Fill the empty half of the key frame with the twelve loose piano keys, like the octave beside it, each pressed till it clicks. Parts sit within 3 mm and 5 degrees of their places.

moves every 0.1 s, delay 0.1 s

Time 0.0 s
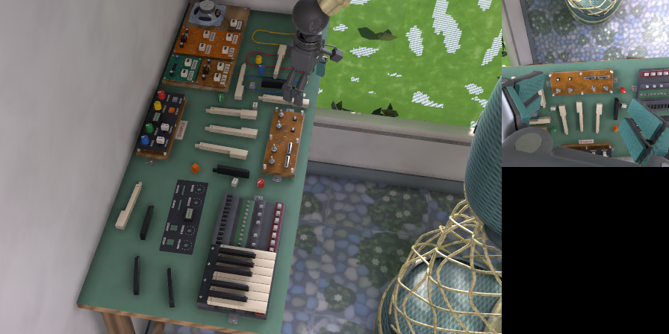C552 R530803550501600500450500414112e619668571

hold
B501500504
B503500514
B506500527
R498501498 B509500540
B512501551
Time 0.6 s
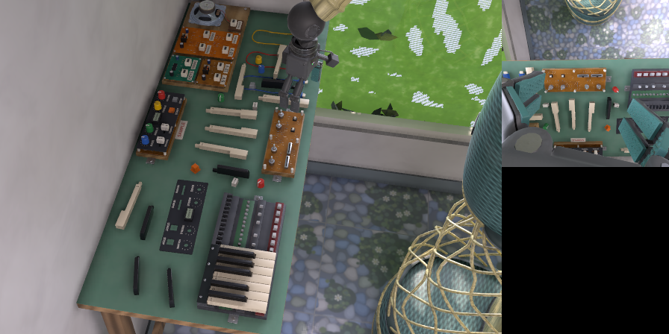C552 R522803536501600500458500409112e611668567

B514501560
R500500499 B515501566
B517501571
B517501574
R499500499 B517501573
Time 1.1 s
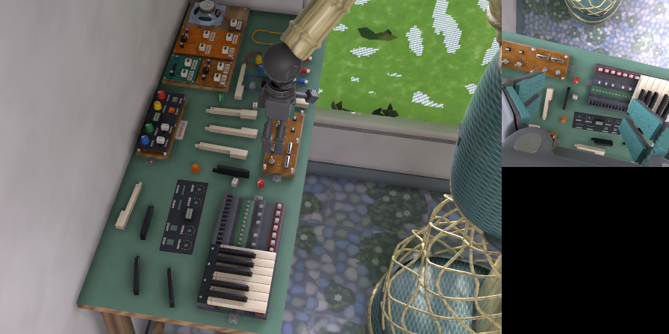C552 R510804502501600500481500402112e587668551

B516501570
B515501563
B513501555
B511501545
R501500501 B508500533
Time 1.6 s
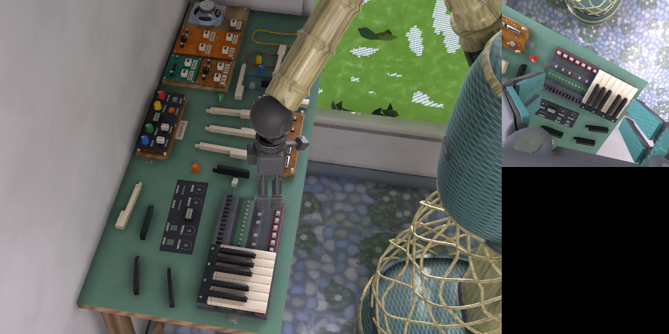C552 R505804466501600501504501400112e570668531

R501499502 B504500519
hold
R501499502
hold
hold
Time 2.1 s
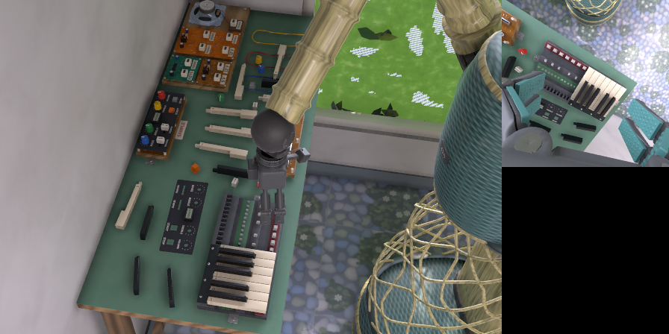C552 R506803461501600500507500400112e568668529

hold
hold
R497504513500501500460
R493509526500502500460
R490512537500503500460
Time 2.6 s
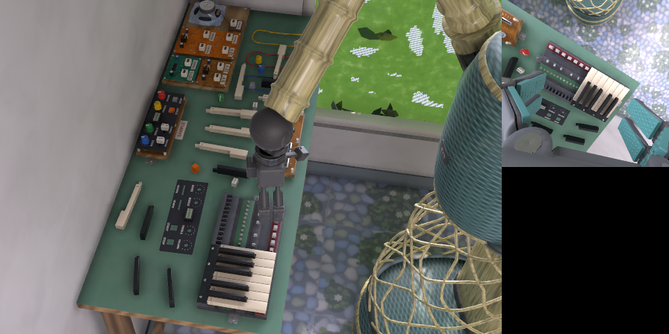C552 R504806467501600500505500400094e567668532

R489513544500503500460
R488515550500504500460
R487517554500504500464e490503529
R486519557500504501500e489505531
R485519558501504501500e490506530
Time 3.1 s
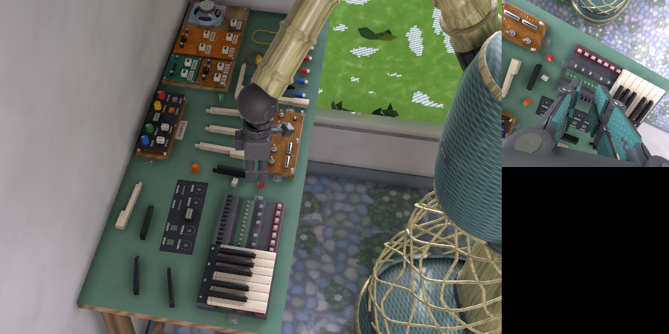C552 R497814494501600499498499400022e562669547

R486519558501504500500e490507529
R486518557501504500500e490508529
R485518558501504500500e490509529
R485519558500504500500e490510529
R485520557500504501500e490511530
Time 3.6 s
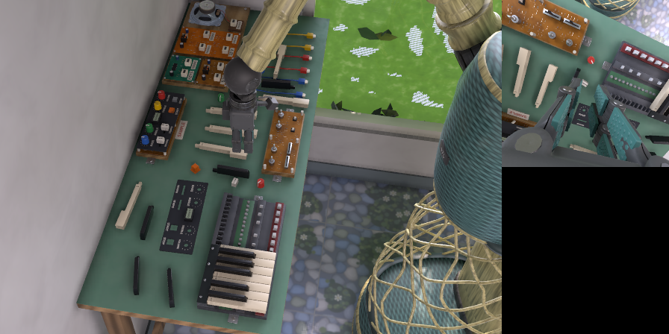C552 R489825527501600499491499400022e556674565

R486520557501504501500e490513530
R486521556501504500500e489515529
R486522555501504500500e489516528
R487523550501504501500e489517525
R489524544501504501500
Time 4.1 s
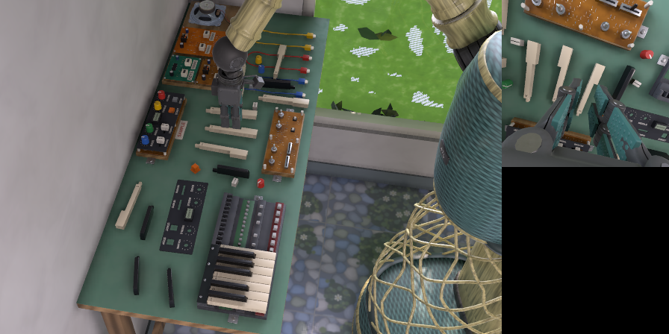C552 R482837557501600500483500401022e550683582

R491524534
R494523523
R497521512501501500500
R498517503
R500510499
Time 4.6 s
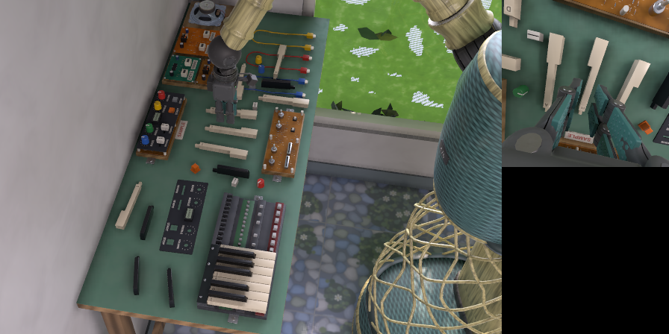C552 R478849568501600500480500402022e543692587

hold
hold
hold
hold
hold
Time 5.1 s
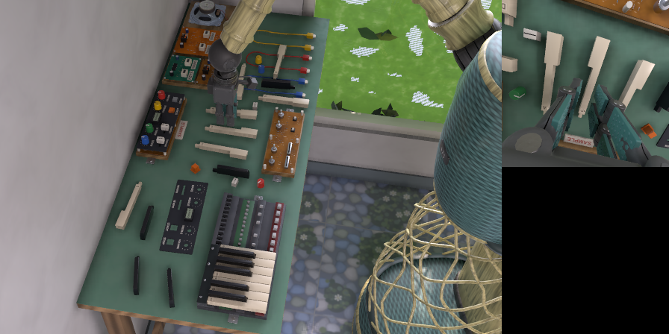C552 R479850568500600500480500402022e543692586

R500499499
R500499498
hold
hold
hold
R505508497
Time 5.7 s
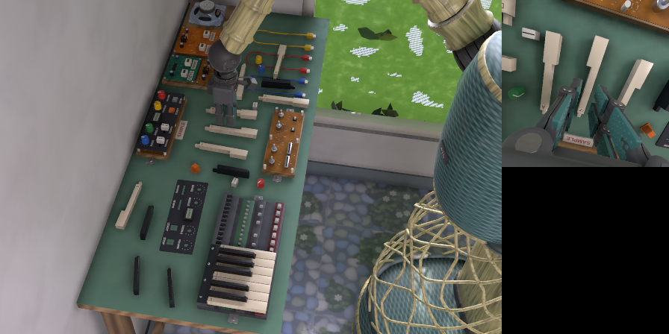C552 R478850568500600500480500402022e543692586

R509516494
R507519495
R502516498
R500510500499500501500
R500505500499500501478
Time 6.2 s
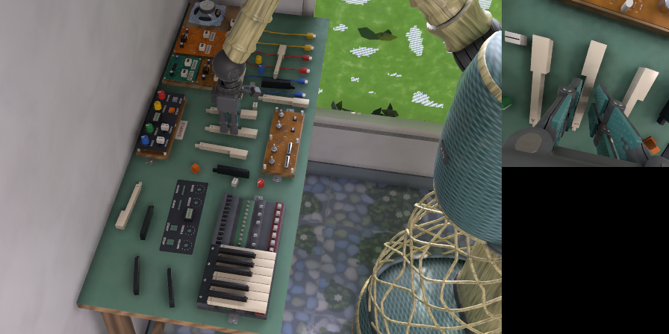C552 R481858566500600500480500402022e539696583

R500502500500500500500
hold
hold
R500498500
R501487500
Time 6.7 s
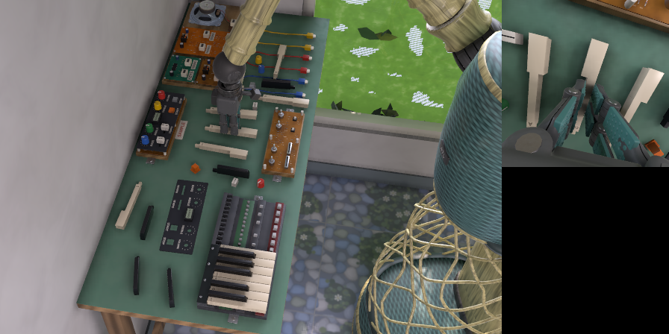C552 R481859566500600500480500402012e538696583

R501474498e515484507
R502465490
R503463479
R504471462
R505481448
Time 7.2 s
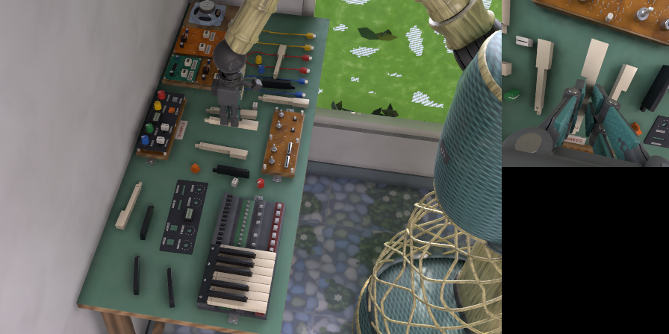C552 R482843560499600500480500402012e547685579

R506489441
R507494440e498495463
R508498440499499500500
R507500440
R507500439
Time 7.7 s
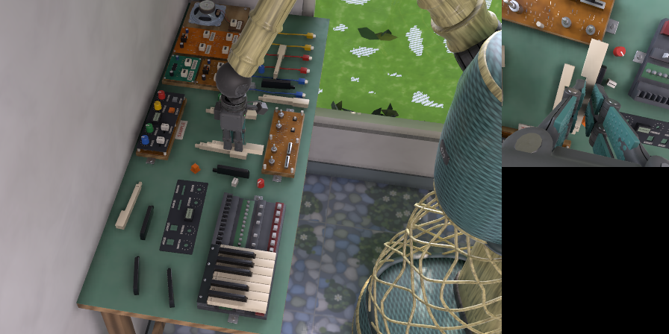C552 R486839528500600500481500402012e546682556

R507500438
R507500438
R507500440499499500500e501505463
R507500440e501506464
R506501441e501507463
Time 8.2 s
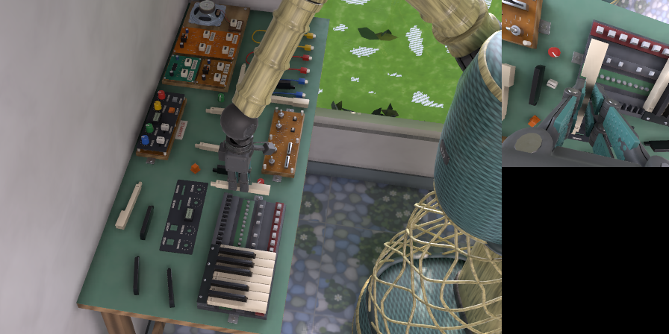C552 R489839494500600500482500402012e547684533

R506503445e501509464
R505505451e501510468
R504508460e499511473
R503511470e497512479
R502514482
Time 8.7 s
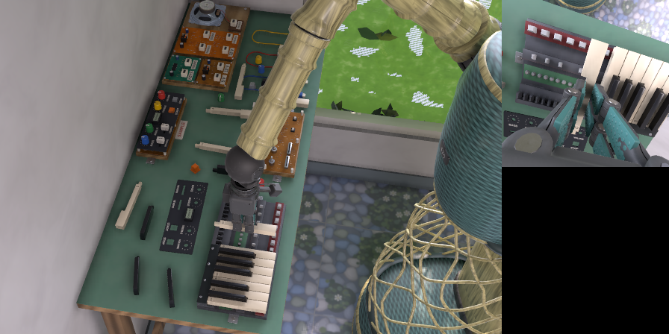C552 R492843467500600500482500402012e547690515

R501514493500499500500
R500509498
R500503500
hold
hold
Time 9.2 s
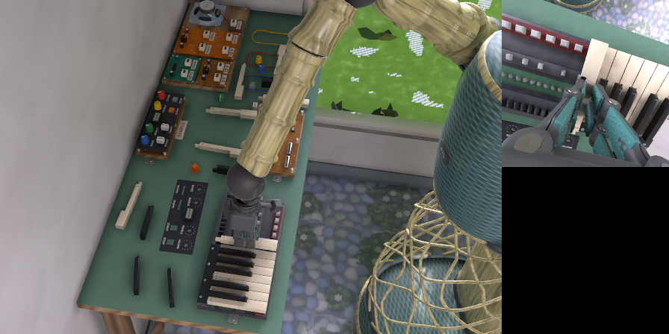C552 R493847464500600500483500401012e545693513

hold
hold
R500500501
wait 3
R500500501
R501500502
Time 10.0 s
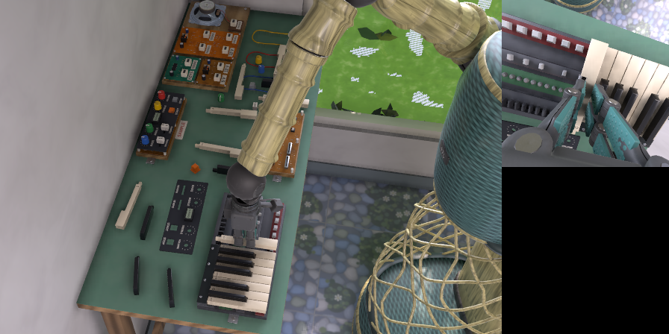C552 R493847464500600500483500401012e545693513

R501502502501500500500
R500504501
R500505499
R500505499
R501505500
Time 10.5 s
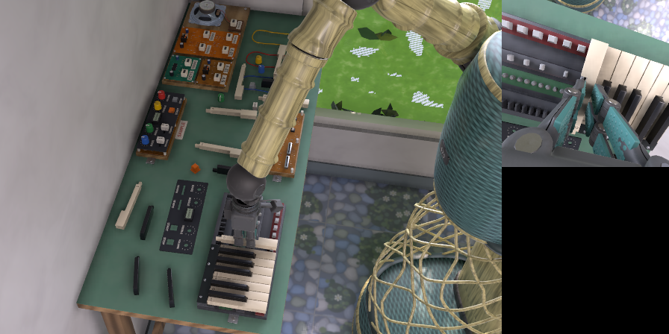C552 R493849465500600501483501401012e545694511

R501506500
R500506500
R500506500
R500505500
R500505500
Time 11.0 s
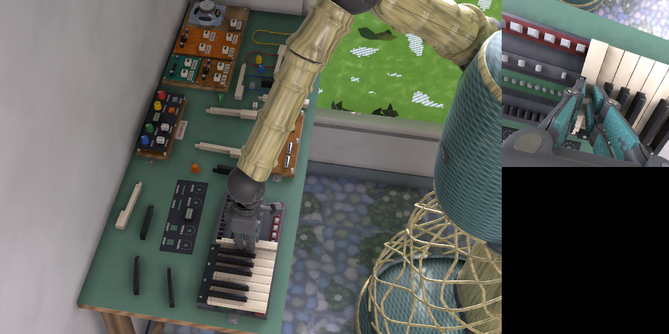C552 R493852465500600501483501401012e544696511

R500507500
R501508500
R500500500500500500500
hold
hold
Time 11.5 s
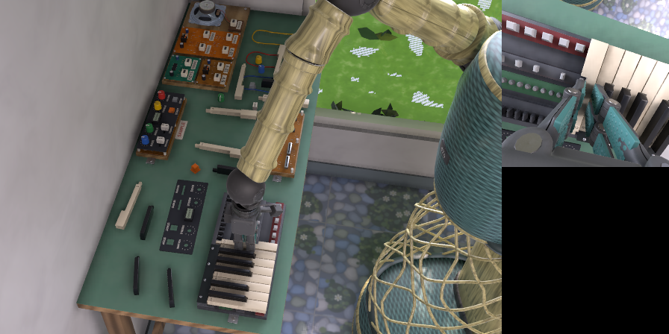C552 R493853465500600500483500402012e543696511

hold
hold
hold
R500500500500500500510
R501500500500500500504
hold
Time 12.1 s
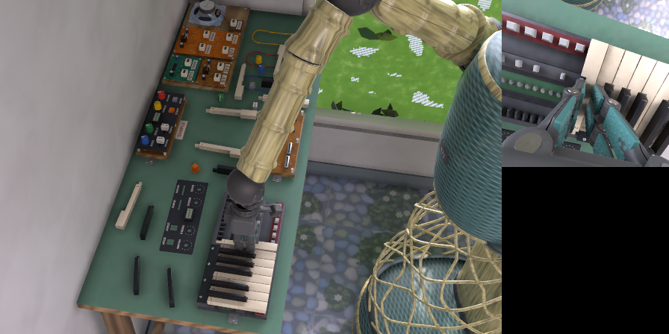C552 R493853465501600500483501402016e543696511

hold
R500500500
R500497500
R500493501
R500493500
R500496499499500501500
R500498499
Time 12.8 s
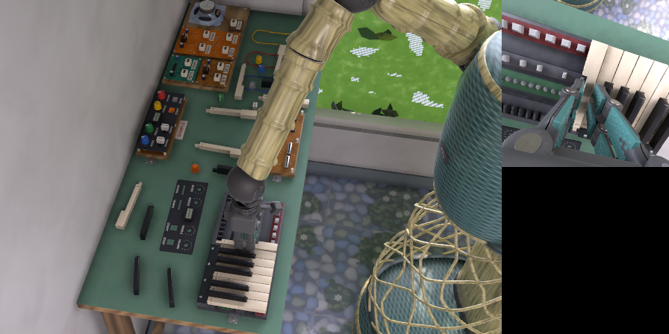C552 R493851465500600500483500402016e544694512

R500499500
R500500500500500500484
hold
hold
hold
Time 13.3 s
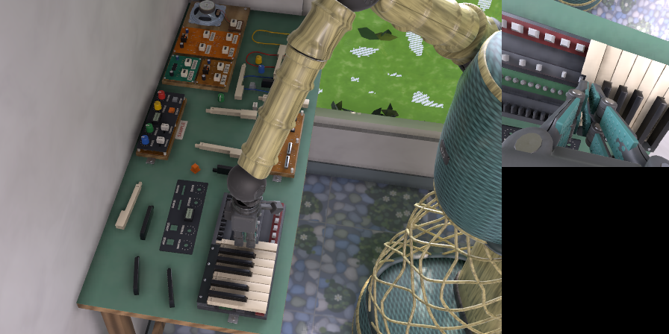C552 R493850465500600500483500402000e544694512

hold
R500503500
R500508500
R500511500
R500511500
R500509500
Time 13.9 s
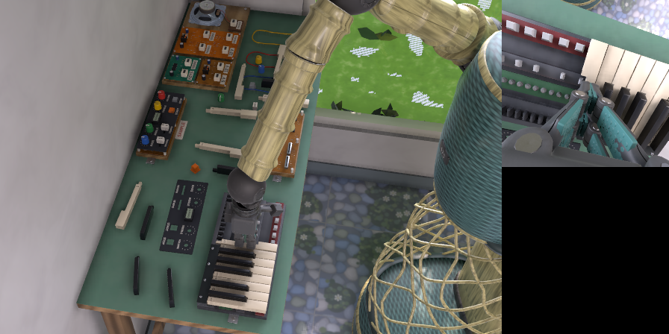C552 R493853465500600500483500402000e543696511

hold
hold
R500494501
R501481502500499500500
R503474509500495500500
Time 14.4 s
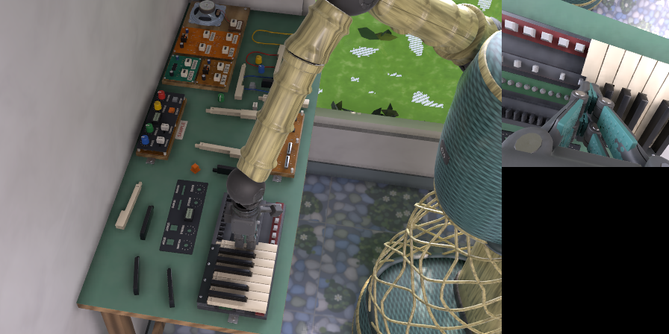C552 R493850465500600500483500401000e545694512

R505477520500489500522
R507484534500477500500
R509491546501466500500e494487554
R511495556501460500500
R513497562500458500500
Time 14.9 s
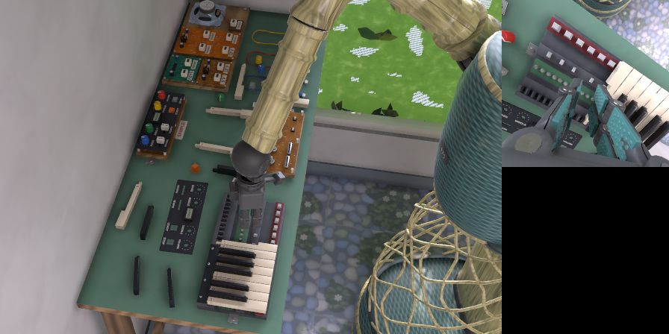C552 R497842486500600500532500405022e544685536

R514499563500457500500
R514500563501457500500
R514500563501457500500e503504575
R514500564501457500500e507507579
R513500565501457500500e512510579
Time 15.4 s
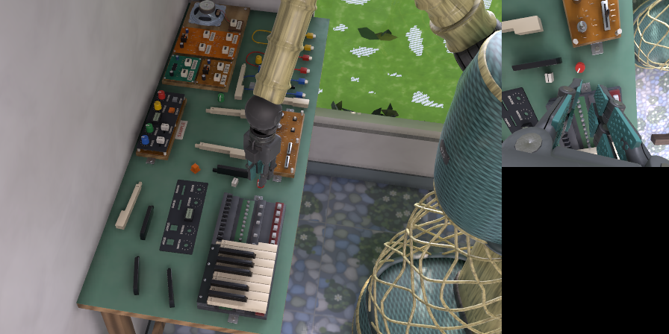C552 R504842517500600499588500452022e546686578

R513500564501457500500e518513579
R514500563502457500500e523516578
R514500563502457500500
R513500563501458500500
R513500561501459500500
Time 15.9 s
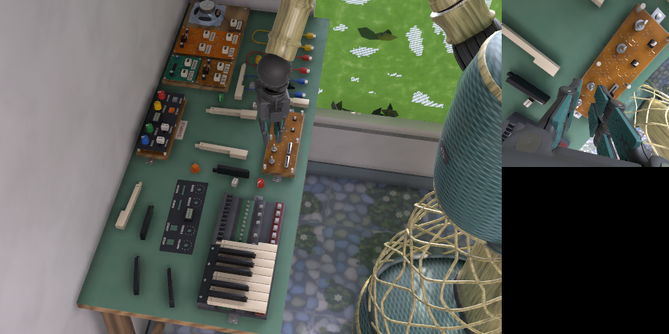C552 R511842552500600499595501532022e560695621

R512500559501460500500e542524564
R512501558502460500500e544527560
R512503557502460500500e545527553
R511506555501461500500e544527546
R509510547501468500500e536525536
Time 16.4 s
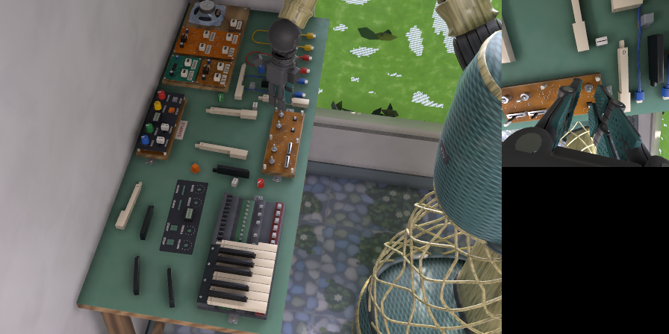C552 R518843584500600499545501589022e585710654

R507514538502478500500e524520524
R504517524502489500500
R501518509
R500513502
hold
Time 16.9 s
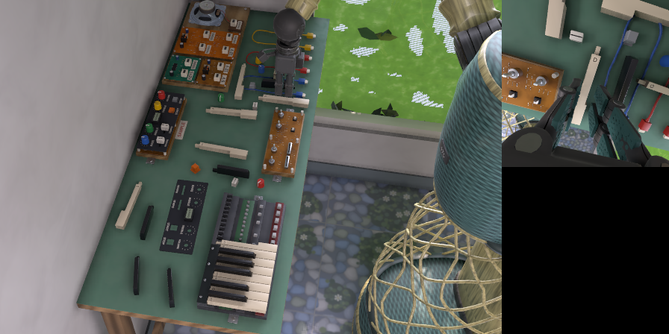C552 R521852598500600499518501598022e590718661

R500500500500500500500
hold
hold
R499504499
R499510499
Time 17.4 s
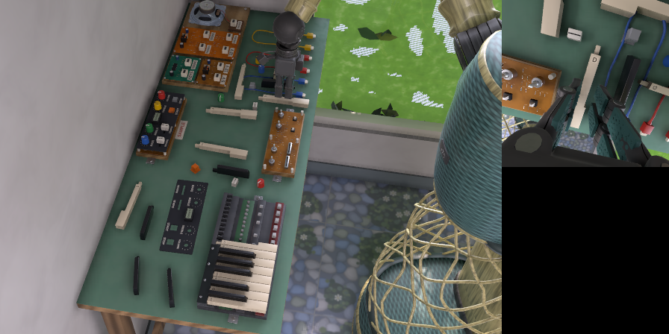C552 R520852598500600499518501598022e589718660

R499512500
R499511500e493506500
R500508499e494506500
R500505499500500500478e496503499
Re498502499
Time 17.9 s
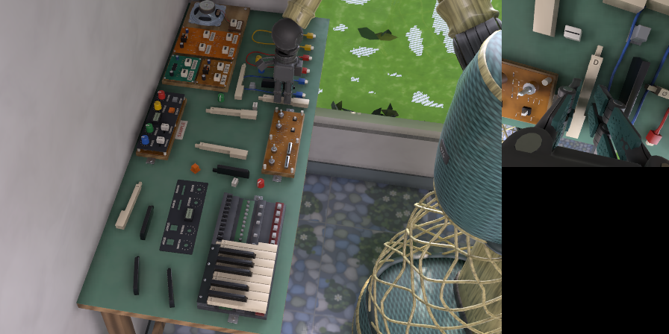C552 R520858598500600500518500598022e585720660

hold
R500500499
hold
R500489500
R500475499e515490502
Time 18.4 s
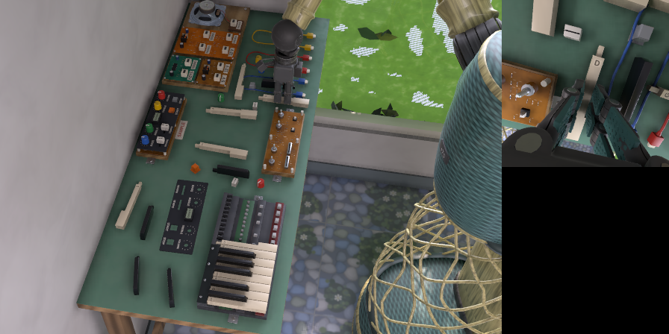C552 R520858598500600500518500598014e586720660

R499465490e512485498
R496462478e502480490
R491469461e483477478
R488479445e465478467
R487489437e454480459
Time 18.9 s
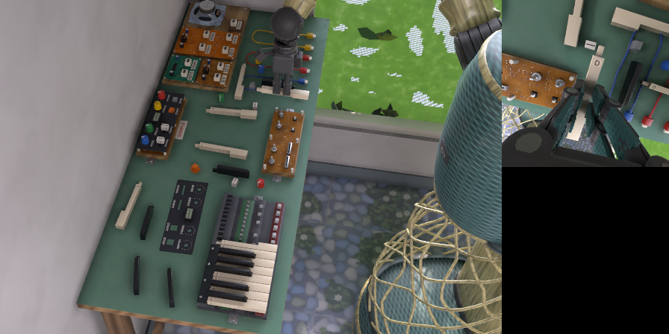C552 R517840582500600500518500598014e582708651

R487495434e451483454
R487498434e453487452
R487500434e455491450
R487500435e458493449
R486500434e460495448
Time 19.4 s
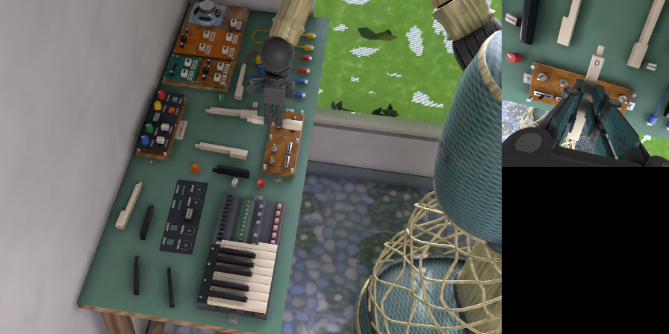C552 R510839550500600501518499598014e556700623

R486500434e463498447
R486501434e467500446
R486500434499499500500e470503447
R486500435e473505447
R486500435e476506447
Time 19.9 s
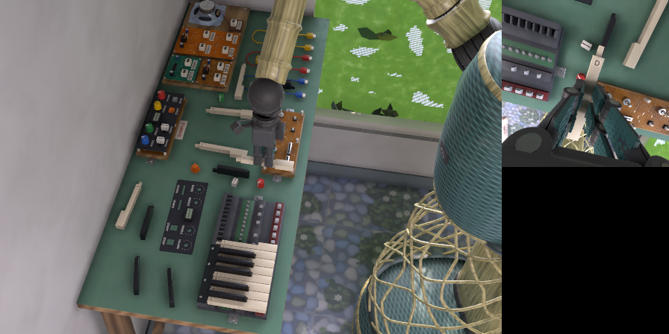C552 R503839514501600501517499598014e538700592

R486501435e478508447
R487503438e480511450
R487505442e483512453
R489509451499500501500e485514459
R491512461e487515466
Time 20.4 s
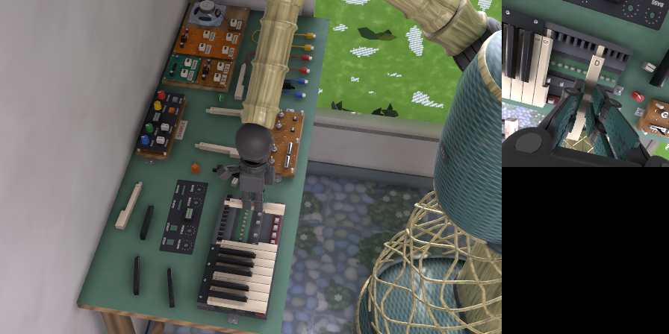C552 R496841481501600500517499599014e528706565

R494516476e490514477
R497518490
R499513498
hold
hold
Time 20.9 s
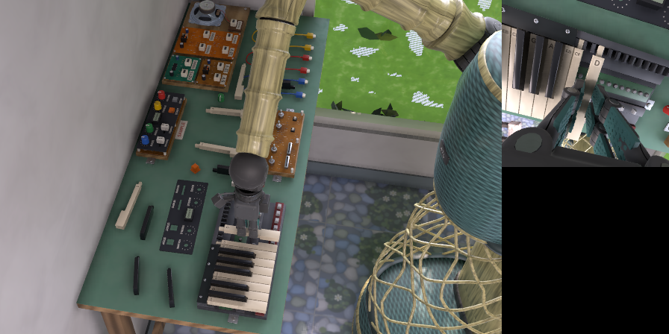C552 R494848472500600500517500599014e524711558

R500500500
R499501500
R499501500501500500500
R500502500
R500504500
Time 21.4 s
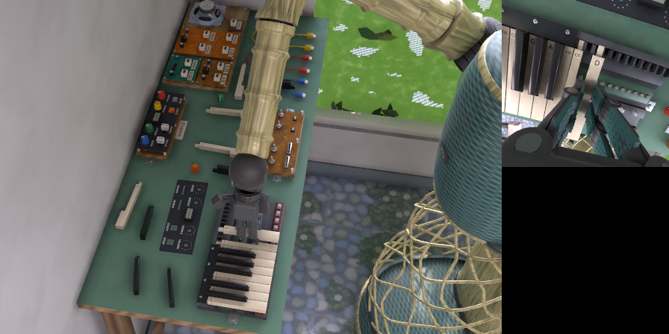C552 R494848472500600500517500599014e524712557

R500505500
R500505500
R500505500
R501506500
R501506500
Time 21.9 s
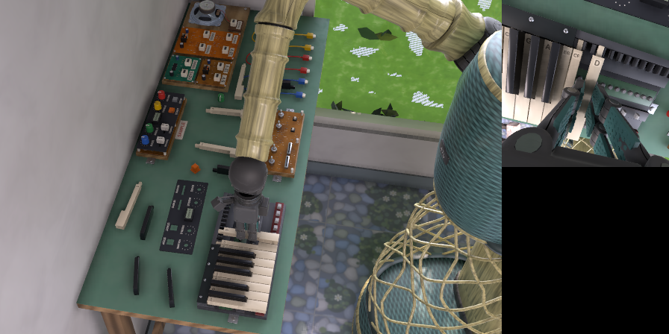C552 R494852472500600501517500599014e523713556

R500506500
R500508500500500500500
R501510500
R501509501
R501509501
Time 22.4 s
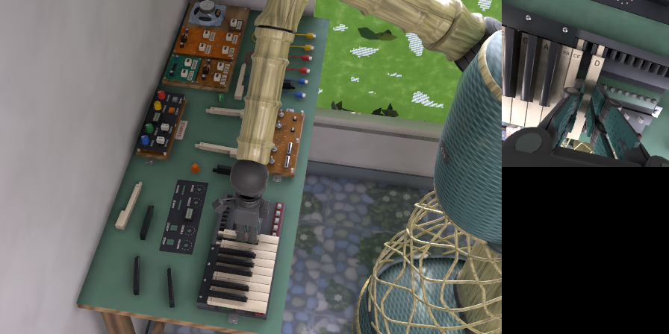C552 R494853472499600500517500598014e523714555

R501510502
R501510502
R500499500
hold
hold
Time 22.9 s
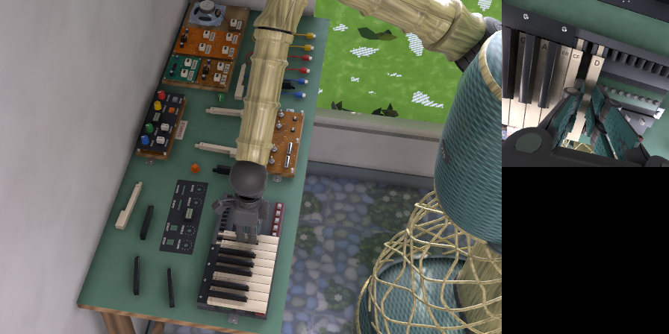C552 R494854472500600500518500598014e523714555

R501499500500500500500
hold
hold
R501499501500500500510
R501499501500500500504
R501494501
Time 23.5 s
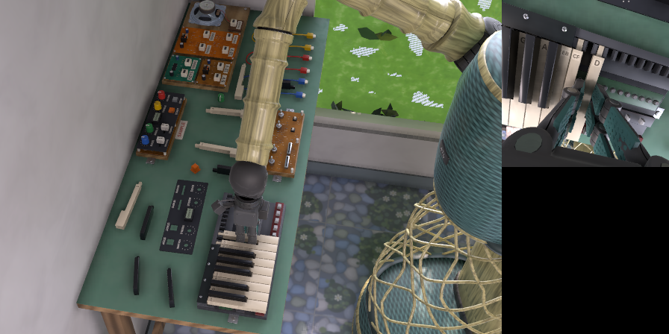C552 R494854472500600500518500598022e523714555

R500485499
R499479502
R498477508
R496481520500501500504
R492487533
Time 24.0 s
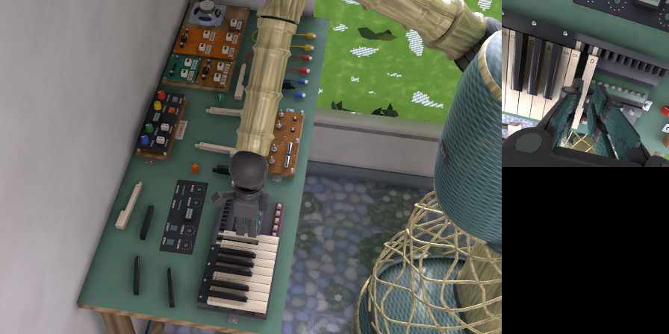C552 R493845474499600500518500598019e526708561

R489492544e506498540
R487495551e506501546
R485497555500501500500e509501546
R486499557e511502546
R486500557501501500500e511504545
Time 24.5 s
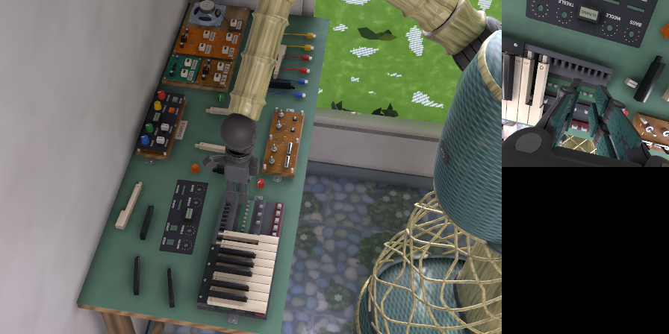C552 R486841501499600500519501598022e531707586

R485500557
R486501557500501499500
R486502556
R486504553501501500500e513509536
R488506548501502500500e511510531
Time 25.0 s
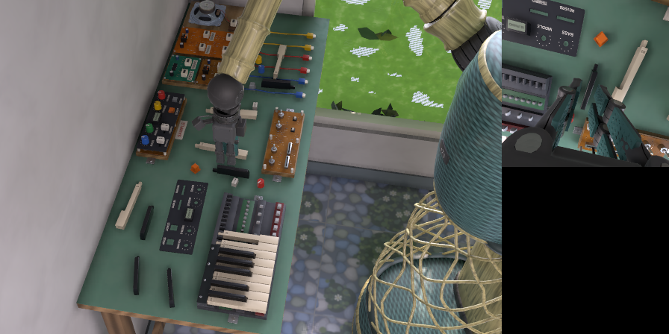C552 R478842532500600499520501598022e538711609

R490510539e508510524
R492514530e503510515
R495517518e499510507
R498517506e495508500
R501513501e495506498
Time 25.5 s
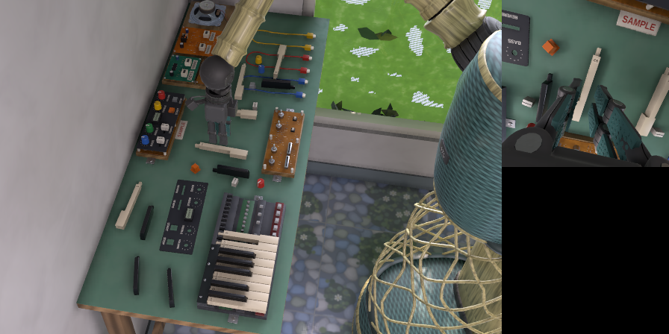C552 R474850549501600499522500598022e539717617

R501505499
hold
R500499499
hold
hold
hold
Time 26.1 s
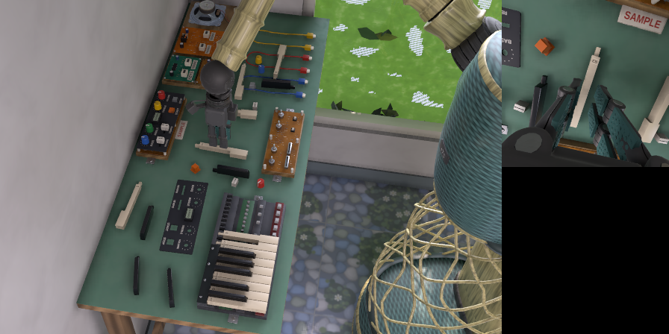C552 R474852549500600500522500598022e539718617

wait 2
R500506499
R501513499
R501515500
R500512500
R500507499
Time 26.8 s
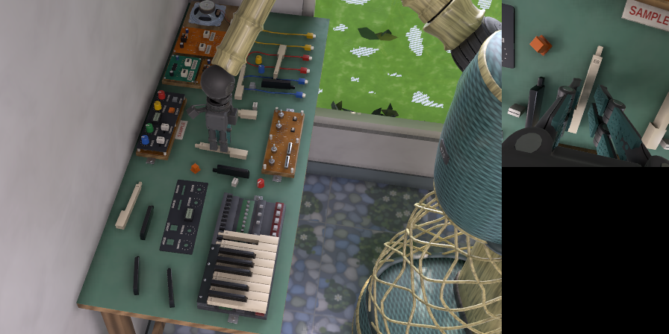C552 R474857549501600500522500598022e537720615

R500504499500500501478
hold
hold
hold
R500497500
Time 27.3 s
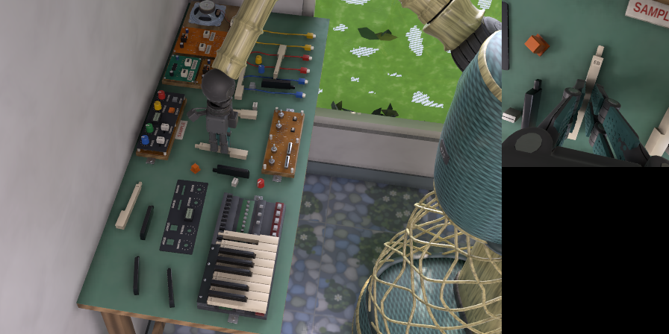C552 R474859549500600500522500598012e536721615

R500486500
R501474498
R503466491e511485503
R506465480e508483497
R510471464e501482483
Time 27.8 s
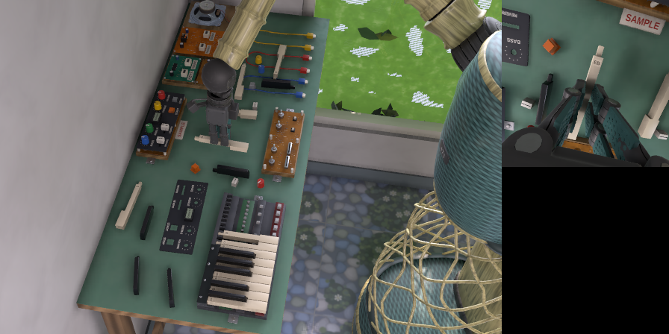C552 R475845545499600500522500598012e541714615

R514480451e494483472
R517489444500499499500
R517494441
R517498441500499500500
R517500441e487495457
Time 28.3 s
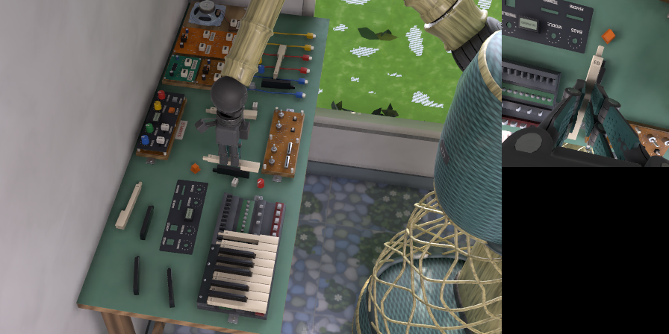C552 R484839515500600501521499598012e535706594

R518501442499499500500
R517502444499498500500
R515503448
R514506453500499500500
R511510462e490507469
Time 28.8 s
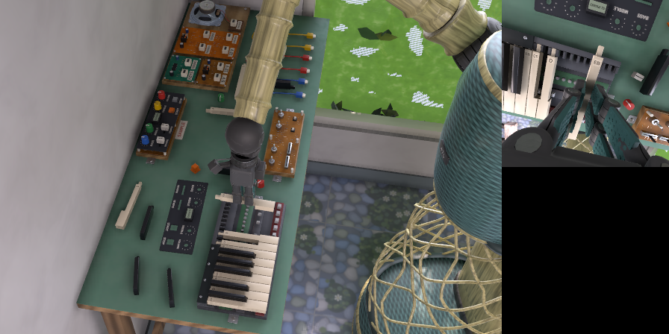C552 R493841486500600501518499598012e529705570

R508514473499499500500e490510477
R504516486e493510485
R501516496
R500509500
R500502500
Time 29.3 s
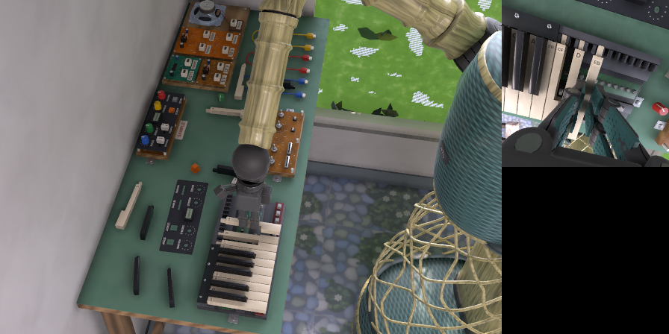C552 R495848478500600500518500598012e526709562

hold
hold
hold
R500500501
R500501501
hold
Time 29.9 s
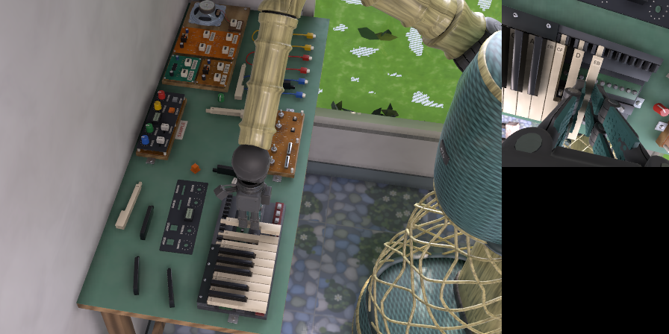C552 R495848478500600500518500598012e526709562

R500503500
R500504500
R500505500
R500506500
R500506500
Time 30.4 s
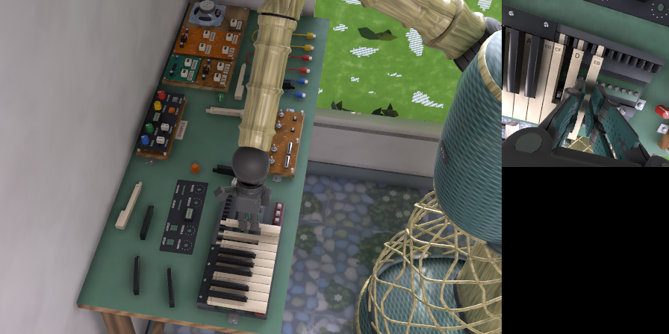C552 R495851478500600500518500598012e525710561

R500505500
R501505500
R501507500
R501508501
R501508501
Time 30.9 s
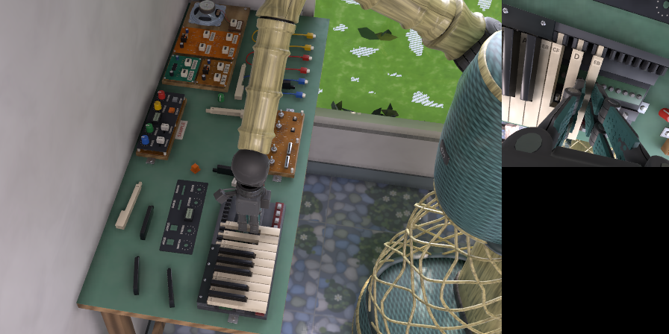C552 R495853478499600499517501598012e524712560

R501509501
R501510501
R500500500500500500500
hold
hold
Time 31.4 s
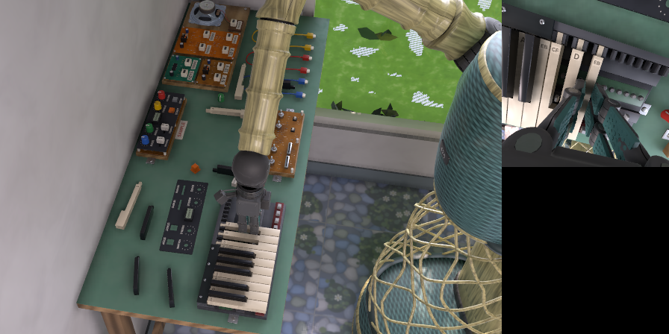C552 R495854478499600499517501598012e524712560

hold
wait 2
R501500501501500500510
R501500501501501500504
hold
hold
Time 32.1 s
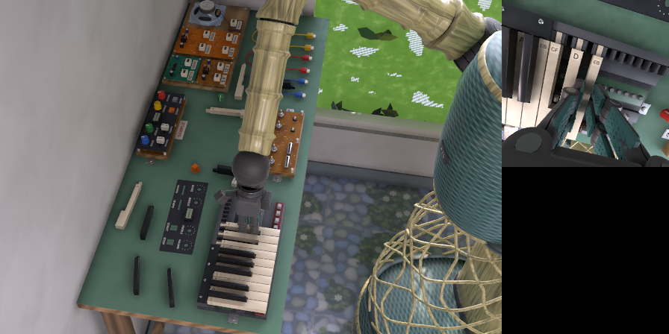C552 R495854479499600500518500598016e524711559

R500498499
R500490499
R500481501
R501477508500501500500
R500478518500504500506
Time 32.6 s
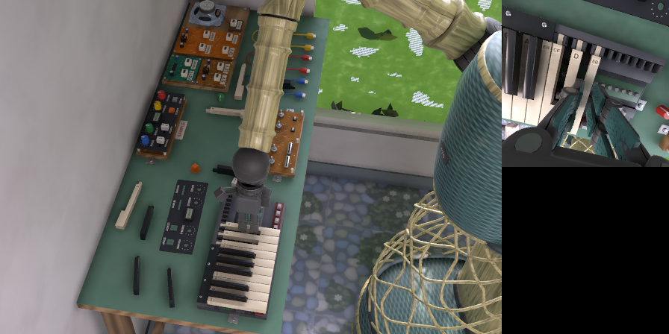C552 R495848479499600500518500598016e527707562

R499484532500510500500
R497490544500515500500e513488534
R497495554500517499500
R497497560500519499500
R498499562500520500500
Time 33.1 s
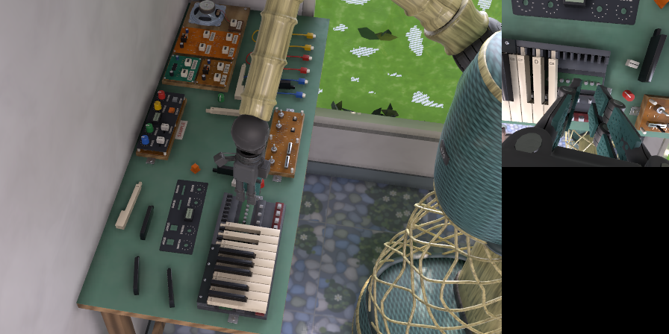C552 R494842502500600500541500591022e535700581

R498499561500520500500e519491539
R497499561501520500500e519494540
R496500562501520500500e520495537
R496500563500520500500
R497500562500519500500
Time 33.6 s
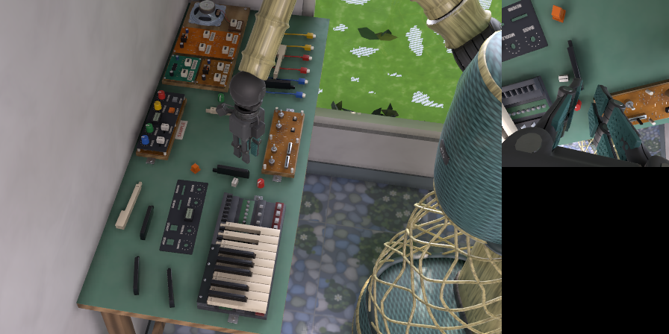C552 R492842536499600500573501569022e546697604

R498500562501519499500
R497500562501520499500e521499532
R496500562501520500500e522501532
R496499563501520500500
R497499563501520500500
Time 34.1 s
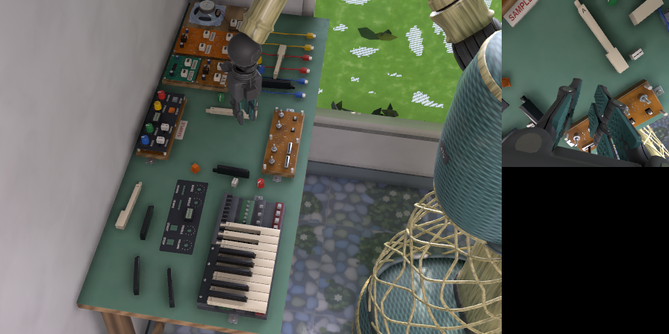C552 R491842570500600499593501537022e559697622

R497500562501520500500
R496501562501520500500e519506525
R496502561501519500500e518508525
R497504557501518500500
R498507550501517500500
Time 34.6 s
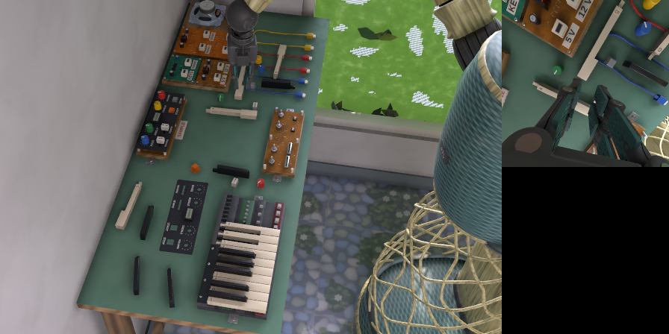C552 R489843604500600499600500500022e570701637

R497512539501512500500
R497516528501507500500
R499518514
R500516504
R500508499
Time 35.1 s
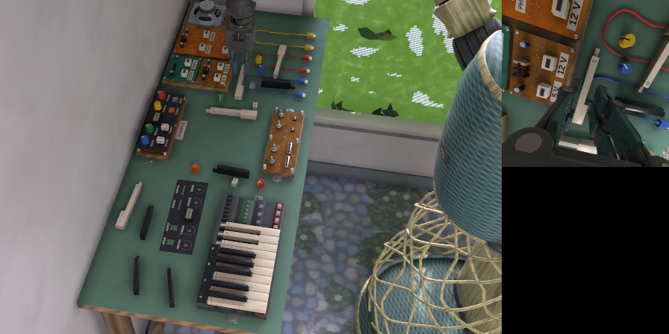C552 R488852620500600499599500484022e569706640

hold
hold
hold
R500507499e497505501
R500513498e494508501
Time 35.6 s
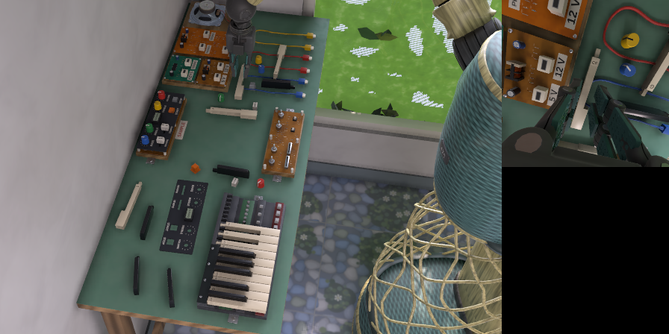C552 R488852620500600500599500484022e568707640

R500514498
R500511499
R501508499
R500504499500500500478
hold
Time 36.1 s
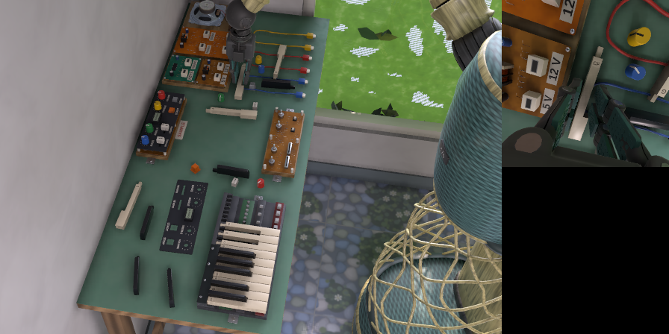C552 R488859620500600500599500484022e564710640

hold
hold
R500497499
R500485499
R501472497
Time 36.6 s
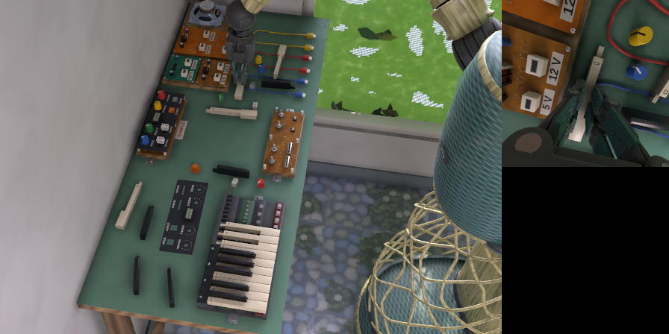C552 R488858620500600500599500484012e566709640

R502464488500499500500
R502463475500497500500e511479492
R502471457501492499500e502481485
R502481443501487499500
R503491437500483500500
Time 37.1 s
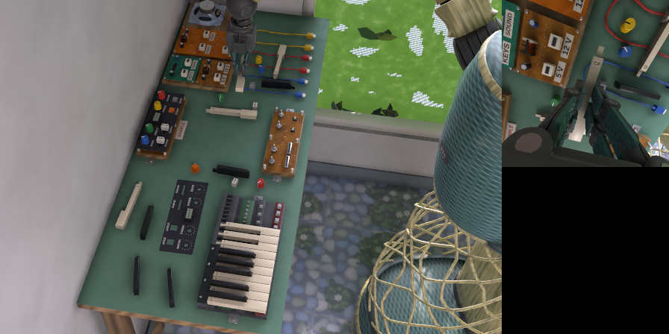C552 R489841606500600501600500493012e569698633

R504496435499480500500
R504498435499479500500e480497477
R503500435499479500500e479499476
R503500435499479500500e477499472
R504500435499479500500e477500471
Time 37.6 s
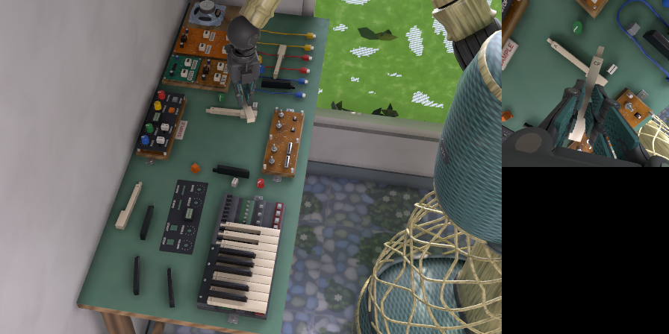C552 R491839571500600501595500531012e557694617

R504500434500478500500e477501469
R504500435500478500500
R503500435499479500500
R503500435499479500500
R503500435499479500500e478508466
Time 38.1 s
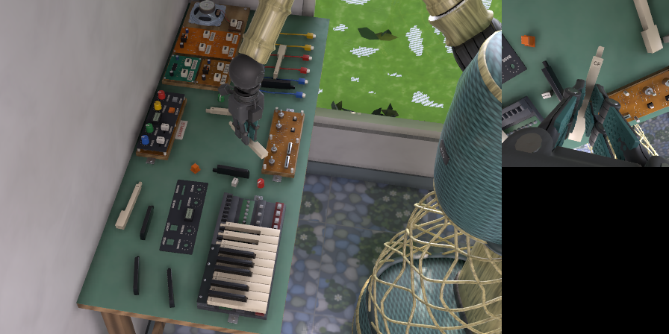C552 R493839535500600501575499566012e545695597

R503500435499479500500e478510466
R503501435499478500500e479511464
R503502436499478500500e480512462
R503503439499479500500e481513464
R503506445499480500500e482515466
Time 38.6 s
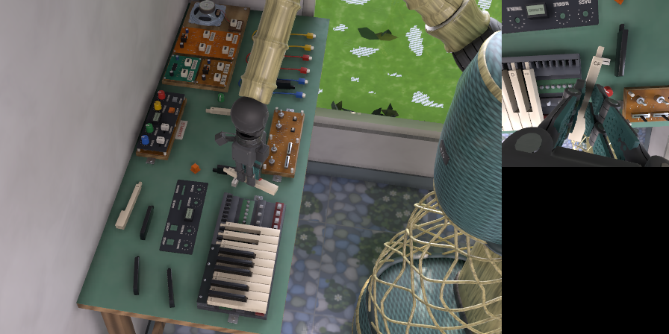C552 R495840500500600501542499591012e533700576

R502510456499483500500e484516471
R502514467499486500500e486516476
R501517482500491500500e489514485
R500517494500496501500
R499510500
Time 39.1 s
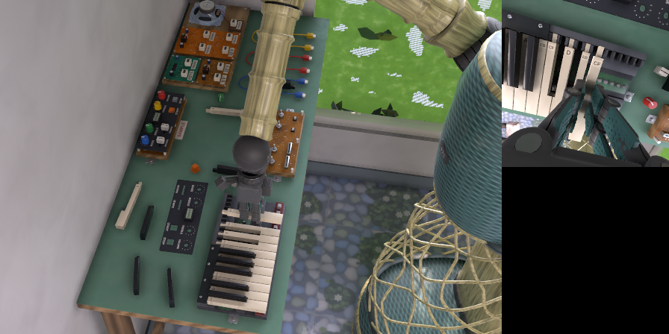C552 R496848481500600501517499598012e527708564

hold
hold
hold
R500500499
R500502500500500499500
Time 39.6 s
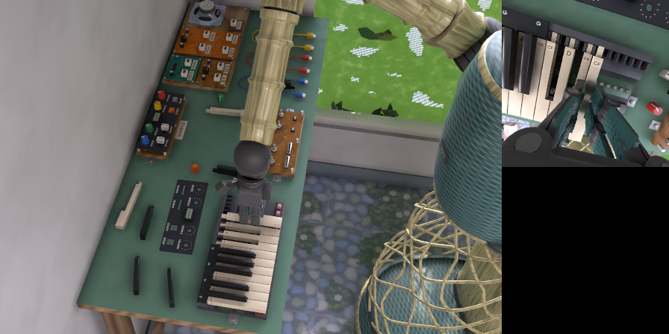C552 R495848482499600501517500598012e526708564

R500505500
R500506500
R500505500
R500505500
R500505500
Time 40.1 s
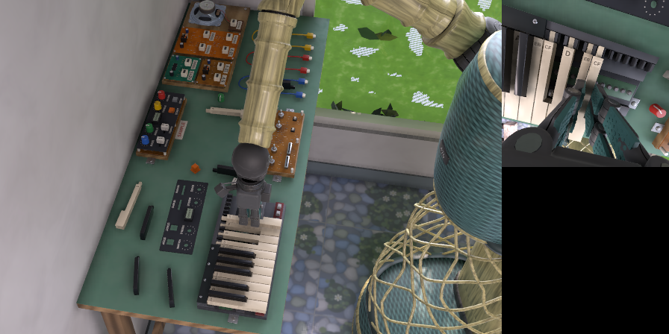C552 R495851482500600500517499598012e525710563

R500505500
R501506500
R501507500
R501507500
R501509500
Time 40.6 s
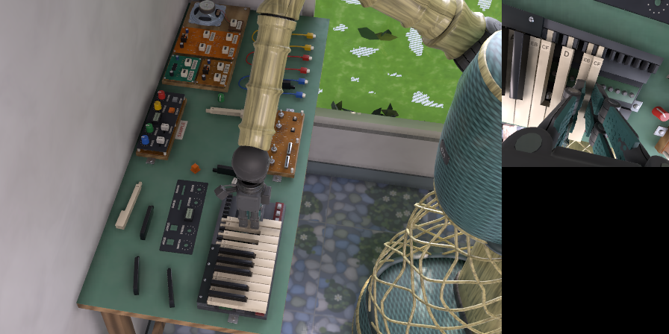C552 R495853482500600500517500598012e525711562

R500500500
hold
hold
hold
hold
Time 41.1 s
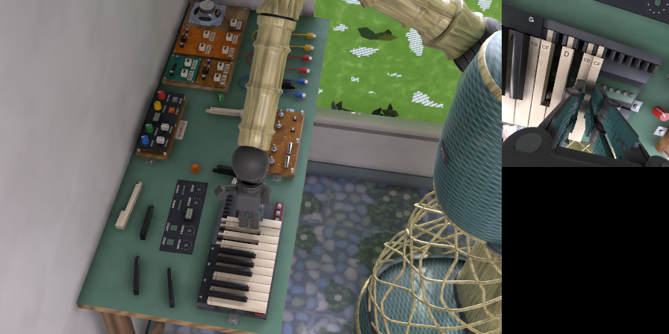C552 R495853482500600500517500598012e525711562

hold
R500500500500500500510
R501500500500500500504
hold
R500497500
R500493500
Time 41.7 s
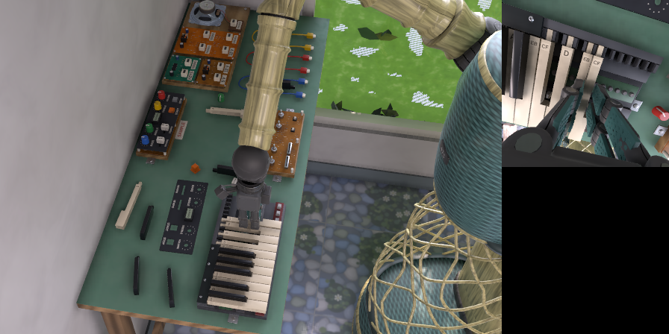C552 R495853482500600500517500598016e525710563

R500492500
R500495499
R500498498
R500499499
R500499500500500500484
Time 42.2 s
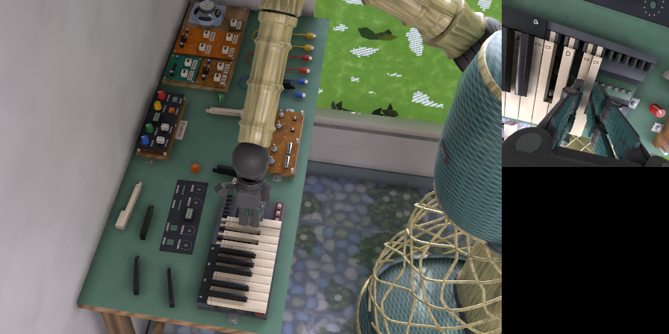C552 R495850481500600500517500598016e526709563

hold
hold
hold
hold
R500503500
R500507500
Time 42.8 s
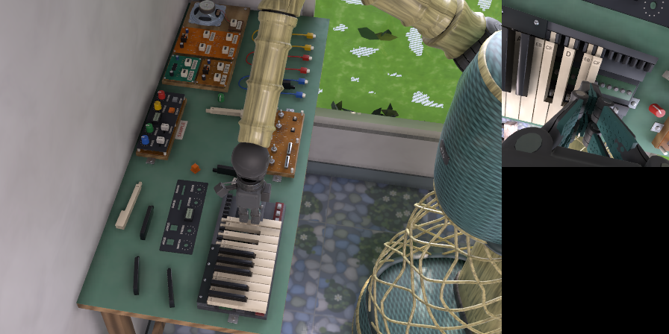C552 R495850482500600500517500598000e526709563

R500511499
R500512499
R501510500
hold
hold
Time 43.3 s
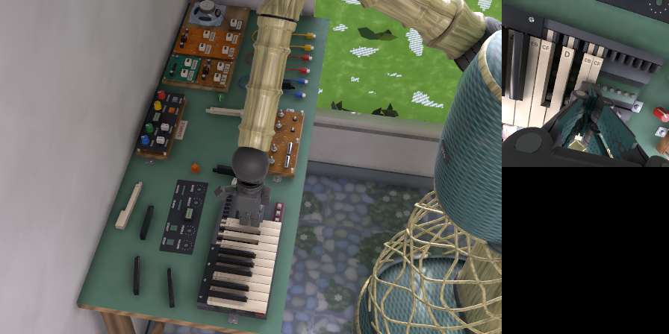C552 R495853481500600500517500598000e525711562

R501494500
R501482502
R501475509500502501500e510485517
R503476518500505500522e511485523
R505484532499509500500
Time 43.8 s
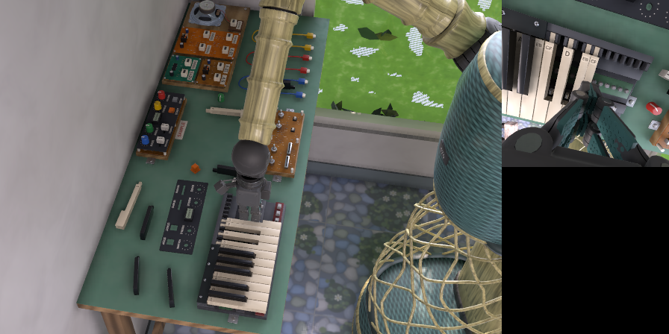C552 R496846484500600500520500598000e528705568

R506491544500513500500
R508495554500516500500
R509496560500518500500e521485541
R510498563500519499500e522488542
R509500563500519499500e524489540
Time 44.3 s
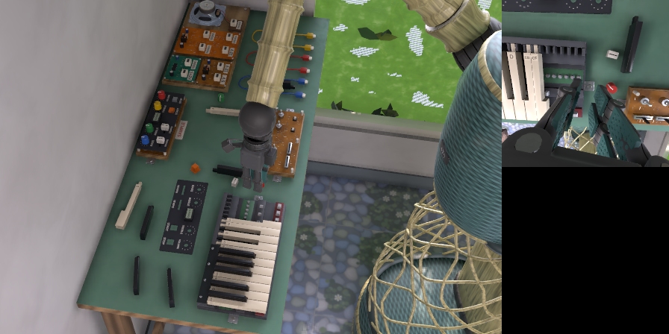C552 R500841512499600499546501589022e540696589

R509500563501519500500e525490538
R509499563501519500500
R510499563501519499500
R510500563501519499500
R509500563501519500500e529495536
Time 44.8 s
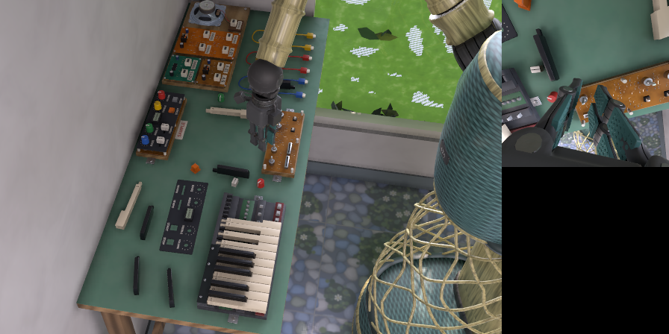C552 R505841546500600499575501567022e555692610

R509500563501519500500e530497536
R509500564501519500500e531498533
R508500564501519500500e533499532
R508500564501519499500e533500530
R509500564502519499500e532501527
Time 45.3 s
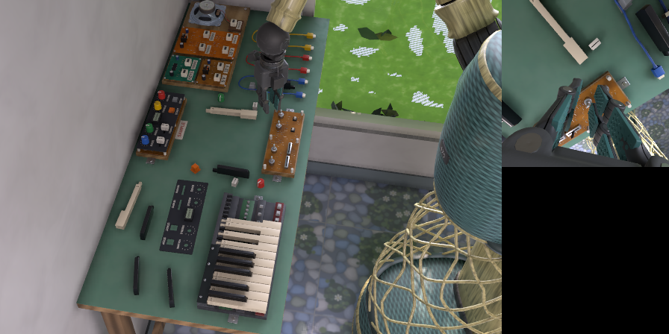C552 R510842581500600498593501536022e573692631

R509499564502519500500
R509499564501519500500
R509500564501519500500e529503522
R508502563501519499500e526504519
R508504559501518499500e521505515
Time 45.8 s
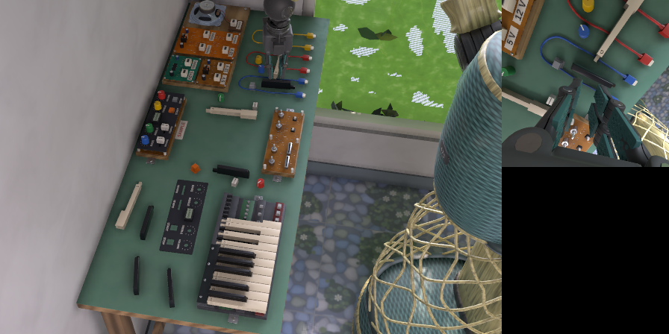C552 R515842616500600499600500500022e591694645

R507507553502515500500e516506513
R505511543502511500500
R504515532501507500500
R502518518501504500500
R500516506
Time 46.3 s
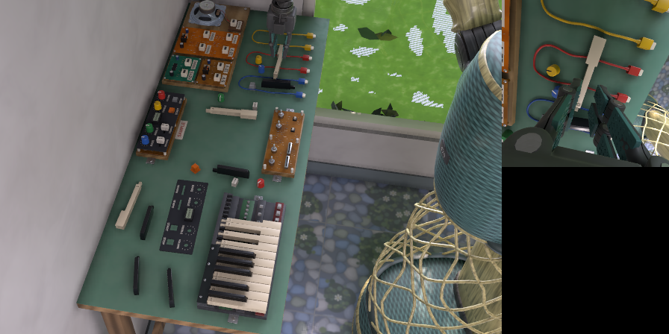C552 R518848639500600499598500478022e595700652

R500509501
R500502499
hold
hold
R500506500
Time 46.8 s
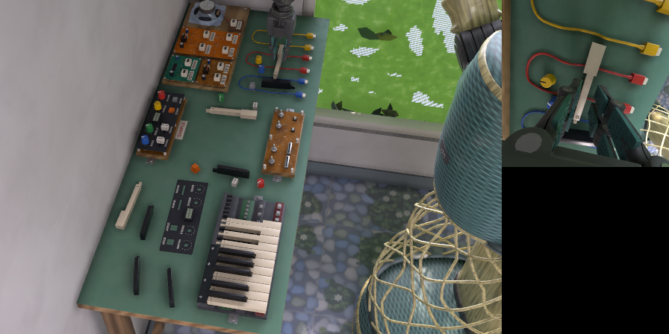C552 R518852639500600500597500478022e593700651

R499513499
R500514499e491509502
R500512499e493508502
R500507499e495505501
R500503500501499500478e497502500
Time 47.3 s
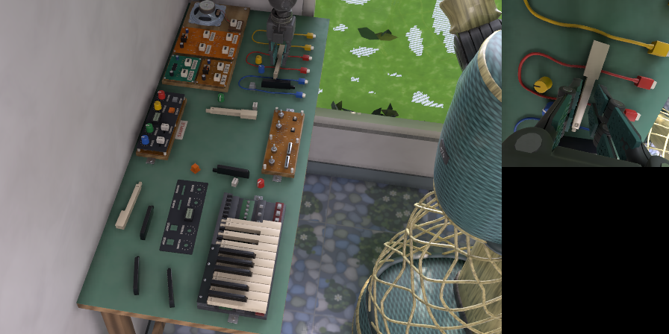C552 R518858639500600500597500478022e589704652

R500501500e498501500
R501500499500500500500e500501500
hold
R501498499
R500486499
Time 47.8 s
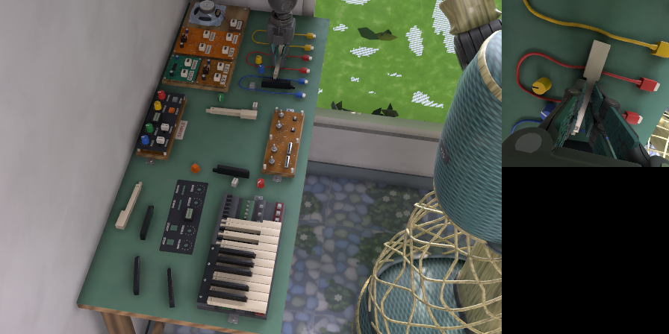C552 R518859639500600500598500479011e589704652

R500472498
R499463487500501500500
R497463474500503500500e508476485
R493471457500507499500e493475476
R492482444500511499500e478476466
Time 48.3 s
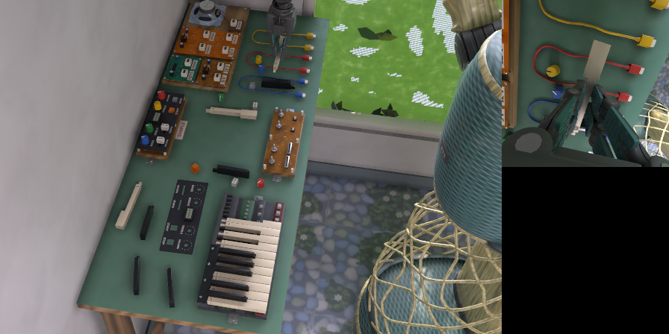C552 R517843632499600500597501475011e593692644

R491490438500514500500e468476457
R490495436499517500500e464479452
R491498434499519500500e462482448
R491499434499520500500e464484446
R490499435499520500500e466486443
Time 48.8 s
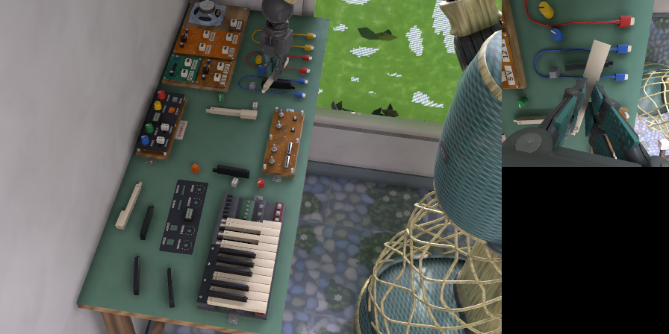C552 R512839598500600501585500447011e573680615

R491500435499519500500e469489442
R491500435499519501500e473491441
R490500435499519501500e476494441
R490500435499519500500e480496441
R490500435499520500500e483498442
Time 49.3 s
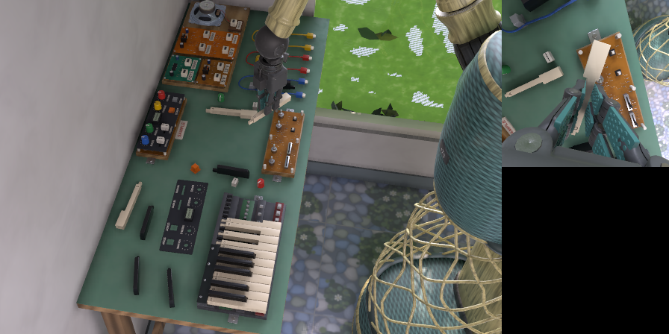C552 R507839562500600501560501420011e558675581

R490499435499520500500e487499443
R490499435499519501500e490501444
R490500435499519501500e492503445
R490500435499519500500e494505445
R490500435499519500500e497506446
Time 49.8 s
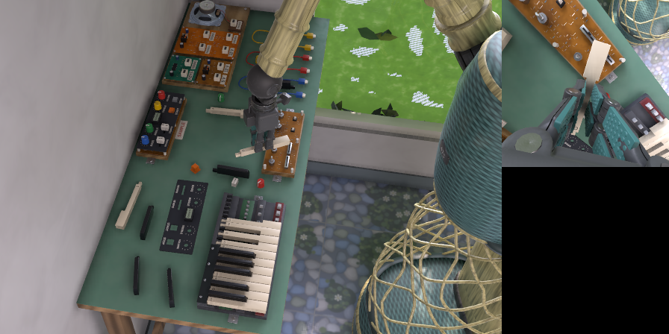C552 R503839527500600501527501404011e553676548

R490501436500520500500e499508447
R491503440500520501500
R492506445499518501500
R493510455499515501500
R494514467499512500500
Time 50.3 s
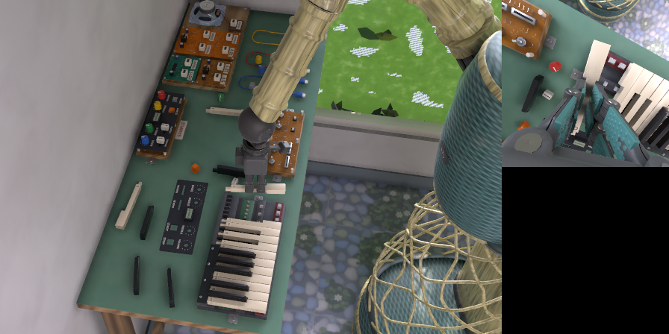C552 R498841495500600502492502400011e553681520

R497517482499507500500
R499517494
R499510499499501501500
hold
hold
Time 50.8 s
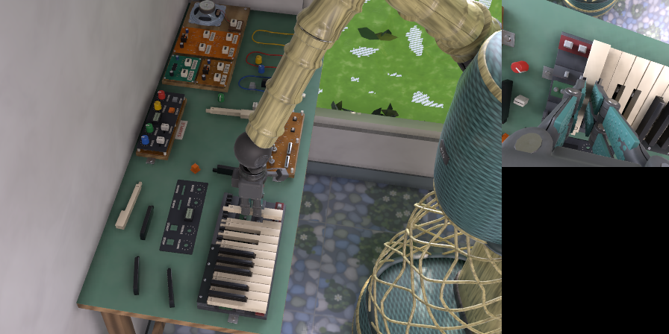C552 R497849488500600501483501402011e550686515

hold
hold
R500500501
hold
R500500501
hold
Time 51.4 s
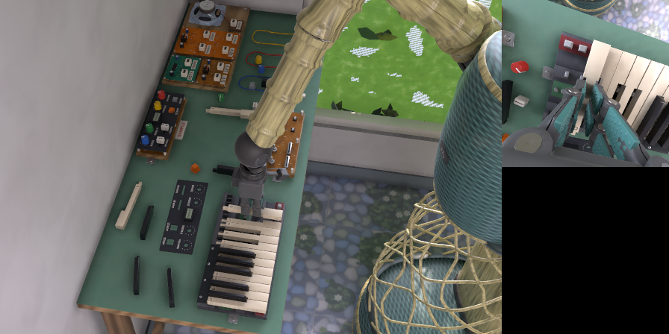C552 R497849488500600501483501402011e550686515

hold
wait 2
R501500499501500499500
R501501499
R500503499
R500504500
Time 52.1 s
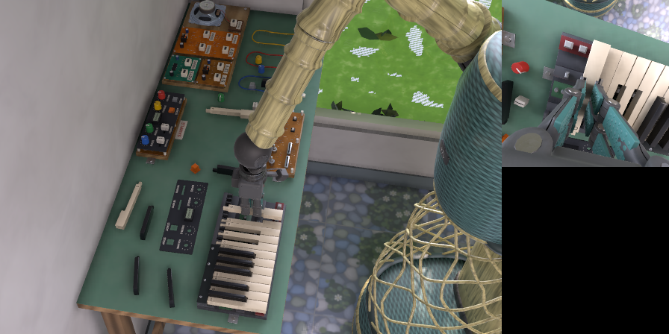C552 R497849488501600501483502402011e550687514

R500505500
R501505500
R501505500
R500506500
R500506500
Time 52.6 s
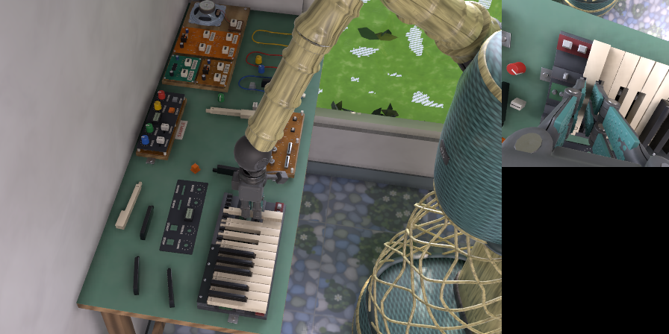C552 R497852488501600501483502402011e548689514

R500506500
R500506501
R500507501
R500509501
R500510501
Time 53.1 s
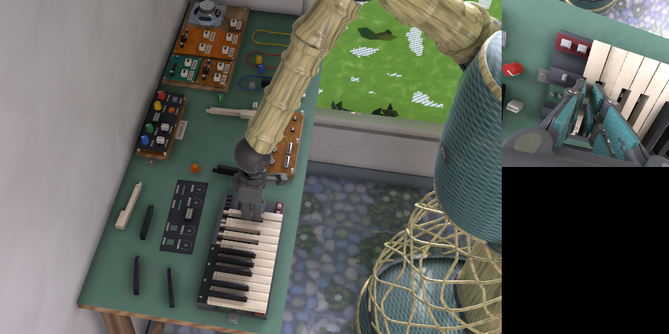C552 R497854488501600501483501402011e547690513

R500500500
hold
hold
hold
hold
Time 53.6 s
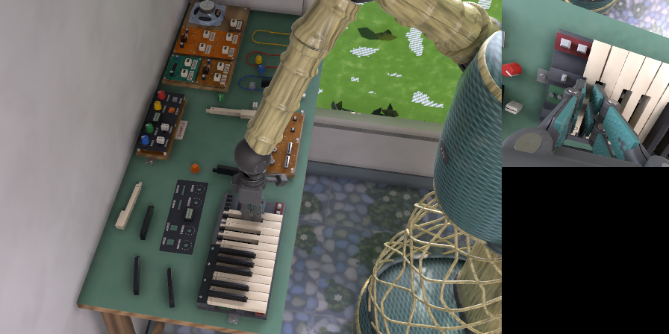C552 R497854488501600501483501402011e547690513

hold
R500500500500500500510
R500500500500500500504
R500499500
R500491500
R500482501
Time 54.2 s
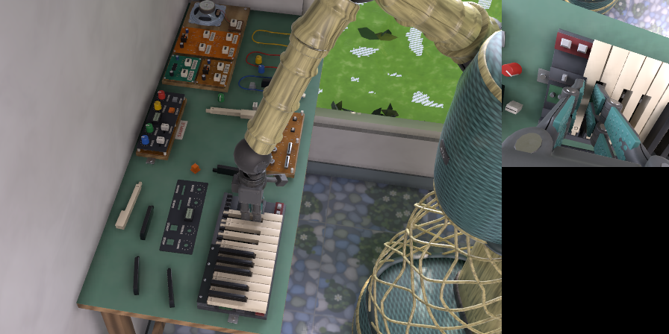C552 R497854488501600501483501402015e548689514

R499477506500495500500
R498477514500489500506
R496483525500477499500
R494490534500465499500
R493494540500459499500
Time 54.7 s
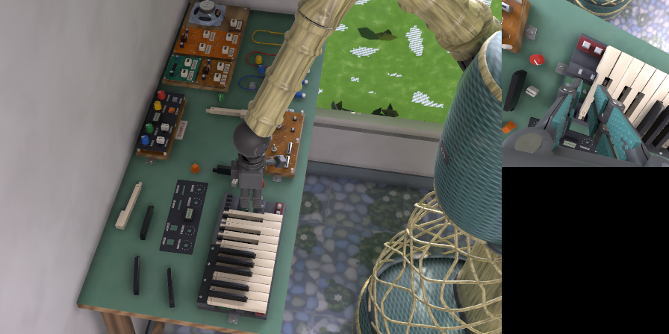C552 R495843496501600501509501400021e549682530

R493496543500458500500
R493498544500458500500
R493499545500458499500
R493500546500458499500
R493501546500458500500e497513570
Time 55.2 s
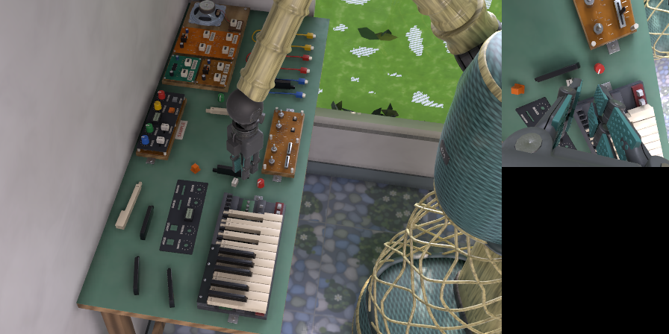C552 R491842523501600501583499444021e544685565

R493500546500458500500e500515570
R493500545500458500500
R493500545500458500500
R493500546500458500500
R493500546500458500500
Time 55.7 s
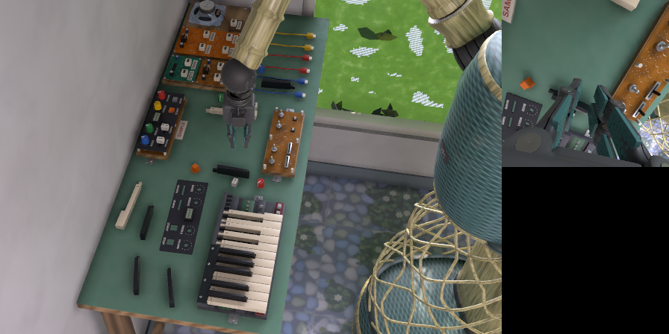C552 R487842546501600500599499514021e547695603

R493501545500458500500
R492501544500457500500e516527554
R492502544500457501500e518528551
R494504541500458501500e517527544
R495506537501459500500e514527537
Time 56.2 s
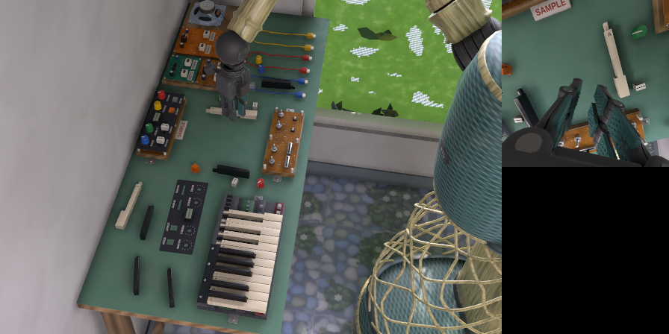C552 R483842571500600500558500581021e556710632

R494511533501465500500
R495516528500474500500
R497518517500486500500
R500517506
R500510500501499501500
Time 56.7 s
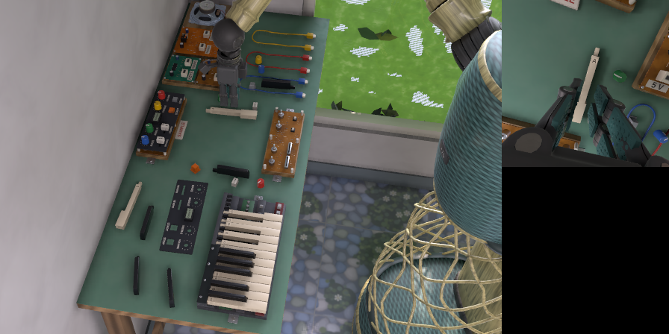C552 R481850586501600499514500599021e558720641

hold
R501500499
hold
hold
hold
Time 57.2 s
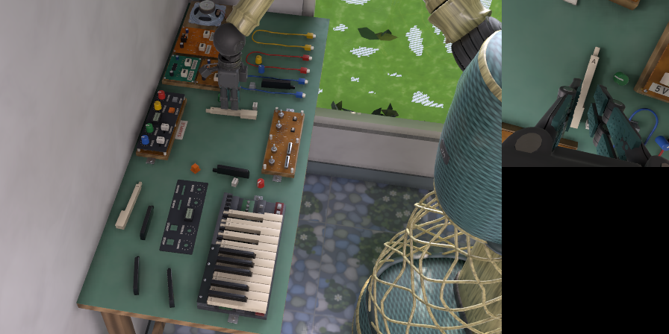C552 R481852586500600500513500599021e558720641

R500499498
hold
hold
R501500499
hold
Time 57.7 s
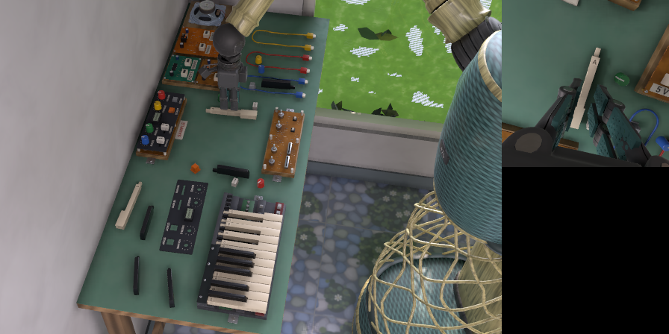C552 R481852585500600500513500599021e558720641

hold
R500506499
R500512499
R500514499
R500511499
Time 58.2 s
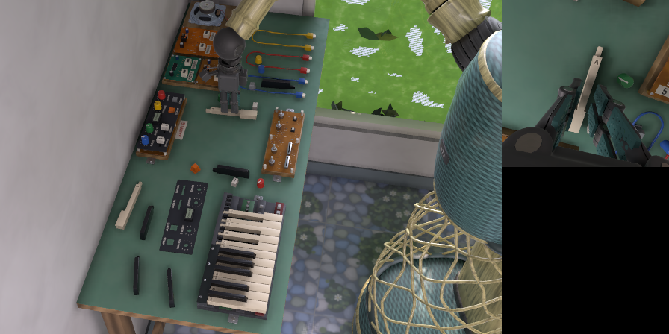C552 R481856585500600500513500599021e555722640

R501507500
R501504500500500500478
hold
hold
hold
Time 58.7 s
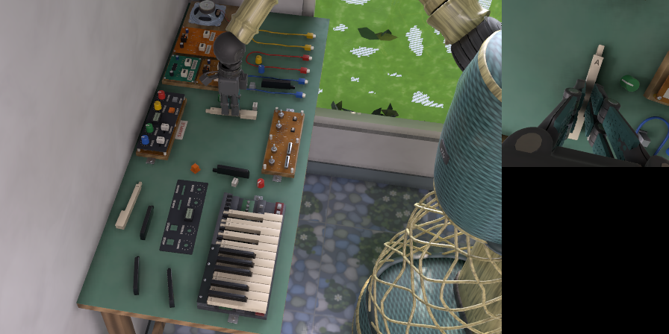C552 R481859585500600500513500599011e554723639

R500497499
R500486499e507497505
R500473498
R503465489
R505464476
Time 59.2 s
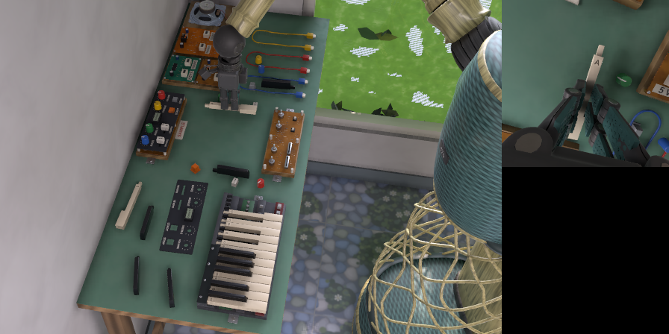C552 R481849583500600500513500599011e559718640

R507471459e496480482
R509481446e487483474
R511490441500501500500e481484467
R512495438e478485463
R512498437499501500500e477488460
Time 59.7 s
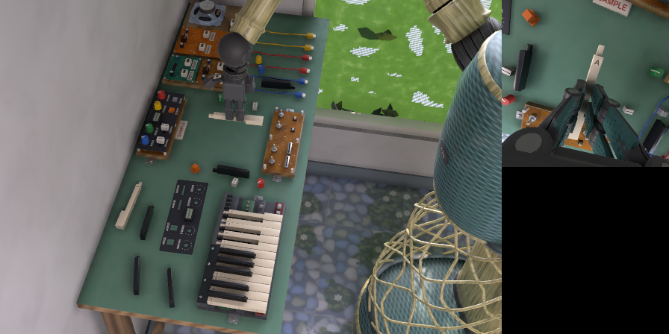C552 R486839555500600501514499599011e551708625

R512500438499501499500e477490458
R511500438e477491456
R511499437499501500500e479492454
R512501438e480494453
R512502439e481496452
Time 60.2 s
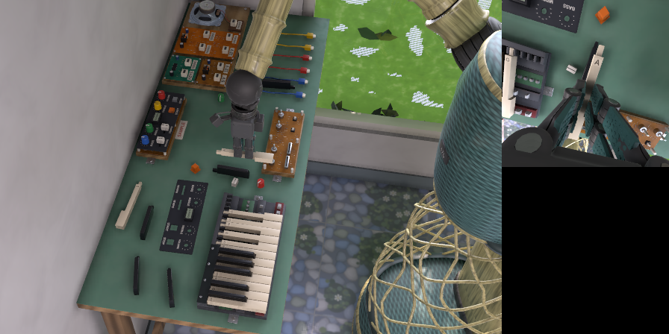C552 R493839521500600501516499599011e539703599

R510503443499501500500e483498454
R509506449e485502458
R507510459e487505464
R505513469e489507470
R503516483e490509481
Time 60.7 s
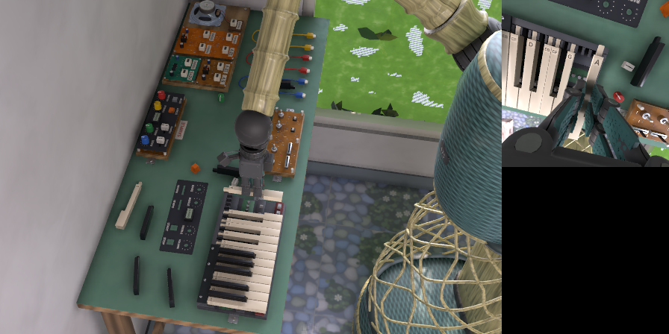C552 R497844496501600501517499599011e531704577

R501516495e493508490
R500510500e496505497
hold
hold
hold
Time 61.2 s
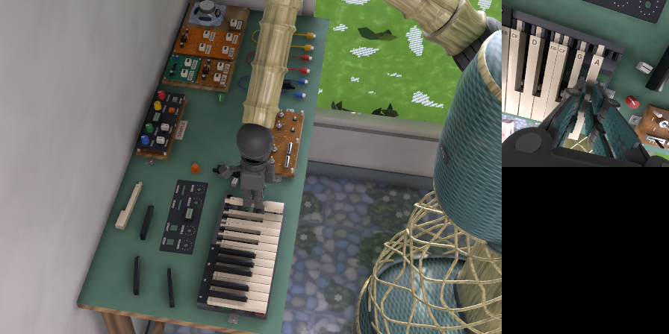C552 R498848494500600500517500599011e529706574

hold
hold
R500500501
R500500501
R500500501
hold
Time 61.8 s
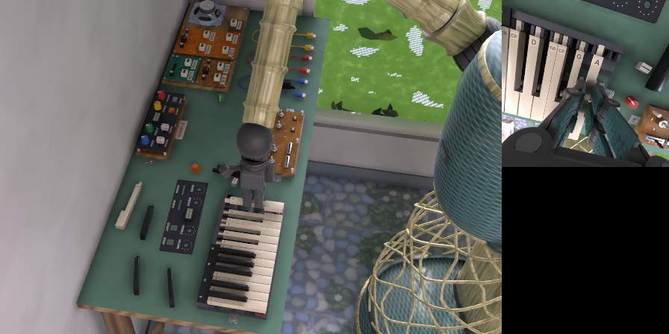C552 R498848495500600500517500599011e529706574

hold
hold
R501500500501501500500
R501501499
R501502499
R501503500
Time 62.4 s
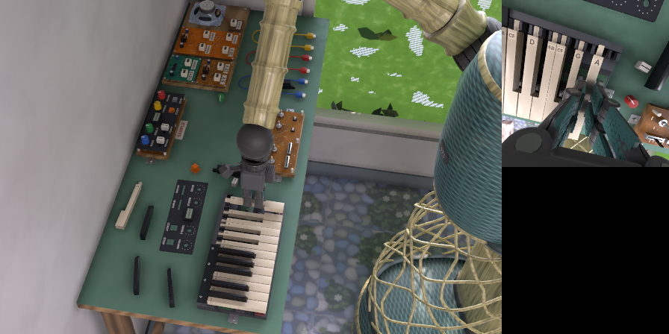C552 R498849495500600501518499598011e529706573

R501503500
R501504500
R500505499
R500506499
R500505500
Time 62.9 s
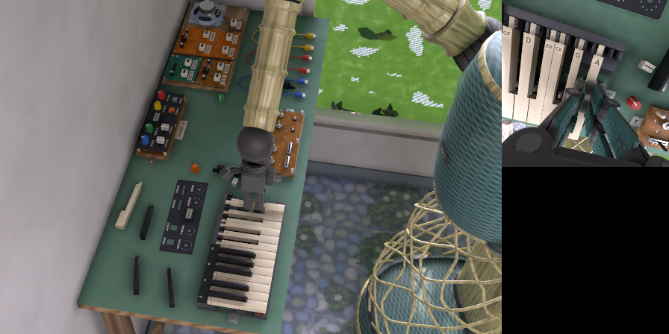C552 R498852494500600501518499598011e528707572

R500505500
R501506501
R501507501
R501508501
R501509501
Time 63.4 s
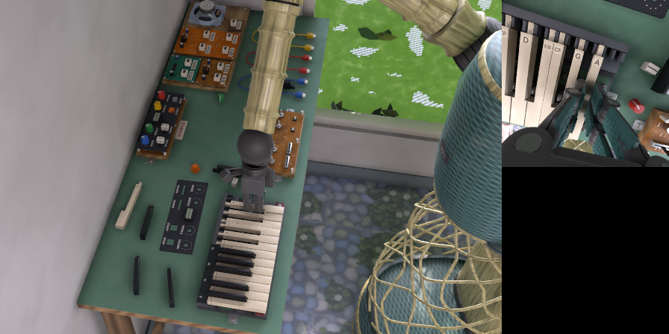C552 R498853494500600500518500598011e527708571

R501510501
R500500500500500500500
hold
hold
hold
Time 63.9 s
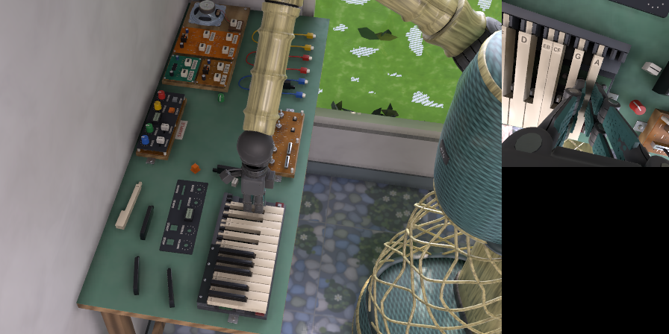C552 R498854494500600500517500598011e527708571

hold
hold
R501500501501500500510
R501500501501500499504
R500499500
R500493499
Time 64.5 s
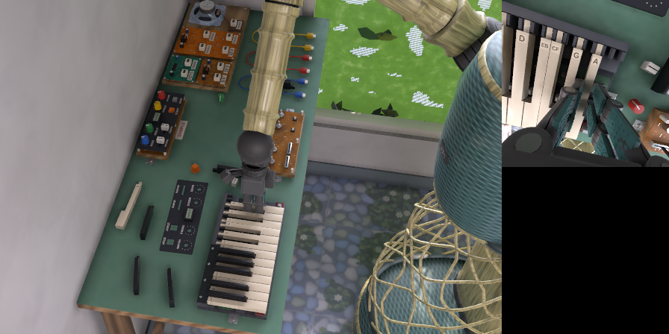C552 R498854495501600501517499598015e527708571

R500483499
R494477500500505501500
R486477501500512501506
R474483502500524501500
R463489503500535502500e502495491
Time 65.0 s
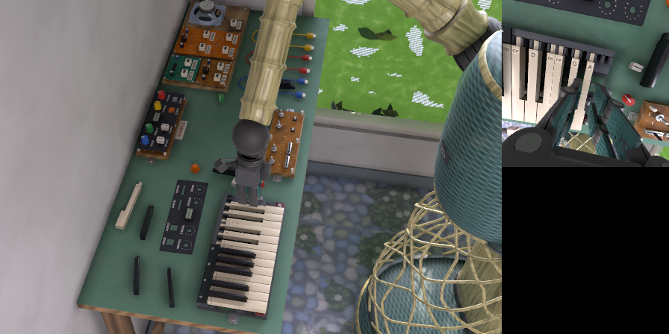C552 R492844495500600501537499593021e531702572

R454493503499540502500e498500487
R449496504499541502500e495503483
R445498504499541503500e493506479
R443500505499541503500
R443500504499541503500
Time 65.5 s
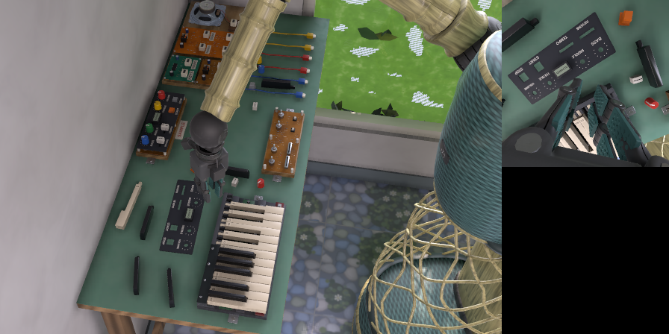C552 R463842497497600501592502540021e528705563

R444500504499541503500
R443500504498537503500
R441502505498532503500
R442504505499521503500
R447507504500508502500e482539491
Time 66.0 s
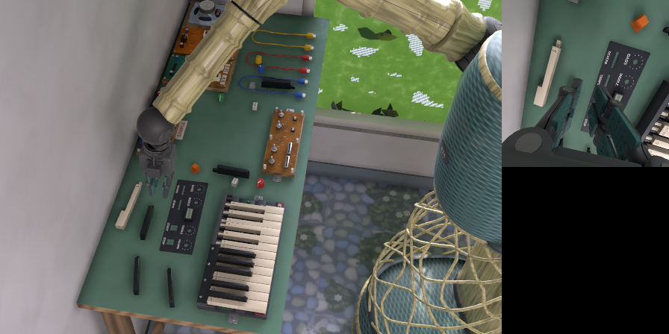C552 R432842500494600501597506478021e521718551

R457512503
R468517504
R481519502
R493518500
R500512499
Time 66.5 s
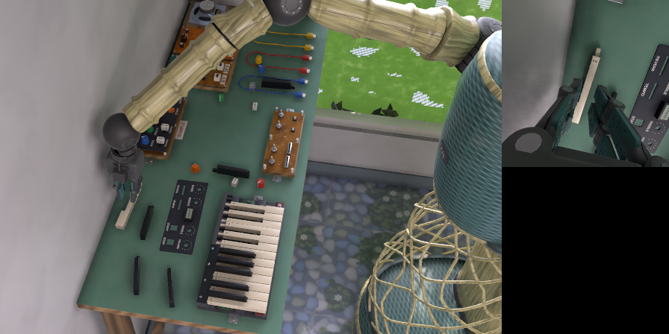C552 R417851501494600501597506477021e514735549

hold
hold
hold
hold
R500507501
R501514501
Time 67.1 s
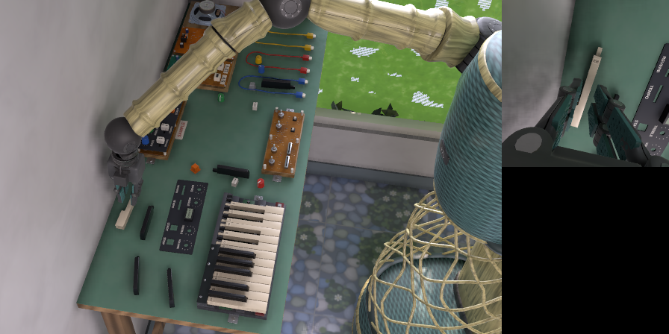C552 R417852501493600501597507478021e514736548

R500516500
R499513500
R500508500
R500504500500500500478
hold
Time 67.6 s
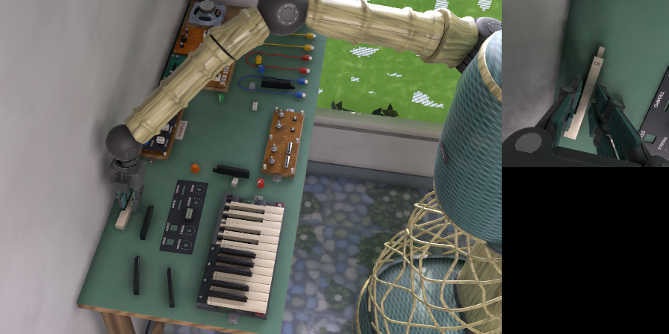C552 R417859501493600502597507478019e513740548

hold
hold
R501498500
R501486500
R502472500
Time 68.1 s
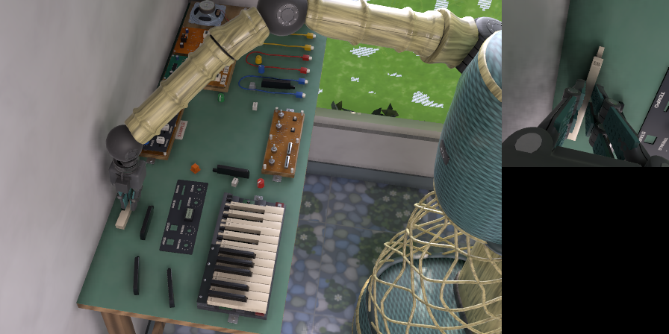C552 R417857501493600502597507478012e513738548

R512462500
R527463500
R544471499500499499500e519452514
R557482499500496499500e522452516
R563491500501483498500e521459521
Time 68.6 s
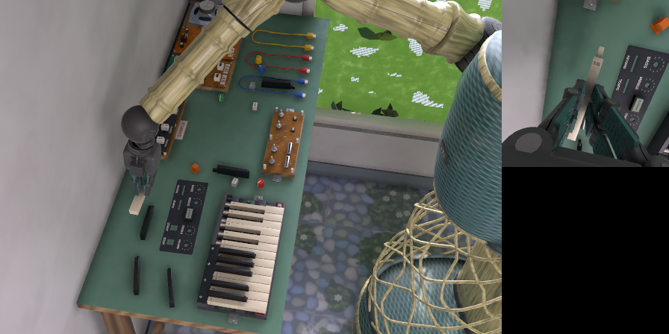C552 R434841501492600501598508480012e522715554

R566496500501470497500
R565499500500462497500
R565501500500459498500
R565501499500457498500
R564502499500457498500e511493533
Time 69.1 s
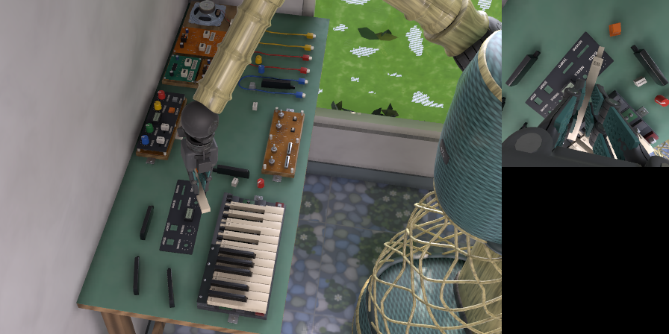C552 R470840501495600498588506547012e532700569

R561504499500457498500e508498533
R555506500500457499500e504503530
R545510500499458499500e500509527
R535514499499461499500e496514522
R520517499499474500500
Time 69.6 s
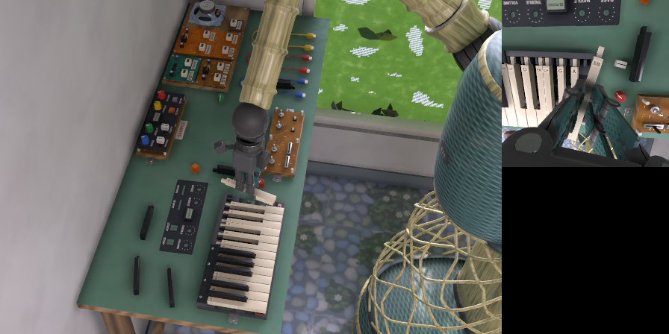C552 R497844501499600495529506596012e534702583

R508516499499487500500
R503510500
R500503500
R500500500
hold
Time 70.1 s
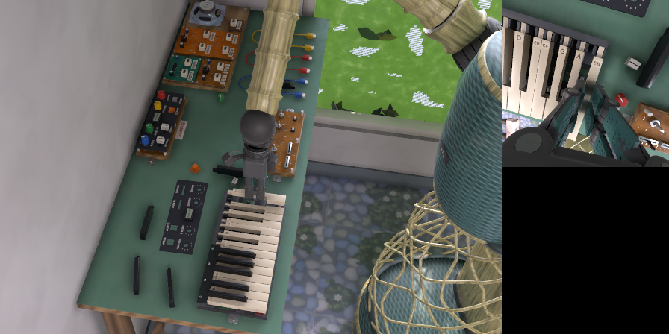C552 R499848501499600493517507598012e532705583

hold
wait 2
R499500500
R499502499
R500503499
R500504500
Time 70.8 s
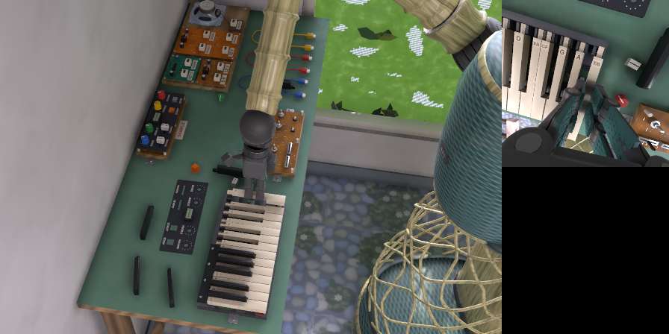C552 R499849501499600494518506598012e531706583

R500504500
R500505500
R500506500
R501506499
R501505499
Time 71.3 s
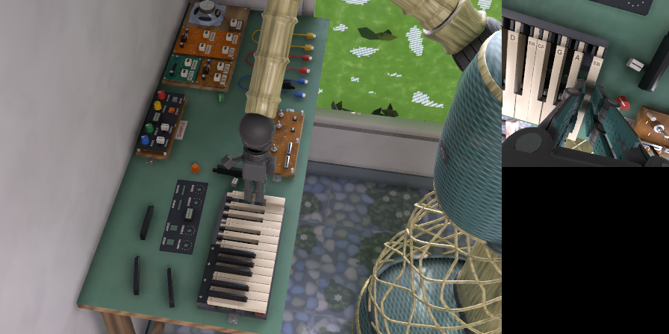C552 R498852501499600494518507598012e531706581

R501507500
R500508501
R500508501
R500509501
R500509501501500500500
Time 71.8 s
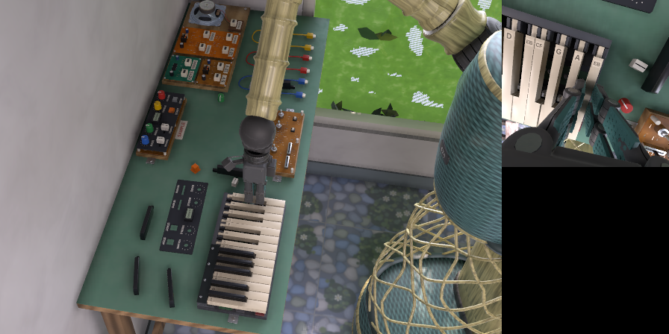C552 R499854501499600493517507598012e529708581

R501509501
R500500500500500500500
hold
hold
hold
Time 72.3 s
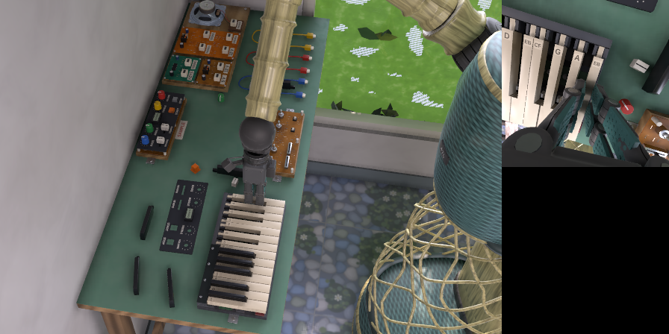C552 R499854501499600493517507598012e530708581

hold
hold
R500500501500500500510
R500500501501500500504
hold
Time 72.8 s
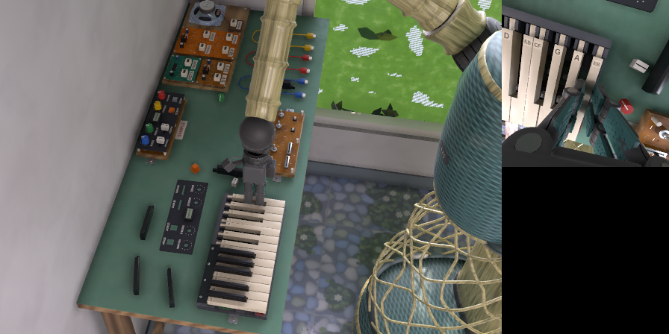C552 R499854501499600494517506598017e530707581

hold
R501497499
R501487500
R499480499
R495478494500503500500
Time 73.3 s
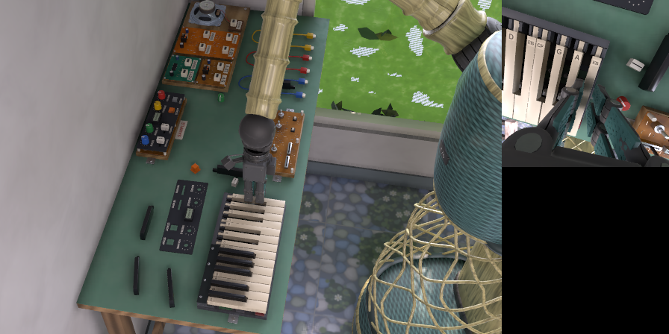C552 R498849501499600494517506598016e532705582

R489480486500508500505
R480486475500514499500
R473491466501520498500
R468495460501523498500e488507460
R465497456501524499500e488510456
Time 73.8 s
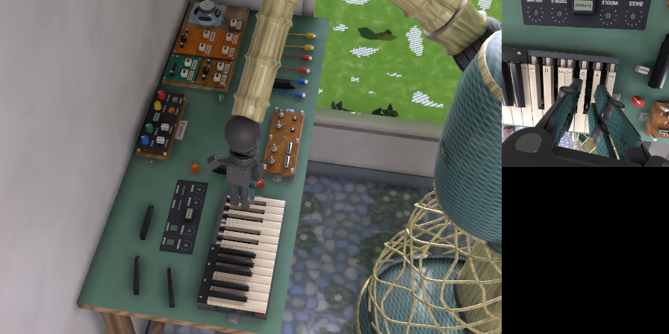C552 R487842487500600495545504589021e529704569

R464498455501524500500e488512452
R463499454501523500500
R462500453501523500500
R463501454501524500500
R463501455501524500500
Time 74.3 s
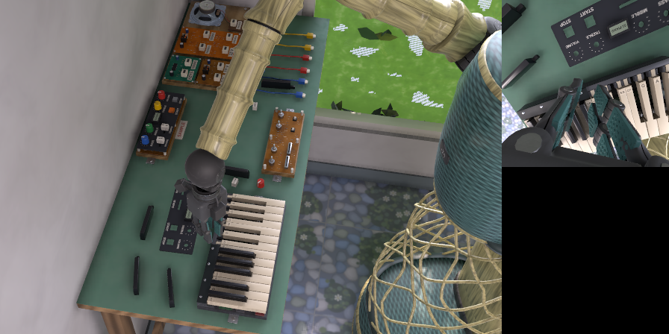C552 R466842462501600498580501560021e523713542

R465502457501523500500
R468505460501524501500
R472507465501523501500
R477509472500519501500
R482511480500515501500
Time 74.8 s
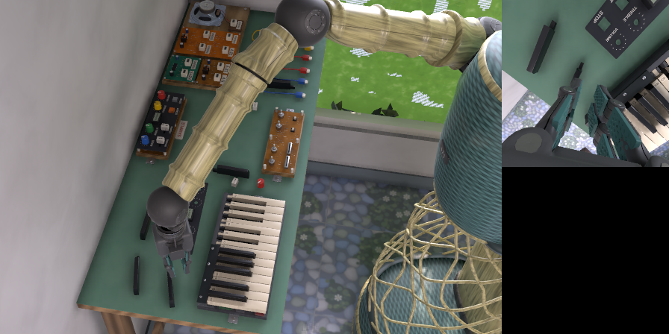C552 R450845441501600500598499522021e521728518

R489514489500508501500
R495512495500503501500
R498506499
hold
hold
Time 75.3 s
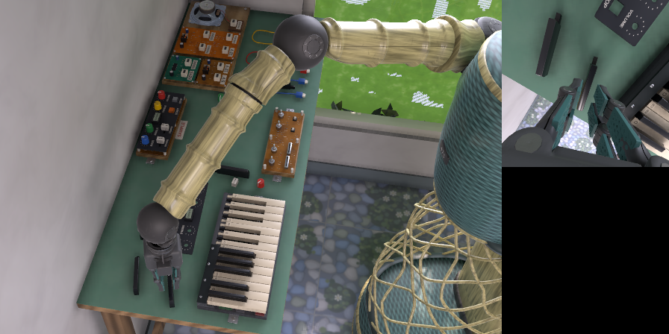C552 R447849437501600500599499514021e521734513

R501507502
R501514503
R501515502
R500512501
R500508500
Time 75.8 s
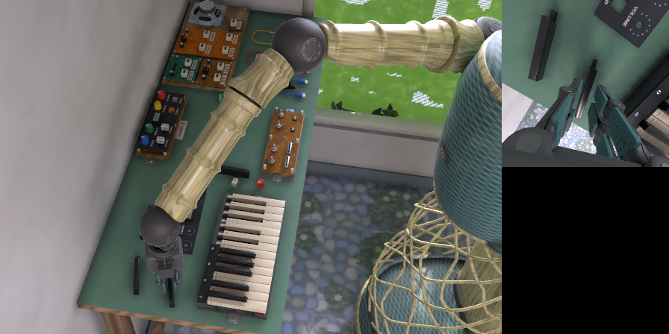C552 R447855438500600500599500514021e520737513

R500505500500500500479e499504502
Re499503502
hold
hold
hold
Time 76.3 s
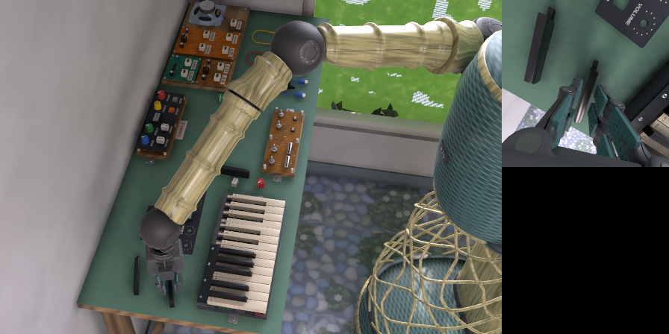C552 R447856438500600500599500514020e519738514

hold
hold
hold
R501498500
R501486500
R502472501
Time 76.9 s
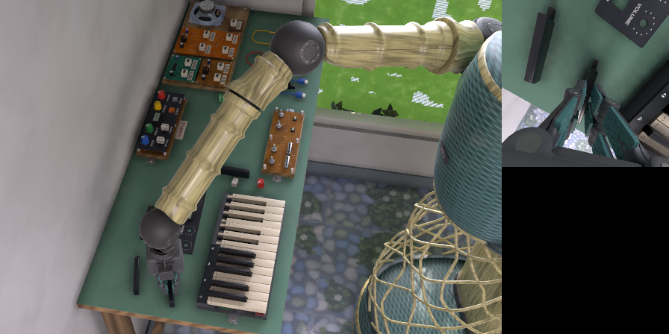C552 R447856438501600500599499514010e520737514

R509463506500498500500
R518462513500493500500
R531470524500480500500e507459534
R544482533501468499500e506462546
R550492537500462499500
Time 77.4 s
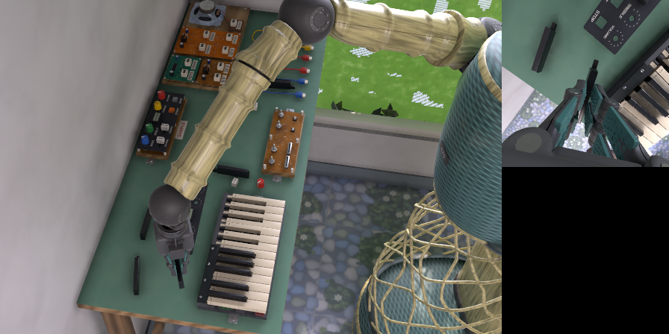C552 R458839446499600500594501535010e524716528

R551497537500461499500
R548502535501460499500
R543506531501460499500
R535511526501461498500
R527515520501464499500e494509529
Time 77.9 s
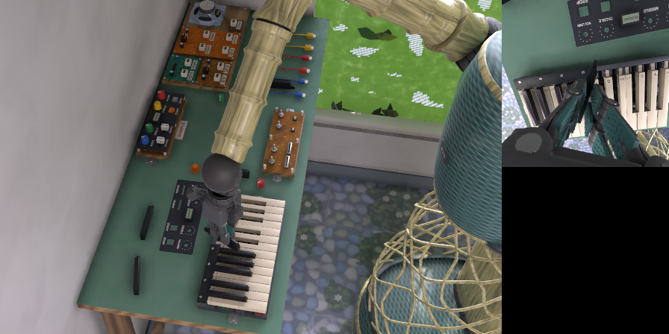C552 R483839465499600500546500589010e527707551

R515518511501476499500
R505518503500489499500
R501511500
hold
hold
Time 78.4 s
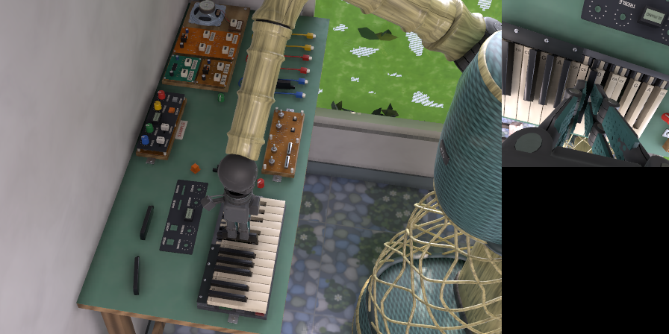C552 R488846469501600500517500599010e524712555

hold
R500500499
R500501499
R500501499
R500502499
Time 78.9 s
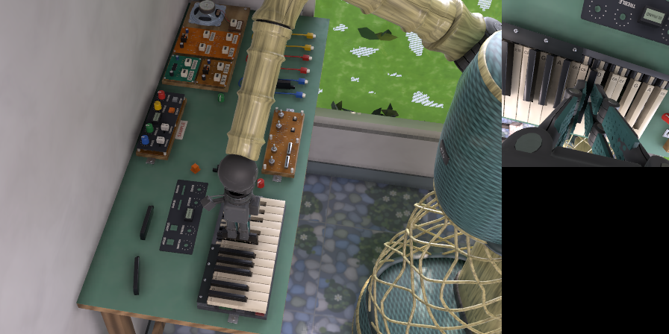C552 R488846469501600500517500599010e524712555

R500502500
R500503500
R500504500
R500505500499500500500
R500505501498500500500
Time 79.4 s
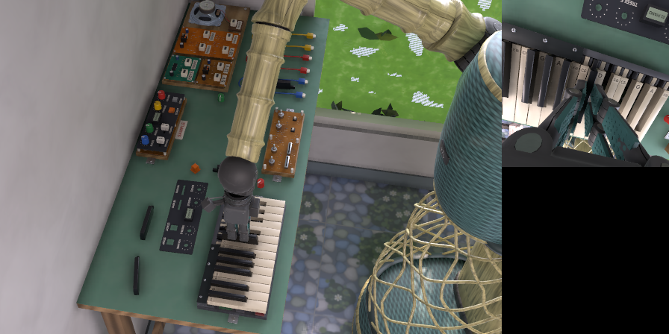C552 R488848469501600500517500599010e523713554

R501506501
R501506500499500500500
R500506500
R500507500
R500508500
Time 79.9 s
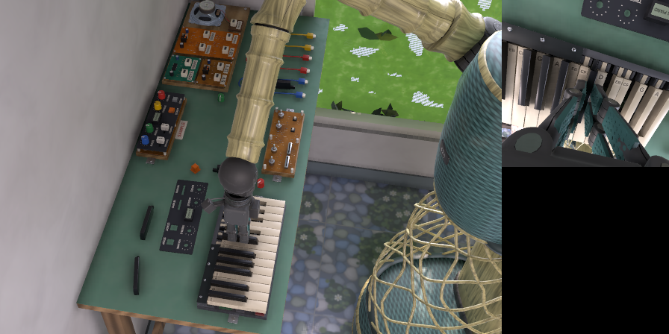C552 R488850469500600498517502598010e523714555

R501510500
R501510500
R500500500
hold
hold
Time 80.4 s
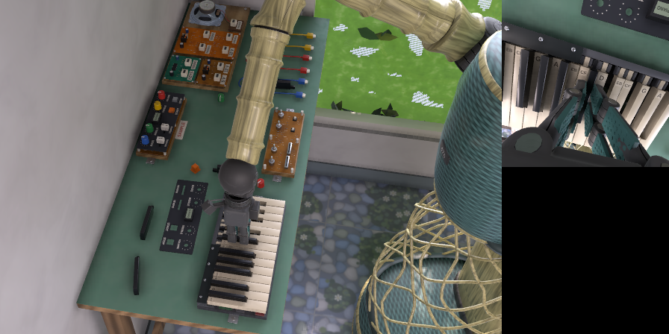C552 R488851469500600498517502598010e523714554

hold
hold
hold
R500500500500500500510
R500500500500500500504
R501498500
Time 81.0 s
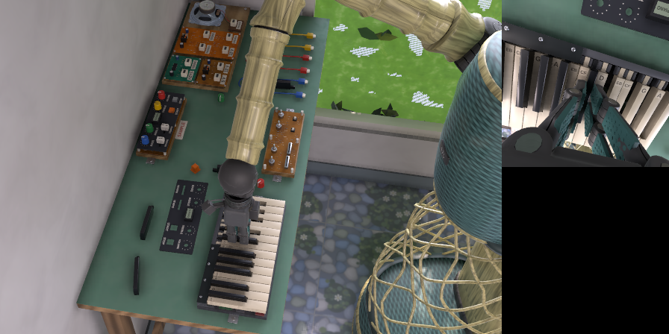C552 R488851469500600498517502598017e522714554

R501489500
R498481499500502500500
R488481496500510500500
R476485491501518500507
R463491486501525499500
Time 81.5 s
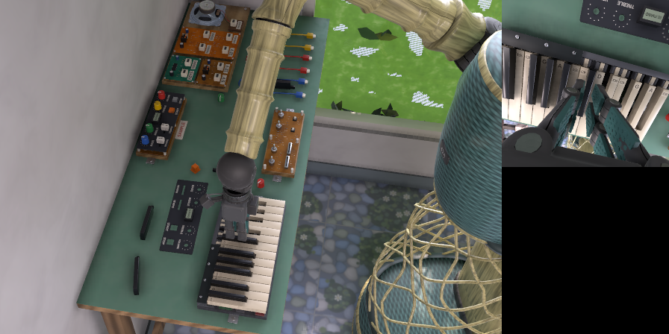C552 R485844468500600498527502596014e524711553

R454494483501530499500
R447497481500531500500e492518472
R443498479500531501500e490525469
R440500479501532501500
R440502478501532501500
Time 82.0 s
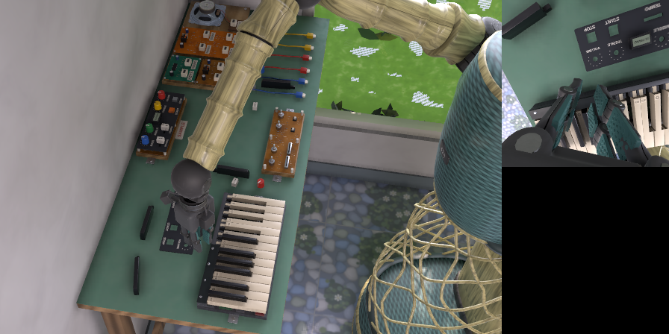C552 R457842458501600499575500566021e520723537

R445504479500531501500
R450506482500530501500
R458508485500528501500
R467512488501524502500
R479514492501515502500
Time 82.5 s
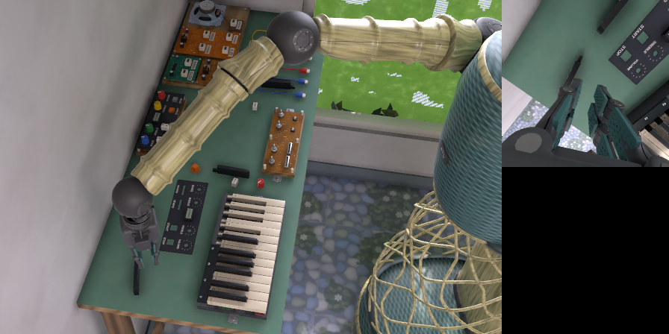C552 R430845448502600500599499516021e517745517

R490514496500506501500
R496509500
R499503501
R500500500500500501500
hold
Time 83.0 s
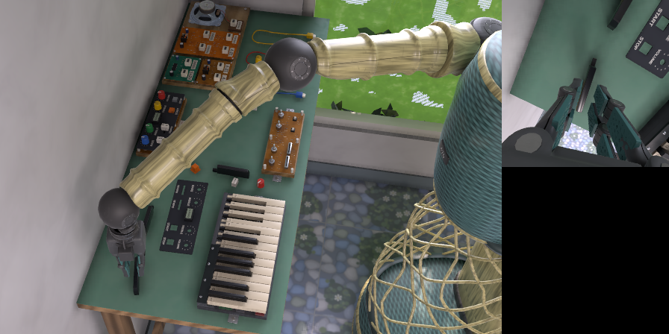C552 R426849446501600500600499506021e516750514

R500501500
R500508501
R501514501
R501515500
R500511500
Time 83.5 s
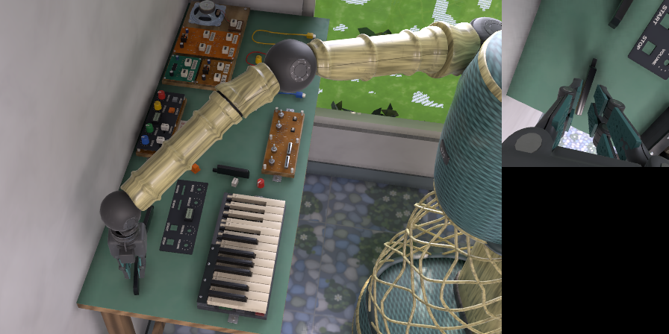C552 R426854446500600500600500506021e516753514

R500507500
R500505500500500500479
hold
hold
hold
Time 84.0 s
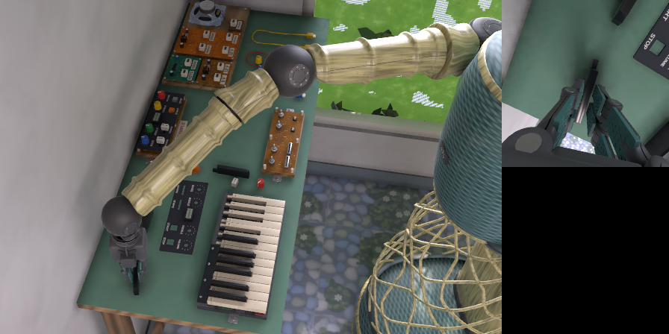C552 R426857446500600500600500506010e516755513

R501496500
R501483499
R503470501e502478508
R513463506500498500500e503462517
R526464512500493500500e506448525
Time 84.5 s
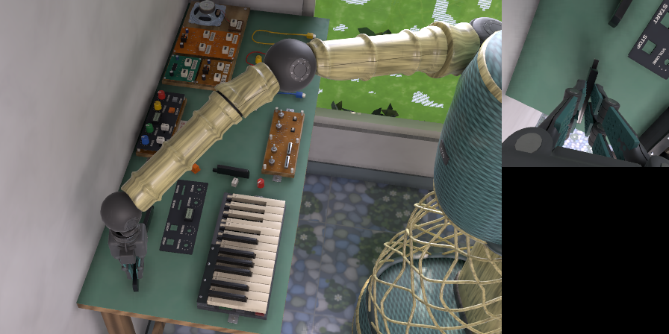C552 R427848447500600500600500507010e517744517

R539473518500483500500e508444533
R549483523500474499500e509449540
R556491526500470498500e510455543
R560496527501467498500e510462543
R561499527501466498500e510469542
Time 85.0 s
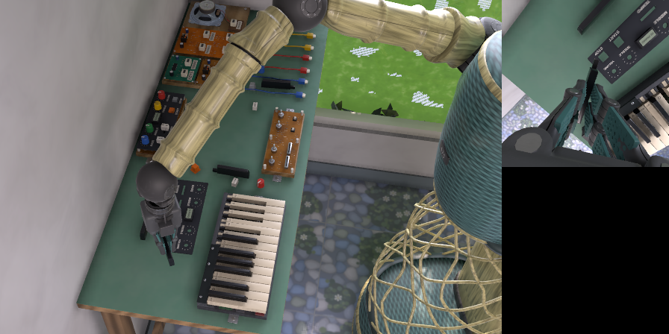C552 R452837458499600500589501546010e522717538

R561501527501466498500e510474541
R557504526500466499500
R553505524500466499500
R544509520501467498500
R534513515501469498500
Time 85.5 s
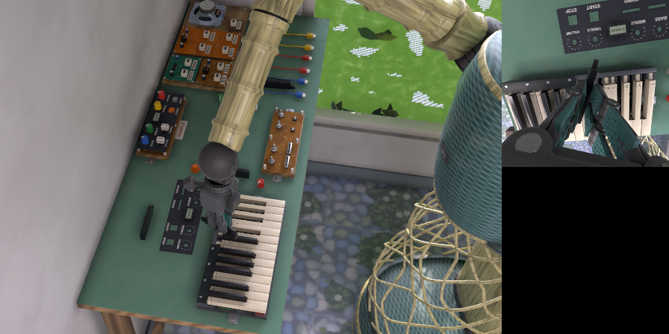C552 R482839472499600500543500590010e527706557

R521518509500478499500
R509518504500489499500
R502512501
hold
hold
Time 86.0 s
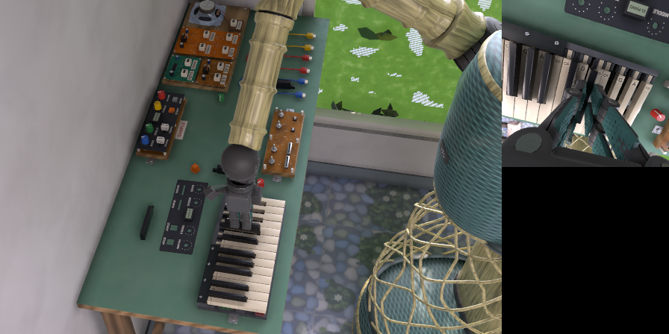C552 R490846476501600500517499599010e525709560

hold
hold
R500502499
R500504499
R500505499e498505500
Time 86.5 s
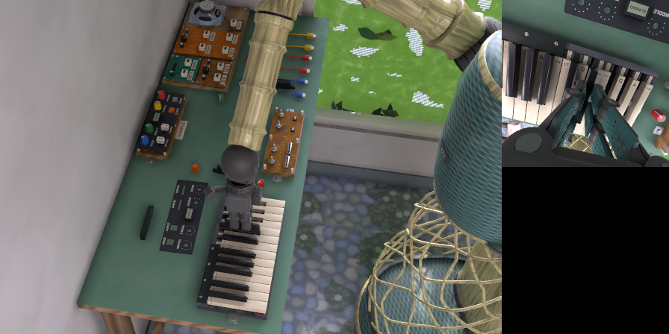C552 R490847476501600500517499598010e525710559

R500505500e498505501
R500505501499500501500
R501505501498500501500
R501505500498500501500
R500506500
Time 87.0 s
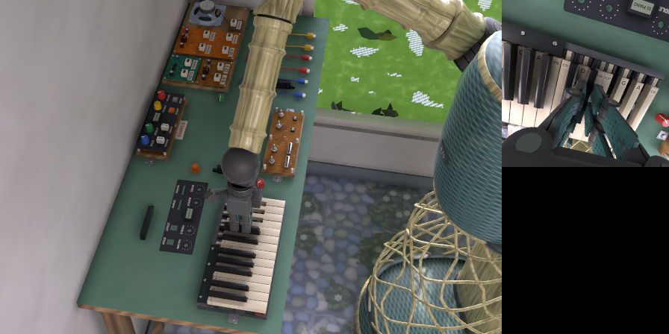C552 R490850476500600498517502598010e524712560

R501506500
R500506500
R500508500
R500509500
R501509500
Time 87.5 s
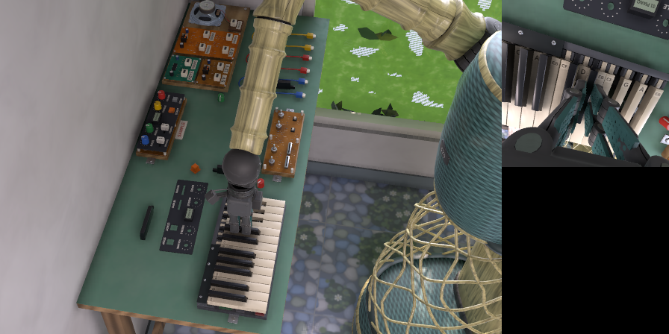C552 R490852476500600498517502598010e524713559

R500500500
hold
hold
hold
hold
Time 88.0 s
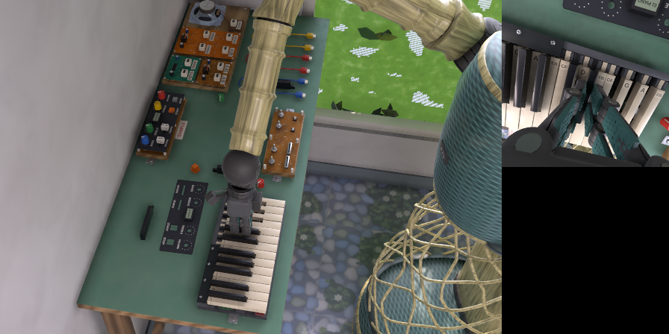C552 R490852476500600498517502598010e524712559

hold
R500500500500500500510
R501500500500500500504
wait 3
R500500500
R500497500
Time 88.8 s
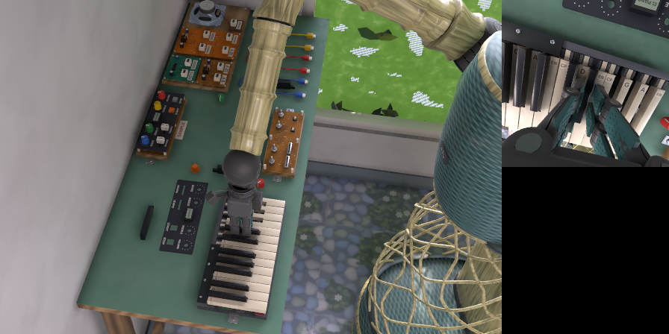C552 R490852476500600498517502598014e524712559

R500488500
R497481501500503500500
R488481502500514499500
R475486504500526499507
R462491505501534499500
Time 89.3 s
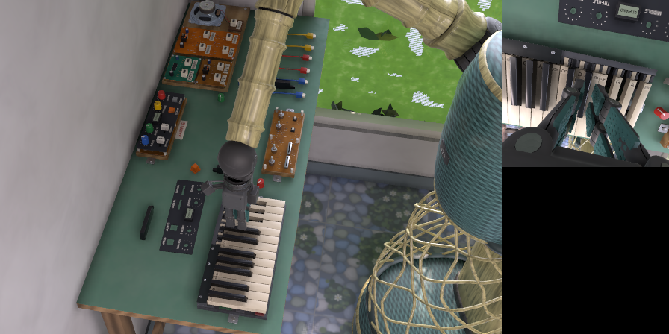C552 R484844477500600498538502593015e526708560

R455494507501538499500e497504489
R447496509500540500500e494509489
R442498509500540500500e492513485
R440500510501540500500e491517481
R441502509501540501500e490520479
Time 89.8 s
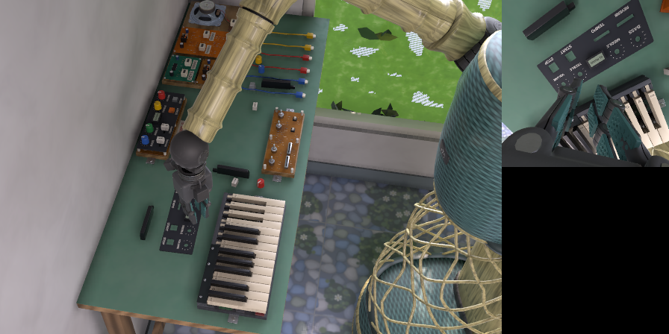C552 R451842482501600499594500534021e523714553

R445503508501540501500
R452506508501536501500
R461509506500527501500
R470512504500517501500
R482514503
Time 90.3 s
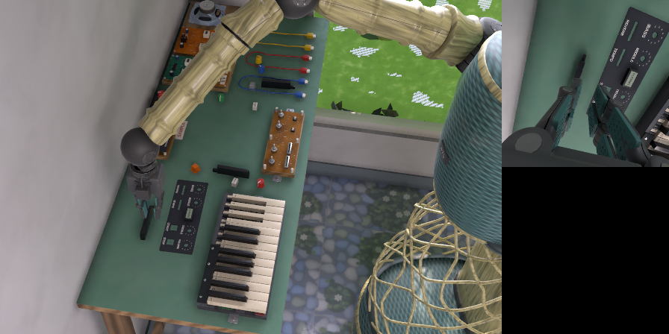C552 R431846485501600500599499485021e517727543

R491513501
R497507500500500501500
R500502500
hold
hold
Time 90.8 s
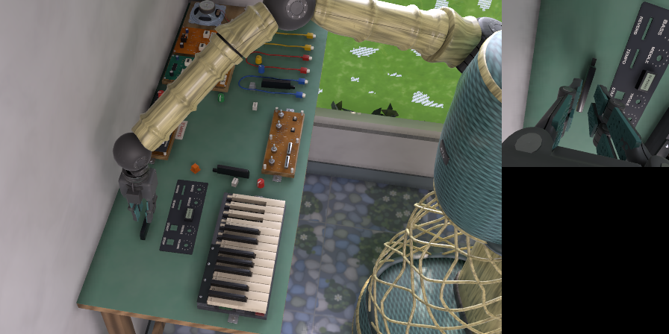C552 R428849486500600500599500484021e516731542

R500507500
R501514500
R501515500501499500500
R500512500
R501508500
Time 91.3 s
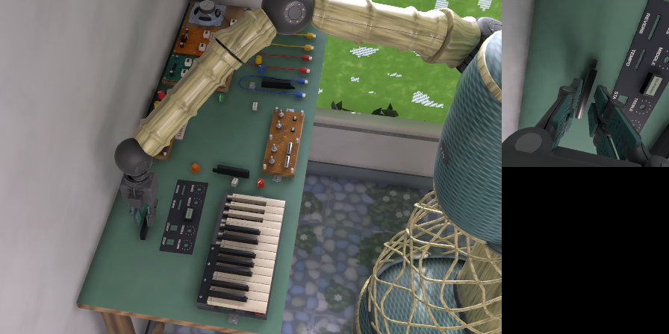C552 R428855486500600501599500484021e515734541

R501505500500500500479
hold
hold
R500500499
R500498499
R500486500
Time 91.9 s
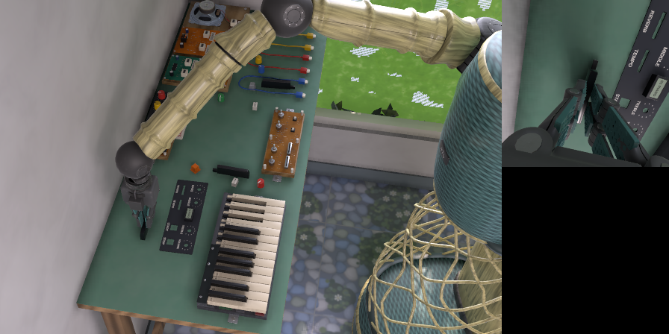C552 R428857486500600501599500484010e515735541

R502473500
R511464500500499500500
R523464500500496500500e513464514
R539471500500484500500
R553481500500471499500
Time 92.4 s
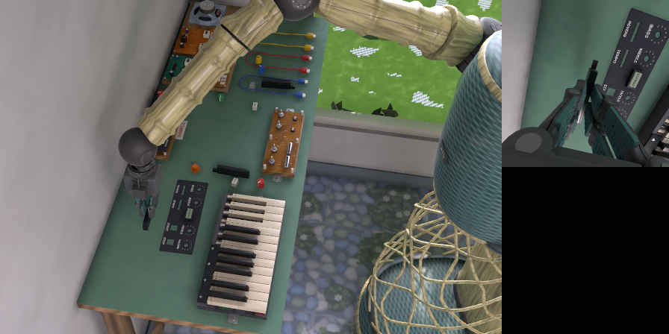C552 R435841486499600500600501490010e521718546

R560490500500463499500
R562495500500460499500
R562499499501459498500e512482528
R561502499501458498500
R556505500500458499500
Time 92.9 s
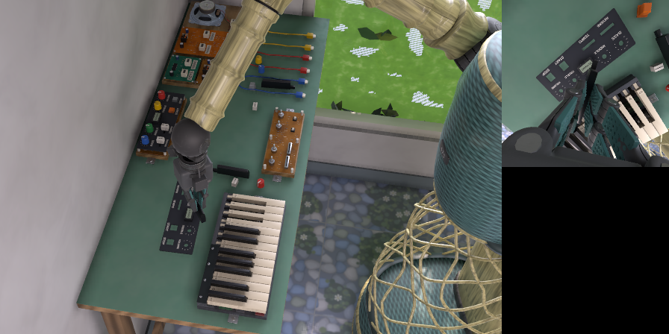C552 R468837486499600501582500558010e529704560

R551506500500459499500
R542510499500460499500
R532513500500464499500
R518517500500476499500e492514509
R506517500500489499500
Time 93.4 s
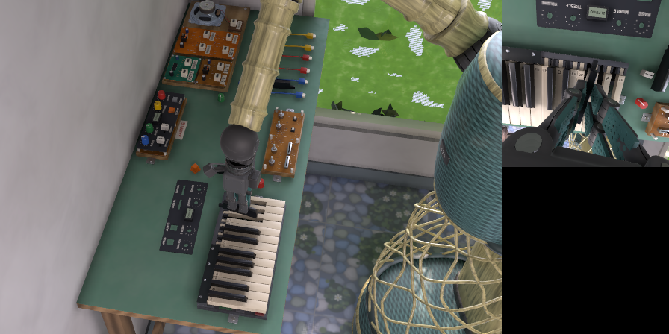C552 R491842486500600500523500597010e529705568

R501511499500496499500
hold
R501499500
hold
hold
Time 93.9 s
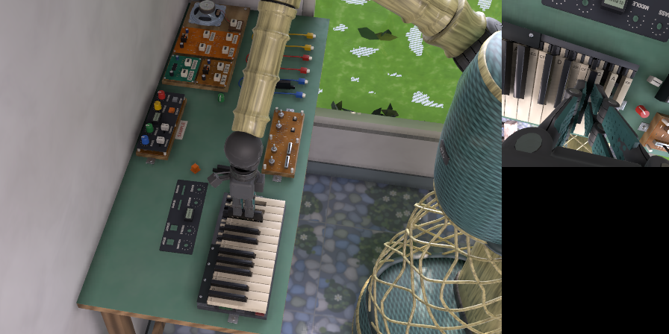C552 R492846486501600500517500599010e527707568

R499501500
R499502500
R500502500
R500502500
R500504500
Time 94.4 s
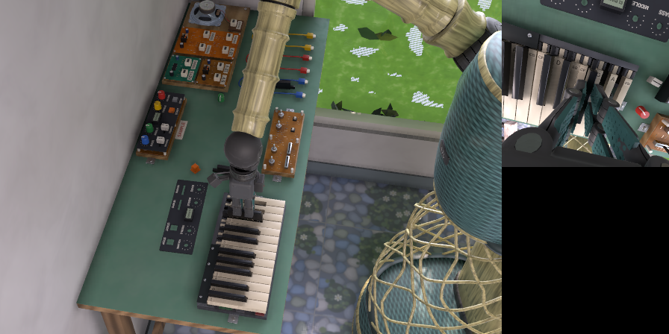C552 R491847486501600500517500599010e527708568

R500505500
R500505500501500500500
R500505500
R500505499501500500500
R500505500
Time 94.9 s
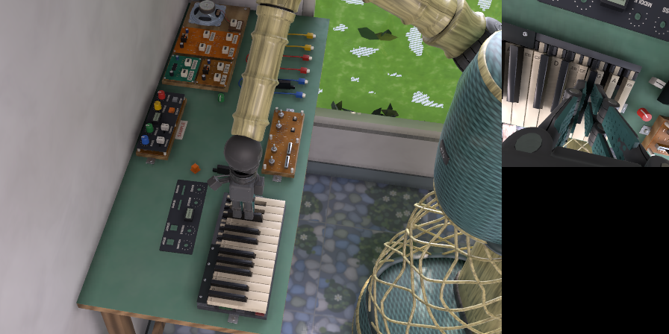C552 R491849486501600501517499599010e526709566

R501506500
R501507500
R501508500
R501509500
R501509500
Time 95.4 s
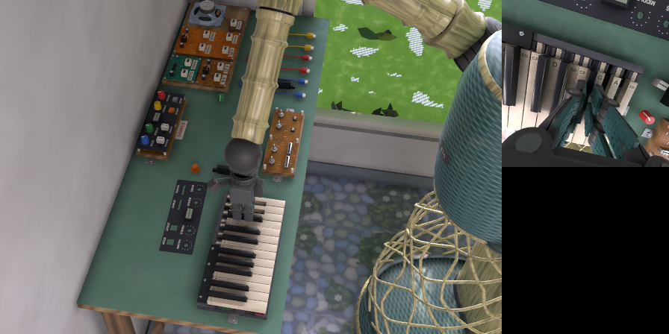C552 R491851486500600501517499598010e525710565

R500500500
hold
hold
hold
hold
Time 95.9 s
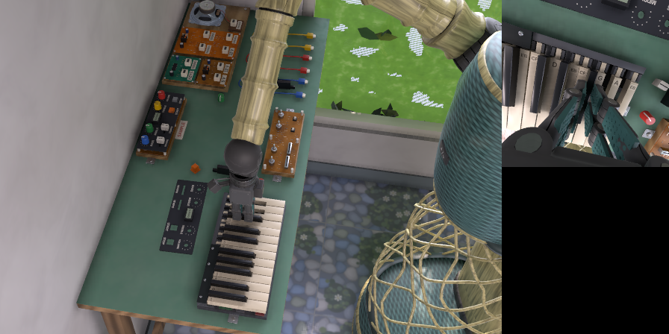C552 R491851486501600501517499598010e525710565

hold
R501500501
hold
hold
R501500501501500500510
R501500501501500500504
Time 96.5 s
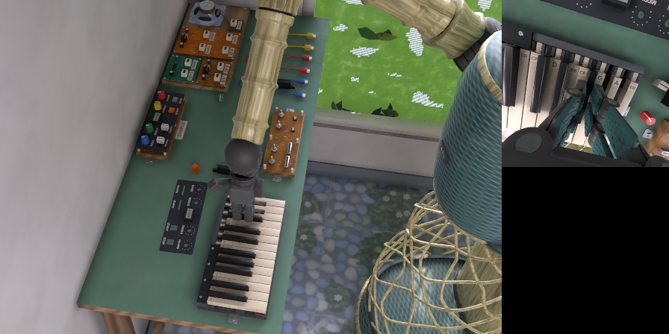C552 R491851486500600501517499598010e525710565

R501499501
R500490500
R500481501500500500500
R499480509
R497484519500501500507
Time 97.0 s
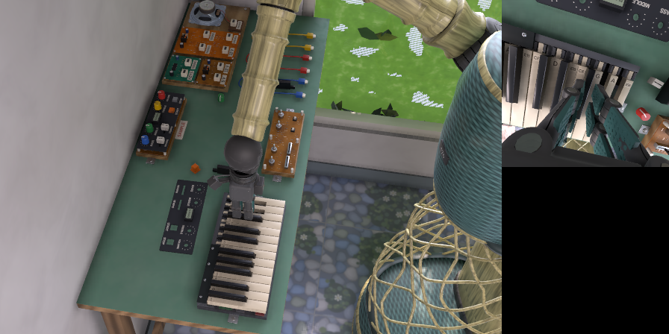C552 R491846487500600502517498598014e528706568

R494489530
R493494539499501500500e508498536
R492497546499502500500e509501542
R490499551e510502541
R491502548500501500500e510503537
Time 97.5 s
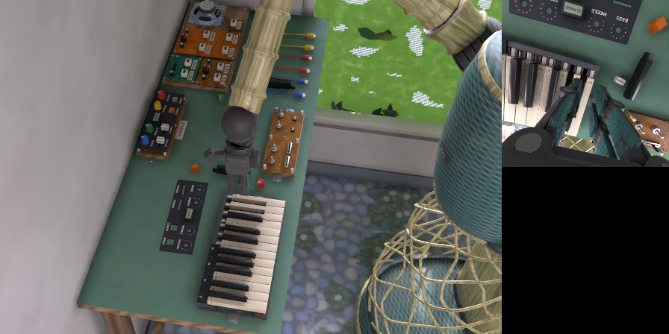C552 R487842507500600500520500598021e533705588

R493505543e509505532
R494509535501501500500e506506524
R495512527
R496514516500501501500
R498514507
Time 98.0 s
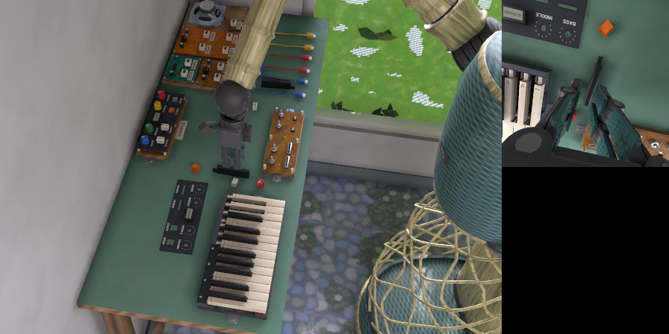C552 R484846527500600500521500598021e536708600

R500508502
hold
hold
hold
hold
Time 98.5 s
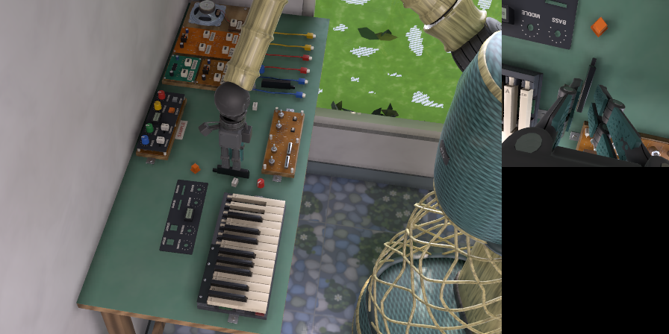C552 R483849528499600500522500598021e535709599

R500507500
R500513500500499499500
R500514500
R500513500
R501508500
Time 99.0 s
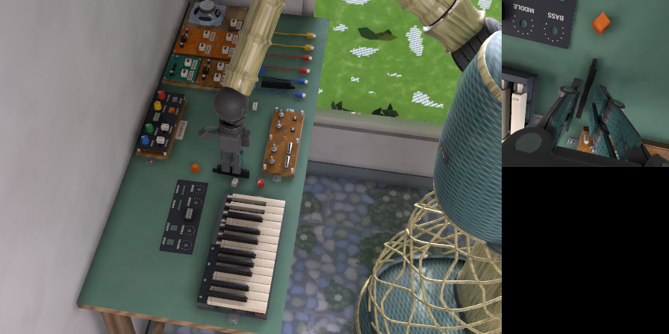C552 R483855528500600500521500598021e533712598

R501504499500500501479
hold
hold
hold
R500497500
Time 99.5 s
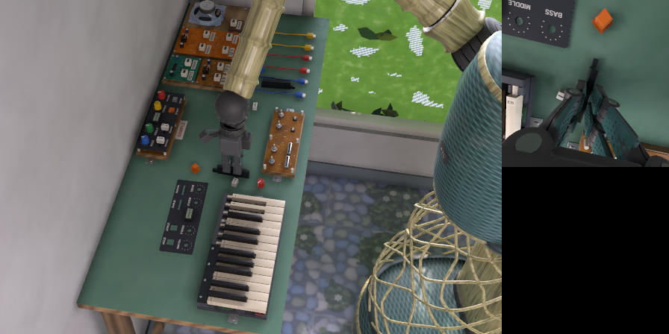C552 R483856528500600500521500598010e532713597

R500485500
R500472498e511487508
R503463490e512484505
R506462479e510482496
R509470461501499499500e502484479
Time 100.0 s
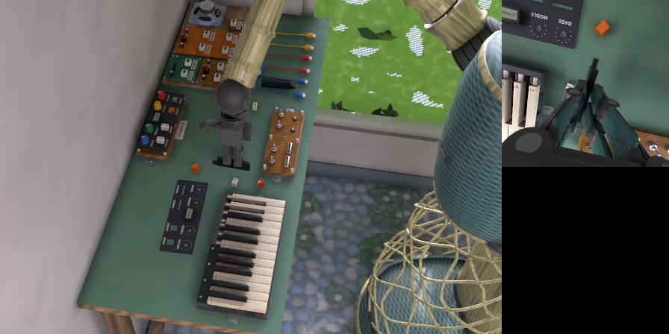C552 R485841524499600500521500598010e537705599

R513483447
R514495443500498499500
R513503448
R511510459499499500500
R508515469499499500500
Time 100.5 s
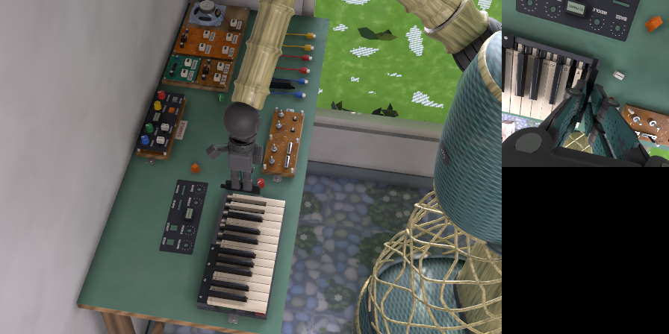C552 R492839497500600501518499598010e532702577

R505518482e489511484
R502518494500499500500e491511493
R500511500
hold
hold
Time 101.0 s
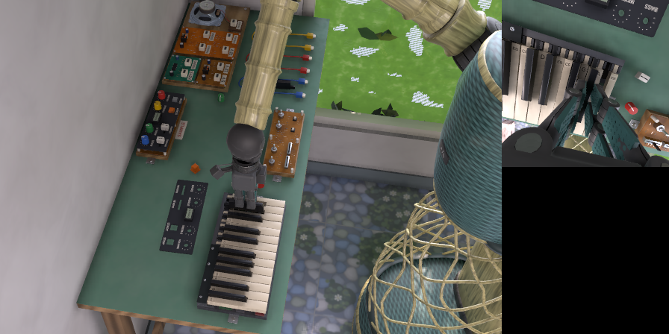C552 R493846492501600501517499599010e529706572

hold
hold
R501501500
R502501500
R501502500
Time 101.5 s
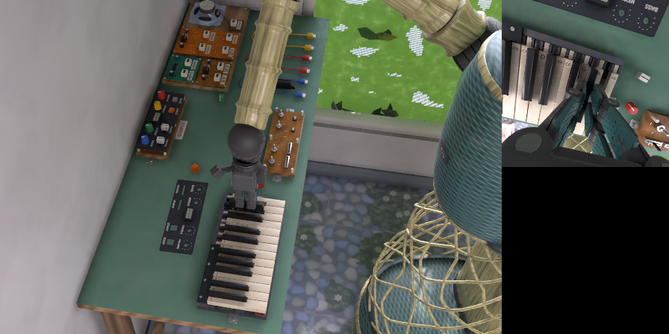C552 R493846492501600501517499599010e529706572

R500502500
R500504500
R500505500
R500505500
R500505500501501500500
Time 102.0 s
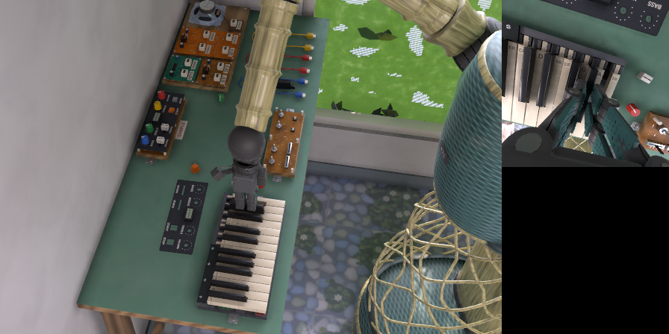C552 R493849492501600501517499599010e528707571

R500505500
R501506499501500500500
R501507500
R501507500
R501508500
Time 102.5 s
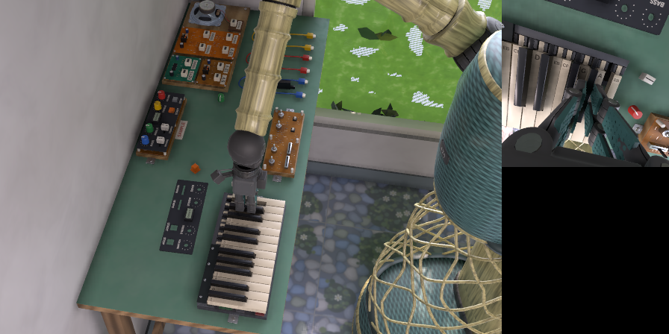C552 R493851492500600502518498598010e527707569

R501510500
R501510500
R500500500
hold
hold
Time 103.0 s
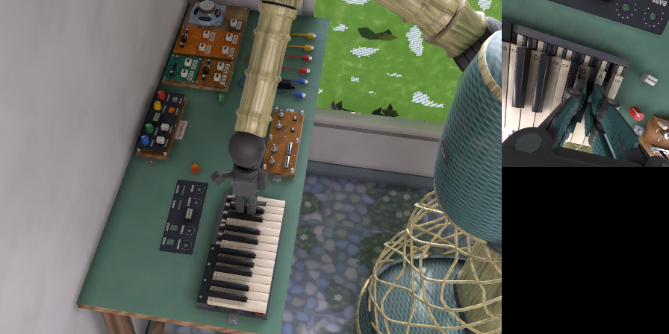C552 R493851492500600502518498598010e527708568

hold
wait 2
R501500500
R501500501
hold
R501500501500500499510
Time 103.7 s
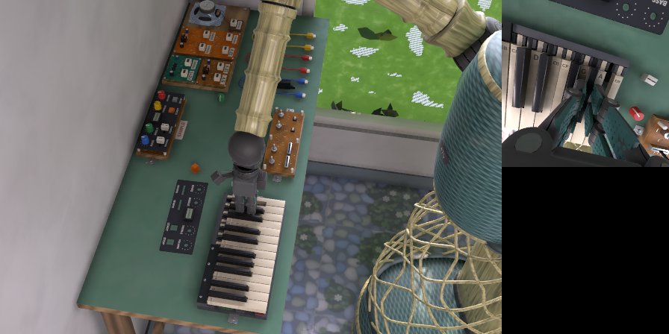C552 R493851492500600502518498598010e527708569

R501500501500500499504
R501499501
R500490499
R500482501
R503480511
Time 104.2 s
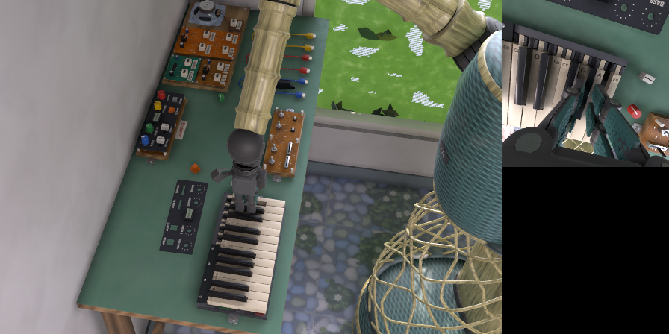C552 R493848492501600501517498598014e528706571

R505484524500500500507
R507490537500499500500
R508493547e516492541
R511496555500499500500e519494548
R512498560e522495551
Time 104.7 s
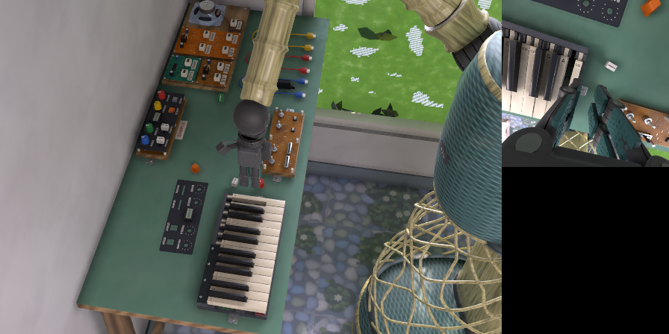C552 R497842514500600501516499599021e537700590

R513499563500499500500e525497552
R512499563e528499552
R512500563501499500500e530501551
R512500563501499500500e532504551
R512500563501499500500e536505551
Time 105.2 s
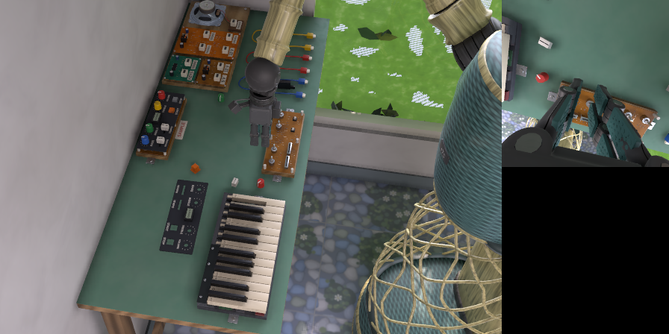C552 R504842549500600500514500599021e553701620

R512500563501499500500
R512500563501499500500
R512500563e544512547
R512500564501499500500
R512501563
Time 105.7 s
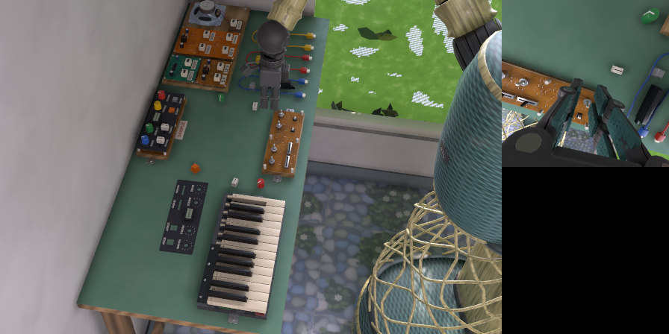C552 R511842583499600500512500599021e578707647

R511503560501499499500e542516535
R509504553501499499500e538517530
R508507545501499500500e529514521
R506510536e521511515
R503512524
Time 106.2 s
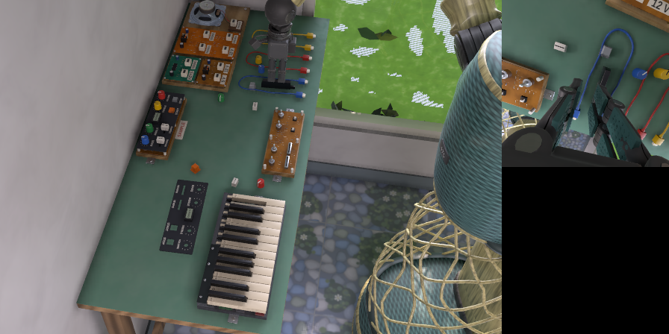C552 R516846610500600499510501599021e597716663

R501513513
R501509505
R500502501
hold
hold
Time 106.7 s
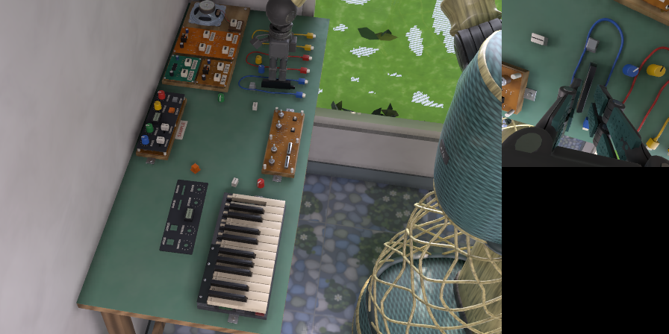C552 R516849614500600500511500599021e597718664

hold
hold
hold
R500499499
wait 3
R499506499500499500500
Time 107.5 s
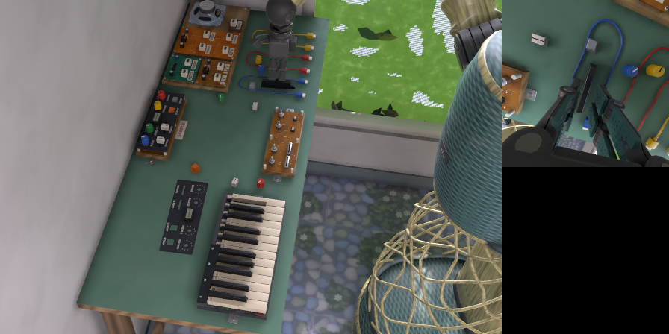C552 R516849614500600500511500599021e597717663

R498512499
R499514500e492508501
R500512500e495508502
R501508500
R500504500
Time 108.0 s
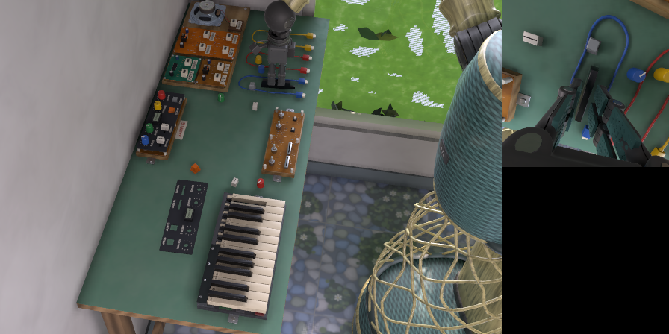C552 R515856614500600500510500600021e593721664

R500501499
hold
R501500499500500500479
hold
hold
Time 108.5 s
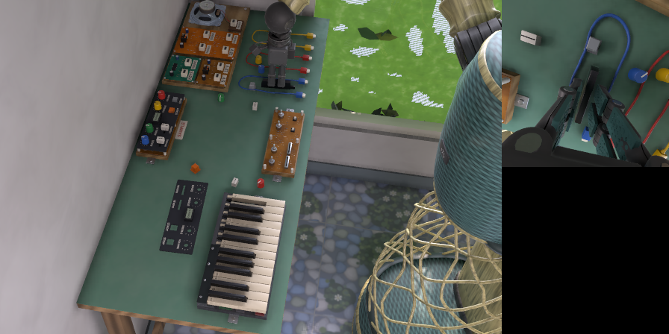C552 R516856614500600500510500600010e593721664

hold
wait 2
R500485500
R499470497e514487499
R498463486500503500500e509482494
R496464473501508500500e497477487
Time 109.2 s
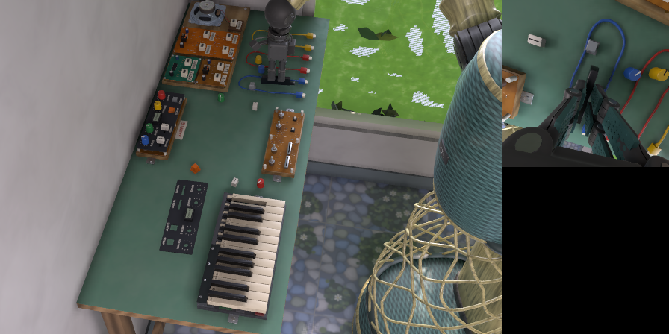C552 R515848613500600500510500599010e597716663

R492473459501520499500
R490483448500531499500
R489491445500538500500
R490495445499541501500e459471452
R491498446499542501500e461475450
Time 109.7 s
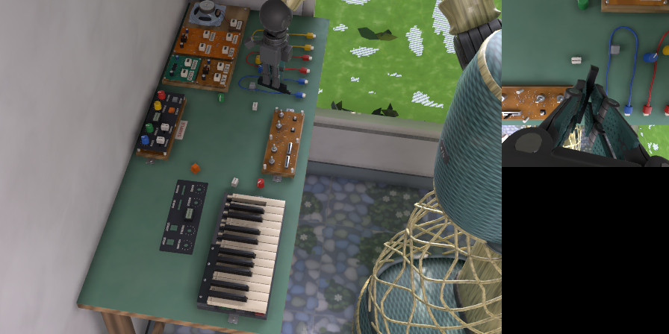C552 R510837588500600502558498581010e578698641

R491499447499543501500e462475444
R490500447499543501500e464475438
R489500447500543500500e467477434
R489499447500543501500e471480431
R490499447500543501500
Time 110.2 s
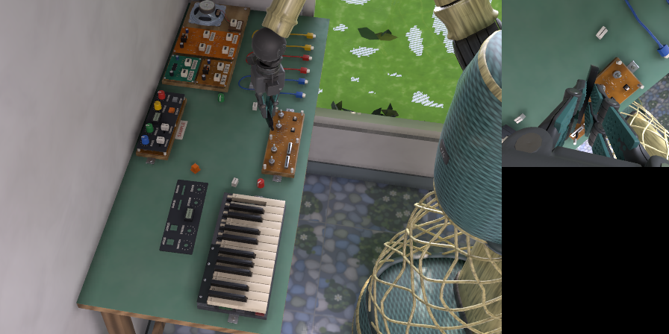C552 R505837559501600503599499514010e559685605

R490499447500543501500
R490500447500543501500
R490499446500542501500
R489499447500542502500
R490500448500543502500
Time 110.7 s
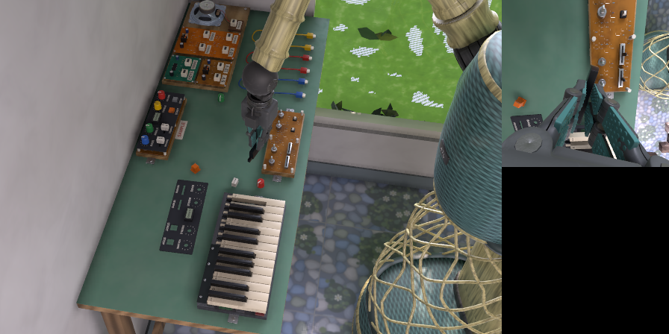C552 R500837530501600504578501437010e551678564

R490501449500542502500
R491503453500542502500e499503441
R492506458500542501500e500506446
R493510464499538501500
R494513471500532502500
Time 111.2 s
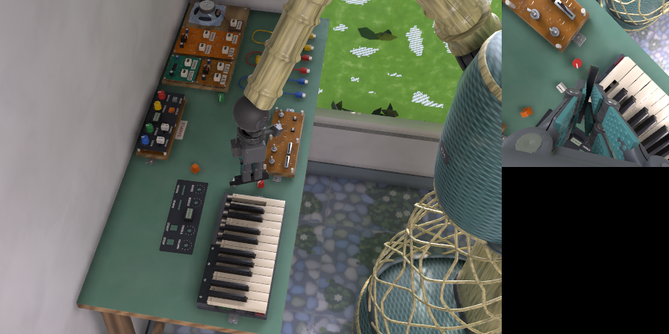C552 R495839504501600504509504400010e551680531

R497516483500520501500
R499516494500509501500
R499510501
hold
R501500500
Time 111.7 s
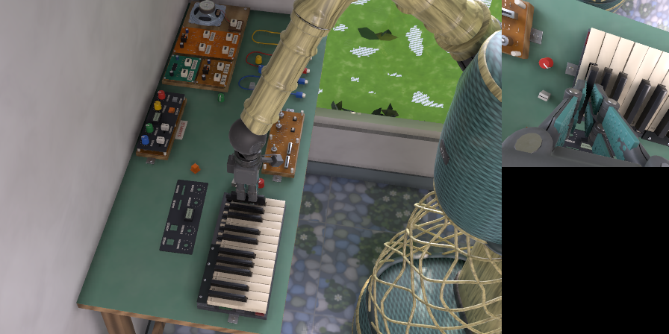C552 R494846498501600504483504402010e549685522

R501500499500500500500
R500500500
hold
hold
R500500501
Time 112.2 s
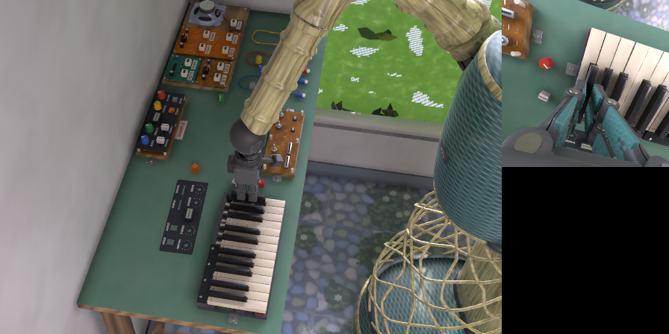C552 R494846498501600504483504402010e549685522

R500500501
hold
hold
R501501500
R501503500
R500504500
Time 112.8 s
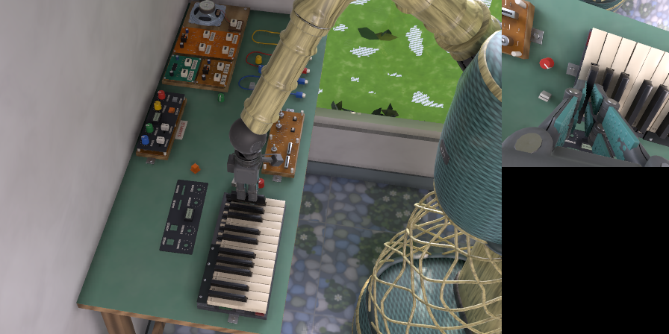C552 R494847498501600504483504402010e549685522

R500505500
R500505500
R500507500499500501500
R501509500
R500500500500500500500
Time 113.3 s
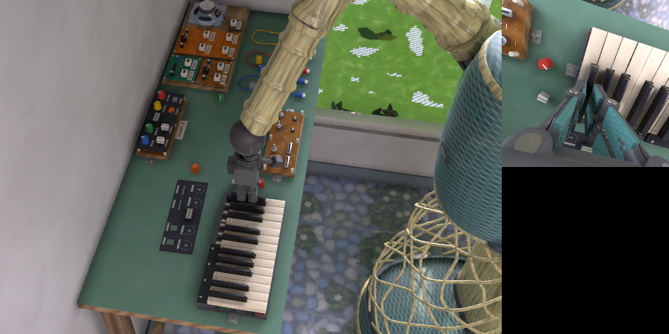C552 R494848498501600503483503402010e548686522

hold
hold
hold
hold
hold
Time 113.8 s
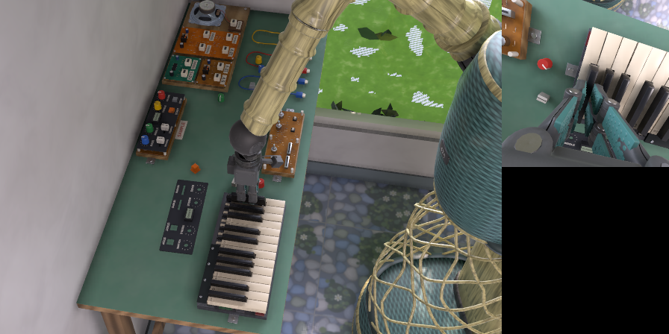C552 R494848498501600504483504402010e548686522

R501497501499500501500
R501495501
hold
hold
hold
hold
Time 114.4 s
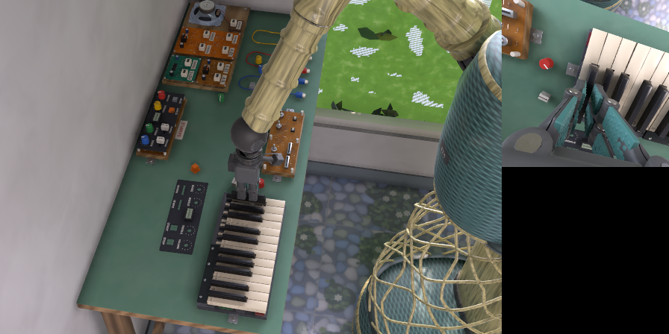C552 R494847498500600503483503402010e549685523

hold
hold
hold
R501499499
hold
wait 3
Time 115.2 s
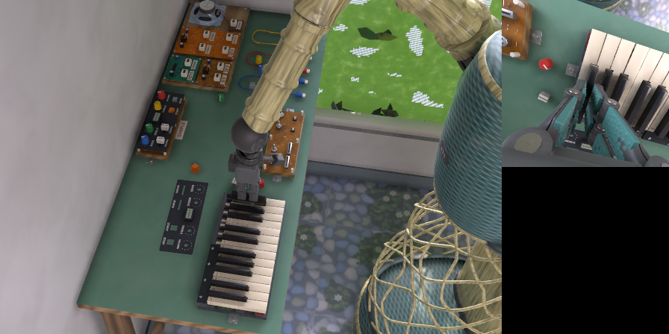C552 R494846498500600503483503402010e549684523

R500501499
R500501498
R500502498
R500503499
R500504500
R500505500499500500500
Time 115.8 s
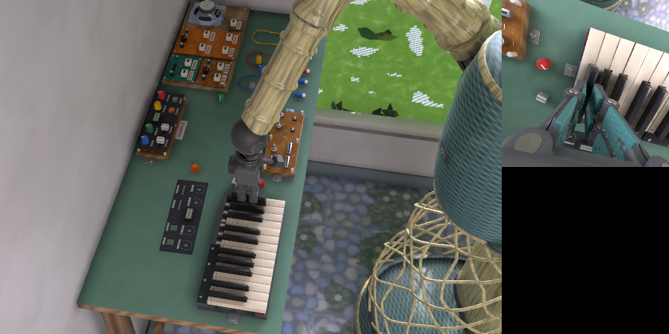C552 R494848498500600503483503402010e548686522

R500505501496500501500
R500504502494500501500
R501504503493500501500
R501505502
R501506500
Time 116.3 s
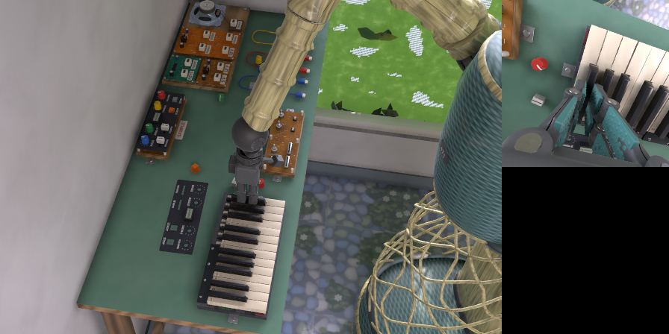C552 R494850499498600494483494402010e544687532

R501507499
R501508499
R501509500
R500500500500500500500
hold
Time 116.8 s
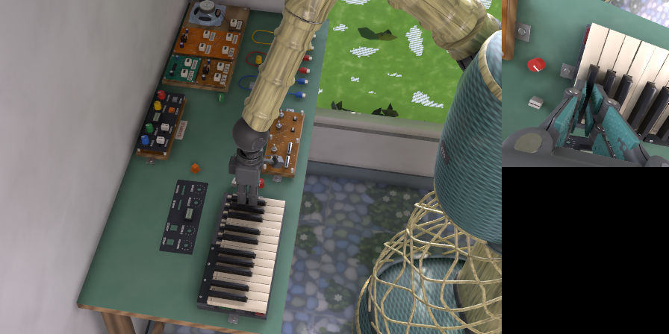C552 R494852499499600494483494402010e543688531

hold
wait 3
R501500500500500500500
hold
R501500501
hold
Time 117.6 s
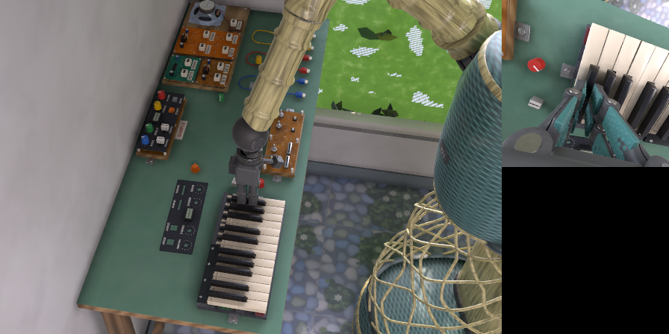C552 R494852499499600494483494402010e543688531

R501500501500500500510
R501500501500500500504
R501498500
R500490500
R500480500
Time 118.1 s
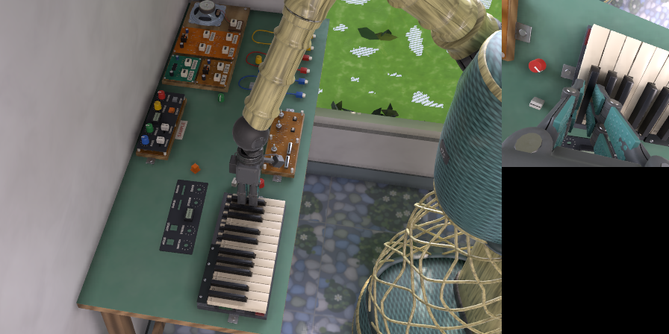C552 R494851499499600493483493402014e544686532

R501472500
R503468500501500500535
R515466501502500499500
R528465500502500499500
R532467500502500500500
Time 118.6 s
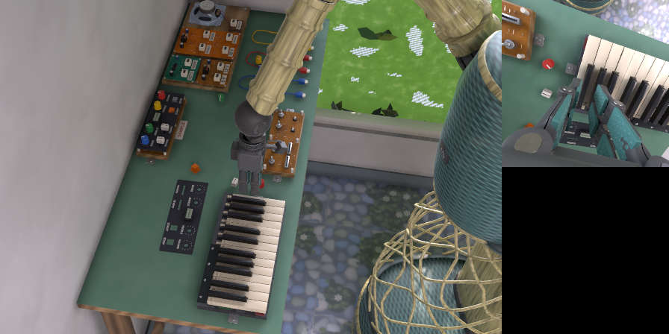C552 R499835499499600495483495402044e558673534

R530471500503500499500
R523478500
R516484499502500499500
R509492500
hold
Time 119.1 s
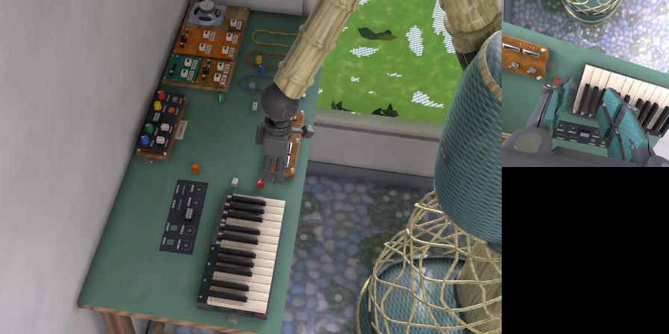C552 R512822499499600499483499402049e572664532

hold
hold
hold
hold
hold
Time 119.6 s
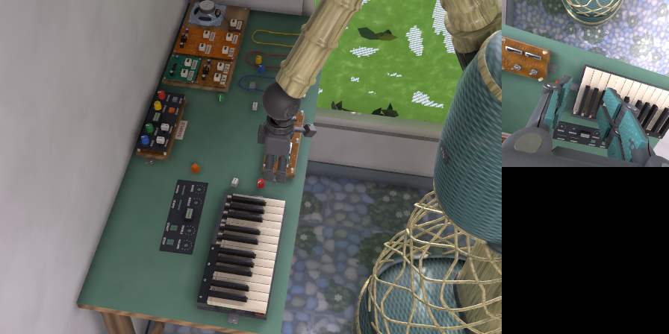C552 R512822499500600499482499402049e572664532

hold
hold
hold
hold
hold
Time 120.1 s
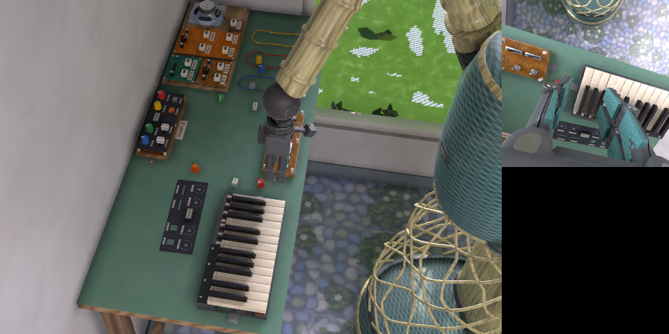C552 R512822499500600499482499402049e572664532

hold
hold
hold
hold
hold
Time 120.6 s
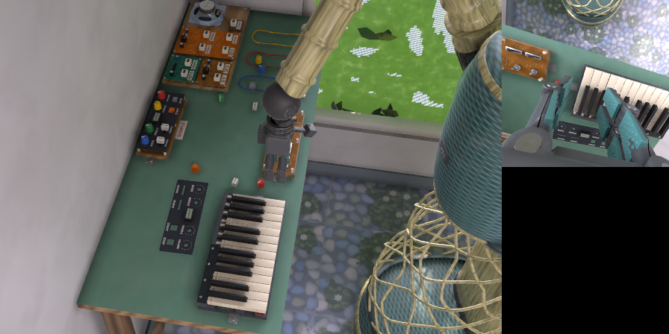C552 R512822499500600499482499402049e572664532

done
